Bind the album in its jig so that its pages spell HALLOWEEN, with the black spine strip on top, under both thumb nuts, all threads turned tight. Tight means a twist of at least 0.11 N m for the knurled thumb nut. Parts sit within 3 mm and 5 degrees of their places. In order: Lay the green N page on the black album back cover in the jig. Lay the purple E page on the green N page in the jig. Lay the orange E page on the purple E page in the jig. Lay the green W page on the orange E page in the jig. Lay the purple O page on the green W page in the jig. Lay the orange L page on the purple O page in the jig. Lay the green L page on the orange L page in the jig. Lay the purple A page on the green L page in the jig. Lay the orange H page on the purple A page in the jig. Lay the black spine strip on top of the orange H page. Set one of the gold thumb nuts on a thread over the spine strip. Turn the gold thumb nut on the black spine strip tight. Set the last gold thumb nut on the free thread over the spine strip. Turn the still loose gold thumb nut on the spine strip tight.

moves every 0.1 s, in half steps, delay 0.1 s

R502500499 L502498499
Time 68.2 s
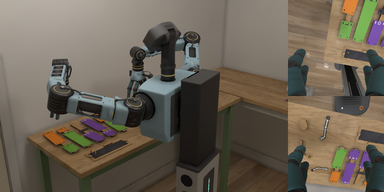C521 R492676703500600500443500418112t519434631i519566631m481566631r481434631e564613729 L407673642500600500557500582112t519566631i519434631m481434631r481566631e422628567

R502496499 L502496499
R502484499e497486500 L502484499e500486503
R502468499e497470500 L502470499e500470503
R502452499e497454500 L503452497e500456503
R503438497e499446498 L503438497e500446503
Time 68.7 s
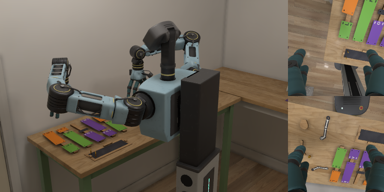C521 R492672703500600500442500418112t519434631i519566631m481566631r481434631e564609729 L407670642500600500557500582112t519566631i519434631m481434631r481566631e422624567

R503436497e499444498 L503436497e500444503
R502440499e499444498 L502438499e500444503
R502444499e497446500 L502444499e500446503
R502446499e497446500 L502446499e500448503
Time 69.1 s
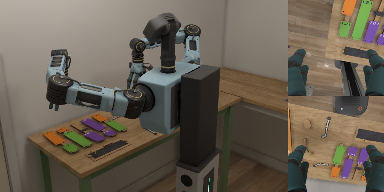C521 R492662703500600500442500418112t519434631i519566631m481566631r481434631e564600729 L407660642500600500557500582112t519566631i519434631m481434631r481566631e422615567

R502446499e497446500 L502446499e500448503
R502448499e497448500 L502448499e500448503
R502448499e497448500 L502448499e500450503
R502448499e497450500 L502448499e500450503
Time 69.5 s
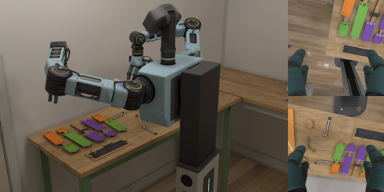C521 R492654703500600500442500418112t519434631i519566631m481566631r481434631e564591729 L407651642500600500557500582112t519566631i519434631m481434631r481566631e422606567

R502450499e497450500 L502450499e500452503
R502452499e497452503 L502452499e498452501
R503456497e497450503 L503456497e498450501
R503464497e495454504 L503464497e497456500
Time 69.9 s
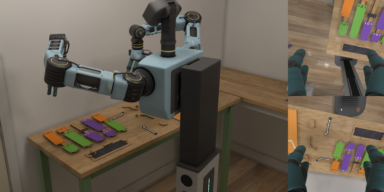C521 R492645703500600500443500418112t519434631i519566631m481566631r481434631e564583729 L407643642500600500557500582112t519566631i519434631m481434631r481566631e422598567

R503478497e496468501 L503478497e498472501
hold
hold
hold
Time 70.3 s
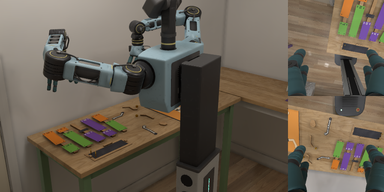C521 R492642703500600500443500418112t519434631i519566631m481566631r481434631e564579729 L407639642500600500557500582112t519566631i519434631m481434631r481566631e422595567

B501500502
B502501511
B505501524
B508502537
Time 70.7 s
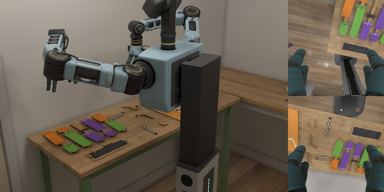C521 R489642702500600500445500416112t519434631i519566631m481566631r481434631e559579730 L406639638500600500555500584112t519566631i519434631m481434631r481566631e422595564

B511503548
B512504559
B514504568
B516505574
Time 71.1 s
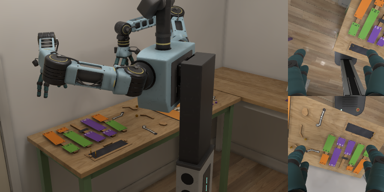C521 R469642695500600500460500408112t519434631i519566631m481566631r481434631e534579734 L397639618500600500540500592112t519566631i519434631m481434631r481566631e427595547

B517505577
L500498497 B516505578
B516505577
R503498497 B516505573
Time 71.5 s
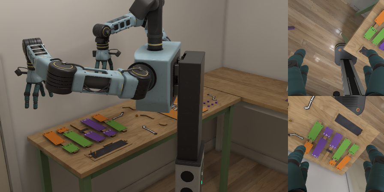C521 R445642679500600500481500402112t519434631i519566631m481566631r481434631e499579732 L392639588500600500518500598112t519566631i519434631m481434631r481566631e437595526

B514505567
B512504560
B510503550
B508502538
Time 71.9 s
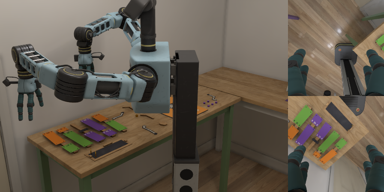C521 R428642663500600500499500400112t519434631i519566631m481566631r481434631e473579725 L393639563500600500501500600112t519566631i519434631m481434631r481566631e448595511

B506501525
B503500512
hold
hold
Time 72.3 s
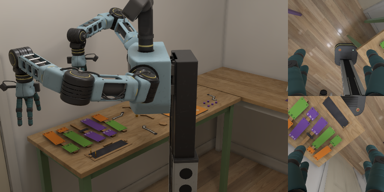C521 R424642658500600500504500400112t519434631i519566631m481566631r481434631e466579723 L394639557500600500496500600112t519566631i519434631m481434631r481566631e451595508

hold
hold
hold
hold
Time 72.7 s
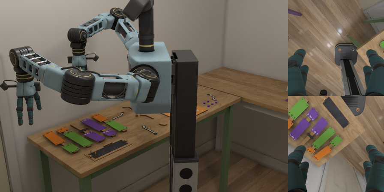C521 R425642659500600500504500400112t519434631i519566631m481566631r481434631e466579723 L394639558500600500496500600112t519566631i519434631m481434631r481566631e451595508

R503502495497498500500
R511506481489494496500
R519514457474486490500
R528520423455476482500
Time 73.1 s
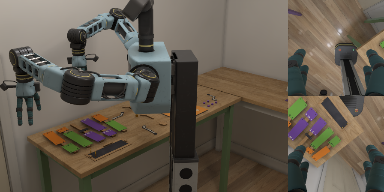C521 R426643656502600495507495400112t519434631i519566631m481566631r481434631e465580723 L394639558500600500496500600112t519566631i519434631m481434631r481566631e451595508

R534518393435470480500e479534506
R539508366414470479500e479544509
R533490350397476483500e480556513
R517466345382488490500e483568517
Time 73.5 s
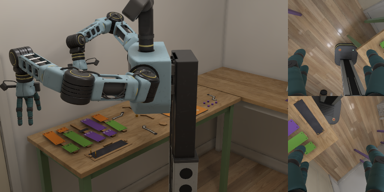C521 R432645635517588456520453414112t519434631i519566631m481566631r481434631e462587724 L394639558500600500496500600112t519566631i519434631m481434631r481566631e451595508

R486446355375508498500e485582520
R440436381378534508500e493590523
R390446424392564515500e502596524
R344476479416592517500e512592524
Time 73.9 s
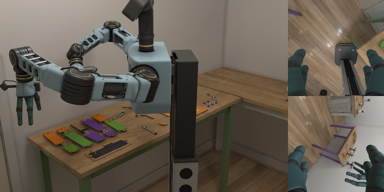C521 R425635612508541409515409460112t519434631i519566631m481566631r481434631e459600727 L394639558500600500496500600112t519566631i519434631m481434631r481566631e451595508

R319518533448614511500e516584520 Le500494503
R316562581483624498500e520572515 Le500498503
R341606615516622482500e517560512
R388640639542612463500e515550509
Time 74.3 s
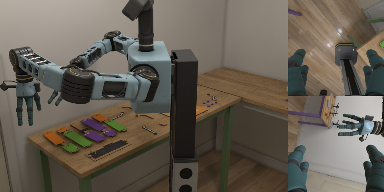C521 R394640620449523417497403475112t519434631i519566631m481566631r481434631e462611729 L394639558500600500496500600112t519566631i519434631m481434631r481566631e451594508

R447670648561594445500e512546506
R512684649573572431500e511542501
R572682640578548419500e510534502
R616664625575526411500e508530501
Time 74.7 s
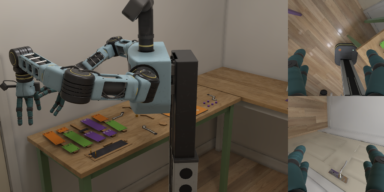C521 R389670645435565461452425455112t519434631i519566631m481566631r481434631e465618731 L394639558500600500496500600112t519566631i519434631m481434631r481566631e451594508

R644634605568506409500e507530499
R653600585556494414500e506526498
R648568569544486421500e506522498
R628542551533484432500
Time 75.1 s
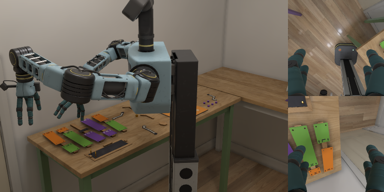C521 R413689662474596490427474437112t519434631i519566631m481566631r481434631e467622731 L394639558500600500496500600112t519566631i519434631m481434631r481566631e451594508

R600522538524486447500
R567510523515490465500
R538504513508494478500
hold
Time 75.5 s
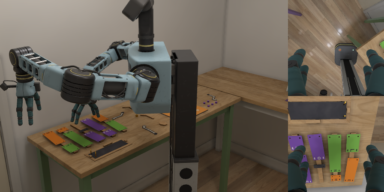C521 R427693667499600499428499431112t519434631i519566631m481566631r481434631e468623731 L394639558500600500496500600112t519566631i519434631m481434631r481566631e451594508

hold
hold
hold
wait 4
R497518503t500511500i500489500m500489500r500511500
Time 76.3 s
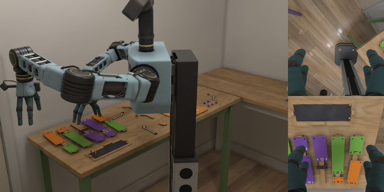C521 R428693667500600500428500431112t519434631i519566631m481566631r481434631e467623731 L394639558500600500496500600112t519566631i519434631m481434631r481566631e451594508

R492540506t500512500i500488500m500488500r500512500
R489556509501500502500t500511500i500489500m500489500r500511500
R488558510t500511499i500490499m500490499r500510499
R488556510t500511500i500489500m500489500r500511500
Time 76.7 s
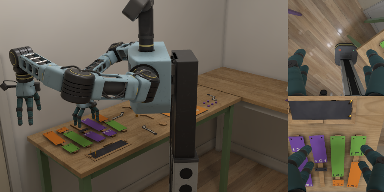C521 R426700668500600500428500431088t519448631i519553631m481553631r481447631e466626730 L394639558500600500496500600112t519566631i519434631m481434631r481566631e451594508

R489554509t500511500i500489500m500489500r500511500
R488550507t500512500i500488500m500488500r500512500
R489548506t500512500i500489500m500489500r500511500
R491546508t500506500i500489500m500489500r500511500
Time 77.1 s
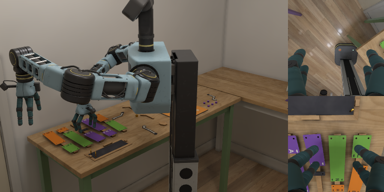C521 R423710670500600500428500431057t519465631i519538631m481538631r481462631e465629729 L394639558500600500496500600112t519566631i519434631m481434631r481566631e451594508

R492542506t500505500i500495500m500495500r500505500
R492538506t500503500i500495500m500495500r500505500
R492534506t500504499i500496499m500496499r500504499
R494532505t500508499i500487498m500487498r500513498
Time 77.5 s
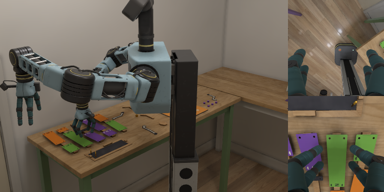C521 R421717671500600500428500431046t519469631i519532631m481532631r481468631e464631727 L394639558500600500496500600112t519566631i519434631m481434631r481566631e451594508

R494528505t500503499i500496499m500496499r500504499
R495524504t500498500i500501500m500501500r500499500
R497520503t500496501i500505501m500505501r500495501
R497516503
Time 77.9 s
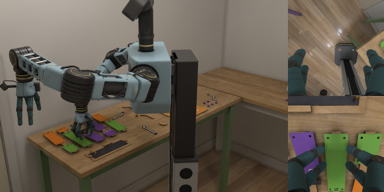C521 R420721672500600500428500431044t519469631i519530631m481530631r481470631e464633726 L394639558500600500496500600112t519566631i519434631m481434631r481566631e451594508

R498512501
hold
hold
hold
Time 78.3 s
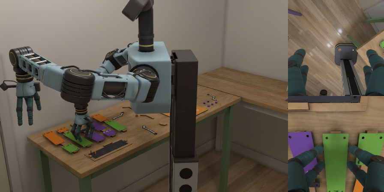C521 R420722672500600500428500431046t519469631i519531631m481531631r481469631e463634726 L394639558500600500496500600112t519566631i519434631m481434631r481566631e451594508

hold
R503512500
R503524500498502501500
R503530500
R503528500
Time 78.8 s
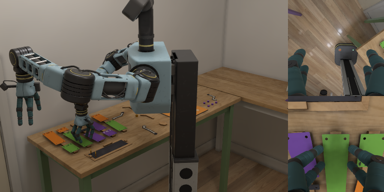C521 R420725672500600500428500431046t519469631i519531631m481531631r481469631e463635725 L394639558500600500496500600112t519566631i519434631m481434631r481566631e451594508

R502518499
hold
hold
hold
Rt500512500i500488500m500488500r500512500
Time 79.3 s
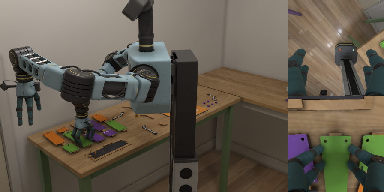C521 R420728672499600500427499431046t519469631i519531631m481531631r481469631e463636724 L394639558500600500496500600112t519566631i519434631m481434631r481566631e451594508

hold
Rt500509500i500492500m500492500r500509500
Rt500503498i500494498m500494498r500505498
Rt500507497i500489496m500489496r500510496
hold
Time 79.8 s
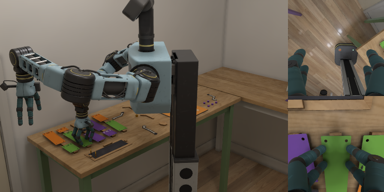C521 R420727672499600500427499431038t519473632i519527632m481527632r481473632e463636724 L394639558500600500496500600112t519566631i519434631m481434631r481566631e451594508

R504488499500504500500t500507498r500510497
R507464497500510500500
R519448485500530500500
R536450468500560500500
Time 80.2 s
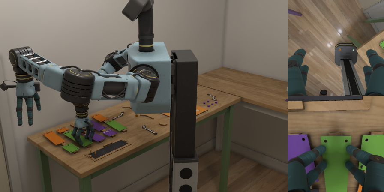C521 R420725671499600500425499434038t519473631i519527631m481527631r481473631e464635726 L394639558500600500496500600112t519566631i519434631m481434631r481566631e451594508

R550464457500584500500
R558478451500600500500
R558486448500604500500e498518491
R560494447500606500500e496522488
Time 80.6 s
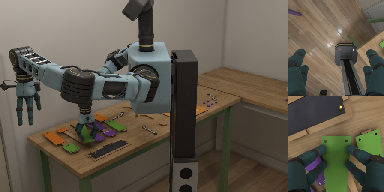C521 R429718664499600500402499482038t519473631i519527631m481527631r481473631e465636726 L394639558500600500496500600112t519566631i519434631m481434631r481566631e451594508

R561498448499606498500
R561500448499606498500
R561500448499606498500
R559502450500604500500
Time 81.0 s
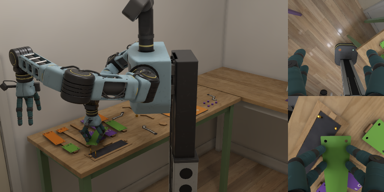C521 R438718656500600500406500534038t519473631i519527631m481527631r481473631e465641723 L394639558500600500496500600112t519566631i519434631m481434631r481566631e451594508

R549502458500584500500
R530502473500552500500
R514500489500524500500
hold
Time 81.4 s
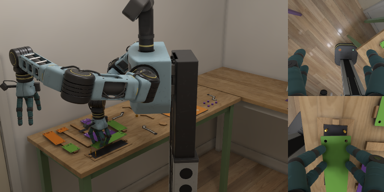C521 R445719650500600500429500571038t519473631i519527631m481527631r481473631e466646721 L394639558500600500496500600112t519566631i519434631m481434631r481566631e451594508

hold
hold
R496500495
R490502490500502500500
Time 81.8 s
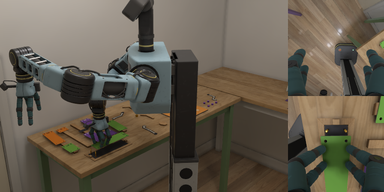C521 R445719650500600500430500572038t519473631i519527631m481527631r481473631e466646721 L394639558500600500496500600112t519566631i519434631m481434631r481566631e451594508

R486504486
R486506486
R490508488
R494510492
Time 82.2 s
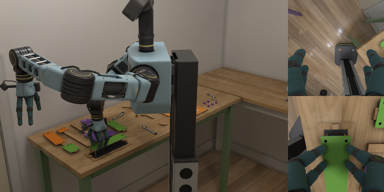C521 R442720647500600500431500572038t519473631i519527631m481527631r481473631e464648718 L394639558500600500496500600112t519566631i519434631m481434631r481566631e451594508

R497510497
R500508500
R503508500
R503510500
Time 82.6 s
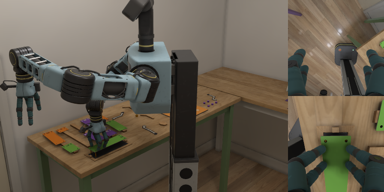C521 R442721647500600500431500572038t519473631i519527631m481527631r481473631e464648718 L394639558500600500496500600112t519566631i519434631m481434631r481566631e451594508

R503514500
R501518502
R501522502
R503524500
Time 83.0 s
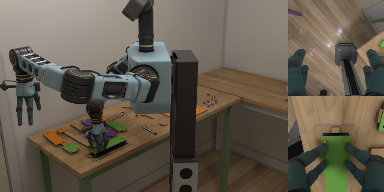C521 R442724647500600500431500572038t519473631i519527631m481527631r481473631e464649717 L394639558500600500496500600112t519566631i519434631m481434631r481566631e451594508

R502524499e495504494
R502522499
R500518500
R503514500
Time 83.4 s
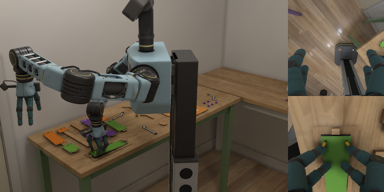C521 R442728647500600500431500572038t519473631i519527631m481517628r481483629e464650716 L394639558500600500496500600112t519566631i519434631m481434631r481566631e451594508

hold
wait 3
Rt500506499i500491498m500502501r500499501
R500498500t500502500i500496499m500507502r500494502
Rt500497500i500502500m500512502r500488502
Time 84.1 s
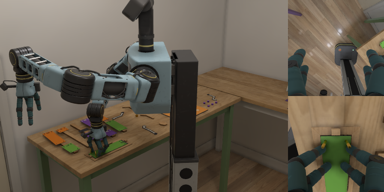C521 R442729647500600500431500572038t519473631i519527631m481517629r481482629e464651716 L394639558500600500496500600112t519566631i519434631m481434631r481566631e451594508

Rt500496500i500504500m500513502r500487502
Rt500496500i500505500m500509501r500491501
Ri500503500
hold
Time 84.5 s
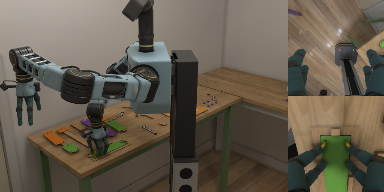C521 R442729647500600500431500572045t519469631i519530631m481530631r481470631e464651716 L394639558500600500496500600112t519566631i519434631m481434631r481566631e451594508

hold
R503490500
R503474500
R502456506500496500500
R499444518500490500500
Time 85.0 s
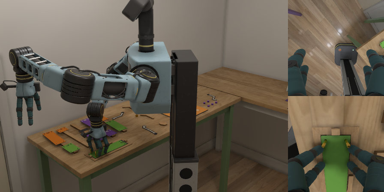C521 R442727647500600500431500572046t519469631i519531631m481531631r481469631e464649717 L394639558500600500496500600112t519566631i519434631m481434631r481566631e451594508

R496448547500470500500
R491462587500444500500
R488480622500422500500
R485492643500408500500
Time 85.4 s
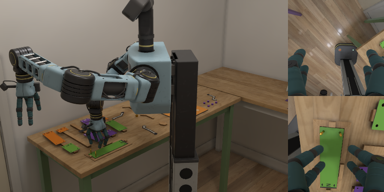C521 R441719656500600500418500557046t519469631i519531631m481531631r481469631e468640726 L394639558500600500496500600112t519566631i519434631m481434631r481566631e451594508

R485498653500402500500
R483498655500398500500
R483498657500396500500
R482498656503396500500
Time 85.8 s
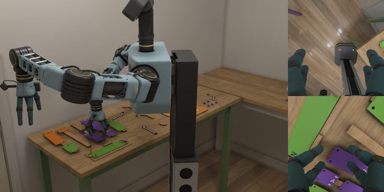C521 R438719681500600499400500505046t519469631i519531631m481531631r481469631e480625735 L394639558500600500496500600112t519566631i519434631m481434631r481566631e451594508

R482500653501400502500
R483502645501406502500
R486510627500418500500
R491520600503434500500
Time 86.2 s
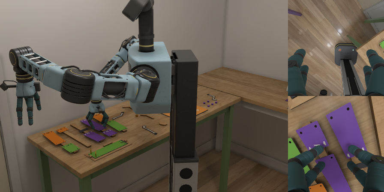C521 R435719706500600499412500452046t519469631i519531631m481531631r481469631e488617738 L394639558500600500496500600112t519566631i519434631m481434631r481566631e451594508

R496522568503454500500
R498516535501474502500
hold
hold
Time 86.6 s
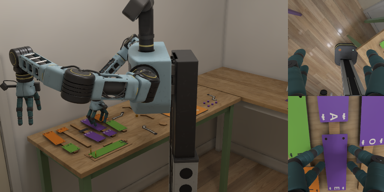C521 R434722717500600499428499431046t519469631i519531631m481531631r481469631e488617738 L394639558500600500496500600112t519566631i519434631m481434631r481566631e451594508

hold
hold
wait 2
R503510497502500499500
R503522497
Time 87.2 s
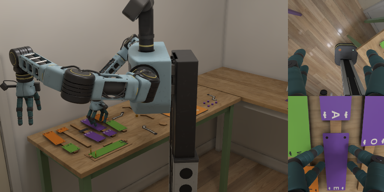C521 R434723717500600500428500431046t519469631i519531631m481531631r481469631e488617738 L394639558500600500496500600112t519566631i519434631m481434631r481566631e451594508

R503530497
R503528497
hold
hold
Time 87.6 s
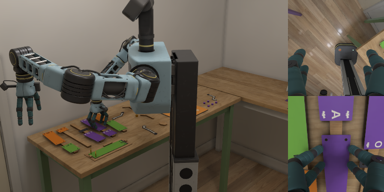C521 R434727717501600500428501431046t519469631i519531631m481531631r481469631e486620737 L394639558500600500496500600112t519566631i519434631m481434631r481566631e451594508

hold
R502500499
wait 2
Rt500512500i500488500m500488500r500512500
hold
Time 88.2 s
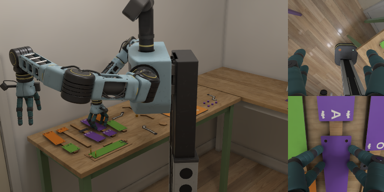C521 R434728717500600500428500431042t519471631i519529631m481529631r481471631e486620737 L394639558500600500496500600112t519566631i519434631m481434631r481566631e451594508

R502500499t500508500i500492500m500492500r500508500
Rt500503498i500495498m500495498r500505498
Rt500506497i500489496m500489496r500510496
Rr500510497
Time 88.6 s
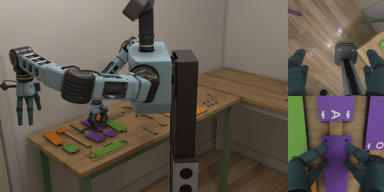C521 R434728717500600500428500431038t519473631i519527631m481527631r481473631e486620737 L394639558500600500496500600112t519566631i519434631m481434631r481566631e451594508

R502488496500502500500
R502464493500504500500i500490498m500490498
R506446469500520500500
R513444433500544500500
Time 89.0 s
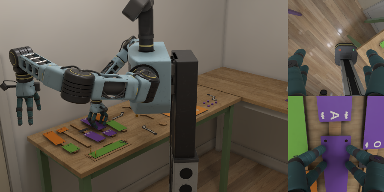C521 R434723716500600500426500433038t519473631i519527631m481527631r481473631e487618738 L394639558500600500496500600112t519566631i519434631m481434631r481566631e451594508

R519460392500570500500
R523476366500588500500
R525490352500598500500
R525496346500602500500e447554481
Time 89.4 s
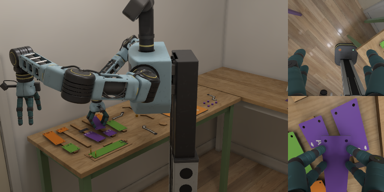C521 R437718696500600501404501471038t519473631i519527631m481527631r481473631e485620737 L394639558500600500496500600112t519566631i519434631m481434631r481566631e451594508

R525500343498604501500e433562471
R525500343498606501500e427572461
R525500346498604501500
R523498353500600500500
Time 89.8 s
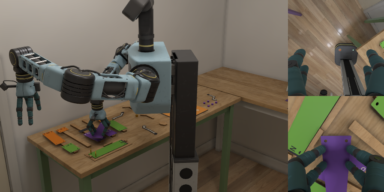C521 R441719671500600500404500530038t519473631i519527631m481527631r481473631e474632732 L394639558500600500496500600112t519566631i519434631m481434631r481566631e451594508

R521498367500588500500
R519502390500574500500
R514502422498554501500
R510502456498532501500
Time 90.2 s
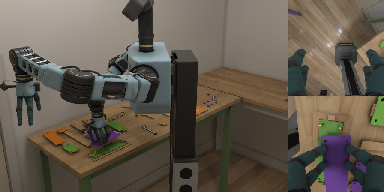C521 R444719650500600501429500570038t519473631i519527631m481527631r481473631e465644721 L394639558500600500496500600112t519566631i519434631m481434631r481566631e451594508

hold
hold
hold
hold
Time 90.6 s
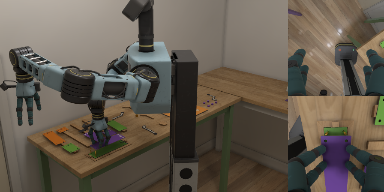C521 R444719649500600500431500573038t519473631i519527631m481527631r481473631e465646720 L394639558500600500496500600112t519566631i519434631m481434631r481566631e451594508

R497500497
R494502492
R491504489502498499500
R492506491
R495508494
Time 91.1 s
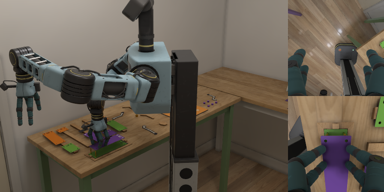C521 R443719648501600501431500572038t519473631i519527631m481527631r481473631e463647718 L394639558500600500496500600112t519566631i519434631m481434631r481566631e451594508

R496508495
R499508498
R500508500
R503508500
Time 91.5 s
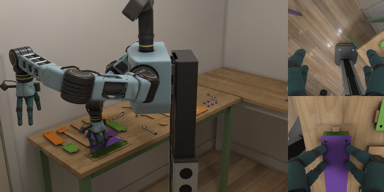C521 R442721647501600501431500572038t519473631i519527631m481527631r481473631e463648718 L394639558500600500496500600112t519566631i519434631m481434631r481566631e451594508

R503510500
R503514500
R503518500
R503520500
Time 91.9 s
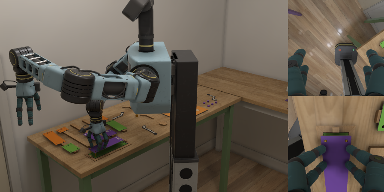C521 R442723647501600501431500572038t519473631i519527631m481527631r481473631e463649717 L394639558500600500496500600112t519566631i519434631m481434631r481566631e451594508

R502522499
R500522500
R500520500
R503516500
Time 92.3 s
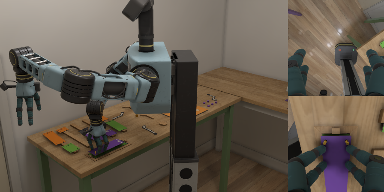C521 R442727647501600501431500572038t519473631i519527631m481527631r481473631e464650716 L394639558500600500496500600112t519566631i519434631m481434631r481566631e451594508

R503514500
hold
hold
hold
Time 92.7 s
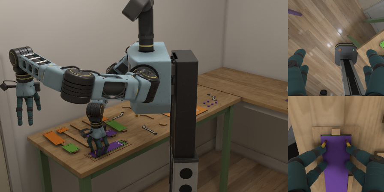C521 R442729647501600501431500572038t519473631i519527631m481527631r481473631e464651716 L394639558500600500496500600112t519566631i519434631m481434631r481566631e451594508

hold
Rt500506499i500491498m500491498r500509498
R500498500t500502500i500496499m500496499r500504499
Rt500497500i500502500m500502500r500498500
Rt500496500i500504500m500504500r500496500
R503498500t500495500m500505500r500495500
R503498500t500497500m500503500r500497500
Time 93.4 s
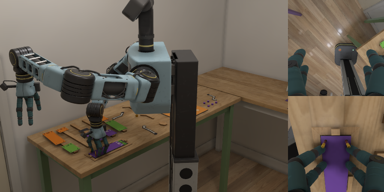C521 R442729647501600501431500572042t519470631i519529631m481529631r481471631e464651716 L394639558500600500496500600112t519566631i519434631m481434631r481566631e451594508

Rt500499500
hold
R503490500
R503476500
R497458503501498502500e492482509
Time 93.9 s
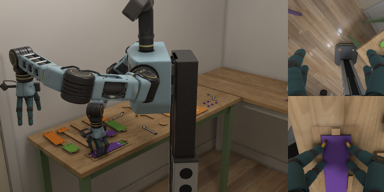C521 R442728647501600501431500572046t519469631i519531631m481531631r481469631e464650716 L394639558500600500496500600112t519566631i519434631m481434631r481566631e451594508

R488446507500492500500e487472513
R465448520500474500500
R432464537500448500500
R402480553500426500500
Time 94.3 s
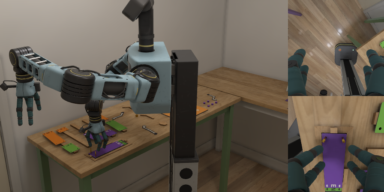C521 R439720649500600501425500566046t519469631i519531631m481531631r481469631e462645719 L394639558500600500496500600112t519566631i519434631m481434631r481566631e451594508

R381492563500412500500
R370494569500406500500
R367496571498402501500
R367496571498402501500
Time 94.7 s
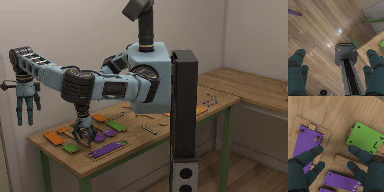C521 R416719660500600501401500516046t519469631i519531631m481531631r481469631e458639720 L394639558500600500496500600112t519566631i519434631m481434631r481566631e451594508

R370496571498402501500
R373498569500404503500e459484471
R381502565501410502500
R396510556501422502500
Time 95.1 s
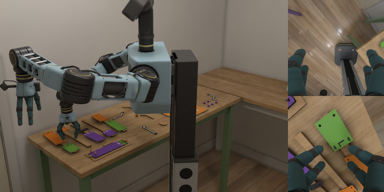C521 R397718671500600500405500469046t519469631i519531631m481531631r481469631e452637716 L394639558500600500496500600112t519566631i519434631m481434631r481566631e452594508

R420520544501438502500
R447520530500456503500
R474516516
hold
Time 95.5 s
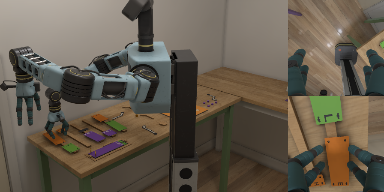C521 R384721678500600499421500439046t519469631i519531631m481531631r481469631e447638710 L394639558500600500496500600112t519566631i519434631m481434631r481566631e452594508

hold
hold
hold
R502512499
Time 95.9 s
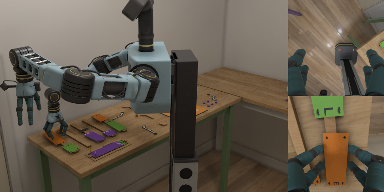C521 R383722678500600500423499437046t519469631i519531631m481531631r481469631e447638710 L394639558500600500496500600112t519566631i519434631m481434631r481566631e452594508

R502526499503500500500
R502532499
R504530499
R503518500
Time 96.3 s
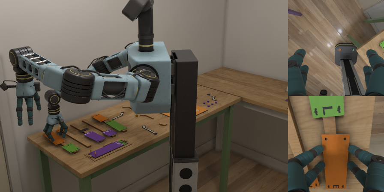C521 R383726678500600501423500437046t519469631i519531631m481531631r481469631e447640708 L394639558500600500496500600112t519566631i519434631m481434631r481566631e452594508

hold
hold
hold
Rt500506500i500494500m500494500r500506500
Rt500512500i500488500m500488500r500512500
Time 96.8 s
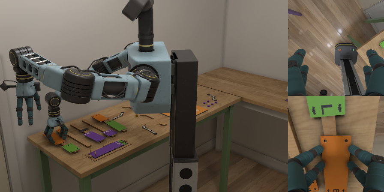C521 R383728678500600501423500437046t519469631i519531631m481531631r481469631e447640707 L394639558500600500496500600112t519566631i519434631m481434631r481566631e452594508

Rt500512500i500488500m500488500r500512500
Rt500501499i500497499m500497499r500503499
Rt500504498i500492497m500492497r500508497
Rt500506498i500490497m500489497r500510497
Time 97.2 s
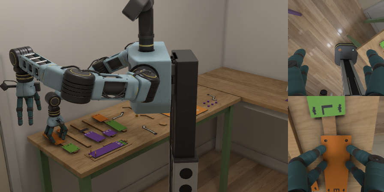C521 R383727678499600501423500437038t519473631i519527632m481527632r481473632e447640707 L394639558500600500496500600112t519566631i519434631m481434631r481566631e451594508

R503498500r500510497
R506478498500502500500
R513454494500508500500
R541444480500528500500m500490497
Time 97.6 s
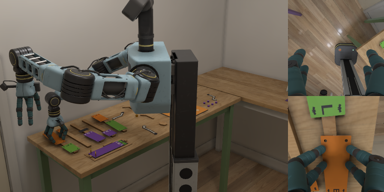C521 R383726678500600501422500437038t519473631i519527631m481527631r481473631e447639709 L394639558500600500496500600112t519566631i519434631m481434631r481566631e451594508

R578448466500552500500e529476549
R611466449499576498500
R632482440499590498500
R642494434499598498500
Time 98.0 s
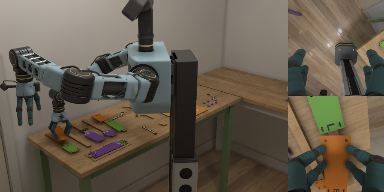C521 R396718672499600501407500463038t519473631i519527631m481527631r481473631e453636717 L394639558500600500496500600112t519566631i519434631m481434631r481566631e452594508

R645498432499602498500
R647498430499602498500
R645498432499602498500
R639500434499596498500e527526504
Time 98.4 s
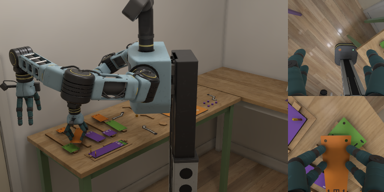C521 R419718661500600501402499519038t519473631i519527631m481527631r481473631e460639721 L394639558500600500496500600112t519566631i519434631m481434631r481566631e451594508

R629500440499590498500e522528498
R609502448499576498500e515528493
R587502458499562498500
R556502473500538500500
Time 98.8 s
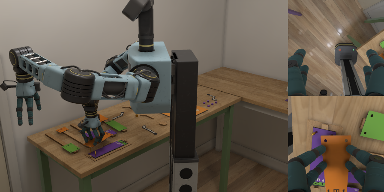C521 R439718651500600500423500563038t519473631i519527631m481527631r481473631e464644721 L394639558500600500496500600112t519566631i519434631m481434631r481566631e451594508

R528502487500520500500
hold
hold
hold
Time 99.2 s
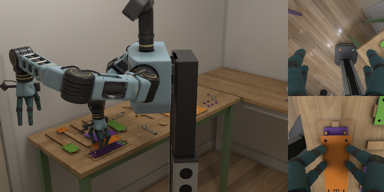C521 R444719649500600500431500573038t519473631i519527631m481527631r481473631e464645720 L394639558500600500496500600112t519566631i519434631m481434631r481566631e451594508

hold
R497500497499498498500
R494502492
R491504489
R491506489
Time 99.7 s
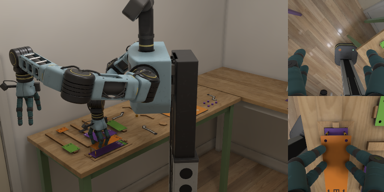C521 R443719648501600500431501572038t519473631i519527631m481527631r481473631e464646719 L394639558500600500496500600112t519566631i519434631m481434631r481566631e451594508

R494508492
R496510495
R500510497
R502510499
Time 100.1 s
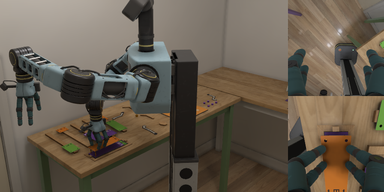C521 R442721647501600500431501572038t519473631i519527631m481527631r481473631e463647718 L394639558500600500496500600112t519566631i519434631m481434631r481566631e451594508

R503508500
R503510500
R503512500
R500516500
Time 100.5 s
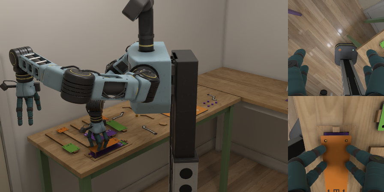C521 R442723647501600500431501572038t519473631i519527631m481527631r481473631e463647718 L394639558500600500496500600112t519566631i519434631m481434631r481566631e451594508

R501518502
R501520502
R503520500
R503518500
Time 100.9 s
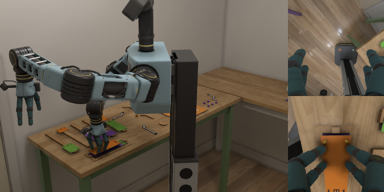C521 R442726647501600500431501572038t519473631i519527631m481527631r481473631e463648717 L394639558500600500496500600112t519566631i519434631m481434631r481566631e451594508

R503516500
R502512499
hold
hold
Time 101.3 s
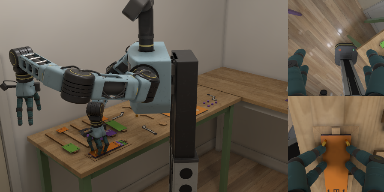C521 R442728647501600500431501572038t519473631i519527631m481527631r481473631e463649716 L394639558500600500496500600112t519566631i519434631m481434631r481566631e451594508

hold
R503500500
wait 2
Rt500505499i500491498m500491498r500509498
R501498502t500501499i500496499m500496499r500504499
Rt500497500i500502500m500502500r500498500
Rt500496500i500504500m500504500r500496500
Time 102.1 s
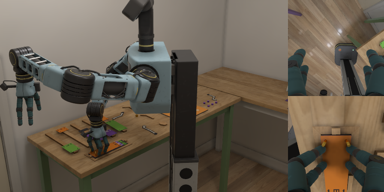C521 R442728647501600500431501572038t519473631i519527631m481527631r481473631e464649717 L394639558500600500496500600112t519566631i519434631m481434631r481566631e451594508

R502498499t500496500i500505500m500505500r500495500
Ri500503500m500503500r500497500
Rt500499500
hold
R503490500
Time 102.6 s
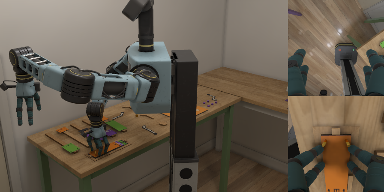C521 R442728647501600500431501572046t519469631i519531631m481531631r481469631e463649717 L394639558500600500496500600112t519566631i519434631m481434631r481566631e451594508

R503474500
R500458510500494500500
R499448524500484500500
R497454557500464500500
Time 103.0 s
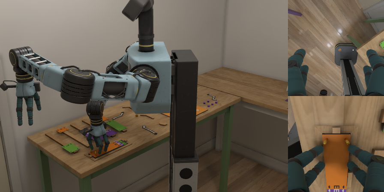C521 R442724648501600500429501571046t519469631i519531631m481531631r481469631e464647719 L394639558500600500496500600112t519566631i519434631m481434631r481566631e451594508

R497470595500440500500
R500484631500422500500
R509494652500412500500
R524498660500410500500
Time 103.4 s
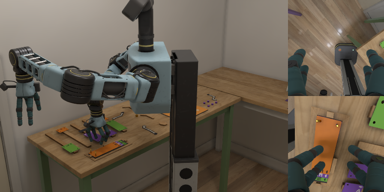C521 R442719663501600500410501544046t519469631i519531631m481531631r481469631e473634730 L394639558500600500496500600112t519566631i519434631m481434631r481566631e451594508

R535498662500412500500
R548498659500414500500
R562498653500414500500
R571500643501414502500
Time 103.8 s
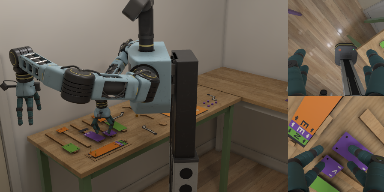C521 R447719690501600499400501495046t519469631i519531631m481531631r481469631e489617738 L394639558500600500496500600112t519566631i519434631m481434631r481566631e451594508

R577502631501414502500e581418504
R574508608501422502500e560438498
R564520582501436502500
R545522553502454499500
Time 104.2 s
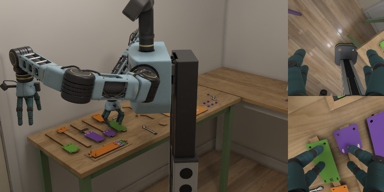C521 R459720711500600499413500450046t519469631i519531631m481531631r481469631e500605738 L394639558500600500496500600112t519566631i519434631m481434631r481566631e451594508

R527516527502474499500
R510506510
hold
hold
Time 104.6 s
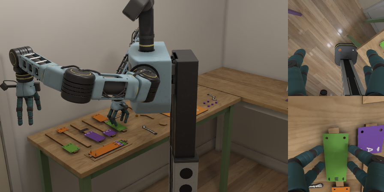C521 R463722716500600500422500437046t519469631i519531631m481531631r481469631e500604738 L394639558500600500496500600112t519566631i519434631m481434631r481566631e451594508

hold
R502512496
R500526497
R500532497
R500528497
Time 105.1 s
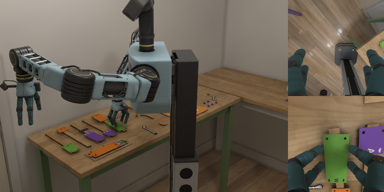C521 R463725716500600500422500437046t519469631i519531631m481531631r481469631e499607739 L394639558500600500496500600112t519566631i519434631m481434631r481566631e451594508

R502518499
hold
hold
hold
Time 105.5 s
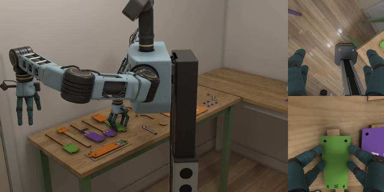C521 R463728716500600500422500437046t519469631i519531631m481531631r481469631e497608739 L394639558500600500496500600112t519566631i519434631m481434631r481566631e451594508

hold
hold
Rt500511500i500488500m500488500r500512500
hold
Rt500511500i500489500m500488500
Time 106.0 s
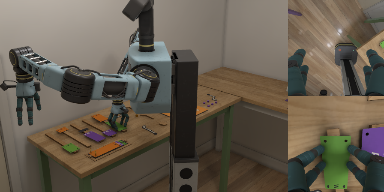C521 R463727716500600500422500437038t519473631i519527632m481527632r481473632e497608739 L394639558500600500496500600112t519566631i519434631m481434631r481566631e451594508

Rt500502499i500496499m500496499r500504499
Rt500505498i500491497m500491497r500509497
Ri500490497m500490497
R500488497t500506498
R499464496500504500500
R482446478500520500500
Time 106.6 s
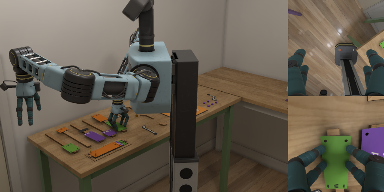C521 R463727716500600500422500438038t519473631i519527631m481527631r481473631e498607739 L394639558500600500496500600112t519566631i519434631m481434631r481566631e451594508

R457444447500546500500
R436458411500570500500
R422476381500586500500
R422490362501592502500
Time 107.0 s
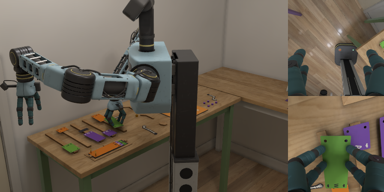C521 R456719707500600500408500460038t519473631i519527631m481527631r481473631e496610739 L394639558500600500496500600112t519566631i519434631m481434631r481566631e451594508

R431496347501592502500
R448498339500592503500
R463498332500592503500
R479498337500590503500e400600442
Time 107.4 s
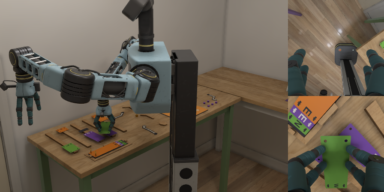C521 R445718682500600501401500512038t519473631i519527631m481527631r481473631e479626735 L394639558500600500496500600112t519566631i519434631m481434631r481566631e451594508

R494498343498590501500e408594433
R505500363498584501500
R514502386498574501500
R514502419498556501500
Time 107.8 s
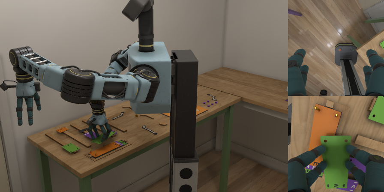C521 R443718657500600501418500558038t519473631i519527631m481527631r481473631e466641724 L394639558500600500496500600112t519566631i519434631m481434631r481566631e451594508

hold
R506500482
hold
hold
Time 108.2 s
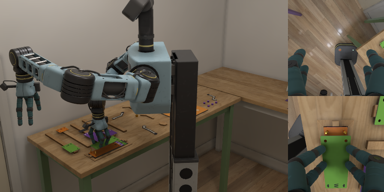C521 R444719649500600500431500572038t519473631i519527631m481527631r481473631e464645720 L394639558500600500496500600112t519566631i519434631m481434631r481566631e451594508

hold
R497500497
R494502492502502499500
R490504490
R488506489
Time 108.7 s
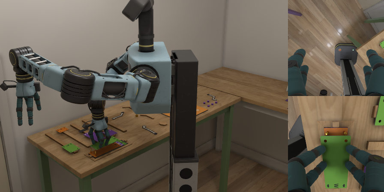C521 R443719648500600500431500573038t519473631i519527631m481527631r481473631e463646719 L394639558500600500496500600112t519566631i519434631m481434631r481566631e451594508

R491508492
R496510495
R500510497
R502510499
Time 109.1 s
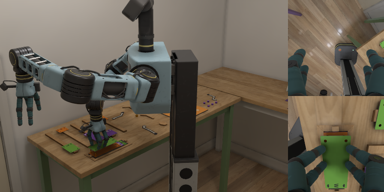C521 R442721647500600501431500573038t519473631i519527631m481527631r481473631e462647718 L394639558500600500496500600112t519566631i519434631m481434631r481566631e451594508

R503508500
R503510500
R503512500
R503514500
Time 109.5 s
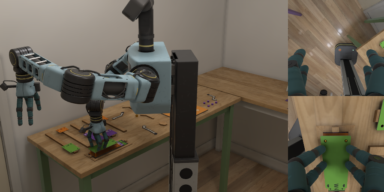C521 R442722647500600501431500573038t519473631i519527631m481527631r481473631e462647717 L394639558500600500496500600112t519566631i519434631m481434631r481566631e451594508

R501516502
R501516502
R500518500
R502518499
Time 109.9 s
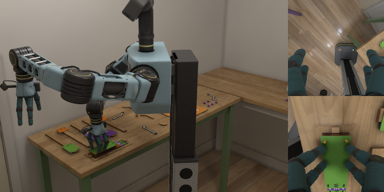C521 R442725647500600501431500573038t519473631i519527631m481527631r481473631e463648717 L394639558500600500496500600112t519566631i519434631m481434631r481566631e451594508

R502516499
R503512500
hold
hold
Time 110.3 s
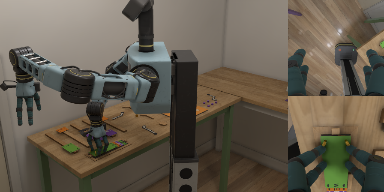C521 R442728647500600501431500573038t519473631i519527631m481527631r481473631e463649716 L394639558500600500496500600112t519566631i519434631m481434631r481566631e451594508

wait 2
Rt500505499i500492498m500492498r500509498
R502498499t500501500i500497499m500497499r500504499
Rt500498500i500502499m500502499r500498499
Rt500496500i500504500m500504500r500496500
Ri500505500m500505500r500495500
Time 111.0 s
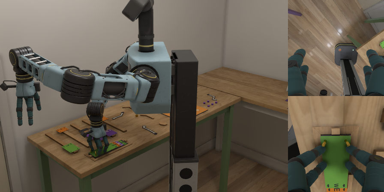C521 R442728647500600501431500573041t519471631i519528631m481528631r481472631e463649716 L394639558500600500496500600112t519566631i519434631m481434631r481566631e451594508

Rr500497500
Ri500502500m500502500
hold
R501488502
R501472502
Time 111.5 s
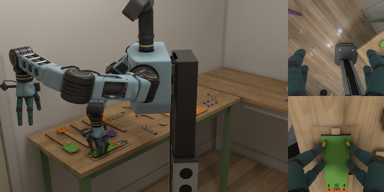C521 R442728647500600501431500573046t519469631i519531631m481531631r481469631e463649716 L394639558500600500496500600112t519566631i519434631m481434631r481566631e451594508

R500458510500488500500
R499452524500468500500
R494460546500444500500
R489472566499420498500e512440544
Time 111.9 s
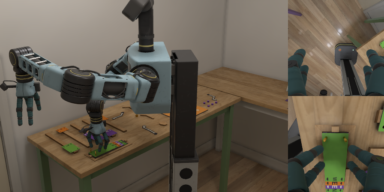C521 R442721649500600501425500566046t519469631i519531631m481531631r481469631e464645720 L394639558500600500496500600112t519566631i519434631m481434631r481566631e451594508

R486486578499404498500
R485494584500396500500
R487498585500394500500
R488498587500394500500
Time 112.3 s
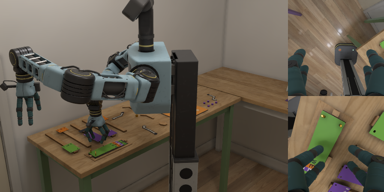C521 R439719662500600500402500518046t519469631i519531631m481531631r481469631e468635728 L394639558500600500496500600112t519566631i519434631m481434631r481566631e451594508

R487500585500394500500
R487504585500394500500
R487510583500398500500
R489520576500406500500
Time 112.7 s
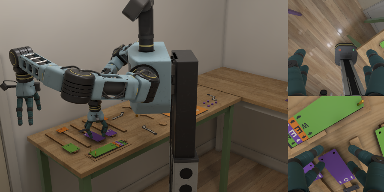C521 R436719678500600500412500452046t519469631i519531631m481531631r481469631e475628733 L394639558500600500496500600112t519566631i519434631m481434631r481566631e451594508

R492522557500426500500
R495516535500454500500
hold
hold
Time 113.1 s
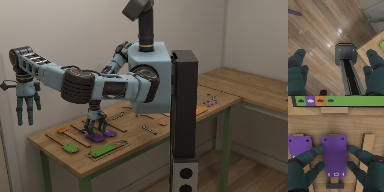C521 R435722685501600499432500427046t519469631i519531631m481531631r481469631e477626734 L394639558500600500496500600112t519566631i519434631m481434631r481566631e451594508

hold
hold
R503512497501502502500
R505524496
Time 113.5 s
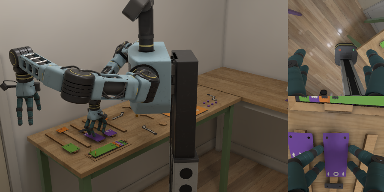C521 R435723685500600500432500426046t519469631i519531631m481531631r481469631e477626734 L394639558500600500496500600112t519566631i519434631m481434631r481566631e451594508

R505530496501502502500
R503528497
R502518499
hold
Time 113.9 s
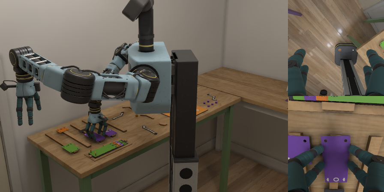C521 R435728685500600500432500427046t519469631i519531631m481531631r481469631e475628733 L394639558500600500496500600112t519566631i519434631m481434631r481566631e451594508

hold
hold
Rt500512500i500488500m500488500r500512500
hold
Rt500511500i500488500m500488500r500511500
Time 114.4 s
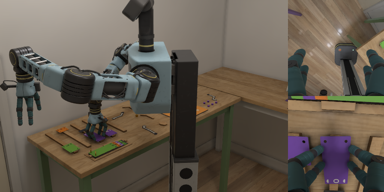C521 R435728685500600500432500427038t519473631i519527631m481527631r481473631e475628733 L394639558500600500496500600112t519566631i519434631m481434631r481566631e451594508

Rt500502499i500496499m500496499r500503499
Rt500505498i500490497m500491497r500508497
Rm500490497r500509497
R502488496500504500500t500506498
R504462492500512500500
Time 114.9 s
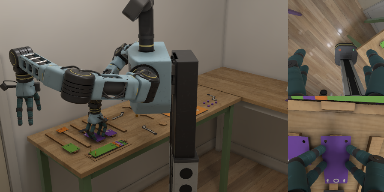C521 R435727685500600500431500427038t519473631i519527631m481527631r481473631e476628733 L394639558500600500496500600112t519566631i519434631m481434631r481566631e451594508

R507446474500532500500
R514448450500564500500
R520462430500590500500e476510489
R522478418500604500500
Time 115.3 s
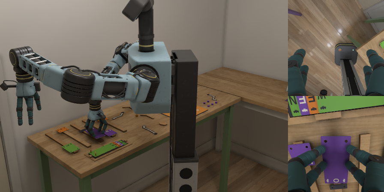C521 R437720678500600500413500450038t519473631i519527631m481527631r481473631e475627733 L394639558500600500496500600112t519566631i519434631m481434631r481566631e451594508

R522488416500608500500
R521494414500610500500
R522498416500612500500
R523500414498612501500
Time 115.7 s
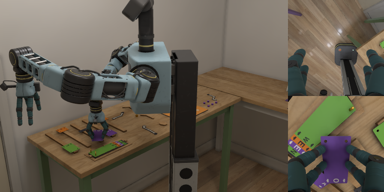C521 R440718665500600501401500510038t519473631i519527631m481527631r481473631e469634729 L394639558500600500496500600112t519566631i519434631m481434631r481566631e451594508

R525500416498610501500
R523502417498606501500e471554454
R519502434500588500500e476544460
R511502460500554500500
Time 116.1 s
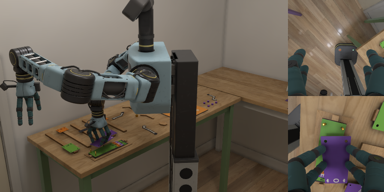C521 R444719650500600500427500568038t519473631i519527631m481527631r481473631e464643722 L394639558500600500496500600112t519566631i519434631m481434631r481566631e451594508

R506500482
R502500496498508501500
hold
hold
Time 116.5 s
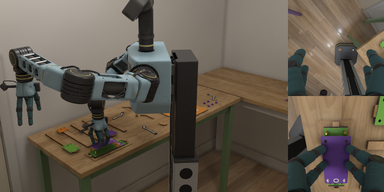C521 R444719649500600500431500573038t519473631i519527631m481527631r481473631e464644720 L394639558500600500496500600112t519566631i519434631m481434631r481566631e451594508

R497500497
R494502492
R491504489
R491506489
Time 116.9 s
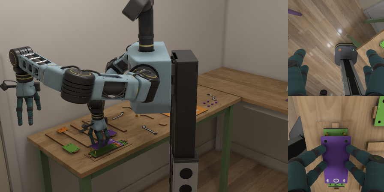C521 R443719648500600500431500573038t519473631i519527631m481527631r481473631e463645719 L394639558500600500496500600112t519566631i519434631m481434631r481566631e451594508

R494508492
R496510495
R500510497
R502508499
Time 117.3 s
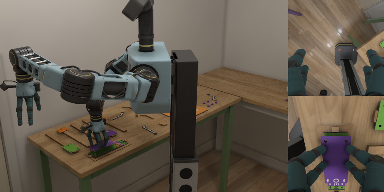C521 R442721647500600500431500573038t519473631i519527631m481527631r481473631e462646718 L394639558500600500496500600112t519566631i519434631m481434631r481566631e451594508

R503508500
R503510500
R503514500
R503518500
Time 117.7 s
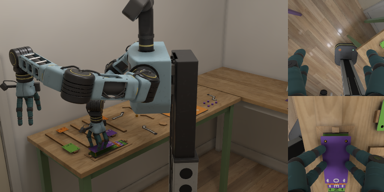C521 R442723647500600500431500573038t519473631i519527631m481527631r481473631e462647718 L394639558500600500496500600112t519566631i519434631m481434631r481566631e451594508

R501522502
R501522502
R500518500
R500514500
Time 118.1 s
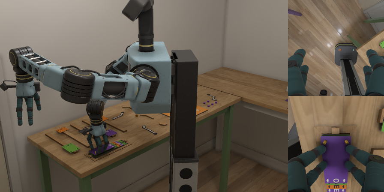C521 R442726647500600500431500573038t519473631i519527631m481527631r481473631e463648717 L394639558500600500496500600112t519566631i519434631m481434631r481566631e451594508

R502508499
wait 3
Rt500505499i500492498m500492498r500508498
R503498500t500501500i500497499m500497499r500503499
Rt500497500i500502500m500502500r500498500
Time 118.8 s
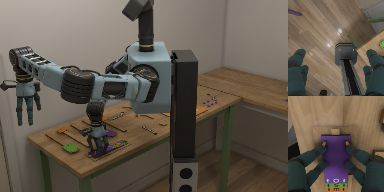C521 R442727647500600500431500573038t519473631i519527631m481527631r481473631e463648717 L394639558500600500496500600112t519566631i519434631m481434631r481566631e451594508

Rt500496500i500504500m500504500r500496500
Rt500496500i500505500m500505500r500495500
Ri500503500r500497500
Rm500502500
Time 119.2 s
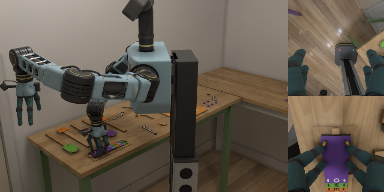C521 R442727647500600500431500573046t519469631i519531631m481531631r481469631e463648717 L394639558500600500496500600112t519566631i519434631m481434631r481566631e451594508

hold
R500490500
R500474500
R500460510503496500500
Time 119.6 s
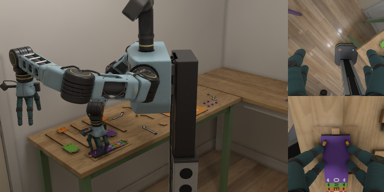C521 R442725647500600500431500572046t519469631i519531631m481531631r481469631e463648717 L394639558500600500496500600112t519566631i519434631m481434631r481566631e451594508

R501454527503488500500
R496460559500474500500
R495474596500458500500
R490486628500444500500
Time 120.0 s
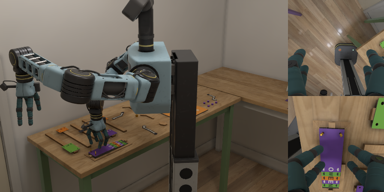C521 R441719655500600500423500564046t519469631i519531631m481531631r481469631e466641724 L394639558500600500496500600112t519566631i519434631m481434631r481566631e451594508

R490494650502436499500
R489498658502432499500
R488498661502430499500
R488498661500428500500
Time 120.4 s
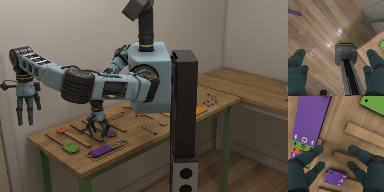C521 R439719680500600500405500531046t519469631i519531631m481531631r481469631e478627734 L394639558500600500496500600112t519566631i519434631m481434631r481566631e451594508

R490498662500428500500
R488498664500428500500
R488498664503428500500
R487496662501428502500
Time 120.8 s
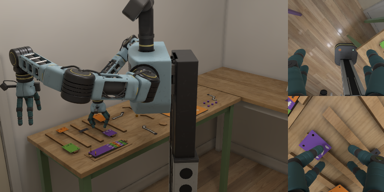C521 R437719710500600500401500485046t519469631i519531631m481531631r481469631e488616738 L394639558500600500496500600112t519566631i519434631m481434631r481566631e451594508

R487496662501428502500
R489498655500430500500
R490500647503434500500
R492508624503444500500
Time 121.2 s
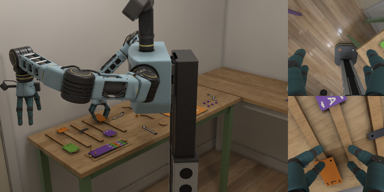C521 R435719733500600499412500453046t519469631i519531631m481531631r481469631e492612739 L394639558500600500496500600112t519566631i519434631m481434631r481566631e451594508

R494518597503456500500
R496522565503470500500
R499516534503482500500
hold
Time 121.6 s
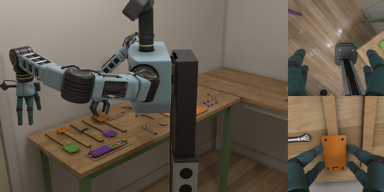C521 R434722747500600500423500436046t519469631i519531631m481531631r481469631e490615738 L394639558500600500496500600112t519566631i519434631m481434631r481566631e451594508

hold
hold
R503498497500500500500
hold
hold
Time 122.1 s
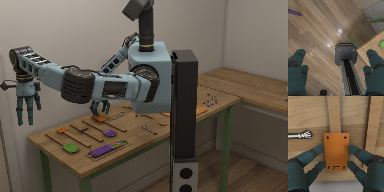C521 R434722747500600501424501435046t519469631i519531631m481531631r481469631e490615738 L394639558500600500496500600112t519566631i519434631m481434631r481566631e451594508

R500512497
R499526496498502501500
R501532494
R502528496
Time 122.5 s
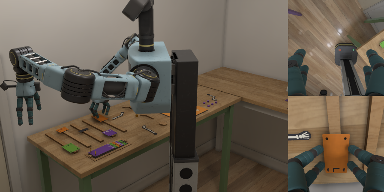C521 R434725747500600500423500436046t519469631i519531631m481531631r481469631e488617738 L394639558500600500496500600112t519566631i519434631m481434631r481566631e451594508

R502518499
hold
hold
hold
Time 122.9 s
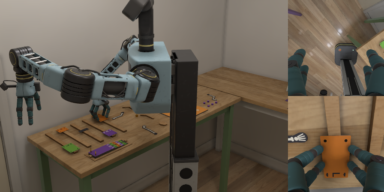C521 R434728747500600500423500436046t519469631i519531631m481531631r481469631e487618738 L394639558500600500496500600112t519566631i519434631m481434631r481566631e451594508

hold
hold
Rt500512500i500488500m500488500r500512500
hold
Rt500509500i500492500m500491500r500509500
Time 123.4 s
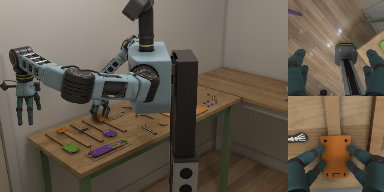C521 R434727747500600500423500436037t519474632i519527632m481527632r481473632e487618738 L394639558500600500496500600112t519566631i519434631m481434631r481566631e451594508

Rt500503498i500494498m500495498r500505498
Rt500506497i500489496m500489496r500510496
hold
R502488496r500510497
R502464493500502500500
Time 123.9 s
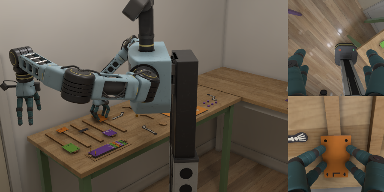C521 R434727747500600500423500436038t519473631i519527631m481527631r481473631e487618738 L394639558500600500496500600112t519566631i519434631m481434631r481566631e451594508

R505446471500512500500
R510444433500530500500
R515458391500548500500
R518474360500560500500
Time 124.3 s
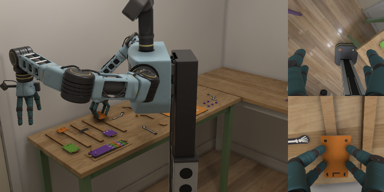C521 R434720741500600500418500443038t519473631i519527631m481527631r481473631e492612739 L394639558500600500496500600112t519566631i519434631m481434631r481566631e451594508

R519488341499568498500
R519496336499572498500
R519498333499574498500
R521500332498576501500
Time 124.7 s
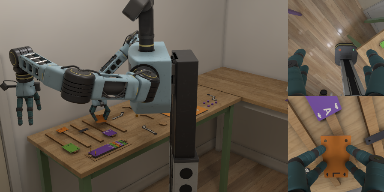C521 R437718712501600501401501483038t519473631i519527631m481527631r481473631e490614738 L394639558500600500496500600112t519566631i519434631m481434631r481566631e451594508

R521498332498576501500
R521498332498576501500e439560482
R519498333500576500500e423568472
R518498334500574500500
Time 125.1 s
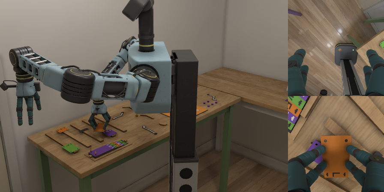C521 R440718688500600500402500520038t519473631i519527631m481527631r481473631e481624736 L394639558500600500496500600112t519566631i519434631m481434631r481566631e451594508

R520498340500572500500
R519498348498568501500
R519500367498562501500
R515502388498550501500
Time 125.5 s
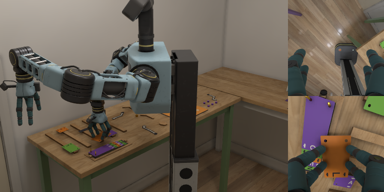C521 R443718662500600501418500557038t519473631i519527631m481527631r481473631e468638726 L394639558500600500496500600112t519566631i519434631m481434631r481566631e451594508

R513502420498536501500
R508500455
hold
hold
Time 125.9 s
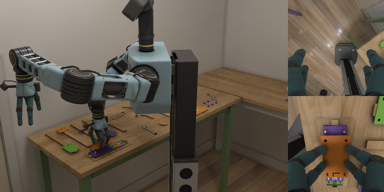C521 R444719649500600500431500572038t519473631i519527631m481527631r481473631e464644720 L394639558500600500496500600112t519566631i519434631m481434631r481566631e451594508

hold
hold
R497502497
R492504493502502499500
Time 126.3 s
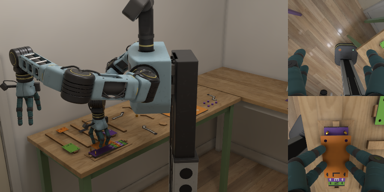C521 R444719649500600500431500572038t519473631i519527631m481527631r481473631e464644720 L394639558500600500496500600112t519566631i519434631m481434631r481566631e451594508

R490506490
R490508490
R492510493
R497510497
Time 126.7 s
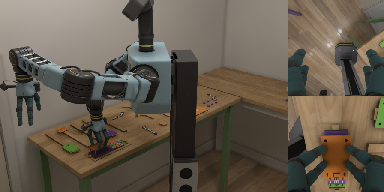C521 R442720647501600501432500573038t519473631i519527631m481527631r481473631e462646718 L394639558500600500496500600112t519566631i519434631m481434631r481566631e451594508

R502510499
R502510499
R502508499
R500510500
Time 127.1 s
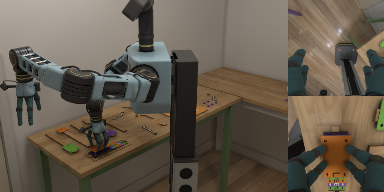C521 R442722647501600501432500573038t519473631i519527631m481527631r481473631e462647718 L394639558500600500496500600112t519566631i519434631m481434631r481566631e451594508

R501512502
R503516500
R503518500
R503520500
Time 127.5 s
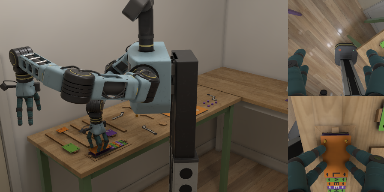C521 R442725647501600501432500573038t519473631i519527631m481527631r481473631e462648717 L394639558500600500496500600112t519566631i519434631m481434631r481566631e451594508

R503518500
R503514500
hold
hold
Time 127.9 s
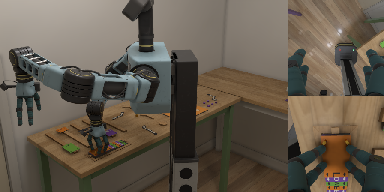C521 R442727647500600501432500573038t519473631i519527631m481527631r481473631e463648717 L394639558500600500496500600112t519566631i519434631m481434631r481566631e451594508

hold
Rr500510498
Rt500504499i500493498m500493498r500507498
R500498500t500499500i500499500m500499500r500501500
Rt500496500i500504500m500504500r500496500
hold
Ri500504500m500504500r500496500
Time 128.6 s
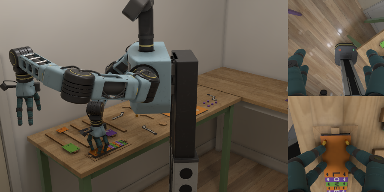C521 R442727647500600501432500573043t519470631i519529631m481529631r481471631e462648717 L394639558500600500496500600112t519566631i519434631m481434631r481566631e451594508

R503496500e493494501
R503482500
R500466500500496500500
R484458505500478500500
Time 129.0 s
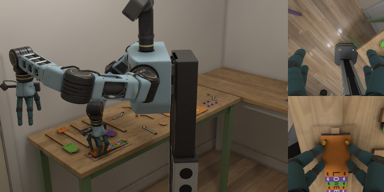C521 R442725647500600501431500573045t519469631i519531631m481531631r481469631e462647717 L394639558500600500496500600112t519566631i519434631m481434631r481566631e451594508

R465460510500454500500
R444472517500430500500
R431482520500412500500
R422490521500404500500
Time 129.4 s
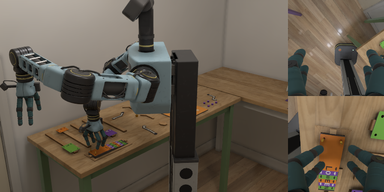C521 R436719649500600501415500552045t519469631i519531631m481531631r481469631e459643718 L394639558500600500496500600112t519566631i519434631m481434631r481566631e451594508

R421496523498400501500e471470493
R419498524498398501500
R419498524498396501500
R419500524500396500500
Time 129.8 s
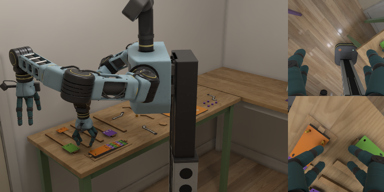C521 R422719653500600500400500498045t519469631i519531631m481531631r481469631e454638717 L394639558500600500496500600112t519566631i519434631m481434631r481566631e451594508

R421504523501398502500
R427514521500406503500
R435522519498420501500
R459520513500446500500
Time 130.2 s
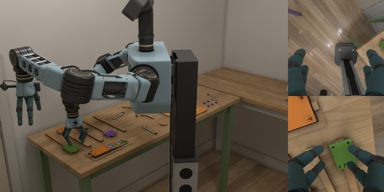C521 R408721657500600500420500440045t519469631i519531631m481531631r481469631e450637714 L394639558500600500496500600112t519566631i519434631m481434631r481566631e451594508

R479510506
hold
hold
hold
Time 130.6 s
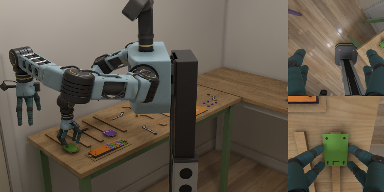C521 R405722657500600500428500431045t519469631i519531631m481531631r481469631e449637713 L394639558500600500496500600112t519566631i519434631m481434631r481566631e452594508

hold
R501512502
R501524502500500503500
R503532500
R503528500
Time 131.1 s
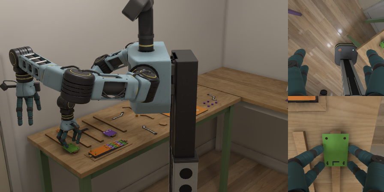C521 R405725658500600500428500431045t519469631i519531631m481531631r481469631e449639712 L394639558500600500496500600112t519566631i519434631m481434631r481566631e452594508

R503518500
hold
hold
hold
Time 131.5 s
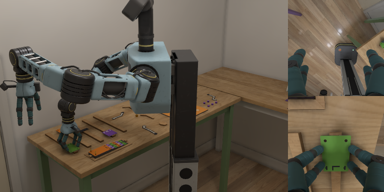C521 R405728658499600500428499431046t519469631i519531631m481531631r481469631e450640711 L394639558500600500496500600112t519566631i519434631m481434631r481566631e451594508

Rt500505500i500494500m500494500r500506500
Rt500511500i500488500m500488500r500512500
Rt500512500i500488500m500488500
Rt500501499i500497499m500497499r500502499
Rt500504498i500492497m500492497r500507497
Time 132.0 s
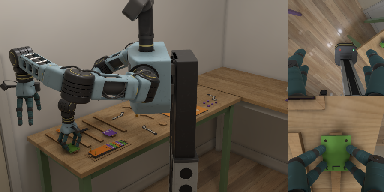C521 R405727658499600500428499431037t519474632i519527632m481527632r481473632e450639711 L394639558500600500496500600112t519566631i519434631m481434631r481566631e451594508

Rt500505498i500490497m500490497r500509497
R503498500m500490497
R507476499500506500500
R516452497500516500500e501478517
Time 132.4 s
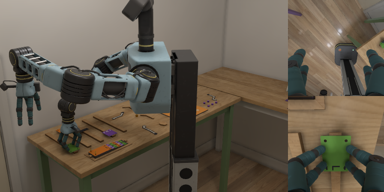C521 R405728658499600500428499431038t519473631i519527631m481527631r481473631e450639712 L394639558500600500496500600112t519566631i519434631m481434631r481566631e451594508

R539444491500546500500e510478525
R567452487499576498500e520488528
R586470482499598498500e527500527
R595484480499606498500
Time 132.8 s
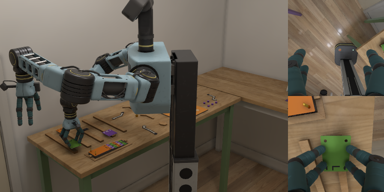C521 R412719656499600500412499453038t519473631i519527631m481527631r481473631e453637716 L394639558500600500496500600112t519566631i519434631m481434631r481566631e452594508

R597494481499608498500
R595496480499610498500
R595498480499610498500
R595500480500610497500
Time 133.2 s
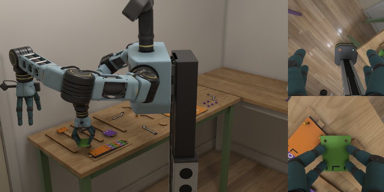C521 R427718653499600500401499513038t519473631i519527631m481527631r481473631e458640720 L394639558500600500496500600112t519566631i519434631m481434631r481566631e451594508

R592502480500604497500
R581502483499596498500e524518504
R557502488500566500500e514512502
R531500493500536500500
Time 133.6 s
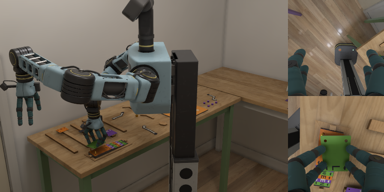C521 R442718650500600500424500565038t519473631i519527631m481527631r481473631e463643721 L394639558500600500496500600112t519566631i519434631m481434631r481566631e451594508

hold
hold
hold
hold
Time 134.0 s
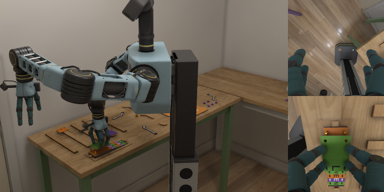C521 R444719649500600500431500573038t519473631i519527631m481527631r481473631e463643721 L394639558500600500496500600112t519566631i519434631m481434631r481566631e451594508

R497502497
R494504492502500499500
R491506489
R491508489
R494510492
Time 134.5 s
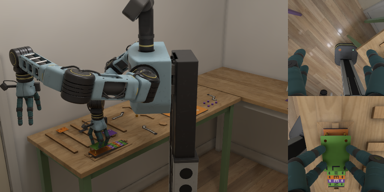C521 R443719648501600500431500572038t519473631i519527631m481527631r481473631e462645719 L394639558500600500496500600112t519566631i519434631m481434631r481566631e451594508

R496510495
R500510497
R502508499
R503508500
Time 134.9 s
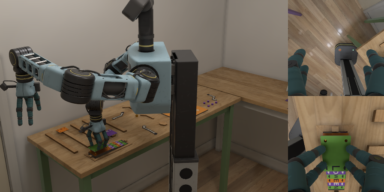C521 R442721647501600500431500572038t519473631i519527631m481527631r481473631e461646718 L394639558500600500496500600112t519566631i519434631m481434631r481566631e451594508

R503510500
R503512500
R500514500
R500516500
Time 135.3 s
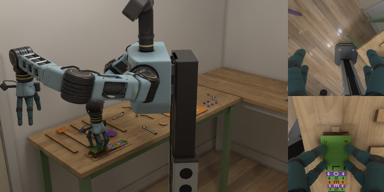C521 R442723647501600500431500572038t519473631i519527631m481527631r481473631e461646717 L394639558500600500496500600112t519566631i519434631m481434631r481566631e451594508

R501516502
R503514500
R503512500
hold
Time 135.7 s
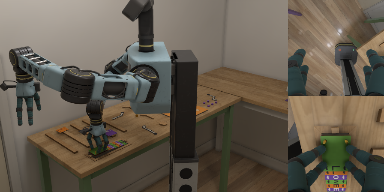C521 R442726647501600500431500573038t519473631i519527631m481527631r481473631e462647717 L394639558500600500496500600112t519566631i519434631m481434631r481566631e451594508

hold
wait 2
Rt500504499i500494498m500494498r500507498
Rt500499500i500500499m500500499r500501500
Rt500496500i500504500m500504500r500497500
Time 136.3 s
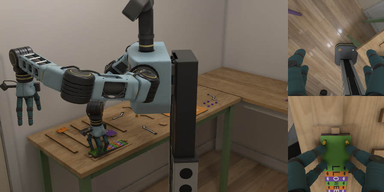C521 R442726647501600500431500572038t519473631i519527631m481527631r481473631e462647717 L394639558500600500496500600112t519566631i519434631m481434631r481566631e451594508

Ri500505500m500505500r500496500
hold
R503494500i500502500m500502500
R503480500
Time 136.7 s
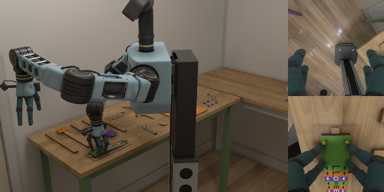C521 R442726647501600500431500572046t519469631i519531631m481531631r481470631e462647717 L394639558500600500496500600112t519566631i519434631m481434631r481566631e451594508

R501464504500496500500
R500458526500478500500
R499462552500454500500
R500476582500428500500
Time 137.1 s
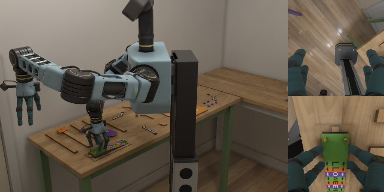C521 R442721649500600500427500568046t519469631i519531631m481531631r481469631e463643721 L394639558500600500496500600112t519566631i519434631m481434631r481566631e451594508

R501486607500410500500
R507494620500400500500
R512498626500396500500
R518500627500394500500
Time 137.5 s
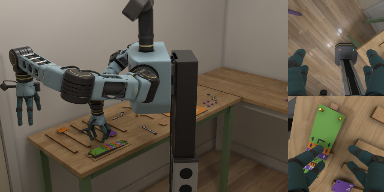C521 R442719666500600500403500524046t519469631i519531631m481531631r481469631e473631731 L394639558500600500496500600112t519566631i519434631m481434631r481566631e451594508

R523500628500394500500
R528500624501394502500
R531504619501398502500
R530516601501410502500
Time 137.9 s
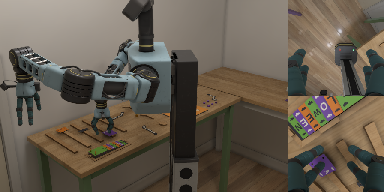C521 R446719690499600500409499458046t519469631i519531631m481531631r481469631e486619737 L394639558500600500496500600112t519566631i519434631m481434631r481566631e451594508

R528524580500428500500
R519520549502454499500
R512512524502476499500
R505504506
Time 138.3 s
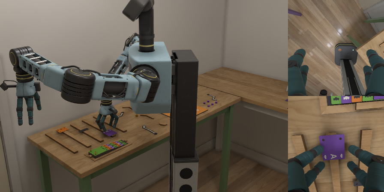C521 R450722700500600499426499432046t519469631i519531631m481531631r481469631e491615738 L394639558500600500496500600112t519566631i519434631m481434631r481566631e451594508

hold
hold
R502498499
R502506499
R500518497
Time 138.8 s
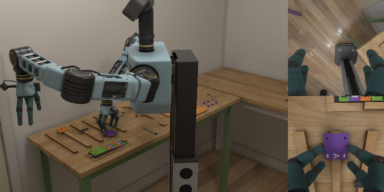C521 R450723700500600500428500431046t519469631i519531631m481531631r481469631e491615738 L394639558500600500496500600112t519566631i519434631m481434631r481566631e451594508

R500526497
R500528497
R503522497
hold
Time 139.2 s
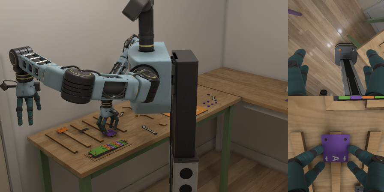C521 R450727700500600500428500431046t519469631i519531631m481531631r481469631e489618738 L394639558500600500496500600112t519566631i519434631m481434631r481566631e451594508

hold
hold
Rt500505500i500495500m500495500r500505500
Rt500511500i500489500m500489500r500511500
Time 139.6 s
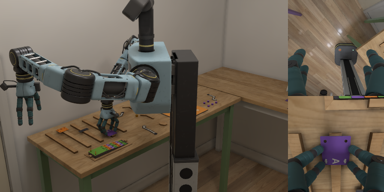C521 R450728700500600500428500431045t519470631i519530631m481530631r481470631e488618738 L394639558500600500496500600112t519566631i519434631m481434631r481566631e451594508

Rt500511500i500489500m500488500r500512500
Rt500499500i500499500m500499500r500501500
Rt500503498i500494498m500494498r500506498
Rt500505498i500491497m500491497r500509497
R500498500
R500478497501502502500
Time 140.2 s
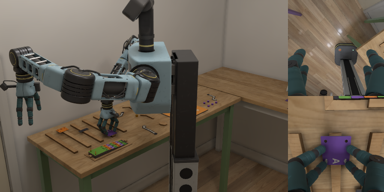C521 R450728700500600500428500431038t519473631i519527631m481527631r481473631e488618738 L394639558500600500496500600112t519566631i519434631m481434631r481566631e451594508

R498456491501508502500
R489446468500532500500
R479450439500558500500
R469466414500580500500
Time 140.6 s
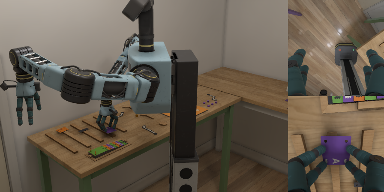C521 R447720694500600500415500447038t519473631i519527631m481527631r481473631e489617738 L394639558500600500496500600112t519566631i519434631m481434631r481566631e451594508

R470480399500590500500
R473492390498596501500e427554477
R480496385498596501500
R487498385498598501500
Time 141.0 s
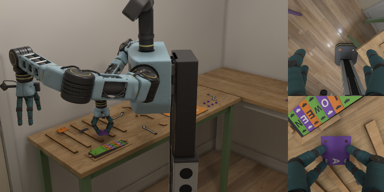C521 R443718679500600500400500491038t519473631i519527631m481527631r481473631e479625735 L394639558500600500496500600112t519566631i519434631m481434631r481566631e451594508

R496498383498598501500
R502498385498598501500
R508500388498594501500
R512502403498586501500
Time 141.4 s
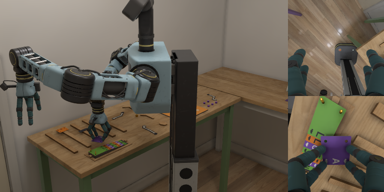C521 R442718660500600500410499544038t519473631i519527631m481527631r481473631e467636727 L394639558500600500496500600112t519566631i519434631m481434631r481566631e451594508

R514502419498576501500e461550452
R511502447500552500500e474532467
hold
hold
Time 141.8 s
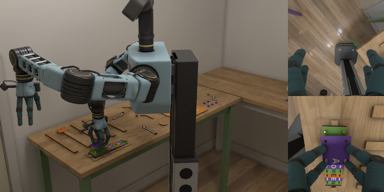C521 R444719649500600501431499572038t519473631i519527631m481527631r481473631e462643720 L394639558500600500496500600112t519566631i519434631m481434631r481566631e451594508

hold
R503500500498500501500
hold
hold
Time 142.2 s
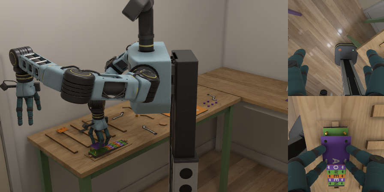C521 R444719649499600500431500573038t519473631i519527631m481527631r481473631e462643720 L394639558500600500496500600112t519566631i519434631m481434631r481566631e451594508

hold
R497500497
R494502492502498499500
R491506489
R490508488
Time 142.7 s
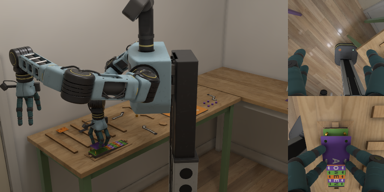C521 R443719648500600500431500572038t519473631i519527631m481527631r481473631e462644719 L394639558500600500496500600112t519566631i519434631m481434631r481566631e451594508

R492510491501500502500
R496508495
R500510497
R502508499
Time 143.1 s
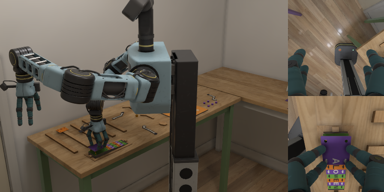C521 R442721647499600501431499572038t519473631i519527631m481527631r481473631e461645718 L394639558500600500496500600112t519566631i519434631m481434631r481566631e451594508

R503510500
R501510502
R501510502
R501512502
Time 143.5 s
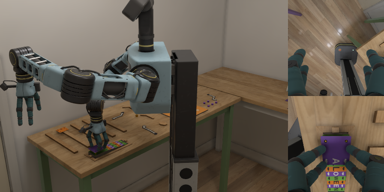C521 R442722647499600501431499572038t519473631i519527631m481527631r481473631e461646717 L394639558500600500496500600112t519566631i519434631m481434631r481566631e451594508

R503512500
R503514500
R502512499
R502510499
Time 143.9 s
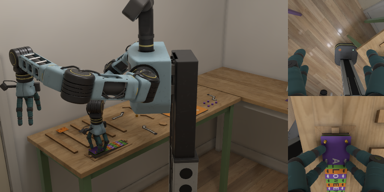C521 R442725647499600501431499572038t519473631i519527631m481527631r481473631e461647717 L394639558500600500496500600112t519566631i519434631m481434631r481566631e451594508

hold
hold
R501502502
R501500502
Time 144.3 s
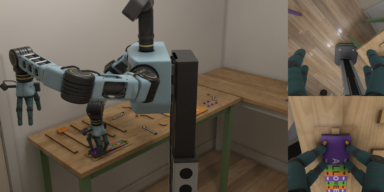C521 R442726647499600501431499572038t519473631i519527631m481527631r481473631e461647717 L394639558500600500496500600112t519566631i519434631m481434631r481566631e451594508

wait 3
Rt500505499i500492498m500492498r500508498
R502496499t500501500i500497499m500497499r500503499
R503482500t500497500i500502500m500502500r500498500
R500466503500498500500t500496500i500504500m500504500r500496500
R485460520500488500500t500496500m500505500r500495500
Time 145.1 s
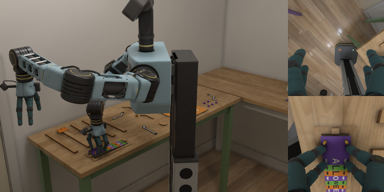C521 R442724647499600501431499572039t519472631i519527631m481527631r481472631e461646717 L394639558500600500496500600112t519566631i519434631m481434631r481566631e451594508

R466464538500474500500m500503500r500497500
R439476565500454500500
R418488589499438498500
R402494607500426500500
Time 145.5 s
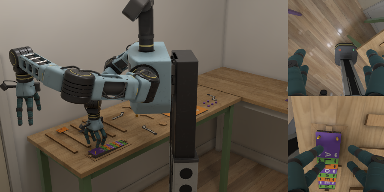C521 R435719654499600501420499559046t519469631i519531631m481531631r481469631e462639722 L394639558500600500496500600112t519566631i519434631m481434631r481566631e451594508

R394496617500420500500
R389498620500416500500
R387498622500416500500
R387498622500414500500e484476500
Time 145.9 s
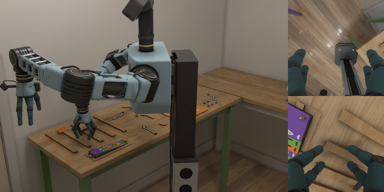C521 R418719673500600500402500518046t519469631i519531631m481531631r481469631e464633726 L394639558500600500496500600112t519566631i519434631m481434631r481566631e451594508

R388498619501414502500
R388498619501414502500
R389498617500416503500
R395500612501420502500
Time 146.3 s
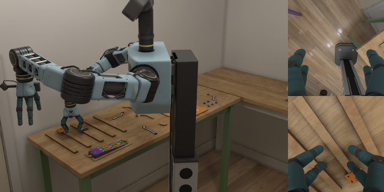C521 R399719693501600500404500471046t519469631i519531631m481531631r481469631e459631724 L394639558500600500496500600112t519566631i519434631m481434631r481566631e451594508

R405504602501426502500
R424514581501440502500
R444522561501454502500
R469522535501472502500
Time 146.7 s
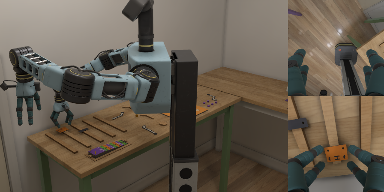C521 R383720709501600499423500436046t519469631i519531631m481531631r481469631e452634717 L394639558500600500496500600112t519566631i519434631m481434631r481566631e452594508

hold
hold
hold
hold
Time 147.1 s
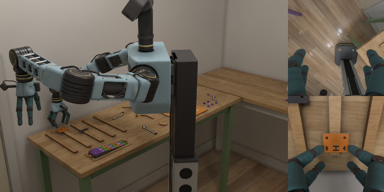C521 R380722713500600499429500429046t519469631i519531631m481531631r481469631e450635715 L394639558500600500496500600112t519566631i519434631m481434631r481566631e452594508

hold
hold
hold
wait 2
R503510497
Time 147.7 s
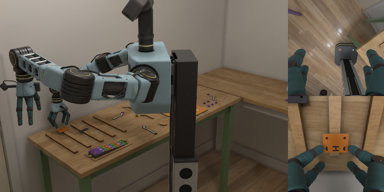C521 R380723713500600499429500429046t519469631i519531631m481531631r481469631e450635715 L394639558500600500496500600112t519566631i519434631m481434631r481566631e452594508

R503522497503500500500
R503528497
R503524497
R503516497
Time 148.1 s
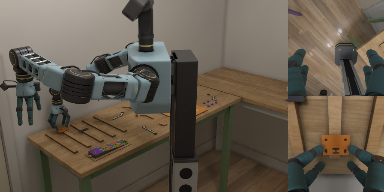C521 R380727712500600500429500429046t519469631i519531631m481531631r481469631e449637712 L394639558500600500496500600112t519566631i519434631m481434631r481566631e452594508

hold
hold
hold
Rt500504500i500495500m500495500r500505500
hold
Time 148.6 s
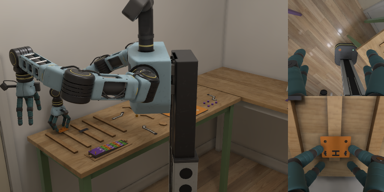C521 R380728712500600501429501429045t519469631i519530631m481530631r481470631e449638712 L394639558500600500496500600112t519566631i519434631m481434631r481566631e452594508

Rt500505500
Rt500504500i500495500m500495500r500505500
Rt500504500i500496500
Rt500502499r500504499
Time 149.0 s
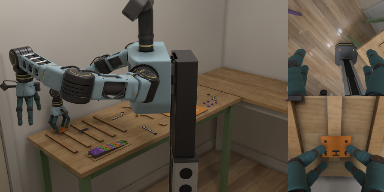C521 R380728712500600500429500429038t519473631i519527631m481524631r481476631e449638712 L394639558500600500496500600112t519566631i519434631m481434631r481566631e452594508

Rt500506499i500491498m500493498r500507498
Ri500490498m500493498r500507498
R503496500t500506499
R506474498500502500500
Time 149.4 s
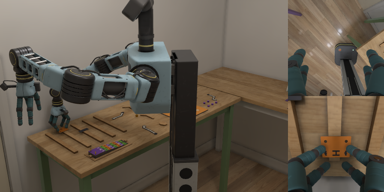C521 R380727712500600500429501429038t519473631i519527631m481517629r481482629e449638712 L394639558500600500496500600112t519566631i519434631m481434631r481566631e451594508

R512450490500508500500
R540440463500528500500e533460553
R571448432498548501500
R600468404498568501500
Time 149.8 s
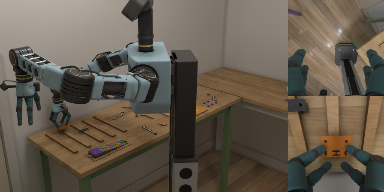C521 R385720708500600501421500439038t519473631i519527631m481517629r481483629e454632720 L394639558500600500496500600112t519566631i519434631m481434631r481566631e452594508

R619484386499582498500
R625494378499588498500
R629498373499590498500
R629500373497590500500
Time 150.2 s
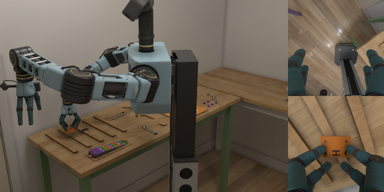C521 R404718689499600501402499481038t519473631i519527631m481517629r481483629e462630727 L394639558500600500496500600112t519566631i519434631m481434631r481566631e451594508

R629500373497592500500
R630500375496592498500e503518495
R629498376497590500500
R622498381497586500500
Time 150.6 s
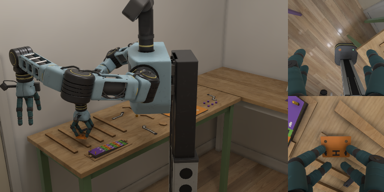C521 R425718668499600500405499532038t519473631i519527631m481517629r481483629e464633727 L394639558500600500496500600112t519566631i519434631m481434631r481566631e451594508

R613500388499580498500
R594502406499568498500
R575502427499554498500
R548502454499534498500
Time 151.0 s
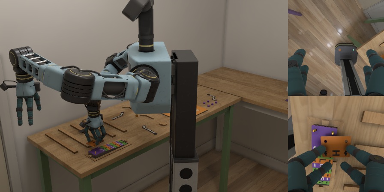C521 R441718652499600500426499567038t519473631i519527631m481517629r481483629e462641722 L394639558500600500496500600112t519566631i519434631m481434631r481566631e451594508

R525500477499518498500
hold
hold
hold
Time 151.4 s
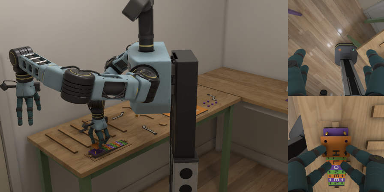C521 R444718649500600500431500573038t519473631i519527631m481517629r481483629e462643720 L394639558500600500496500600112t519566631i519434631m481434631r481566631e451594508

hold
hold
R501500502
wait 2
R499502498498500501500
R493504495
R491508492
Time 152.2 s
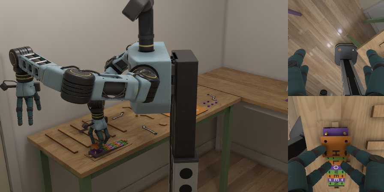C521 R443719649500600499431500573038t519473631i519527631m481517629r481483629e462643720 L394639558500600500496500600112t519566631i519434631m481434631r481566631e451594508

R491510489498500501500
R494510492
R498510494
R499510498
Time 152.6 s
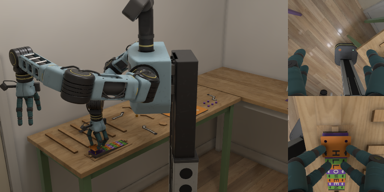C521 R442721647500600499431501573038t519473631i519527631m481517629r481483629e461644719 L394639558500600500496500600112t519566631i519434631m481434631r481566631e451594508

R502510499
R503508500
R503510500
R501514502
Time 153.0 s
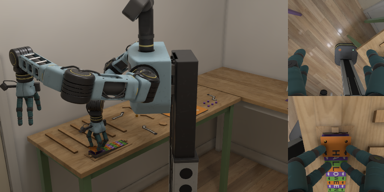C521 R442722647500600499431501573038t519473631i519527631m481517629r481483629e461645718 L394639558500600500496500600112t519566631i519434631m481434631r481566631e451594508

R500518500
R502516499
R502512499
hold
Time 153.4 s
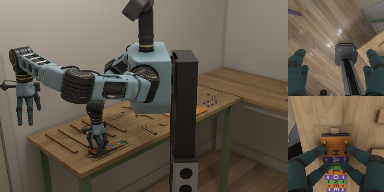C521 R442725647500600499431501573038t519473631i519527631m481517629r481483629e461646718 L394639558500600500496500600112t519566631i519434631m481434631r481566631e451594508

R501504502
hold
hold
hold
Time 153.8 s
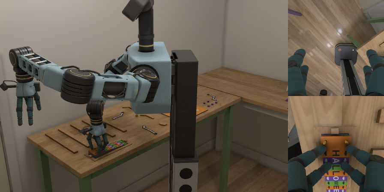C521 R442725647499600499431500573038t519473631i519527631m481517629r481483629e461646718 L394639558500600500496500600112t519566631i519434631m481434631r481566631e451594508

hold
R503500500t500505499i500491498m500501500r500499500
R503496500t500501499i500497499m500507501r500493501
R503482500t500497500i500502500m500513502r500488502
R500468503500496500500t500496500i500504500m500513502r500487502
R491462520500484500500i500505500
R478468546500468500500
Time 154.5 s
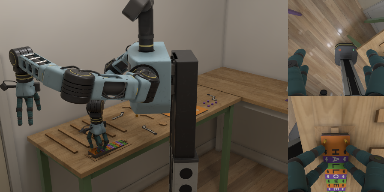C521 R442722647499600499431501572042t519470631i519529631m481528631r481472631e462644719 L394639558500600500496500600112t519566631i519434631m481434631r481566631e451594508

R463478579500446500500i500502500
R449488603500426500500e526436548
R440494623501414502500e529432546
R435498632501406502500
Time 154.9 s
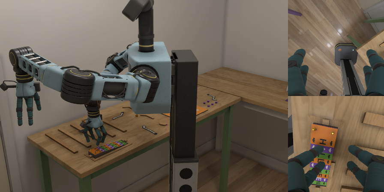C521 R435719660500600499412501547046t519469631i519531631m481531631r481469631e466634727 L394639558500600500496500600112t519566631i519434631m481434631r481566631e451594508

R433498636501402502500
R432498639503400500500
R432498639503400500500
R433498636501402502500
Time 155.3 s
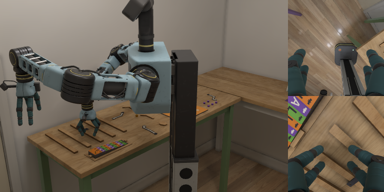C521 R424719683500600499400500494046t519469631i519531631m481531631r481469631e471627732 L394639558500600500496500600112t519566631i519434631m481434631r481566631e451594508

R435500630501406502500
R442504619501414502500
R453514597501428502500
R467520573501446502500
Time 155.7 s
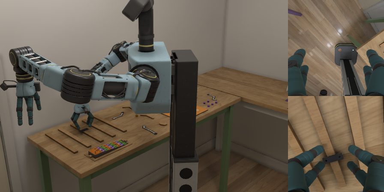C521 R413719704500600499416500445046t519469631i519531631m481531631r481469631e472625733 L394639558500600500496500600112t519566631i519434631m481434631r481566631e451594508

R480518542501466502500
hold
R499504506
hold
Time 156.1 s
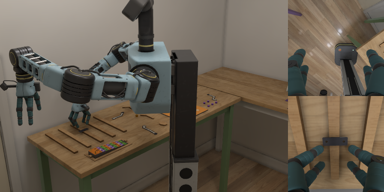C521 R409722712500600499429500430046t519469631i519531631m481531631r481469631e471626732 L394639558500600500496500600112t519566631i519434631m481434631r481566631e451594508

hold
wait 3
R502498496
hold
hold
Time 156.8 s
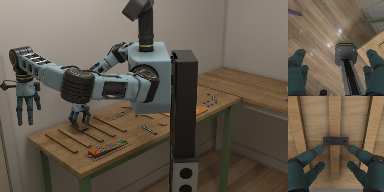C521 R409722712500600500429500430046t519469631i519531631m481531631r481469631e471626732 L394639558500600500496500600112t519566631i519434631m481434631r481566631e451594508

hold
R502510499
R504522499503500500500
R504528499
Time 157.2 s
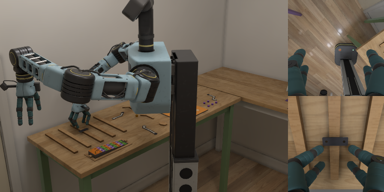C521 R410725711500600500429500430046t519469631i519531631m481531631r481469631e471627732 L394639558500600500496500600112t519566631i519434631m481434631r481566631e451594508

R503526500
R502516499
hold
hold
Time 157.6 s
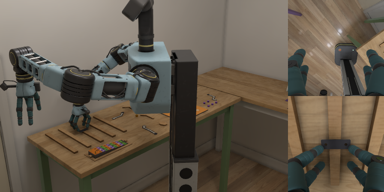C521 R410727712500600501429501430046t519469631i519531631m481531631r481469631e470628731 L394639558500600500496500600112t519566631i519434631m481434631r481566631e451594508

hold
Rt500505500i500495500m500495500r500505500
hold
Rt500505500i500495500m500495500r500505500
Rt500505500i500495500m500495500r500505500
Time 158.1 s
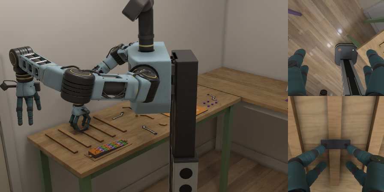C521 R410727711500600501429500430038t519473631i519527631m481527631r481473631e470628731 L394639558500600500496500600112t519566631i519434631m481434631r481566631e451594508

Rt500502499m500497499r500503499
Rt500505499i500491498m500493498r500507498
R502496499t500506498i500489497m500492497r500508497
R505474496500502500500m500493498r500507498
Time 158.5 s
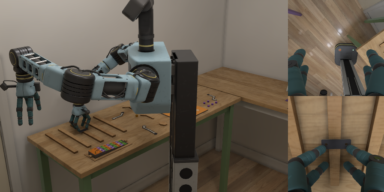C521 R410727711500600501429500430038t519474631i519527631m481520629r481479629e470628731 L394639558500600500496500600112t519566631i519434631m481434631r481566631e451594508

R510452487500510500500
R526442456500532500500
R544450418500558500500
R562468386500580500500
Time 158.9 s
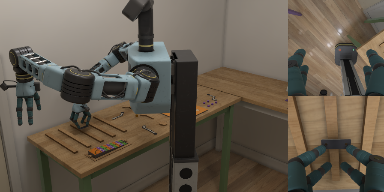C521 R413720706500600501419500441038t519473631i519527631m481517628r481483628e473625733 L394639558500600500496500600112t519566631i519434631m481434631r481566631e451594508

R571484365500596500500e492504496
R577494356497602500500
R577498353497606500500
R580500351497606500500
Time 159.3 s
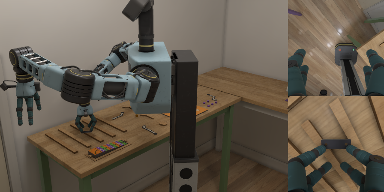C521 R424718683500600501400500492038t519473631i519527631m481516628r481483628e471627732 L394639558500600500496500600112t519566631i519434631m481434631r481566631e451594508

R579498352498606501500
R576498359498602501500
R571500368497596500500
R559502388497582500500
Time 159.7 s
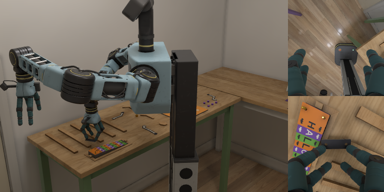C521 R437718660499600501412499548038t519473631i519527631m481516628r481483628e465636725 L394639558500600500496500600112t519566631i519434631m481434631r481566631e451594508

R548502410499566498500e468548454
R532502444500542500500
R517500473500522500500
hold
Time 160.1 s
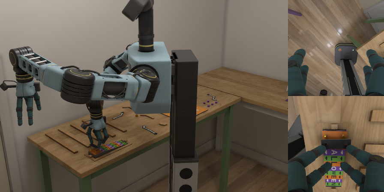C521 R443718648500600500430499572038t519473631i519527631m481516628r481483628e460643719 L394639558500600500496500600112t519566631i519434631m481434631r481566631e451594508

hold
hold
hold
hold
hold
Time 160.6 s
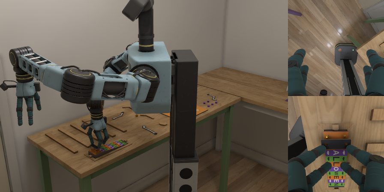C521 R443718648500600500431500572038t519473631i519527631m481516628r481483628e460643719 L394639558500600500496500600112t519566631i519434631m481434631r481566631e451594508

R501500502
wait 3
R499502496500502500500
R495506491500504500500
R493508488
R493510488
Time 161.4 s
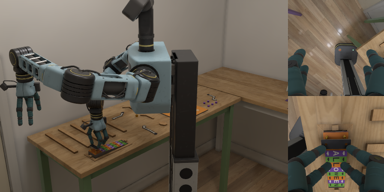C521 R442719647500600500432500573038t519473631i519527631m481516628r481483628e460644718 L394639558500600500496500600112t519566631i519434631m481434631r481566631e451594508

R494510492
R496510495
R499508498
R502508499
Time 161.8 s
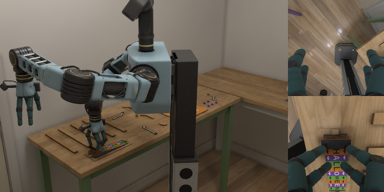C521 R441721646500600500432500574038t519473631i519527631m481516628r481483628e459645717 L394639558500600500496500600112t519566631i519434631m481434631r481566631e451594508

R503510500
R503512500
R503512500
R503512500
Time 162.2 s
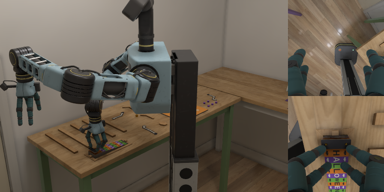C521 R441723646500600500432500574038t519473631i519527631m481516628r481483628e459645716 L394639558500600500496500600112t519566631i519434631m481434631r481566631e451594508

R503510500
R500510500
hold
hold
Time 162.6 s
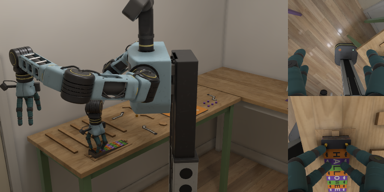C521 R441724646500600500432500574038t519473631i519527631m481516628r481483628e459646716 L394639558500600500496500600112t519566631i519434631m481434631r481566631e451594508

hold
Rm500501501r500499501
Rt500500501i500496500m500507503r500493503
Rt500489503i500509503m500521506r500477506
Rt500472503i500527503m500539504r500462504
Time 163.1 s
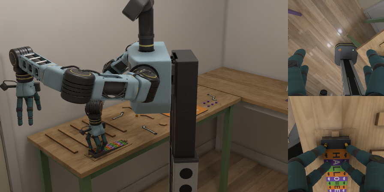C521 R441724646500600500432500574039t519471632i519527632m481523632r481476632e459646716 L394639558500600500496500600112t519566631i519434631m481434631r481566631e451594508

R503502500t500467500i500534500m500540500r500460500
Rt500476498m500528498r500473498
Rt500486498i500519497m500517497r500483497
Rt500492498r500492498
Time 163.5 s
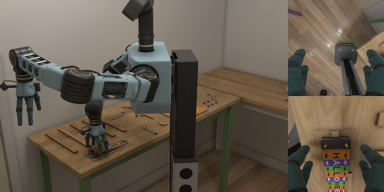C521 R441725646500600500432500574106t519438632i519560632m481562633r481438633e459646716 L394639558500600500496500600112t519566631i519434631m481434631r481566631e451594508

Rt500496499
R503496500t500504499i500495499m500496499r500504499
R503478500t500512500i500489500m500489500r500511500
R499460506500502500500t500512500i500489500
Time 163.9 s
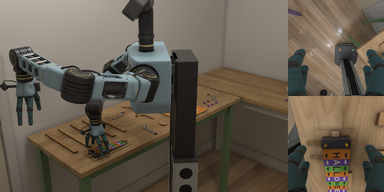C521 R441724646500600500432500574104t519440631i519560632m481561632r481439632e459646716 L394639558500600500496500600112t519566631i519434631m481434631r481566631e451594508

R484458531502506499500t500511499i500489499m500490499r500510499
R469470564503512495500t500511499i500490499m500490499r500510499
R456486605507518492500t500512494i500489497m500490499r500510499
R451494634508520491500t500514487i500488489m500489493r500512492
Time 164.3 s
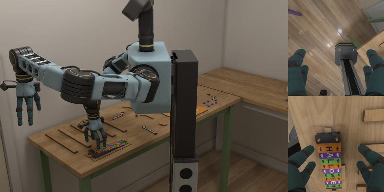C521 R437718654502600501436500577075t519455630i519547631m481548631r481452631e462641722 L394639558500600500496500600112t519566631i519434631m481434631r481566631e451594508

R459496656508522488500t500516483i500484484m500487487r500513486e545438556
R472496666508524488500t500513486i500485484m500484483r500516483e550436552
R490496670508524488500t500509490i500488487m500487485r500513486
R507496669508524488500t500508495i500491491m500490489r500510490
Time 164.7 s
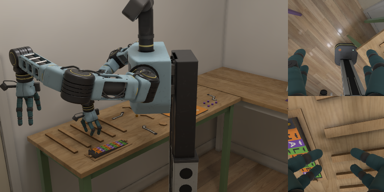C521 R431718681509599505447501585040t519473612i519529614m481531616r481470615e471630731 L394639558500600500496500600112t519566631i519434631m481434631r481566631e451594508

R526496666508524488500t500508497i500492495m500491493r500509493
R542496664508522488500t500503499i500492498m500491497r500508497
R558496658508522488500t500504499i500496499m500497498r500503498
R573496654507522487500t500502500i500496499m500495499r500504499
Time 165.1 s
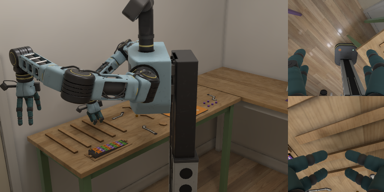C521 R437718708517598507459501591025t519479609i519520609m481522610r481478609e483621737 L394639558500600500496500600112t519566631i519434631m481434631r481566631e451594508

R589498646506522488500t500502499m500497498r500503498
R600498637506522488500t500501500i500499500m500497500r500503500
R609500623506520488500t500502499i500498499m500498499r500502499
R611506606506518488500t500499501i500500501m500500501r500499501
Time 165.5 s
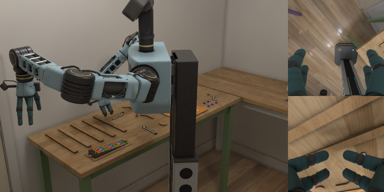C521 R452718732525597507471501596021t519482608i519519609m481519609r481481608e493612739 L394639558500600500496500600112t519566631i519434631m481434631r481566631e451594508

R594520578502514490500t500500501m500500501r500500501
R571532553502510493500i500500501
R544530529502506496500
hold
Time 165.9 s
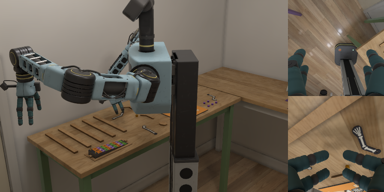C521 R465722743530595506477501597021t519482609i519518609m481519609r481481609e496609739 L394639558500600500496500600112t519566631i519434631m481434631r481566631e451594508

hold
hold
hold
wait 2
R500498497
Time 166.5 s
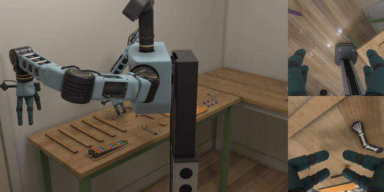C521 R466723743530595507478500597021t519482609i519518609m481519609r481481609e496609739 L394639558500600500496500600112t519566631i519434631m481434631r481566631e451594508

hold
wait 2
B499499499
B495495489
B488487472
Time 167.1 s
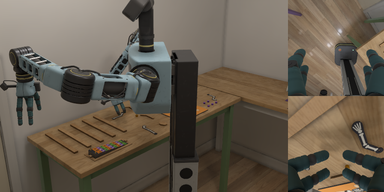C521 R468722744530595506479500598021t519482609i519518609m481519609r481481609e498609740 L394639559500600500497500600112t519566631i519434631m481434631r481566631e451594509

B481480457
B479478453
B483482461
B491490479
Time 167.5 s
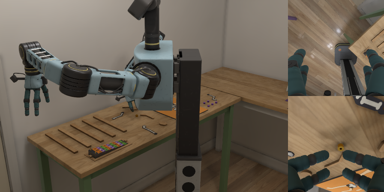C521 R494723759530595502491501600021t519482609i519518609m481519609r481481609e522609749 L398638585500600499509501600112t519566631i519434631m481434631r481566631e447594526

hold
hold
R494494489
hold
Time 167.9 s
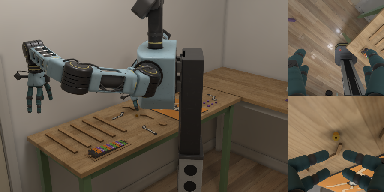C521 R493722757531595503492500600021t519482609i519518609m481519609r481481609e523609750 L395640584501600500510500599112t519566631i519434631m481434631r481566631e446594527

hold
hold
hold
hold
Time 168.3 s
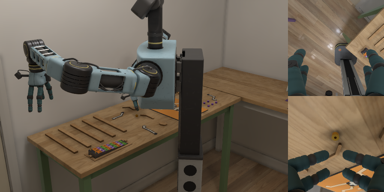C521 R495723759530595502492501600021t519482609i519518609m481519609r481481609e523609750 L397639586500600500510500599112t519566631i519434631m481434631r481566631e446594528

hold
hold
hold
hold
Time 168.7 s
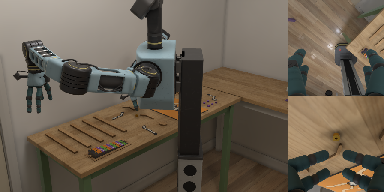C521 R494723758531595502492500600021t519482609i519518609m481519609r481481609e523609750 L396639585500600500510500599112t519566631i519434631m481434631r481566631e446594528

R500516497500514500500
R496532495500526500500
R495546494502532499500
R495548494501528502500
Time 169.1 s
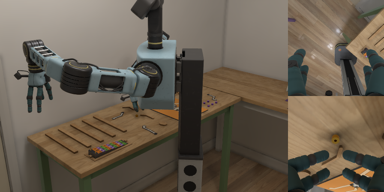C521 R494727758531595499503500600021t519482609i519518609m481519609r481481609e521612750 L397639585500600500510500599112t519566631i519434631m481434631r481566631e446594528

R499544496501518502500
R502536499
R503522497
hold
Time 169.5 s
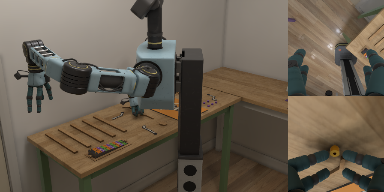C521 R494734757530595497511500599021t519482609i519518609m481519609r481481609e518617750 L397639585500600500510500599112t519566631i519434631m481434631r481566631e446594528

hold
hold
Rt500505500i500495500m500495500r500505500
hold
Rt500505500i500495500m500495500r500505500
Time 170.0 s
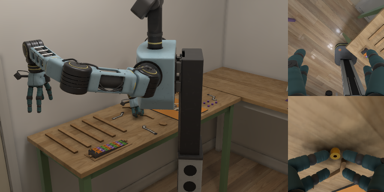C521 R493734757530595497510500599016t519484609i519516609m481517609r481483609e517617750 L397639585500600500510500599112t519566631i519434631m481434631r481566631e446594528

Rt500501499i500499499m500499499r500501499
Rt500502497i500495496m500496497r500503497
Rt500504496i500492494m500494495r500506495
R502496499t500505496i500491494m500493495r500507495
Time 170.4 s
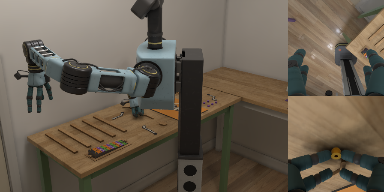C521 R493734757530595497510500599012t519486608i519514608m481511607r481488607e517617750 L397639585500600500510500599112t519566631i519434631m481434631r481566631e446594528

R502476499t500506497m500494497r500506497
R499454498500496500500
R485428497500480500500t500505498i500493496m500499500r500501500
R467416494500460500500t500502499i500496498m500503502r500497502
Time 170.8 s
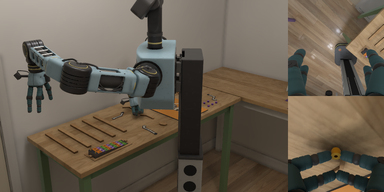C521 R493730757530595497509500600010t519487608i519513608m481507604r481493604e520613750 L397639585500600500510500599112t519566631i519434631m481434631r481566631e446594528

R440426489500428500500t500503499i500495498r500498502
R418448484502402499500m500501501
R403472478502384499500t500504498i500493496r500501500
R395488472502378499500m500498499
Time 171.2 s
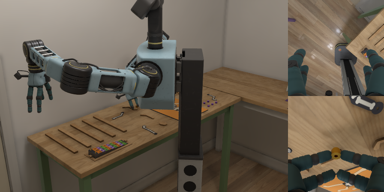C521 R481718756528595512460500592011t519487609i519514609m481509606r481491606e520612750 L397639585500600500510500599112t519566631i519434631m481434631r481566631e446594528

R393494463500376500500
R394498454500374500500
R396498445500374500500m500501500
R397498436500374500500
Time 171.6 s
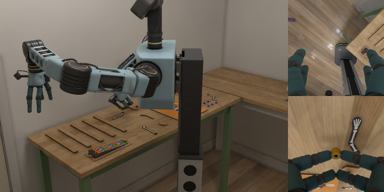C521 R465718751516595526414501551011t519487609i519514609m481507605r481492606e514618750 L396639585500600500510500599112t519566631i519434631m481434631r481566631e446594528

R400498427501376502500i500494496r500499500
R402498420501376502500
R406498412500376503500e461524493
R412498404498376501500e460522491
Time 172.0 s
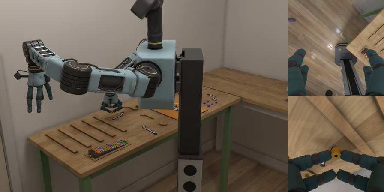C521 R446718737492595530404501473011t519487609i519514609m481509606r481491606e508624749 L397639585500600500510500599112t519566631i519434631m481434631r481566631e446594528

R420498397500376500500
R428498391500374500500
R436498385500374500500
R442498380498374501500
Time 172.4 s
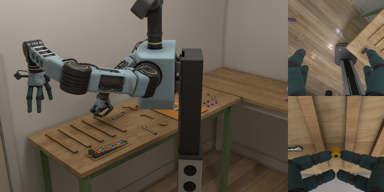C521 R434718722477595520438501422011t519487609i519514609m481509606r481491606e501628747 L397639585500600500510500599112t519566631i519434631m481434631r481566631e446594528

R451500375498376501500
R461498372498376501500
R471498369498376501500
R479498368498374501500
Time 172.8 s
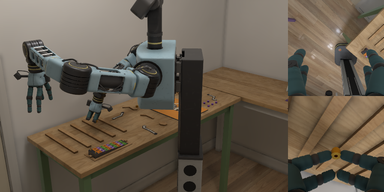C521 R425718701470595499504501400011t519487609i519514609m481509606r481491606e494632744 L397639585500600500510500599112t519566631i519434631m481434631r481566631e446594528

R490500369498374501500e436514469
R499498368498374501500
R508498370498374501500
R517498371500374500500
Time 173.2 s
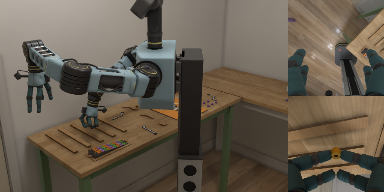C521 R423718676480595477575500434011t519487609i519514609m481509606r481491606e483634739 L397639585500600500510500599112t519566631i519434631m481434631r481566631e446594528

R526498376500374500500
R535498377500374500500
R541498382497374500500
R546502388497378500500
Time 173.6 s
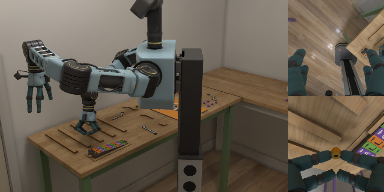C521 R427718658497595470600500491011t519487609i519514609m481509606r481491606e471637729 L397639585500600500510500599112t519566631i519434631m481434631r481566631e446594528

R547508403497388500500e436514421
R541514421498406501500
R531512449500436500500
hold
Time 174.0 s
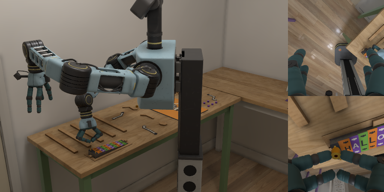C521 R435720642516595473586500550011t519487609i519514609m481509606r481491606e462639717 L396639585500600500510500599112t519566631i519434631m481434631r481566631e446594528

hold
Rt500502499i500496497m500502501r500498501
Ri500497498m500503502r500497502
hold
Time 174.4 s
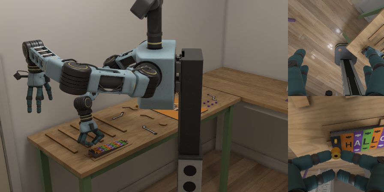C521 R436720640518595475582499558011t519487609i519514609m481509606r481490606e461640716 L397639585500600500510500599112t519566631i519434631m481434631r481566631e446594527

Rt500502499m500501501r500499501
Ri500496497
R501500502
R503500503
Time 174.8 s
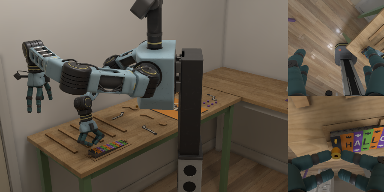C521 R436721640518595475582499558012t519486609i519514609m481511607r481489607e461640716 L396639585500600500510500599112t519566631i519434631m481434631r481566631e446594527

hold
hold
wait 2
R502504499498500501500
R503508497497500503500
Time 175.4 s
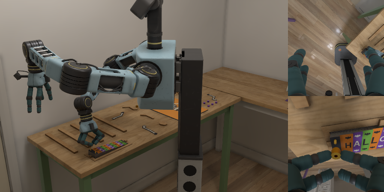C521 R436721641518595475582499558012t519486609i519514609m481511607r481489607e462640716 L397639585500600500510500599112t519566631i519434631m481434631r481566631e446594528

R503512497i500496498
R503512497498500504500
R502512499
R503512500
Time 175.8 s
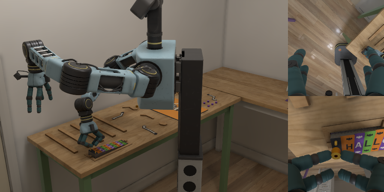C521 R436723640517595474582501558012t519486609i519514609m481511607r481489607e462641716 L397639585500600500510500599112t519566631i519434631m481434631r481566631e446594528

R503512500498500501500
R503514500
R501514502
R501512502
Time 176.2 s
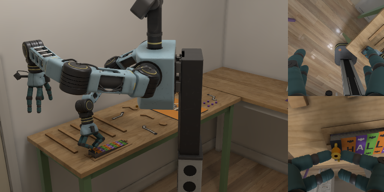C521 R436725640516595473582502558012t519486609i519514609m481511607r481489607e462642715 L397639585500600500510500599112t519566631i519434631m481434631r481566631e446594528

R501512502
R503512500
hold
hold
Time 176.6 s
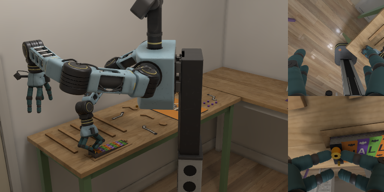C521 R436727640516595473582502558011t519486609i519514609m481511607r481489607e463643715 L397639585500600500510500599112t519566631i519434631m481434631r481566631e446594528

hold
R493502498500548500500t500503498i500495498m500498499r500502499
R485502494500596500500t500504497i500494497r500503498
R476502496500634500500m500497498r500503498
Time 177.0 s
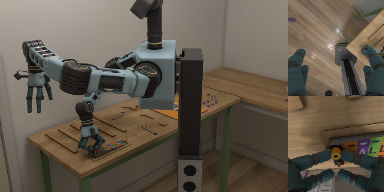C521 R435727640513595472588502548011t519487609i519513608m481510607r481489607e464644716 L396639585500600500510500599112t519566631i519434631m481434631r481566631e446594528

R475500497498648501500t500505497i500493496m500497498r500503498
R473500504498652501500m500497498
R475500510498654501500
R477500516498654501500m500499500
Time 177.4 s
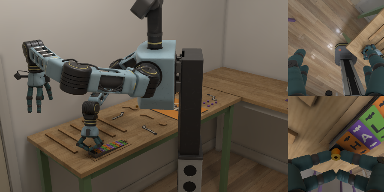C521 R431728640488595472595502468010t519487608i519513608m481507605r481492605e470648719 L397639585500600500510500599112t519566631i519434631m481434631r481566631e446594528

R481498521500654503500t500504498i500494497m500501500
R484498525500652503500r500499500
R489498527500654503500
R495500529500652503500m500501501r500499501e517548451
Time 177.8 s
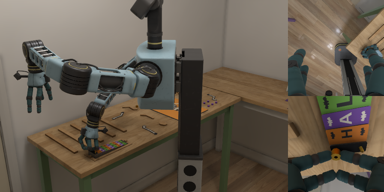C521 R427728643471595491537502407010t519487608i519513608m481508605r481492605e475657715 L397639585500600500510500599112t519566631i519434631m481434631r481566631e446594528

R503500529500652503500i500495498
R510500528500652503500
R516500526501652502500
R522500524501652502500
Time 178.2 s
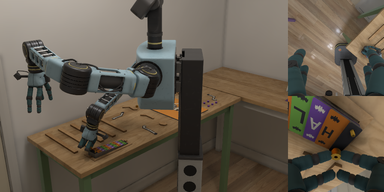C521 R427728648474595516453502412010t519487609i519513609m481508606r481491606e477665705 L397639585500600500510500599112t519566631i519434631m481434631r481566631e446594528

R525500518501652502500
R528500513501652502500e516530433
R532500508503650500500t500503498e517524438
R531500501502650499500
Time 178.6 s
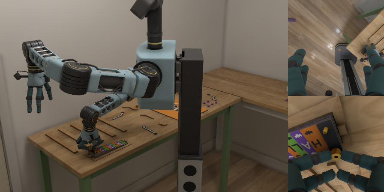C521 R431727651496595530402502479010t519487609i519513609m481509606r481491606e481670694 L397639585500600500510500599112t519566631i519434631m481434631r481566631e446594528

R530500496500650500500
R528500490500650500500
R526500484501650502500
R521500478503650500500
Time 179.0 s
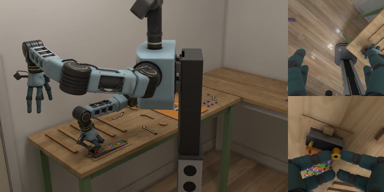C521 R436727650521595523420503560010t519487609i519513609m481509606r481491606e485674685 L396639585500600500510500599112t519566631i519434631m481434631r481566631e446594528

R517500476503650500500e536516456
R510500474500650500500
R503500475500642500500
R501500482500602500500
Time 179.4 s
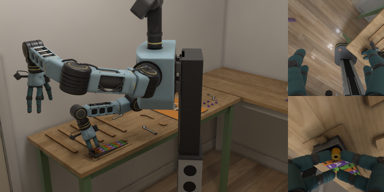C521 R439728645531595499494503600010t519487609i519513609m481509606r481491606e492677678 L396639585500600500510500599112t519566631i519434631m481434631r481566631e446594528

R501500492500556500500
hold
Ri500496498m500501501r500499501
Rt500502499i500498499m500503501r500497501
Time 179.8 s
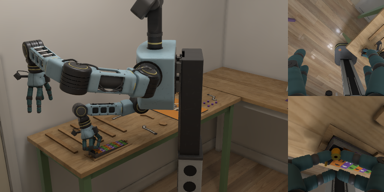C521 R439728643529595489528503596010t519487609i519513609m481509606r481491606e495677675 L397639585500600500510500599112t519566631i519434631m481434631r481566631e446594528

Rt500501499
Rm500502501r500498501
R501500502500500500500i500498499
Rt500501500i500499500m500499500r500501500
R503498500t500499500i500501500m500500499r500500499
Rt500497500i500503500m500503500r500497500
Rt500496500i500505500m500504500r500496500
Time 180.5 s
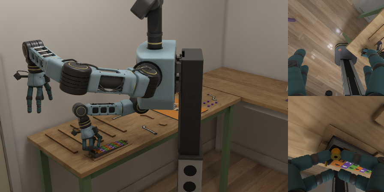C521 R439727643529595489528502596015t519484609i519515609m481512607r481488607e495677675 L396639585500600500510500599112t519566631i519434631m481434631r481566631e446594528

hold
Ri500502500m500504501r500496501
hold
R503498503500492500500m500503501r500497501
R500492510503452500500m500502501r500498501
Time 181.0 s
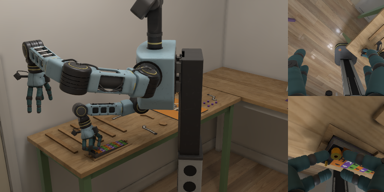C521 R439727643529595489528502596020t519482609i519518609m481516608r481484608e495677675 L397639585500600500510500599112t519566631i519434631m481434631r481566631e446594528

R498488520504406502500m500502501
R496486527504370505500r500499501
R493486529501354507500
R490492526498350510500e465484564
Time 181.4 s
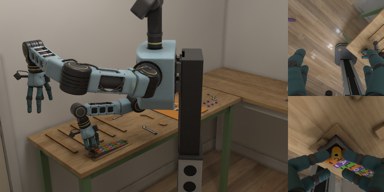C521 R438726647527596510466500594020t519482609i519518609m481518609r481482609e489676681 L396639585500600500510500599112t519566631i519434631m481434631r481566631e446594528

R486496521492350512500
R484502518488350510500
R482502512484350505500
R479504506484348503500
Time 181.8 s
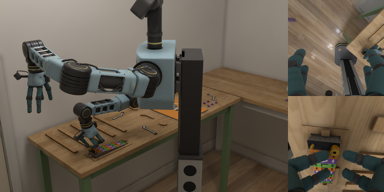C521 R435725650510598520411500545020t519482609i519518609m481518609r481482609e485673693 L397639585500600500510500599112t519566631i519434631m481434631r481566631e446594528

R479502499484348500500
R478502495489348499500
R480500491493350498500
R484500487496350498500
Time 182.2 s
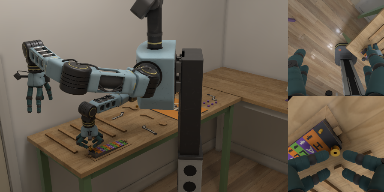C521 R431726650494599514408500461020t519482609i519518609m481518609r481482609e482668703 L396639585500600500510500599112t519566631i519434631m481434631r481566631e446594528

R487498484499348498500e463460540
R491498482500348500500
R495498481500348500500
R501500479500350500500
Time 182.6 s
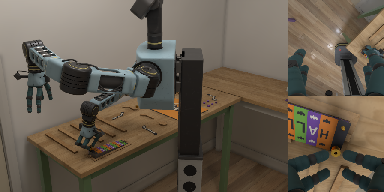C521 R428726647486599504470500405020t519482609i519518609m481518609r481482609e476662709 L397639585500600500510500599112t519566631i519434631m481434631r481566631e446594528

R505498478499348498500
R509498480500348500500
R513498482500348500500
R519498485500348500500
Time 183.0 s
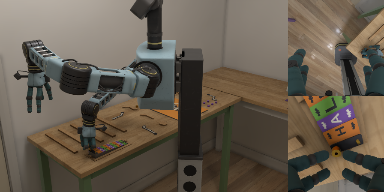C521 R429726643488599493554500416020t519482609i519518609m481518609r481482609e472656713 L397639585500600500510500599112t519566631i519434631m481434631r481566631e446594528

R521498488500348500500
R522498492499348498500
R523498497499348498500
R522500502500348500500
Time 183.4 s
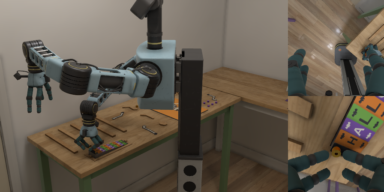C521 R432726641498599487599500486020t519482609i519518609m481518609r481482609e467651713 L397639585500600500510500599112t519566631i519434631m481434631r481566631e446594528

R523500507500356500500
R516500507500396500500
hold
hold
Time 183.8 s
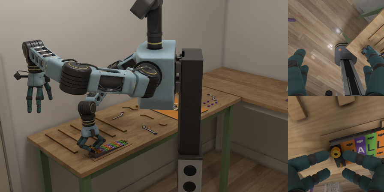C521 R435726641508599489583500556020t519482609i519518609m481518609r481482609e464647712 L396639585500600500510500599112t519566631i519434631m481434631r481566631e446594528

hold
hold
hold
R504498499t500505500i500495500m500495500r500505500
hold
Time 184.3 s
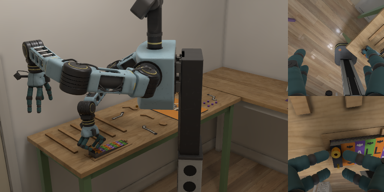C521 R436726641508599489580500560016t519484609i519516609m481516609r481484609e464647712 L396639585500600500510500599112t519566631i519434631m481434631r481566631e446594528

Rt500505500i500495500r500505500
R503500500t500505500i500495500m500495500r500505500
Rt500505500i500495500m500495500r500505500
Rt500500499i500495500r500505500
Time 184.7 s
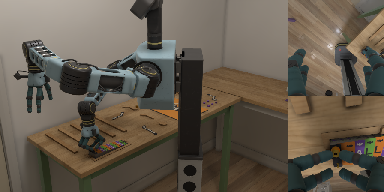C521 R436726641508599489580500560007t519489610i519512609m481511609r481489609e464647712 L397639585500600500510500599112t519566631i519434631m481434631r481566631e446594528

R503500500t500499500i500501500m500495501r500505500
R502502499499508498500i500501500m500495501r500505500
R495500497499548498500m500495500r500504500
R488500494500594500500t500501499i500497498m500499498r500501498
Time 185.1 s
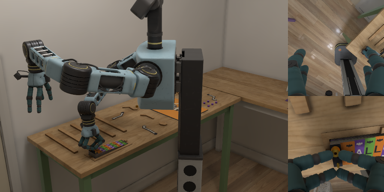C521 R436726641508599488584500554008t519488609i519512609m481507610r481494610e464648712 L397639585500600500510500599112t519566631i519434631m481434631r481566631e446594528

R483500495500630500500t500503498i500494497m500498496r500503496
R480500498498646501500
R481500502498652501500t500503499m500497498r500503498
R481500508500654500500i500495497m500497498r500503498
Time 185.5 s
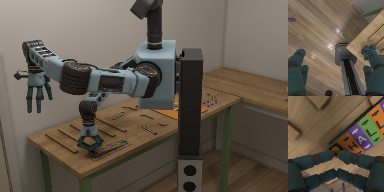C521 R432726640497599486598500480006t519489608i519510609m481507608r481494608e468652713 L397639585500600500510500599112t519566631i519434631m481434631r481566631e446594528

R482502512500654500500t500504498i500494497m500496498r500504498
R484502515500654500500i500493496m500495497r500505497
R489502519500654500500
R494502521500654500500t500505497i500492495m500494496r500505496e523532481
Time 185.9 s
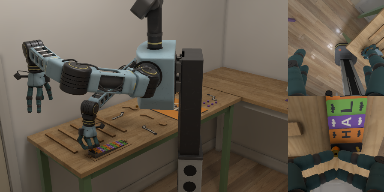C521 R429726643488599493547500412006t519489609i519510609m481506608r481495608e473658712 L397639585500600500510500599112t519566631i519434631m481434631r481566631e446594528

R499502524500654500500
R503502523501654502500
R509502524501654502500
R513502523501654502500
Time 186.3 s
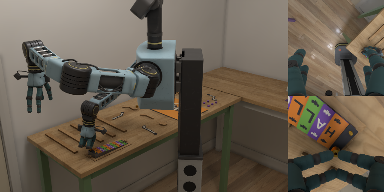C521 R428726647487599505463500407005t519489609i519510609m481506608r481495608e477663708 L397639585500600500510500599112t519566631i519434631m481434631r481566631e446594528

R518502519500652500500
R521502516500652500500
R524502511502652499500
R525502506502654499500
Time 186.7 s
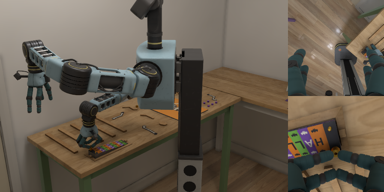C521 R432726650497599513402500479005t519489609i519510609m481506608r481495608e483669702 L397639585500600500510500599112t519566631i519434631m481434631r481566631e446594528

R526502500502654499500e532530451
R527502496502654499500
R525502490502652499500
R523502487502652499500
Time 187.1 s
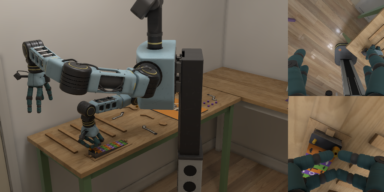C521 R435726649507599511415500553005t519489609i519510609m481506608r481495608e489674694 L397639585500600500510500599112t519566631i519434631m481434631r481566631e446594528

R519502482502652499500
R515502480500654500500
R510502477500654500500e543514435
R504502476500652500500
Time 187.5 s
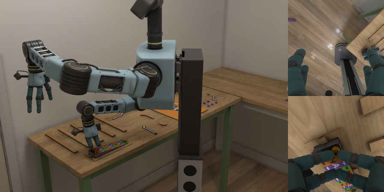C521 R437726646513599501487501599005t519489609i519510609m481506608r481495608e497678683 L397639585500600500510500599112t519566631i519434631m481434631r481566631e446594528

R498502478502652499500
R495502481500644497500
R494502487499604498500
R499502493500558500500
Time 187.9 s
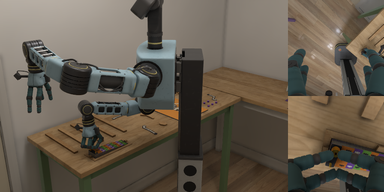C521 R437726642511599491562500578005t519489609i519510609m481506608r481495608e503678672 L397639585500600500510500599112t519566631i519434631m481434631r481566631e446594528

R500502497
hold
hold
hold
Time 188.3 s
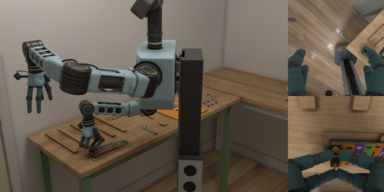C521 R436726642510599491570500572005t519489609i519510609m481506608r481495608e504678670 L397639585500600500510500599112t519566631i519434631m481434631r481566631e446594528

R503500500t500503498i500495497m500497498r500503498
R503500500499490498500t500499500i500499500m500499500r500499500
R507498505499452498500t500498500i500502500m500502500r500498500e483502529
R509498511498406501500t500496500i500505500m500504500r500496500e470502552
R509498518498372501500e461498567
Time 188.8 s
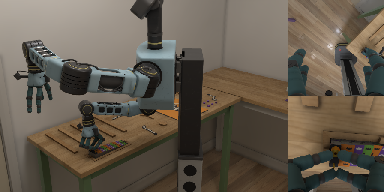C521 R437726643512599493553500585009t519487609i519512609m481508608r481492608e502679674 L397639585500600500510500599112t519566631i519434631m481434631r481566631e446594528

R508500522498358501500t500499500i500502500m500505500r500495500e456494569
R502500524499354498500m500504500r500495500
R499500524499354498500m500504501r500496501
R495498522499354498500
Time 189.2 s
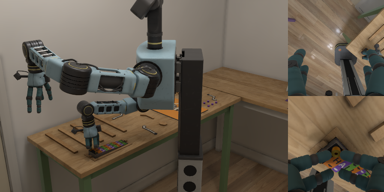C521 R437726646513599504474500597012t519486609i519514609m481513608r481487608e495677685 L397639585500600500510500599112t519566631i519434631m481434631r481566631e446594528

R491498520500354500500
R487500518500352500500
R483500514500352500500
R482500509499354498500e456468554
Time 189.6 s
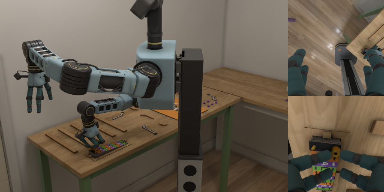C521 R435726649506599513410499544012t519486609i519514609m481514609r481486609e488674694 L397639585500600500510500599112t519566631i519434631m481434631r481566631e446594528

R481498505499354498500
R480498501499354498500
R481500495500354500500
R482500491500354500500
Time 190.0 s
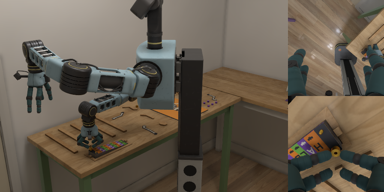C521 R431726650495599513407500463012t519486609i519514609m481514609r481486609e482668702 L396639585500600500510500599112t519566631i519434631m481434631r481566631e446594528

R486500486500354500500
R489498483500352500500
R492498481499352498500
R496498480499352498500
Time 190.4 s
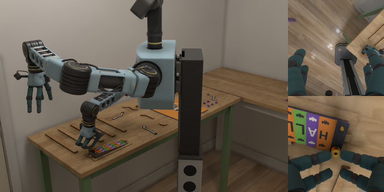C521 R428726647487599505466500406012t519486609i519514609m481514609r481486609e477663708 L397639585500600500510500599112t519566631i519434631m481434631r481566631e446594528

R502500480499354498500
R506500479498354501500
R511500481498354501500
R515498483498352501500
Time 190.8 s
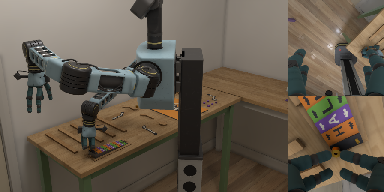C521 R429726643488599493547500412012t519486609i519514609m481514609r481486609e473657712 L397639585500600500510500599112t519566631i519434631m481434631r481566631e446594528

R517498486500352500500
R520498489500352500500
R522498492500354500500
R523498497500354500500
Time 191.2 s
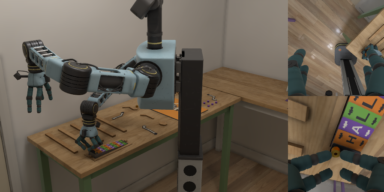C521 R432726641497599487597500476012t519486609i519514609m481514609r481486609e468652713 L396639585500600500510500599112t519566631i519434631m481434631r481566631e446594528

R522498502500352500500
R522500508500352500500
R522500511500360500500
R516500510499400498500
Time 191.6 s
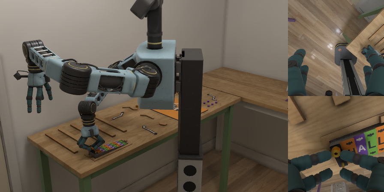C521 R436726641507599489583500556012t519486609i519514609m481514609r481486609e464647712 L397639585500600500510500599112t519566631i519434631m481434631r481566631e446594528

R509500505499444498500
hold
hold
hold
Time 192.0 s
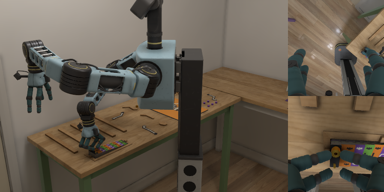C521 R436726642511599490567500575012t519486609i519514609m481514609r481486609e463646712 L397639585500600500510500599112t519566631i519434631m481434631r481566631e446594528

hold
Rt500504500i500495500m500495500r500505500
R503498503501500502500
Rt500504500i500495500m500495500r500505500
R503500503t500499500i500501500m500495500r500505500
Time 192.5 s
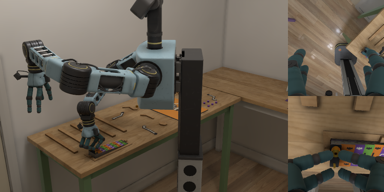C521 R437726642510599491567500575006t519489609i519511609m481510609r481491609e463646712 L397639585500600500510500599112t519566631i519434631m481434631r481566631e446594528

Rm500495500r500505500
R502502499500508500500t500501500i500499500m500500499r500500499e497496500
R496500495500548500500t500503499i500495498m500498498r500502498
R491500492500594500500t500504498i500493496m500497496r500503496
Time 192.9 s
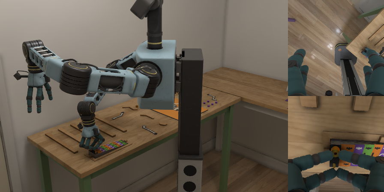C521 R436726642509599490571500570006t519489609i519511609m481508609r481493608e463646712 L397639585500600500510500599112t519566631i519434631m481434631r481566631e446594528

R484500493498630501500t500503499i500495497m500497498r500502498
R481502495498646501500t500503498i500494497m500497498r500503498
R479502499498652501500t500504498i500494496m500497498
R480502504499652498500i500493496m500496498r500504498
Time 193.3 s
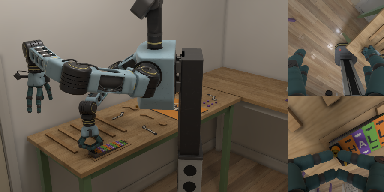C521 R433726640500599487600501501006t519489609i519510609m481506608r481494607e467650713 L397639585500600500510500599112t519566631i519434631m481434631r481566631e446594528

R481502508497652500500
R483502514498652501500t500505497i500492495m500495497r500504497
R487502518498652501500t500506496i500491494m500495496r500505496
R491502520500652500500
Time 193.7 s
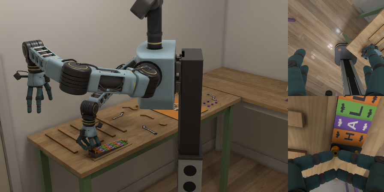C521 R429726642489599491566500425005t519489609i519510609m481506608r481494607e471655713 L396639585500600500510500599112t519566631i519434631m481434631r481566631e446594528

R495502522500652500500
R499502524500652500500
R504502525501652502500
R510502525500652503500e526534474
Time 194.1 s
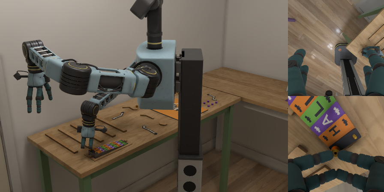C521 R428726646487599502486500401005t519489609i519510609m481506607r481494607e476662709 L396639585500600500510500599112t519566631i519434631m481434631r481566631e446594528

R513502523501652502500
R518502522501652502500
R521502516500652500500
R526502513500650500500
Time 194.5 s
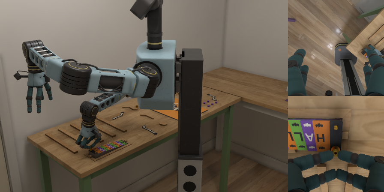C521 R430726649493599511416500447005t519489609i519510609m481506607r481494607e480667704 L397639585500600500510500599112t519566631i519434631m481434631r481566631e446594528

R526502507500650500500
R525502503500652500500
R526502497502652499500
R525502493502652499500
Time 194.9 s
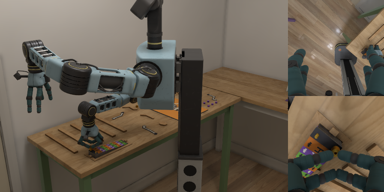C521 R434726650504599512404500529005t519489609i519510609m481506607r481494607e487673696 L397639585500600500510500599112t519566631i519434631m481434631r481566631e446594528

R521502488502650499500e539524446
R519502485502650499500e540520445
R513502482500650500500e540518442
R509502480500652500500e543516435
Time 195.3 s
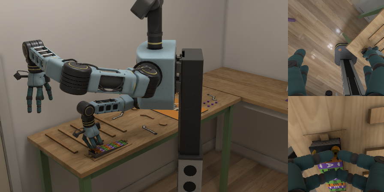C521 R437726647512599505459500591005t519489609i519510609m481506607r481494607e494677687 L397639585500600500510500599112t519566631i519434631m481434631r481566631e446594528

R505502478500652500500e543514432
R501502479502652499500
R495502481500650500500
R492502483500642500500
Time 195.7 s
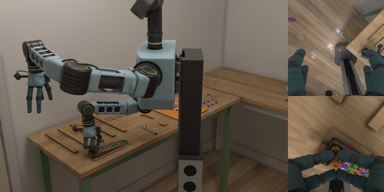C521 R437726643512599494543500590005t519489609i519510609m481506607r481494607e501679676 L397639585500600500510500599112t519566631i519434631m481434631r481566631e446594528

R494502489500602500500
R498502494499558498500
hold
hold
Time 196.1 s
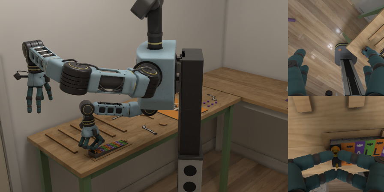C521 R436726641508599489578500562005t519489609i519510609m481506607r481494607e505678669 L396639585500600500510500599112t519566631i519434631m481434631r481566631e446594528

R503502500500500500500
hold
Rt500503498i500496497m500497498r500503498
R503500500t500499500i500499500m500499500r500499500
R505500503500474500500t500498500i500502500m500502500r500498500e489502519
R510498510500428500500t500496500i500504500m500504500r500496500
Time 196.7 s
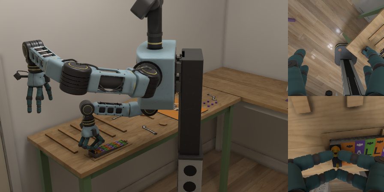C521 R436726641508599489579500562006t519488609i519510609m481506608r481493608e505678669 L397639585500600500510500599112t519566631i519434631m481434631r481566631e446594528

R511498517500384500500
R510498522500360500500t500499500m500505500r500495500
R507498525500352500500m500505501r500496501e454492573
R504500525499350498500r500496501e451488573
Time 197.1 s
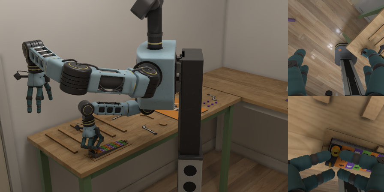C521 R437726644513599497527500596013t519485609i519514609m481511608r481489607e499679679 L396639585500600500510500599112t519566631i519434631m481434631r481566631e446594528

R499500524499350498500r500498501e450484571
R495500522499350498500
R489500522500350500500r500499501
R487500518500350500500
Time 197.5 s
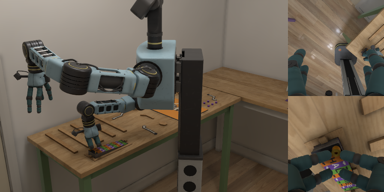C521 R437726648511599508445499583012t519486609i519514609m481514609r481486608e491676691 L397639585500600500510500599112t519566631i519434631m481434631r481566631e446594528

R483500514502350499500
R482498509502350499500
R480498504502350499500
R479498499499350498500
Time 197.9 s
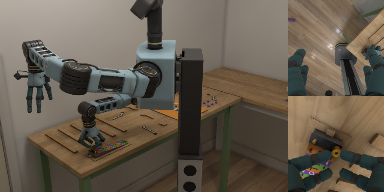C521 R433726650499599515400499502012t519486609i519514609m481514609r481486609e485671699 L397639585500600500510500599112t519566631i519434631m481434631r481566631e446594528

R481500495499350498500e460462545
R482500491499350498500
R486500486500350500500
R488498482500350500500
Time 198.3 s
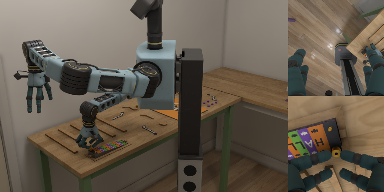C521 R430726649490599510426500433012t519486609i519514609m481514609r481486609e479665706 L397639585500600500510500599112t519566631i519434631m481434631r481566631e446594528

R494498479500350500500
R496498480500350500500
R504498479500350500500
R508500481500350500500
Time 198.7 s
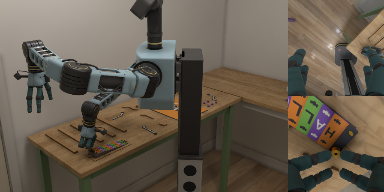C521 R428726645486599500503500400012t519486609i519514609m481514609r481486609e474659711 L397639585500600500510500599112t519566631i519434631m481434631r481566631e446594528

R513500482500348500500
R516500485500348500500
R520498487500348500500
R522498490500350500500
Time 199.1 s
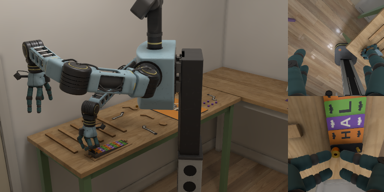C521 R430726642491599489578501437012t519486609i519514609m481514609r481486609e470654714 L397639585500600500510500599112t519566631i519434631m481434631r481566631e446594528

R523498494500350500500
R523500500500350500500
R524500504502348499500
R523500510502348499500
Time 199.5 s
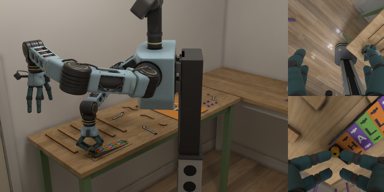C521 R434726641502599486598501518012t519486609i519514609m481514609r481486609e465648713 L397639585500600500510500599112t519566631i519434631m481434631r481566631e446594528

R519500511500374500500
R512500508500422500500
R507500505500464500500
hold
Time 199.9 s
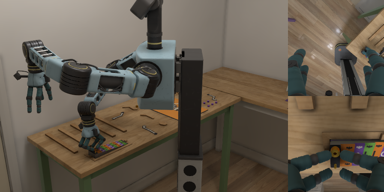C521 R437726642510599491568500574012t519486609i519514609m481514609r481486609e463646712 L396639585500600500510500599112t519566631i519434631m481434631r481566631e446594528

hold
hold
R500498500t500505500i500495500m500496500r500505500
R500498500499500498500
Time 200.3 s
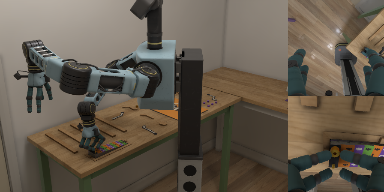C521 R437726642510599491566500576011t519486609i519513609m481513609r481487609e463646712 L397639585500600500510500599112t519566631i519434631m481434631r481566631e446594528

R500498500t500499500i500495500m500495500r500505500
Ri500501500m500496500r500505500
Rm500496500r500505500
R500500500500508500500i500501500m500496501r500505500
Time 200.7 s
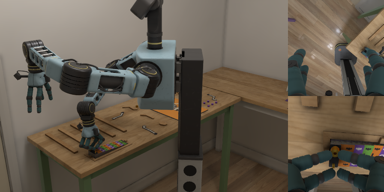C521 R436726642511599491565500576009t519486609i519511609m481508609r481493609e462646712 L397639585500600500510500599112t519566631i519434631m481434631r481566631e446594528

R496500495500548500500t500501500i500497499m500499500r500501499
R490500490500596500500t500504498i500493496m500497496r500503496
R485498491500630500500i500495497m500497496r500503496e519518508
R482500494500646500500t500503499i500496498r500503497e522520508
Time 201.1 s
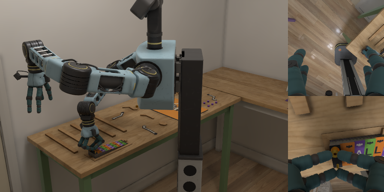C521 R435726641506599487590500543006t519488608i519510608m481507608r481494608e464648713 L397639585500600500510500599112t519566631i519434631m481434631r481566631e446594528

R479500499500650500500
R478500502500652500500i500495497m500497498r500503498
R481500508500652500500t500503498i500494496m500496497r500504497
R482500512500652500500
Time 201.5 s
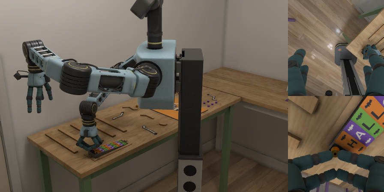C521 R431726641495599487591500460006t519488608i519510609m481506607r481494608e468652713 L397639585500600500510500599112t519566631i519434631m481434631r481566631e446594527

R485500517500652500500t500504497i500492495m500495497r500505496
R488500520500652500500
R493500523500652500500m500494496r500506496
R497500525501652502500
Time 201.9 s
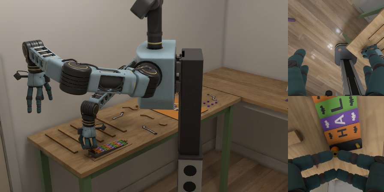C521 R428726644487599496528499404006t519488608i519510609m481506607r481494608e473658711 L397639585500600500510500599112t519566631i519434631m481434631r481566631e446594528

R502500524501654502500
R506500523501652502500
R512500521500652500500
R518500519500652500500
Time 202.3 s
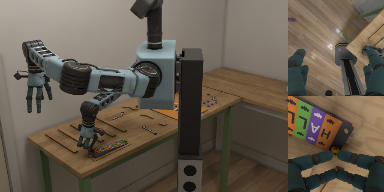C521 R429726648489599507445500417006t519488608i519510609m481506607r481495608e478664707 L397639585500600500510500599112t519566631i519434631m481434631r481566631e446594528

R521500516500652500500e526534466
R523500512500652500500e527532463
R526500507502652499500
R527500501502652499500
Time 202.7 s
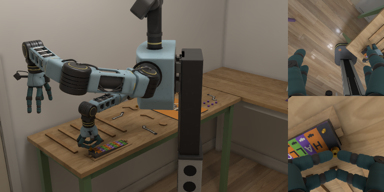C521 R432726650499599513401500489006t519488608i519510609m481506607r481495608e483670701 L396639585500600500510500599112t519566631i519434631m481434631r481566631e446594528

R526500497502652499500
R525500493501650502500
R521500488501650502500
R519500485500652500500e540522445
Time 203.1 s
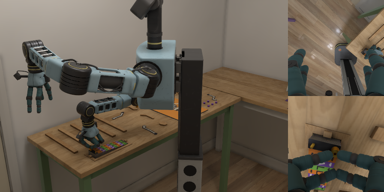C521 R436726649509599509427500568006t519488608i519509609m481506607r481495608e490675692 L396639585500600500510500599112t519566631i519434631m481434631r481566631e446594528

R513500482500652500500e540520442
R508500478502652499500e541516439
R502500478502650499500e541514433
R498500476500650500500e542510431
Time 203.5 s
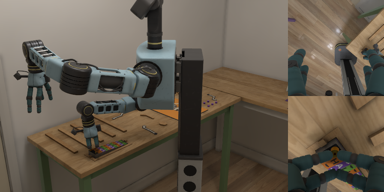C521 R437726645514599499505500600006t519488608i519509609m481506607r481495608e497678682 L397639585500600500510500599112t519566631i519434631m481434631r481566631e446594528

R494500479500652500500e542506431
R491500482500644500500
R491500489500604500500
hold
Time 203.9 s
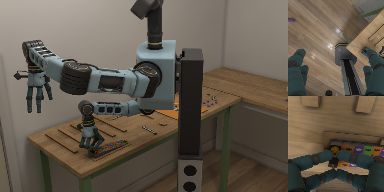C521 R436726642510599489575500566006t519487608i519509609m481506607r481495608e504679672 L397639585500600500510500599112t519566631i519434631m481434631r481566631e446594528

R499500498501520502500
hold
hold
hold
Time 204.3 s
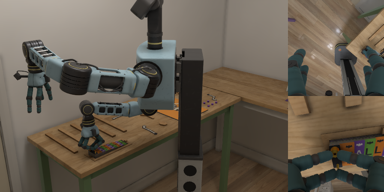C521 R436726641508599489581500559006t519487608i519509609m481506607r481495608e504679670 L397639585500600500510500599112t519566631i519434631m481434631r481566631e446594528

Rt500503498i500496497m500497498r500503498
R501498502500492500500t500499500i500499500m500499500r500499500
R505498506500452500500t500498500i500502500m500502500r500498500
R510498512500406500500t500497500i500504500m500503500r500497500
R512498518500370500500t500499500e460498565
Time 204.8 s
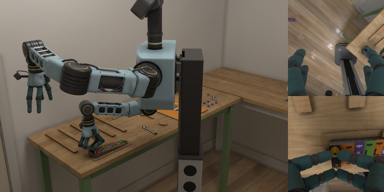C521 R436726642510599491566500575009t519486608i519511609m481508608r481492608e503679673 L397639585500600500510500599112t519566631i519434631m481434631r481566631e446594528

R510498522500356500500i500503500m500506500r500494500e454494573
R507500525499352498500t500501501i500502500m500505501
R503500526499350498500m500504501r500495501
R499500524499350498500
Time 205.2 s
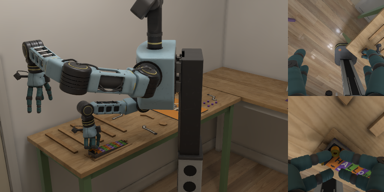C521 R437726646514599502489500599012t519486609i519514609m481513608r481487608e495678685 L396639585500600500510500599112t519566631i519434631m481434631r481566631e446594528

R494498521500350500500
R489500519500352500500m500501501
R485500517500352500500e454472558
R483500514499350498500
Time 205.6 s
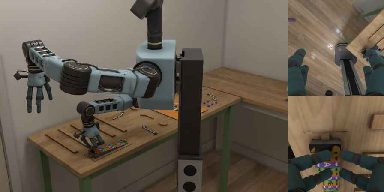C521 R435726649506599513412499548012t519486609i519514609m481514609r481486609e488674694 L397639585500600500510500599112t519566631i519434631m481434631r481566631e446594528

R479500509499350498500
R480498504499350498500
R479498499500352500500
R481498492500350500500
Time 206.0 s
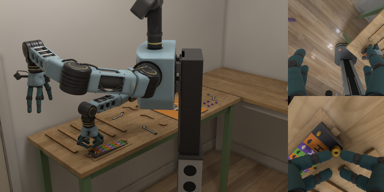C521 R431726650496599513403500475012t519486609i519514609m481514609r481486609e482669702 L396639585500600500510500599112t519566631i519434631m481434631r481566631e446594528

R483500488500350500500
R486500486500350500500
R491500482500350500500
R495498481499350498500
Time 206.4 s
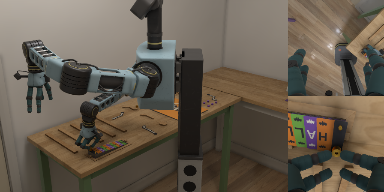C521 R428726647487599506456500410012t519486609i519514609m481514609r481486609e477663708 L397639585500600500510500599112t519566631i519434631m481434631r481566631e446594528

R499498480499350498500e469458528
R504500479499350498500
R508500481498358501500
R507500487498398501500
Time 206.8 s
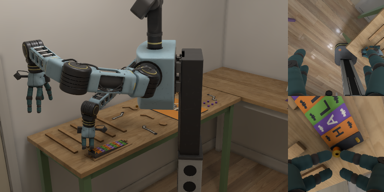C521 R428727643487599495539500408012t519486609i519514609m481514609r481486609e472657712 L397639585500600500510500599112t519566631i519434631m481434631r481566631e446594528

hold
R503498497500480500500
hold
hold
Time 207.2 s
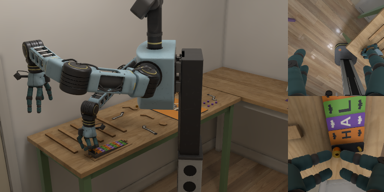C521 R429726642489599492560500420012t519486609i519514609m481514609r481486609e471655713 L397639585500600500510500599112t519566631i519434631m481434631r481566631e446594528

hold
R502500499t500505500i500495500m500495500r500505500
R502500496
Rt500505500i500495500m500495500r500505500
Rt500500499i500501500m500495500r500505500
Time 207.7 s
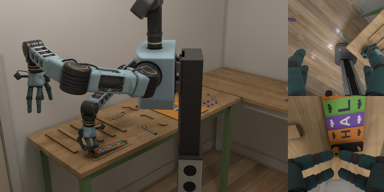C521 R429726642489599492560500420006t519489610i519511610m481510609r481490609e471655712 L397639585500600500510500599112t519566631i519434631m481434631r481566631e446594528

Rt500500499m500495500r500505500
Rr500505500
Rt500504498i500495497m500497497r500503497
R501500502500508500500i500494497
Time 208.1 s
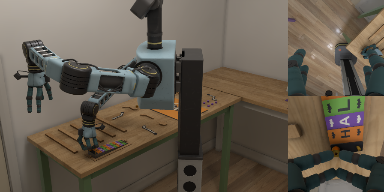C521 R429726642489599492560500420006t519489609i519512609m481506610r481494609e471655712 L396639585500600500510500599112t519566631i519434631m481434631r481566631e446594528

R499500506500546500500
R497500513500592500500i500494497m500497497
R497500518500628500500r500503497
R499502521500644500500t500505497i500493496m500496497r500504497
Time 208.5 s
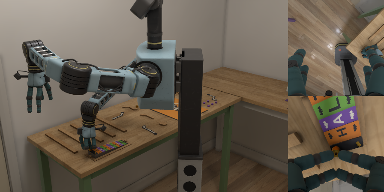C521 R428726644487599496524500403006t519489609i519511609m481506608r481494608e473658711 L397639585500600500510500599112t519566631i519434631m481434631r481566631e446594528

R503502523500648500500i500492495
R508502522500648500500m500495497r500505497
R512502521501648502500t500506496i500491494m500494496
R515502519503648500500r500506496e525532467
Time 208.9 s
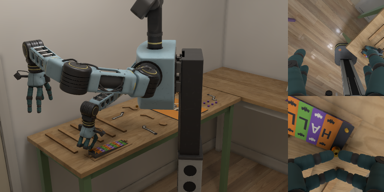C521 R429726647489599507444499417006t519489609i519511609m481506608r481494607e478664707 L397639585500600500510500599112t519566631i519434631m481434631r481566631e446594528

R520502515503650500500t500507495i500490493m500494495
R522502511502650499500
R523502507500650500500t500508495i500489492m500493494r500507495
R524502501500648500500
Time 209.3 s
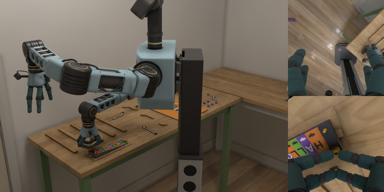C521 R433726649500599513400500498006t519489609i519511609m481505607r481494607e483670701 L397639585500600500510500599112t519566631i519434631m481434631r481566631e446594528

R523500497502648499500t500508494i500488491m500492493r500508493
R522500492502648499500
R521500488502648499500t500509493i500487490m500491492r500509493e535524448
R519500485503648500500e537522447
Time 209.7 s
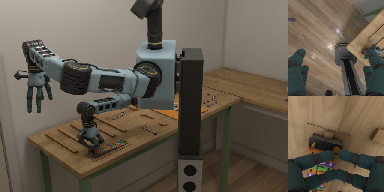C521 R436726648509599509425501566006t519489609i519511609m481505607r481495607e489675693 L397639585500600500510500599112t519566631i519434631m481434631r481566631e446594528

R513502482502648499500t500510493i500486489m500490492r500510493e537520444
R509502480502646499500e539518440
R505502481502636499500t500511492i500484488m500489491r500511491
R502502483502620499500
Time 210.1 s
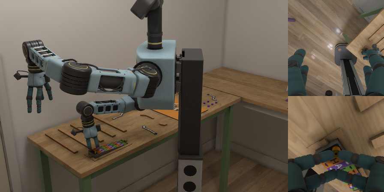C521 R437726645514599500498501600006t519489609i519511609m481505607r481495607e496678683 L397639585500600500510500599112t519566631i519434631m481434631r481566631e446594528

R500502487502596499500t500511491i500483486m500488489r500511490
R500502490500574500500
R499502493500554500500t500512490i500483485m500487488r500512489
R501502494500540500500
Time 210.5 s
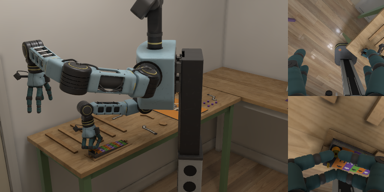C521 R437726643513599493544500590005t519489609i519511609m481505607r481495607e500679677 L397639585500600500510500599112t519566631i519434631m481434631r481566631e446594528

R500502497500526500500t500513490i500482485m500486488r500513488
R502502499500518500500
hold
hold
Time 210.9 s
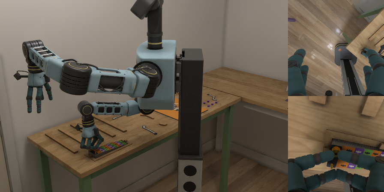C521 R437726642512599492556500583005t519490609i519511608m481505607r481495607e501679675 L397639585500600500510500599112t519566631i519434631m481434631r481566631e446594528

R501502502
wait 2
R501502502500502500500
R500502500500508500500
R499502498500524500500
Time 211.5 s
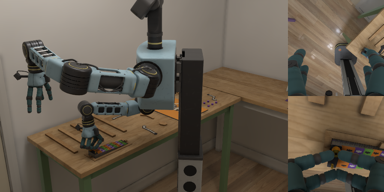C521 R437726642512599492558500581005t519490609i519511608m481505607r481495607e501679674 L397639585500600500510500599112t519566631i519434631m481434631r481566631e446594528

R497502497500536500500
R497502497500540500500e507500487
R497502497500536500500
R499502498500526500500
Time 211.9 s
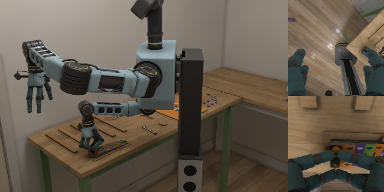C521 R436726641510599490572500569005t519490609i519511609m481505607r481495607e503679672 L397639585500600500510500599112t519566631i519434631m481434631r481566631e446594528

R500502500500518500500
R500502500
hold
hold
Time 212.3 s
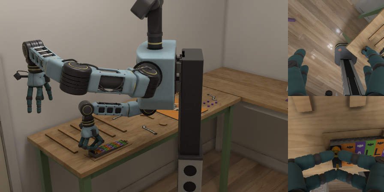C521 R436726641509599489578500563005t519490609i519511609m481505607r481495607e503679671 L397639585500600500510500599112t519566631i519434631m481434631r481566631e446594528

hold
R501500502t500507495i500490493m500492494r500507494
R501496502t500501500i500501500m500499500r500499500
R501480502t500498500i500502500m500502500r500498500
R499464506t500495500i500505500m500504500r500496500
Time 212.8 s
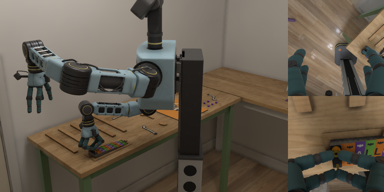C521 R436725641509599489578499563007t519489609i519512609m481506608r481492607e503679671 L396639585500600500510500599112t519566631i519434631m481434631r481566631e446594528

R495456529498490501500t500491500i500508500m500511500r500491500
R488460561497480500500t500494500i500506500m500511501r500491501
R480474603496464498500r500492501
R477486637497454497500t500499500r500495501e465496587
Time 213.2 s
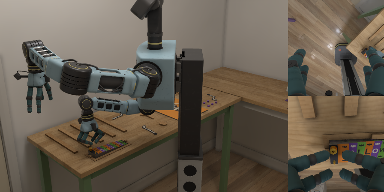C521 R434719649510599489572500570020t519482609i519518609m481516608r481484608e501679675 L397639585500600500510500599112t519566631i519434631m481434631r481566631e446594528

R480496660496446495500
R484498672498444494500r500499501
R491498674496442495500m500501500
R498496673499442496500
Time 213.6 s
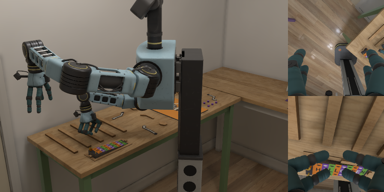C521 R431719676516598491546500589021t519482609i519519609m481518609r481482609e497677692 L396639585500600500510500599112t519566631i519434631m481434631r481566631e446594528

R508498673499442496500
R514498674499444496500e503466606
R521498673499444496500e509460603
R528498672501444494500
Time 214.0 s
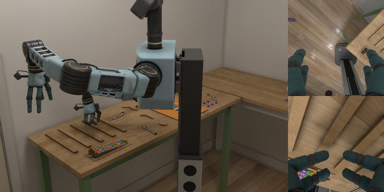C521 R433719708522598497511501599021t519482609i519519609m481519609r481482609e497672709 L397639585500600500510500599112t519566631i519434631m481434631r481566631e446594528

R537496670502446496500
R545498667502446496500
R552498664502448496500
R558498661502448496500
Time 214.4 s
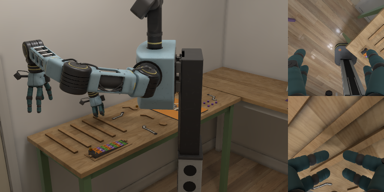C521 R439719733524597503484501599021t519482609i519519609m481519609r481482609e502665724 L397639585500600500510500599112t519566631i519434631m481434631r481566631e446594528

R567496657502450496500
R572496653503450495500
R581496648503450495500
R585498644505452496500
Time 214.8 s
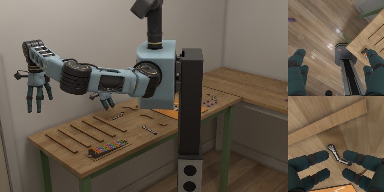C521 R450719759524596511457501590021t519482609i519519609m481519609r481482609e511656734 L397639585500600500510500599112t519566631i519434631m481434631r481566631e446594528

R593496638505454496500
R598498631505454496500
R599500620505456496500
R595504608503460497500
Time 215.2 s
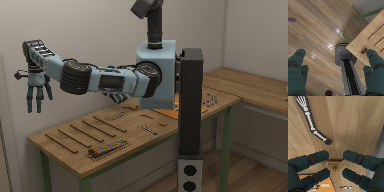C521 R466719782522596518435501576021t519482609i519519609m481519609r481482609e521647740 L397639585500600500510500599112t519566631i519434631m481434631r481566631e446594528

R582516586503470497500
R565524561503478497500
R540522534503486497500
hold
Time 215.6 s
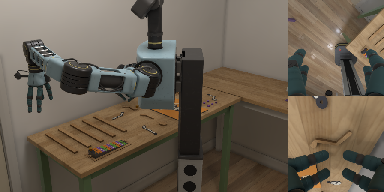C521 R477722795520595523424501565021t519482609i519519609m481519609r481482609e526644741 L397639585500600500510500599112t519566631i519434631m481434631r481566631e446594528

hold
hold
hold
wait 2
R502498496
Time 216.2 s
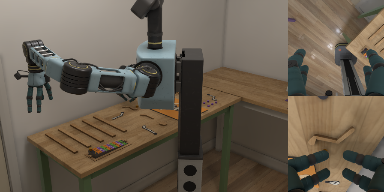C521 R478723795521595523424501565021t519482609i519519609m481519609r481482609e526644741 L397639585500600500510500599112t519566631i519434631m481434631r481566631e446594528

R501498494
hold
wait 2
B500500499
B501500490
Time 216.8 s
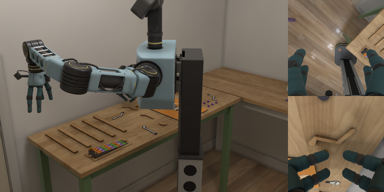C521 R478723795521595523424501565021t519482609i519519609m481519609r481482609e526645741 L397639585500600500510500599112t519566631i519434631m481434631r481566631e446594528

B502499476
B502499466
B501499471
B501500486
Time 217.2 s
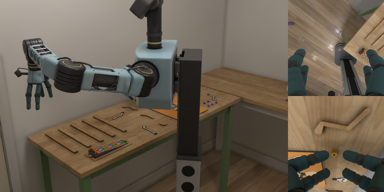C521 R491723798522595521429501570021t519482609i519519609m481519609r481482609e535645741 L393639596500600500518500598112t519566631i519434631m481434631r481566631e438594535

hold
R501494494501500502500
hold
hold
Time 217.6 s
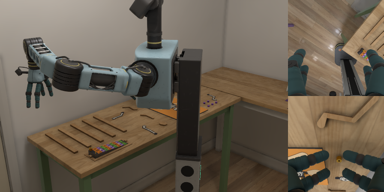C521 R491723798522595522429500571021t519482609i519519609m481519609r481482609e535645741 L393639596500600500518500598112t519566631i519434631m481434631r481566631e438594535

hold
R484498505500464500500
R465494510500428500500
R449494513500398500500
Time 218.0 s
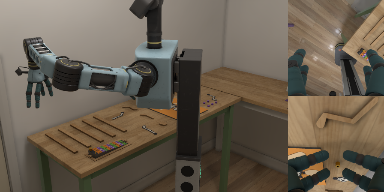C521 R489723799518595524419500559021t519482609i519519609m481519609r481482609e536644741 L393639597500600500518500598112t519566631i519434631m481434631r481566631e438594535

R443494512501388502500
R441496509501386502500
R441496509501386502500
R441498504501386502500
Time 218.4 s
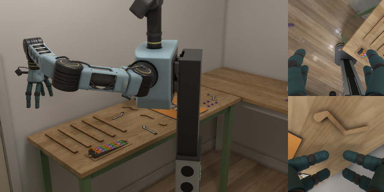C521 R477722802497595530400500490021t519482609i519519609m481519609r481482609e536640742 L393639596500600500518500598112t519566631i519434631m481434631r481566631e438594535

R443498502501392502500
R459496500501422502500
hold
hold
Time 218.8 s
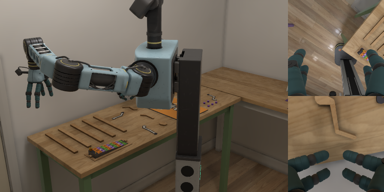C521 R471722802485595527412500452021t519482609i519519609m481519609r481482609e534639743 L393639597500600500518500598112t519566631i519434631m481434631r481566631e438594535

hold
hold
hold
B498496497
B491486489
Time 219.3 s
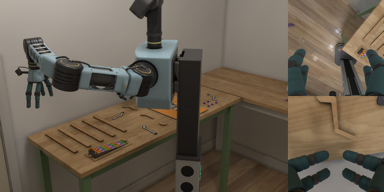C521 R471722802484595527413500450021t519482609i519519609m481519609r481482609e535639744 L393639597500600500518500598112t519566631i519434631m481434631r481566631e438594535

B482474479
B475467473
B476467473
B483475480
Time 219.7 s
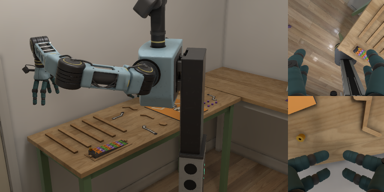C521 R495723816486595528410499457021t519482609i519519609m481519609r481482609e555639753 L404639617500600500525500597112t519566631i519434631m481434631r481566631e443594551

B493489491
hold
hold
hold
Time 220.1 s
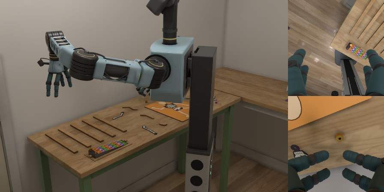C521 R500722819487595528409500458021t519482609i519519609m481519609r481482609e559639755 L405639621500600500527500596112t519566631i519434631m481434631r481566631e445594555

hold
hold
hold
hold
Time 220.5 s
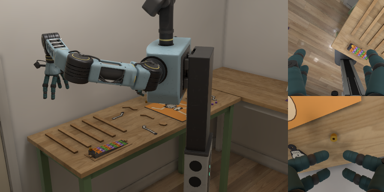C521 R501723819487595528409499458021t519482609i519519609m481519609r481482609e559639755 L406639621500600500527500596112t519566631i519434631m481434631r481566631e444594555

hold
hold
hold
hold
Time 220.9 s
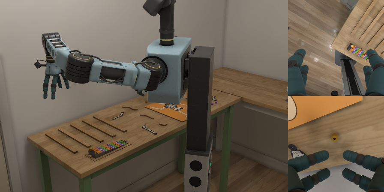C521 R500722818487595528409500458021t519482609i519519609m481519609r481482609e558639755 L405639620500600500527500596112t519566631i519434631m481434631r481566631e444594555

hold
R503518497500494500500
R502536496500490500500
R502548496500488500500
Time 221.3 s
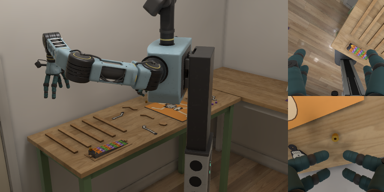C521 R500724819486595528410500457021t519482609i519519609m481519609r481482609e558641754 L405639621500600500527500596112t519566631i519434631m481434631r481566631e444594555

R503550497500490500500
R503542497
R503534497
R502520499
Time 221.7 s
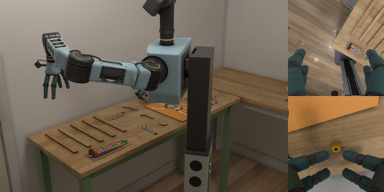C521 R500733819485595527412500452021t519482609i519519609m481519609r481482609e554645753 L405639621500600500527500596112t519566631i519434631m481434631r481566631e444594555

hold
hold
R502498496
hold
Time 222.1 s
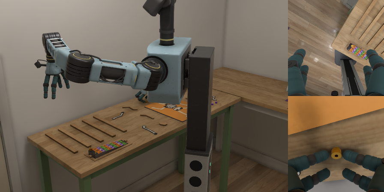C521 R500734819485595527412500452021t519482609i519519609m481519609r481482609e554646753 L405639621500600500527500596112t519566631i519434631m481434631r481566631e444594555

hold
hold
Rt500505500i500495500m500495500r500505500
hold
Rt500505500m500495500r500505500
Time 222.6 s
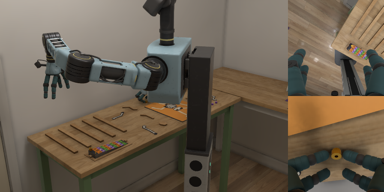C521 R500734819485595527412500452016t519484609i519517609m481517609r481484609e554646752 L405639621500600500527500596112t519566631i519434631m481434631r481566631e444594555

Rt500501500i500499500m500499500r500501500
Rt500502499i500497498m500497498r500503498
Rt500504497i500493496m500495496r500506496
Rt500505496i500492494m500493495r500507494
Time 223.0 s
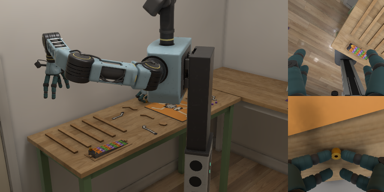C521 R500734819485595527412500452012t519486609i519514609m481513608r481487608e554646752 L405639621500600500527500596112t519566631i519434631m481434631r481566631e444594555

Rr500505496
R502486499t500506497i500492495m500496498r500504498
R502468499i500492496m500498500
R494442492501496502500
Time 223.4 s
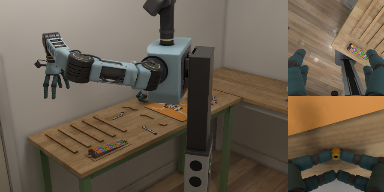C521 R500733819485595527412500452010t519487608i519513608m481507604r481493604e555645753 L405639621500600500527500596112t519566631i519434631m481434631r481566631e444594555

R482424478500488500500t500504498i500493497r500501501
R454420452500474500500m500500501r500500501
R424434418500458500500t500503498i500494497m500501501r500499501
R398456389500444500500i500495497r500498501
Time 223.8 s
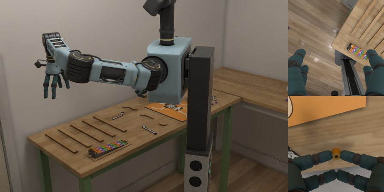C521 R496722815483595526417500445010t519488608i519513609m481508606r481493606e559637755 L405639621500600500527500596112t519566631i519434631m481434631r481566631e444594555

R387476370500432500500t500502499m500502501
R386490358500426500500i500496497
R392496350500422500500r500499501
R400498344498420501500
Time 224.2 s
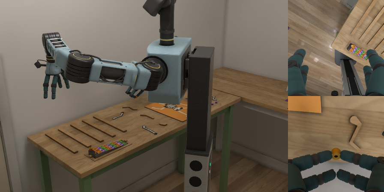C521 R477718794475595519442501418010t519487609i519514609m481509606r481492606e556637756 L405639621500600500527500596112t519566631i519434631m481434631r481566631e444594555

R406498339497418500500
R413498334497416500500
R419498329498412501500
R426498326498410501500
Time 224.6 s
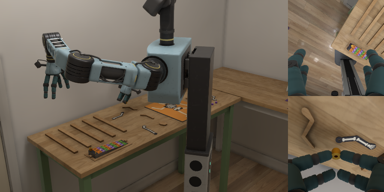C521 R460718764470595504491501400010t519487609i519514609m481509607r481491607e550643755 L405639621500600500527500596112t519566631i519434631m481434631r481566631e444594555

R437498322498408501500
R445498321498406501500
R453498320498402501500
R461498318498400501500
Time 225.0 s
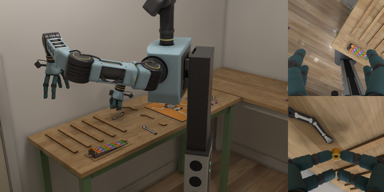C521 R451718735473595488542501409010t519487609i519514609m481509607r481491607e541651751 L405639621500600500527500596112t519566631i519434631m481434631r481566631e444594555

R468498317498400501500
R477498318498400501500e416548450
R485498319500400500500e412544442
R493498323500400500500e409538438
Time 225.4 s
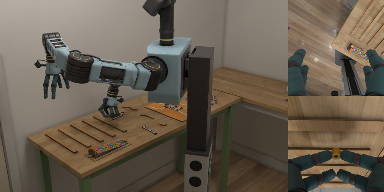C521 R446719709482595476580500440010t519487609i519514609m481509607r481491607e527659744 L405639620500600500527500596112t519566631i519434631m481434631r481566631e444594555

R500498325500400500500e406530432
R505498331497402500500
R510500340497408500500
R514504361499420498500
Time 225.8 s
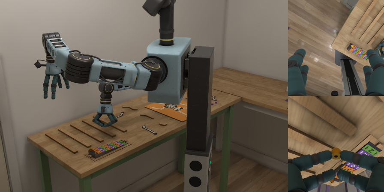C521 R446719680498595470600500493010t519487609i519514609m481509607r481491607e512664733 L405639620500600500527500596112t519566631i519434631m481434631r481566631e444594555

R515512388500436500500
R513514423500456500500
R509510460
hold
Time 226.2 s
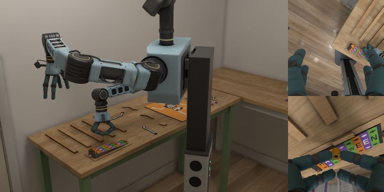C521 R448721662509595471596499529010t519487609i519514609m481509607r481491607e504665724 L405639620500600500527500596112t519566631i519434631m481434631r481566631e444594555

R503500497
R503498500498500501500
hold
hold
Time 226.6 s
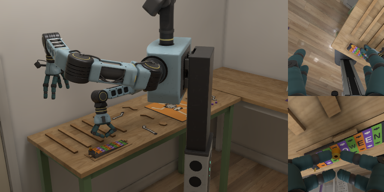C521 R449721661510595471595500531010t519487609i519514609m481509607r481491607e504665724 L405639620500600500527500596112t519566631i519434631m481434631r481566631e444594555

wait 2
R503500503
hold
R503500503
hold
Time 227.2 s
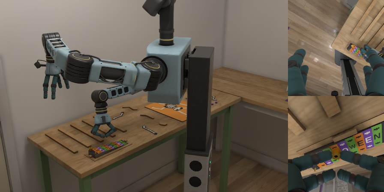C521 R449721661509595471595500530010t519487609i519514609m481509607r481491607e504665724 L405639620500600500527500596112t519566631i519434631m481434631r481566631e444594555

hold
B500504502
B500515509
B499530517
B499540522
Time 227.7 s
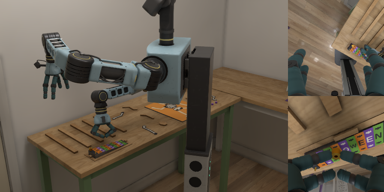C521 R448721658510595470595500532010t519487609i519514609m481509607r481491607e501665717 L405639616500600499525501597112t519566631i519434631m481434631r481566631e445594547

B498543524
B499538521
B499526514
hold
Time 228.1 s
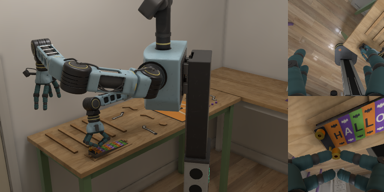C521 R442721632512595473593499538010t519487609i519514609m481509607r481491607e492665700 L402640587500600501519499598112t519566631i519434631m481434631r481566631e447594527

hold
hold
hold
hold
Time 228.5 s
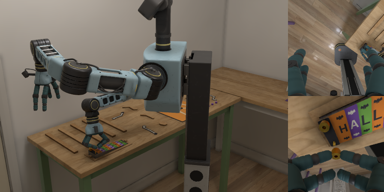C521 R442721634512595471592500538010t519487609i519514609m481509607r481491607e493665700 L402639590500600499519501598112t519566631i519434631m481434631r481566631e447594527

hold
hold
hold
hold
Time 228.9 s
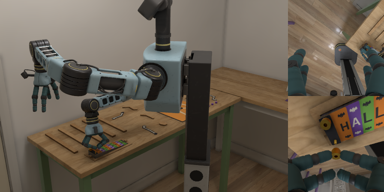C521 R442721632512595472592500538010t519487609i519514609m481509607r481491607e492665700 L402639587500600500519500598112t519566631i519434631m481434631r481566631e447594527

R503500503
R501504502
R500508500
R500510500
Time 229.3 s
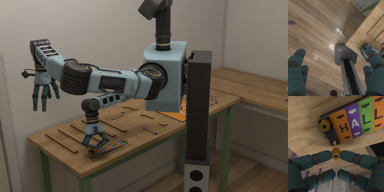C521 R442721633512595472592500538010t519487609i519514609m481509607r481491607e493665700 L402639588500600500519500598112t519566631i519434631m481434631r481566631e447594527

R501512502
R501512502
R501512502
R501510502
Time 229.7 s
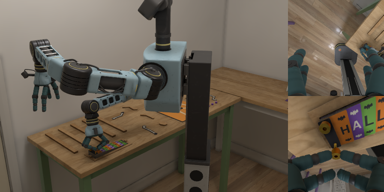C521 R442724633512595472592500538010t519487609i519514609m481509607r481491607e493665699 L402639588500600500519500598112t519566631i519434631m481434631r481566631e447594527

R503510500
R503512500
R503512500
R501512502
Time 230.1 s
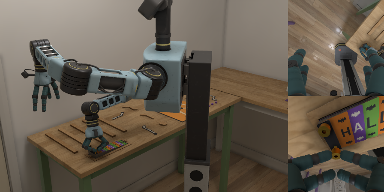C521 R442725633512595472592500538010t519487609i519514608m481509607r481491607e493665699 L402639588500600500519500598112t519566631i519434631m481434631r481566631e447594527

R503498500
Rt500503498i500495498m500499500r500501499
hold
hold
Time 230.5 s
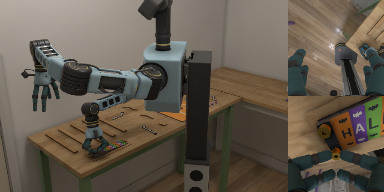C521 R442726633512595472592500538010t519487609i519514608m481509607r481492607e493665699 L402639588500600500519500598112t519566631i519434631m481434631r481566631e447594527

hold
hold
R501492502
R501484502
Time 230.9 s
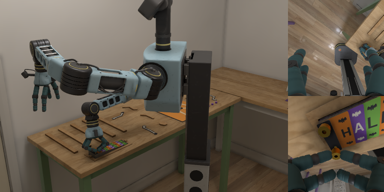C521 R442725633512595472592500538010t519487609i519514609m481509607r481492606e493665699 L402639588500600500519500598112t519566631i519434631m481434631r481566631e447594527

R501478502m500501500r500499500
R503476500
hold
hold
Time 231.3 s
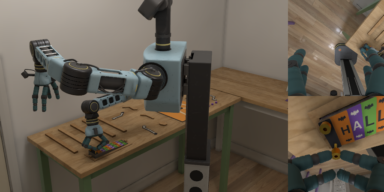C521 R442722633512595472592500538010t519487609i519514609m481509607r481491606e492665700 L402639588500600500519500598112t519566631i519434631m481434631r481566631e447594527

hold
Rm500499499r500501500
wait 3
R502504499
R502508499
R502512499
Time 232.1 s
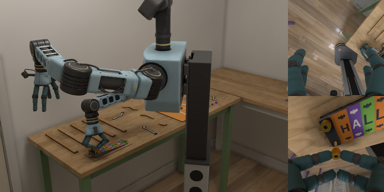C521 R442722633512595472592500538010t519487609i519514609m481509606r481492606e492665699 L402639588500600500519500598112t519566631i519434631m481434631r481566631e447594527

R502514499
R503514500
R503512500
R503512500
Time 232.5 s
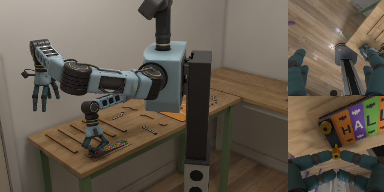C521 R442724633512595472592500538010t519487609i519514609m481509606r481492606e493665699 L402639588500600500519500598112t519566631i519434631m481434631r481566631e447594527

R503512500
R503514500
R503510500
hold
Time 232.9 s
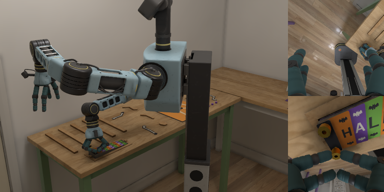C521 R442727633512595472592500538010t519487609i519514609m481509606r481492606e493666698 L402639588500600500519500598112t519566631i519434631m481434631r481566631e447594527

hold
hold
R493502498500548500500
R485502497500596500500
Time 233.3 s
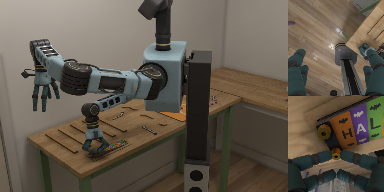C521 R442727632511595471594500534010t519487609i519513609m481509606r481492606e493666698 L402639588500600500519500598112t519566631i519434631m481434631r481566631e447594527

R477500500500634500500
R477500506498648501500e564536487
R478500510498652501500e566538473
R478500515498654501500e563540457
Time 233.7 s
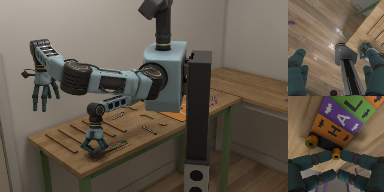C521 R437727633488595472591499458010t519487608i519513609m481509606r481492606e503671697 L402639588500600500519500598112t519566631i519434631m481434631r481566631e447594527

R482500519498654501500e556536445
R486500524501654502500e549534433
R493500526501654502500e541528421
R499500527501654502500e533522410
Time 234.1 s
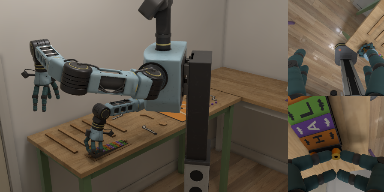C521 R434727636471595491526499404010t519487608i519513609m481509606r481492606e511677687 L402639588500600500519500598112t519566631i519434631m481434631r481566631e447594527

R504500527501654502500
R510500528501654502500
R514500524501654502500
R520500522501654502500e490492411
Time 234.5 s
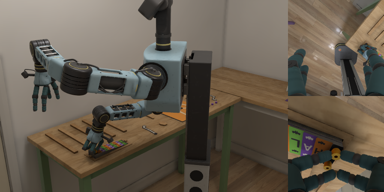C521 R435727641475595516443499418010t519487608i519513609m481509606r481492606e515679672 L402639588500600500519500598112t519566631i519434631m481434631r481566631e447594527

R525500516503652500500e468488438
R527500511502652499500e447484476
R528500506502652499500e434482501
R528500503500652500500e431480517
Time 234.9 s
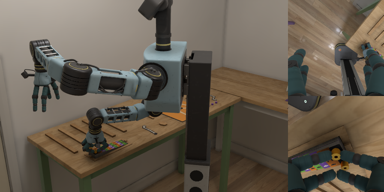C521 R439727643497595530400500490010t519487608i519513608m481509606r481492606e508676665 L402639588500600500519500598112t519566631i519434631m481434631r481566631e447594527

R527500496500652500500e440480515
R527500491500652500500e452482510
R523500487502652499500e465486505
R519500482500652500500e478492505
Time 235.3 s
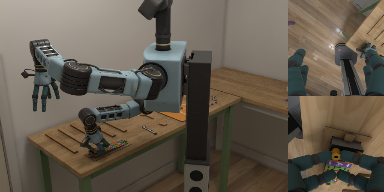C521 R444727642520595522428500569010t519487608i519513608m481509606r481492606e500674667 L402639588500600500519500598112t519566631i519434631m481434631r481566631e447594527

R514500479500652500500e489496506
R508500475499652498500e504502502
R501500476499652498500e516508497
R498500478499644498500e524512501
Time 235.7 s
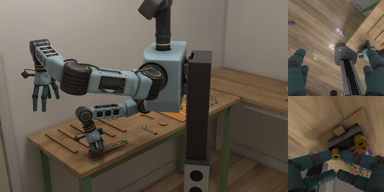C521 R445727637530595495517500599010t519487608i519513608m481509606r481492606e500674667 L402639588500600500519500598112t519566631i519434631m481434631r481566631e447594527

R497500484500604500500e519508505
hold
hold
R501500502500506500500
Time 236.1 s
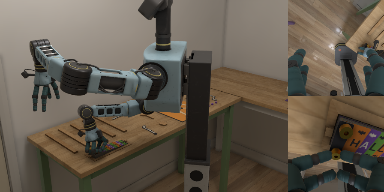C521 R445727635526595485550500587010t519487608i519513608m481509606r481492606e503675668 L402639588500600500519500598112t519566631i519434631m481434631r481566631e447594527

hold
hold
hold
Rt500502499i500497498
R503498503500492500500t500500499i500501500
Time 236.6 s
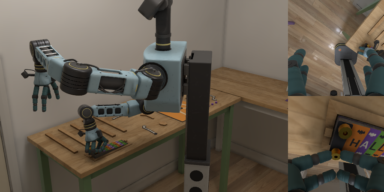C521 R445727635526595485550500586010t519487609i519513608m481509606r481492606e503675668 L402639588500600500519500598112t519566631i519434631m481434631r481566631e447594527

R505492509500450500500t500498500i500502500m500502500r500498500
R507488518500404500500t500496500i500504500m500505500r500495500
R504484525500370503500t500496500i500504500
R501486527499354506500
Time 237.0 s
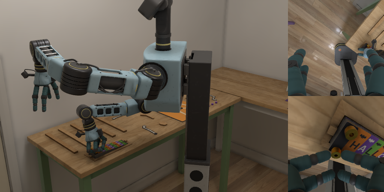C521 R445726637529596497510500599018t519483609i519517609m481512606r481489606e499674671 L402639588500600500519500598112t519566631i519434631m481434631r481566631e447594527

R496492527498350510500t500499500i500501500m500504501r500495501
R493498526493350511500m500504502r500495502e476486560
R489502522489350512500m500504502e480486568
R484502518488350510500m500503502r500497502
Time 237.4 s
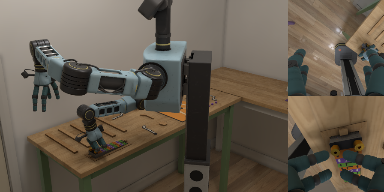C521 R443725642514598517424500565020t519482609i519518609m481517607r481484608e495671680 L402639588500600500519500598112t519566631i519434631m481434631r481566631e447594527

R480502511485348507500
R479502506485348504500m500501501
R480502501488348502500
R481500495493348498500
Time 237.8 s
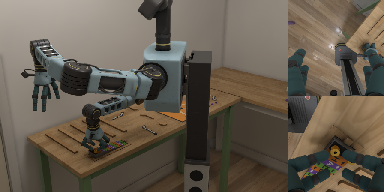C521 R439726643499599515400500494020t519482609i519518609m481518608r481482609e492668691 L402639588500600500519500598112t519566631i519434631m481434631r481566631e447594527

R481500492497348500500
R483498488499350498500
R486500486500350500500e469462535
R491498482500350500500e469460532
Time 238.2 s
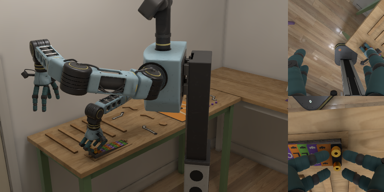C521 R436726641489599509440500420020t519482609i519518609m481518609r481482609e488663697 L402639588500600500519500598112t519566631i519434631m481434631r481566631e447594527

R495498478500348500500e470460529
R499498480500348500500
R504498479500348500500
R509498480500348500500
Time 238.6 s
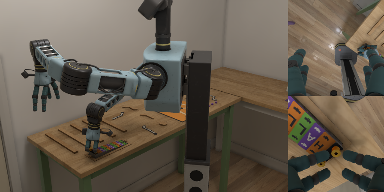C521 R435726637486599497522500402020t519482609i519518609m481518609r481482609e483656702 L402639588500600500519500598112t519566631i519434631m481434631r481566631e447594527

R515498480500348500500
R517500483500348500500
R521500488500348500500
R523500494500348500500
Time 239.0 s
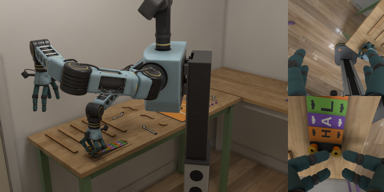C521 R438726634493599488589501454020t519482609i519518609m481518609r481482609e480651704 L402639588500600500519500598112t519566631i519434631m481434631r481566631e447594527

R524500498500348500500
R522500502500356500500
R518498503499396498500
R510498502
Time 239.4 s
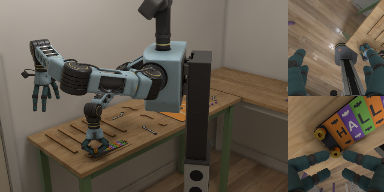C521 R441726634504599487595501531020t519482609i519518609m481518609r481482609e476647703 L402639588500600500519500598112t519566631i519434631m481434631r481566631e447594527

hold
R503498500500494500500
hold
hold
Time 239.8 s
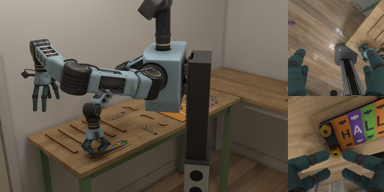C521 R442726634506599487592500540020t519482609i519518609m481518609r481482609e476646703 L402639588500600500519500598112t519566631i519434631m481434631r481566631e447594527

hold
Rt500504500i500495500m500495500r500505500
R502500499501500502500
Rt500504500i500495500r500505500
Rt500504500i500495500m500495500r500505500
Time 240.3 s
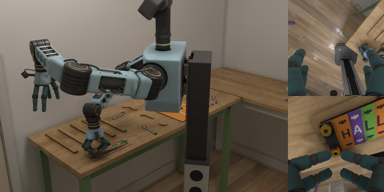C521 R442726633505599487591500540012t519486609i519514609m481514609r481487609e476646703 L402639588500600500519500598112t519566631i519434631m481434631r481566631e447594527

Rt500504500i500495500m500495500r500505500
Rt500504500i500498500r500505500
Rt500499500i500501500m500495500r500505500
R501502502500508500500m500495500r500505500
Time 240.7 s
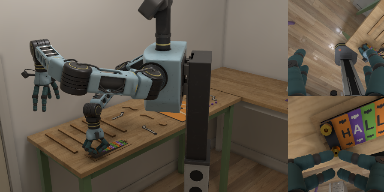C521 R442726633505599488591500540006t519489609i519512609m481509609r481492609e475646703 L402639588500600500519500598112t519566631i519434631m481434631r481566631e447594527

R496502501500548500500
R489500499500594500500t500502500i500497499m500499499r500501499
R484500500500628500500t500504499i500495498m500498497r500503497
R481500502498642501500
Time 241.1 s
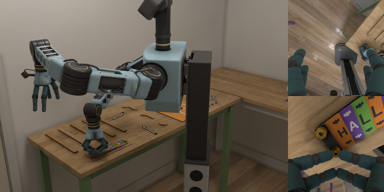C521 R440726633500599487600500501006t519489609i519511609m481507609r481494609e477648703 L402639588500600500519500598112t519566631i519434631m481434631r481566631e447594527

R482500507498646501500
R483502511498648501500t500503498i500495497m500497497r500503497e520528496
R486502514498648501500t500504498i500494496m500496497r500504497
R489502519498650501500
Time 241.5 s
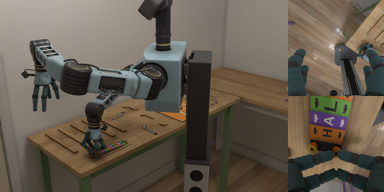C521 R436726635489599492559500420006t519489609i519511609m481507608r481494608e481653703 L402639588500600500519500598112t519566631i519434631m481434631r481566631e447594527

R494502521498650501500i500493496m500495497r500505497
R498502522500650500500t500505497i500492495r500505496
R502502524500648500500m500494496r500506496
R506502523501648502500
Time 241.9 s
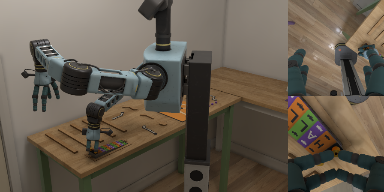C521 R435726638487599501489500401006t519489609i519511609m481506607r481495608e485659700 L402639588500600500519500598112t519566631i519434631m481434631r481566631e447594527

R510502522501648502500
R515502519501648502500
R520502515501648502500e524530466
R523502512501650502500
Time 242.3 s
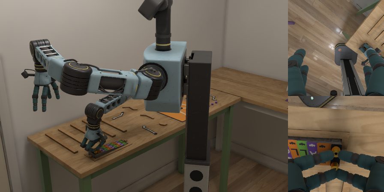C521 R437726642492599511418500442006t519489609i519511609m481506607r481495608e489665695 L402639588500600500519500598112t519566631i519434631m481434631r481566631e447594527

R523502507500650500500
R525502503500648500500
R526502497500648500500
R526502494500648500500
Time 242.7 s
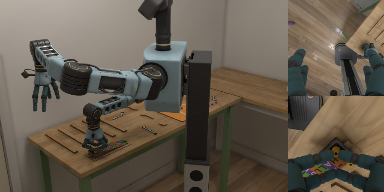C521 R441726642503599513403500523006t519489609i519511609m481506607r481495608e494670688 L402639588500600500519500598112t519566631i519434631m481434631r481566631e447594527

R522502490500648500500
R520502487500648500500e534524452
R516502482500648500500e532520451
R512502480502648499500
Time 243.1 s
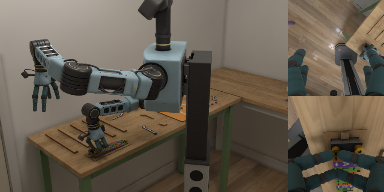C521 R444726640512599506453500588006t519489609i519511609m481506607r481495608e500674681 L402639588500600500519500598112t519566631i519434631m481434631r481566631e447594527

R508502478500648500500
R504502479500648500500
R498502478500648500500
R495502481500640500500e535506441
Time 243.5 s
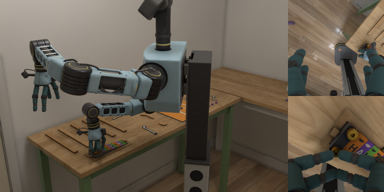C521 R444726636512599495535500594006t519489609i519511609m481506607r481495608e507677671 L402639588500600500519500598112t519566631i519434631m481434631r481566631e447594527

R496502488500602500500
R499502496500556500500
hold
hold
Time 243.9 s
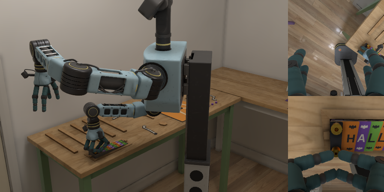C521 R443726634509599491572500569006t519489609i519511609m481506607r481495608e510677666 L402639588500600500519500598112t519566631i519434631m481434631r481566631e447594527

hold
hold
R503500500t500503498i500496497m500497498r500503498
R504500502499492498500t500501500i500501500m500499500r500499500
R508498507500454500500t500498500i500502500m500502500r500498500
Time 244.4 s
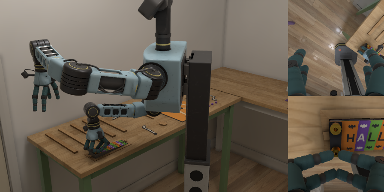C521 R443726634509599491572500569006t519489609i519511609m481506608r481494608e510677666 L402639588500600500519500598112t519566631i519434631m481434631r481566631e447594527

R510498512500408500500t500496500i500504500m500504500r500496500
R511498520500374500500t500496500i500503500
R508498522499358498500t500498500m500505500r500494500e456490561
R503498523499356498500e455486562
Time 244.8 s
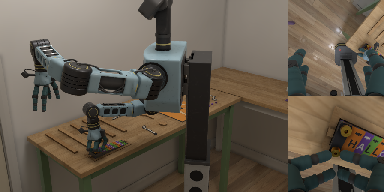C521 R444726637513599498520499598013t519485609i519514609m481510608r481490608e506676673 L402639588500600500519500598112t519566631i519434631m481434631r481566631e447594527

R500500523499354498500m500504501r500496501e456482561
R496500524499354498500e457478555
R492500522502354499500e460476553
R487498518500356500500e460474550
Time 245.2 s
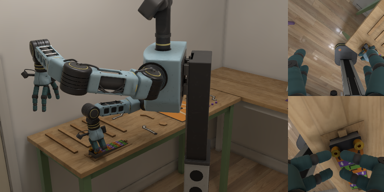C521 R444726641511599509441499580013t519486609i519514609m481514609r481486609e499673682 L402639588500600500519500598112t519566631i519434631m481434631r481566631e447594527

R484498515500356500500
R483498511500356497500
R481500505500354497500
R480500501500354497500
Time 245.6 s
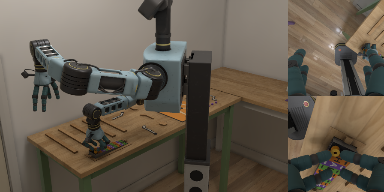C521 R440726643501599515401499511013t519486609i519514609m481514609r481486609e493669690 L402639588500600500519500598112t519566631i519434631m481434631r481566631e447594527

R480500498499354498500
R482500494500354500500
R484498487500354500500
R487498484500354500500e471462534
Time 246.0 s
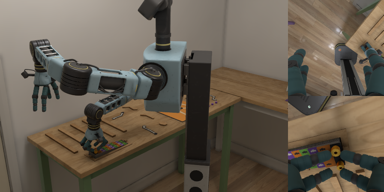C521 R437726641490599511426500433013t519486609i519514609m481514609r481486609e489664696 L402639588500600500519500598112t519566631i519434631m481434631r481566631e447594527

R491498482500356500500e469460532
R496500480499356498500
R499500480500354497500
R504498479502354499500
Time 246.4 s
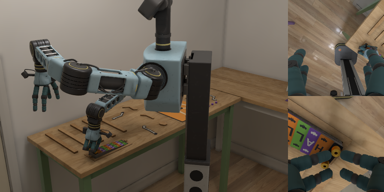C521 R435726638486599501499500400013t519486609i519514609m481514609r481486609e484658701 L402639588500600500519500598112t519566631i519434631m481434631r481566631e447594527

R508498481500354500500
R513498482500354500500
R517498483499354498500
R521498488499354498500
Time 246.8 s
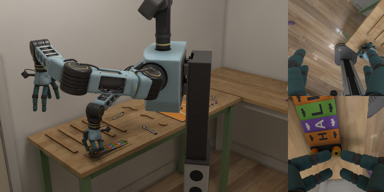C521 R437726634490599491574501432013t519486609i519514609m481514609r481486609e480652703 L402639588500600500519500598112t519566631i519434631m481434631r481566631e447594527

R522500492499354498500
R523500497500354500500
R524500501500354500500
R522498505500354500500
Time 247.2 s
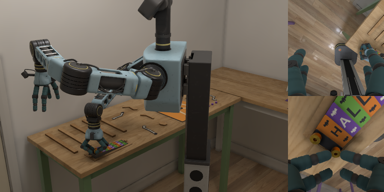C521 R440726633501599487600500509013t519486609i519514609m481514609r481486609e477648703 L402639588500600500519500598112t519566631i519434631m481434631r481566631e447594527

R520500509500362500500
R515500509500400500500
R509500505
R504498502500480500500
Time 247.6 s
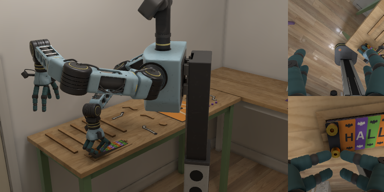C521 R443726634509599490574500567013t519486609i519514609m481514609r481486609e474645702 L402639588500600500519500598112t519566631i519434631m481434631r481566631e447594527

hold
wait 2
R503500500t500505500i500495500m500495500r500505500
R504500499499500498500
Ri500495500m500495500r500505500
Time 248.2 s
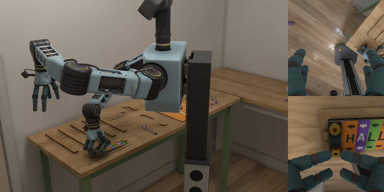C521 R443726634509599490574500568009t519488609i519512609m481512609r481488609e474645702 L402639588500600500519500598112t519566631i519434631m481434631r481566631e447594527

Rt500499500i500501500m500495500r500505500
Ri500501500m500495500r500505500
R503502500500508500500m500495500
R497500497500546500500t500502499i500496498m500499498r500502498
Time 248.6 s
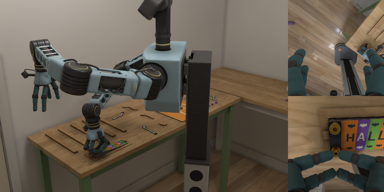C521 R443726634510599490574500567008t519488608i519512609m481507609r481493609e474645702 L402639588500600500519500598112t519566631i519434631m481434631r481566631e447594527

R489500493500592500500t500503499i500495498m500498497r500502497e511510507
R485500494500626500500
R482500497500642500500i500495497r500503497
R480502501500646500500t500504498m500497498
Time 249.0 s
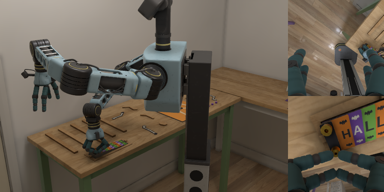C521 R441726633504599487597500524006t519489609i519511609m481507608r481494608e476647703 L402639588500600500519500598112t519566631i519434631m481434631r481566631e447594527

R479502506500648500500i500494496m500496497r500504497
R480502511498648501500
R483502514498650501500t500505497i500493495m500495496r500505496
R487502518500650500500
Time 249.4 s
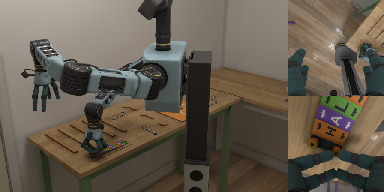C521 R437726634493599489583500444006t519489609i519511609m481506607r481494608e480652703 L402639588500600500519500598112t519566631i519434631m481434631r481566631e447594527

R491502520500648500500i500492495r500506496
R495502522501648502500
R499500524501648502500
R504500525501648502500
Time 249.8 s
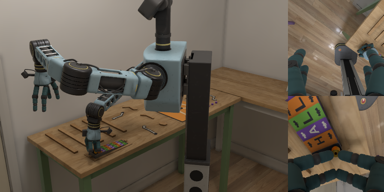C521 R435726637487599498513500401006t519489609i519511609m481506607r481495607e484658701 L402639588500600500519500598112t519566631i519434631m481434631r481566631e447594527

R509502524500648500500e521532475
R515502522501648502500e521530472
R518502519501648502500
R520502515501648502500
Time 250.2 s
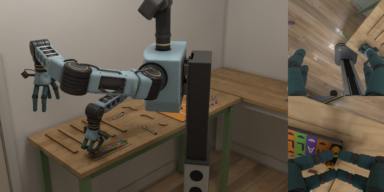C521 R436726641490599509434500424006t519489609i519511609m481506607r481495607e488663697 L402639588500600500519500598112t519566631i519434631m481434631r481566631e447594527

R523502512500648500500
R525502506500648500500
R525502503500648500500
R526500497500648500500
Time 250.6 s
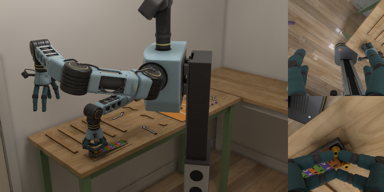C521 R440726643500599513400500499006t519489609i519511609m481506607r481495607e493669690 L402639588500600500519500598112t519566631i519434631m481434631r481566631e447594527

R523500494502646499500e530526458
R521500488502646499500e530524455
R519500485502646499500e532522454
R515502480500648500500e535522448
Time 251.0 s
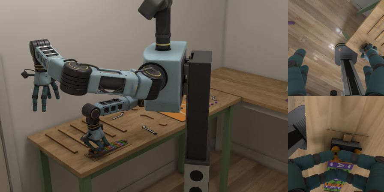C521 R443726641510599509433500574006t519489609i519511609m481506607r481495607e499673683 L402639588500600500519500598112t519566631i519434631m481434631r481566631e447594527

R509502480500648500500e537520447
R505502478500648500500
R501502479502646499500
R495502481502646499500
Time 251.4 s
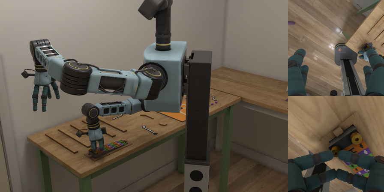C521 R445726637514599498511501599006t519489609i519511609m481506607r481495607e505676674 L402639588500600500519500598112t519566631i519434631m481434631r481566631e447594527

R492502483500640500500
R494502489500602500500
Re512502480
hold
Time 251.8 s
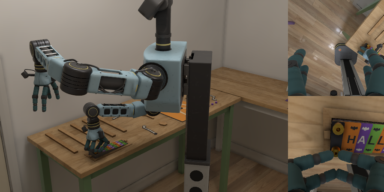C521 R443726634510599489573500568006t519489609i519511609m481506607r481495607e510677665 L402639588500600500519500598112t519566631i519434631m481434631r481566631e447594527

hold
hold
hold
R501500502t500503498i500496497m500497498r500503498
R503500503500492500500t500501500i500501500m500499500r500499500
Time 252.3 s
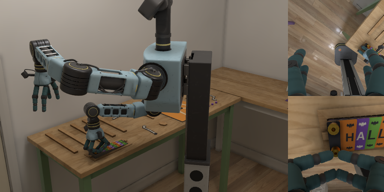C521 R443726634509599489576500564006t519489609i519511609m481506607r481495607e510677666 L402639588500600500519500598112t519566631i519434631m481434631r481566631e447594527

R506498508500452500500t500498500i500502500m500502500r500498500
R510498512498406501500t500496500i500504500m500504500r500497500
R512498518498370501500i500503500
R509498521500356500500t500499500m500505500r500495500e458488562
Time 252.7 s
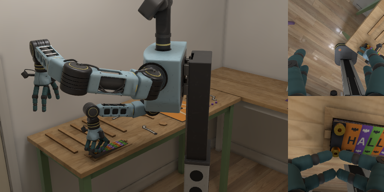C521 R444726636512599494544500590012t519485609i519513609m481509608r481492608e507677670 L402639588500600500519500598112t519566631i519434631m481434631r481566631e447594527

R504498525500352500500m500504501r500495501e453482563
R500500526500352500500m500504501r500495501e455480562
R496500524499352498500e457478555
R492500522499352498500e459476551
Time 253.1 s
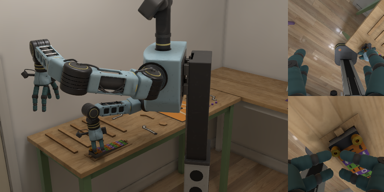C521 R444726640512599507452500588012t519486609i519514609m481514608r481486609e500674681 L402639588500600500519500598112t519566631i519434631m481434631r481566631e447594527

R487498518499352498500e459472548
R484498515500352500500e462470549
R483500511500352500500
R482500507500352500500
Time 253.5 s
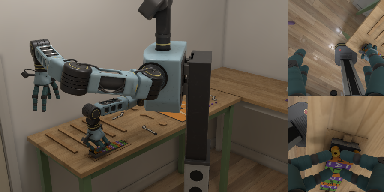C521 R441726642504599513405499532012t519486609i519514609m481514608r481486609e494670689 L402639588500600500519500598112t519566631i519434631m481434631r481566631e447594527

R481500502499352498500
R480498498499352498500
R481498492499352498500
R483498488500352500500
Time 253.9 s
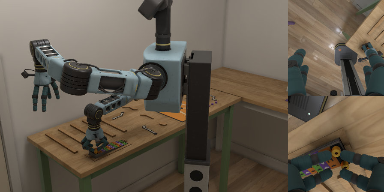C521 R438726642493599512413500450012t519486609i519514609m481514608r481486609e489665695 L402639588500600500519500598112t519566631i519434631m481434631r481566631e447594527

R487500484500352500500
R491500482500352500500e471462531
R495498481500352500500e471460528
R499498480500352500500e472460525
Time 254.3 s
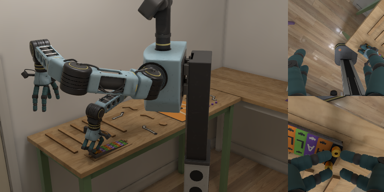C521 R435726638486599502491500400012t519486609i519514609m481514608r481486609e485659700 L402639588500600500519500598112t519566631i519434631m481434631r481566631e447594527

R504498479500352500500
R509498480499352498500
R513498482499350498500
R519500485499350498500
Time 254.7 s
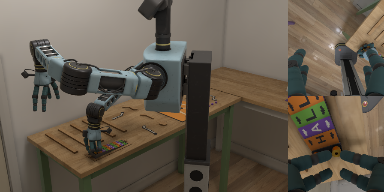C521 R436726635489599492560500420012t519486609i519514609m481514608r481486609e481653703 L402639588500600500519500598112t519566631i519434631m481434631r481566631e447594527

R520500489498350501500
R522498492498352501500
R523498497500352500500
R524498501500352500500
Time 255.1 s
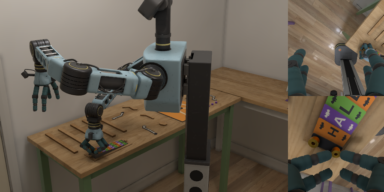C521 R440726633499599486600500493012t519486609i519514609m481514608r481486609e477648704 L402639588500600500519500598112t519566631i519434631m481434631r481566631e447594527

R523500507500350500500
R520500509500358500500
R515500509500398500500
R509500505500444500500
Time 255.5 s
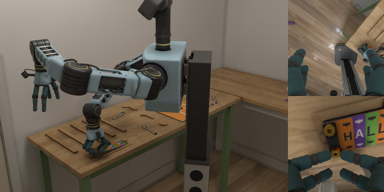C521 R443726635509599490573500569012t519486609i519514609m481514608r481486609e474644702 L402639588500600500519500598112t519566631i519434631m481434631r481566631e447594527

hold
hold
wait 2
R503498500t500504500i500495500m500496500r500505500
hold
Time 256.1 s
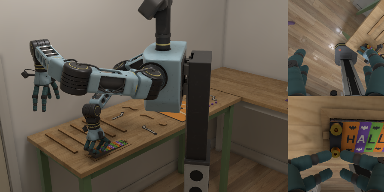C521 R443726635510599491569500572012t519486609i519514609m481514608r481486609e474644702 L402639588500600500519500598112t519566631i519434631m481434631r481566631e447594527

R503498500t500500501m500496500r500505500
R503500500499500498500t500498500i500501500m500496500r500505500
Ri500501500m500496500r500505500
R502500499499508498500m500496500r500505500
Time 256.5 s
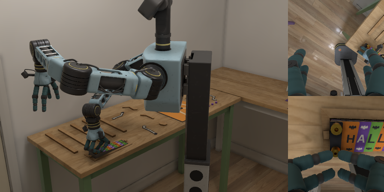C521 R443726635510599490569500572008t519487609i519511609m481509608r481492609e474644702 L402639588500600500519500598112t519566631i519434631m481434631r481566631e447594527

R496500495500548500500m500496500
R491500492500594500500t500502499i500497498m500498498r500502498e511510507
R485500491500628500500t500503499i500496498m500497498r500503497
R482498494500642500500t500503499i500495498m500497497
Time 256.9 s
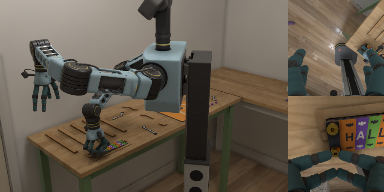C521 R442726634507599488588500547007t519487608i519511608m481507609r481494609e475646703 L402639588500600500519500598112t519566631i519434631m481434631r481566631e447594527

R480500498500648500500t500503499m500496497r500504497
R480500504500650500500i500496498
R481500508500650500500t500503498i500495497m500495497r500505496
R482500512500650500500i500494497
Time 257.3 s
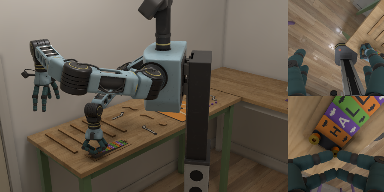C521 R439726633496599487594500467005t519488608i519509608m481507608r481495609e479650704 L402639588500600500519500598112t519566631i519434631m481434631r481566631e447594527

R485500517500650500500t500504498i500494496m500494496r500506496
R488500520500650500500t500504497i500493495r500507495
R493500523500650500500t500505497m500493495
R499500524501650502500i500492495
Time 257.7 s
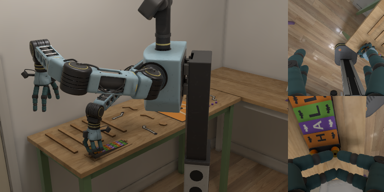C521 R435726636488599494537499407005t519488608i519509608m481506608r481495608e483656702 L402639588500600500519500598112t519566631i519434631m481434631r481566631e447594527

R504500525501650502500e518532478
R509500524501648502500
R513500523500648500500
R516500520500648500500
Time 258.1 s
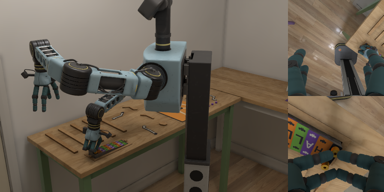C521 R436726640488599506454500411005t519489609i519510609m481506608r481495608e486661698 L402639588500600500519500598112t519566631i519434631m481434631r481566631e447594527

R521500516500650500500
R526500513500650500500
R526500507502650499500
R527502504502648499500e527528460
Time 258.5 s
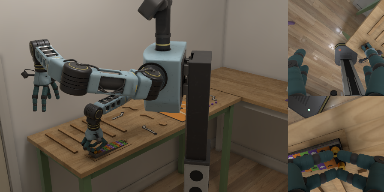C521 R439726642498599513401500487005t519489609i519510609m481506608r481495608e491667692 L402639588500600500519500598112t519566631i519434631m481434631r481566631e447594527

R526502500502648499500e527526460
R525500496500648500500
R522500490500650500500
R519500485500650500500
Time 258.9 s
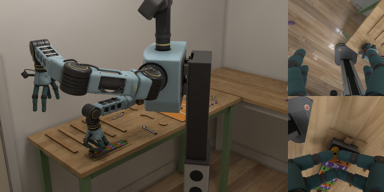C521 R443726641509599510425501566005t519488609i519509609m481506608r481495608e497672686 L402639588500600500519500598112t519566631i519434631m481434631r481566631e447594527

R516500482500650500500
R512500480500648500500e535520448
R505500478502648499500e535516448
R500500477502648499500
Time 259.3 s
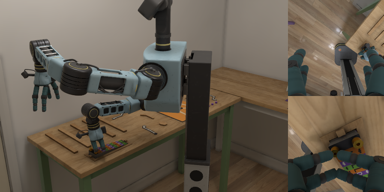C521 R445726638514599500500500600005t519488609i519509609m481506608r481495608e503675677 L402639588500600500519500598112t519566631i519434631m481434631r481566631e447594527

R495500478500650500500
R492502481500642500500
R493502488500602500500
hold
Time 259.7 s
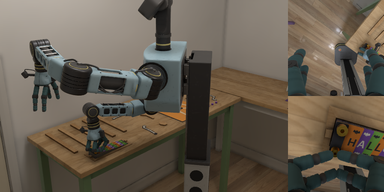C521 R443726635510599490571500570005t519488609i519509609m481506608r481495608e509677667 L402639588500600500519500598112t519566631i519434631m481434631r481566631e447594527

R499500498501520502500
hold
hold
hold
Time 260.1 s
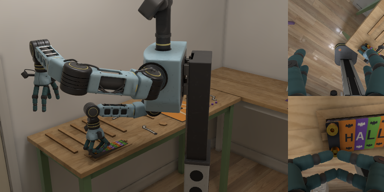C521 R443726634509599490578499563005t519488609i519509609m481506608r481495608e510677666 L402639588500600500519500598112t519566631i519434631m481434631r481566631e447594527

R500500500498498501500t500502499i500496498m500497498r500503498
R501498502498490501500t500499500i500499500m500499500r500499500
R505498506498452501500t500498500i500502500m500502500r500498500e483498527
R509498511498408501500t500496500i500504500m500504500r500496500e470496545
R510498515500374500500t500498500i500504500e460490555
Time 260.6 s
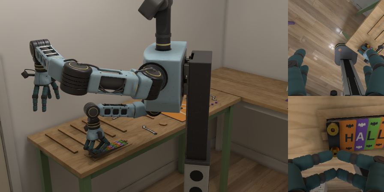C521 R444726635510599491569500573007t519487609i519510609m481508609r481493609e508677669 L402639588500600500519500598112t519566631i519434631m481434631r481566631e447594527

R509498521500360500500i500503500m500505500r500494500e457486558
R506498523499356498500i500502500m500504500r500494500e456484556
R502498524499356498500m500504500e457482555
R498500522499356498500e459478551
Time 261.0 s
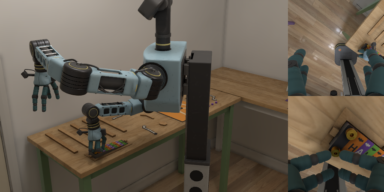C521 R445726638514599501497500600012t519485609i519514609m481513609r481487609e502675679 L402639588500600500519500598112t519566631i519434631m481434631r481566631e447594527

R494500521500356500500e460476550
R489500519500356500500
R485500517499356498500
R483498514499356498500
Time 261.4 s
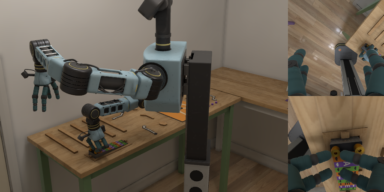C521 R443726641509599511424499565012t519485609i519514609m481514609r481486609e495671687 L402639588500600500519500598112t519566631i519434631m481434631r481566631e447594527

R482498509499356498500
R481498502500356500500
R480500498500356500500
R482500494500356500500e469464538
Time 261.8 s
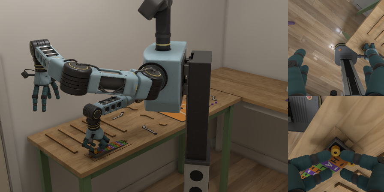C521 R439726643498599514401500488012t519485609i519514609m481515609r481486609e491666693 L402639588500600500519500598112t519566631i519434631m481434631r481566631e447594527

R482500491499356498500
R487498487499356498500
R490498485499356498500
R494498479498356501500
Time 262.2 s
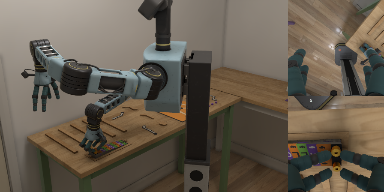C521 R436726641489599508441500419012t519485609i519514609m481515609r481486609e486660699 L402639588500600500519500598112t519566631i519434631m481434631r481566631e447594527

R496498480498356501500
R501500479500354500500
R505500481500354500500
R511500481500354500500
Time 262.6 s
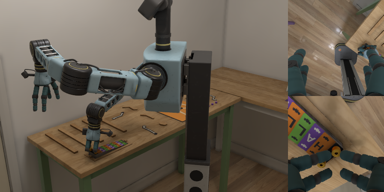C521 R435726637486599497520500402012t519485609i519514609m481515609r481486609e482655702 L402639588500600500519500598112t519566631i519434631m481434631r481566631e447594527

R513500484500364500500
R512500490500402500500
R509500495499446498500
hold
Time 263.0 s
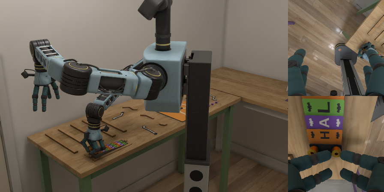C521 R437726634491599489579500438012t519485609i519514609m481515609r481486609e480651703 L402639588500600500519500598112t519566631i519434631m481434631r481566631e447594527

hold
hold
hold
R503498500500500503500t500504500i500495500m500495500r500505500
R502498499
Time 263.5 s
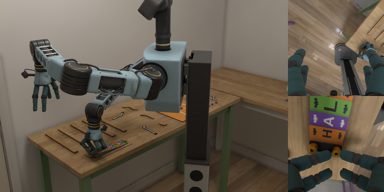C521 R437726634493599488581499442012t519485609i519514609m481514609r481486609e480651704 L402639588500600500519500598112t519566631i519434631m481434631r481566631e447594527

Rt500504500i500495500r500505500
R502500499i500502500m500495500r500505500
Rt500499500r500505500
Rt500499500m500495500r500505500
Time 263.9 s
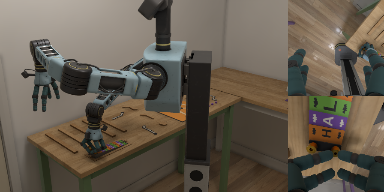C521 R437726634491599488581500442006t519489609i519511609m481509609r481492609e480651704 L402639588500600500519500598112t519566631i519434631m481434631r481566631e447594527

Rt500502499i500496498m500498498r500502498
R503500500500508500500t500507496i500489493m500492493r500507493e496496498
R498500507500548500500t500505497i500492496m500495495r500505495
R493500511500592500500t500505497i500493496m500495496r500505496
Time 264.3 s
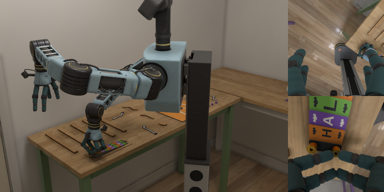C521 R437726634491599489580500440006t519489609i519511608m481506607r481494608e480651703 L402639588500600500519500598112t519566631i519434631m481434631r481566631e447594527

R491500518500628500500i500492495r500505496
R494500521500642500500t500506496m500494496r500506496
R498500522498646501500i500491494r500506495
R500500523498648501500
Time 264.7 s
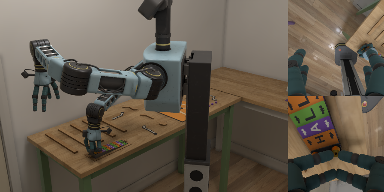C521 R435726637487599497524500403006t519489609i519511608m481506607r481495607e483656701 L402639588500600500519500598112t519566631i519434631m481434631r481566631e447594527

R506500523498648501500t500507495i500490493m500493495r500508494
R510500522500648500500
R515500519500648500500t500508495i500488492m500492494e521532468
R518500516500648500500t500508494i500488491m500491493r500509493e522530467
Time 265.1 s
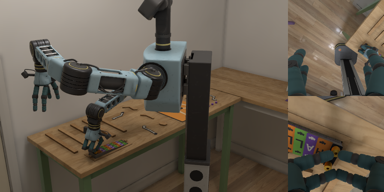C521 R436726640489599507443499418006t519489609i519511609m481506607r481495607e487662697 L402639588500600500519500598112t519566631i519434631m481434631r481566631e447594527

R522500511501648502500e522530464
R522500508501644502500t500509493i500487490m500490492r500510492
R521500504500618500500
R517500502500586500500t500510493i500486489m500489491r500511491
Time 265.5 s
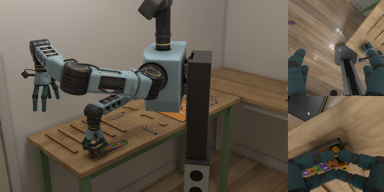C521 R439726642498599513401499487006t519489609i519511609m481505607r481495607e492667692 L402639588500600500519500598112t519566631i519434631m481434631r481566631e447594527

R513500500500562500500t500510492i500485488
R510500500500552500500t500511492m500488490r500512490
R510500500500550500500i500484487
R510500500500554500500t500511491i500484486m500488489r500513489
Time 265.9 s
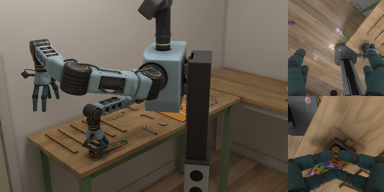C521 R441726642503599513403500525006t519489609i519511609m481505607r481495607e494669689 L402639588500600500519500598112t519566631i519434631m481434631r481566631e447594527

R513500494500580500500
R515500490500610500500t500512491i500483485m500487488r500513488
R517500486500634500500e529522459
R516500485500640500500t500513490i500482484m500486487r500514487
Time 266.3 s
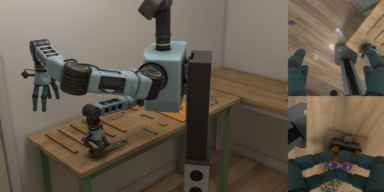C521 R443726641509599510426500568006t519489609i519511609m481505607r481495607e498673684 L402639588500600500519500598112t519566631i519434631m481434631r481566631e447594527

R512500483500632500500
R507500484500618500500
R504500486500596500500
R502500490500574500500
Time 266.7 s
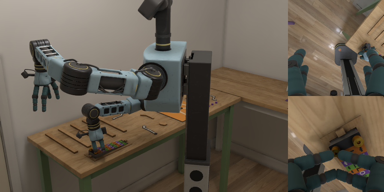C521 R445726638513599501491500600005t519489609i519511609m481505607r481495607e503675677 L402639588500600500519500598112t519566631i519434631m481434631r481566631e447594527

R502500493500554500500
R502500496500540500500
R502502499500526500500
R502500499500518500500
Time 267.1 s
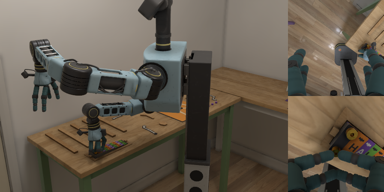C521 R445726637513599497522500597005t519490609i519511609m481505607r481495607e506676674 L402639588500600500519500598112t519566631i519434631m481434631r481566631e447594527

hold
hold
hold
hold
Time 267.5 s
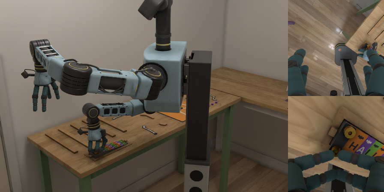C521 R445726636513599496528500596005t519490609i519511609m481505607r481495607e506676673 L402639588500600500519500598112t519566631i519434631m481434631r481566631e447594527

R503502500500504500500
R502502499500510500500
R500500497500524500500
R499500496500538500500e505502491
R499500496500540500500
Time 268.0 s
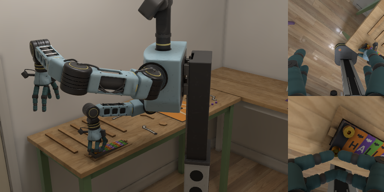C521 R444726636512599494541500591005t519490609i519511609m481505607r481495607e507677672 L402639588500600500519500598112t519566631i519434631m481434631r481566631e447594527

R499502496500536500500
R500500497500526500500
R502500499500520500500
hold
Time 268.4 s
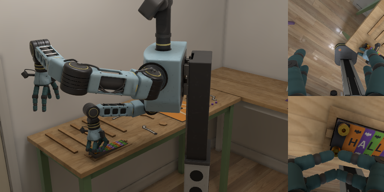C521 R444726635511599493553500585005t519490609i519511609m481505607r481495607e508677671 L402639588500600500519500598112t519566631i519434631m481434631r481566631e447594527

hold
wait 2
Rt500506495i500490493m500492494r500508494
R501494502t500501500i500501500m500499500r500499500
R501478502t500498500i500502500m500502500r500498500
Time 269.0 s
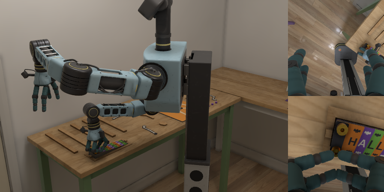C521 R444726635511599493555500584005t519490609i519511609m481505607r481495607e508677670 L402639588500600500519500598112t519566631i519434631m481434631r481566631e447594527

R501456502t500495500i500505500m500504500r500496500
R503426500t500489500i500511500m500512500r500488500
R501400502t500482506i500519507m500521505r500480505e477492506
R496376501501500504500t500485505i500515505m500520506r500481506e432474572
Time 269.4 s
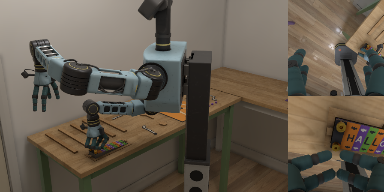C521 R444719635511599492555500583019t519482609i519518609m481513608r481487608e507677670 L402639588500600500519500598112t519566631i519434631m481434631r481566631e447594527

R494370505503500507500i500510504m500514505r500486505e397448621
R485392517510500512500t500497501e400442619
R480426526514500517500e429450578
R484458521511500514500e463470537
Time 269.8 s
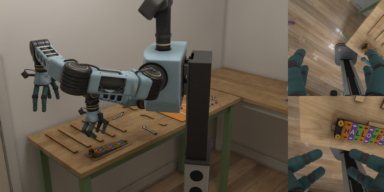C521 R442699636505600496555501583044t519470614i519530614m481529614r481471614e493669687 L402639588500600500519500598112t519566631i519434631m481434631r481566631e447594527

hold
R498492504
hold
hold
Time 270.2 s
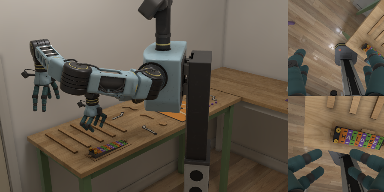C521 R440695638500600500555500584044t519470614i519530614m481530614r481470614e491668689 L402639588500600500519500598112t519566631i519434631m481434631r481566631e447594527

hold
hold
hold
hold
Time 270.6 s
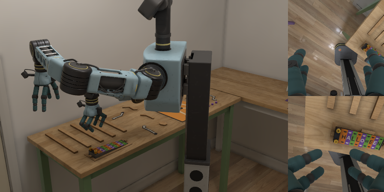C521 R439696638500600500555500584044t519470614i519530614m481530614r481470614e491668689 L402639588500600500519500598112t519566631i519434631m481434631r481566631e447594527

hold
hold
hold
hold
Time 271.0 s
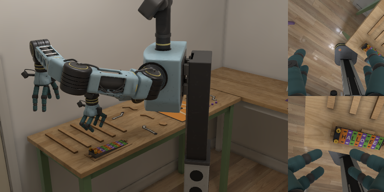C521 R439696638500600500555500584044t519470614i519530614m481530614r481470614e491668689 L402639588500600500519500598112t519566631i519434631m481434631r481566631e447594527

hold
hold
hold
hold
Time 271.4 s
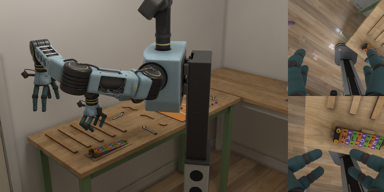C521 R439696638500600500555500584044t519470614i519530614m481530614r481470614e491668689 L402639588500600500519500598112t519566631i519434631m481434631r481566631e447594527

done
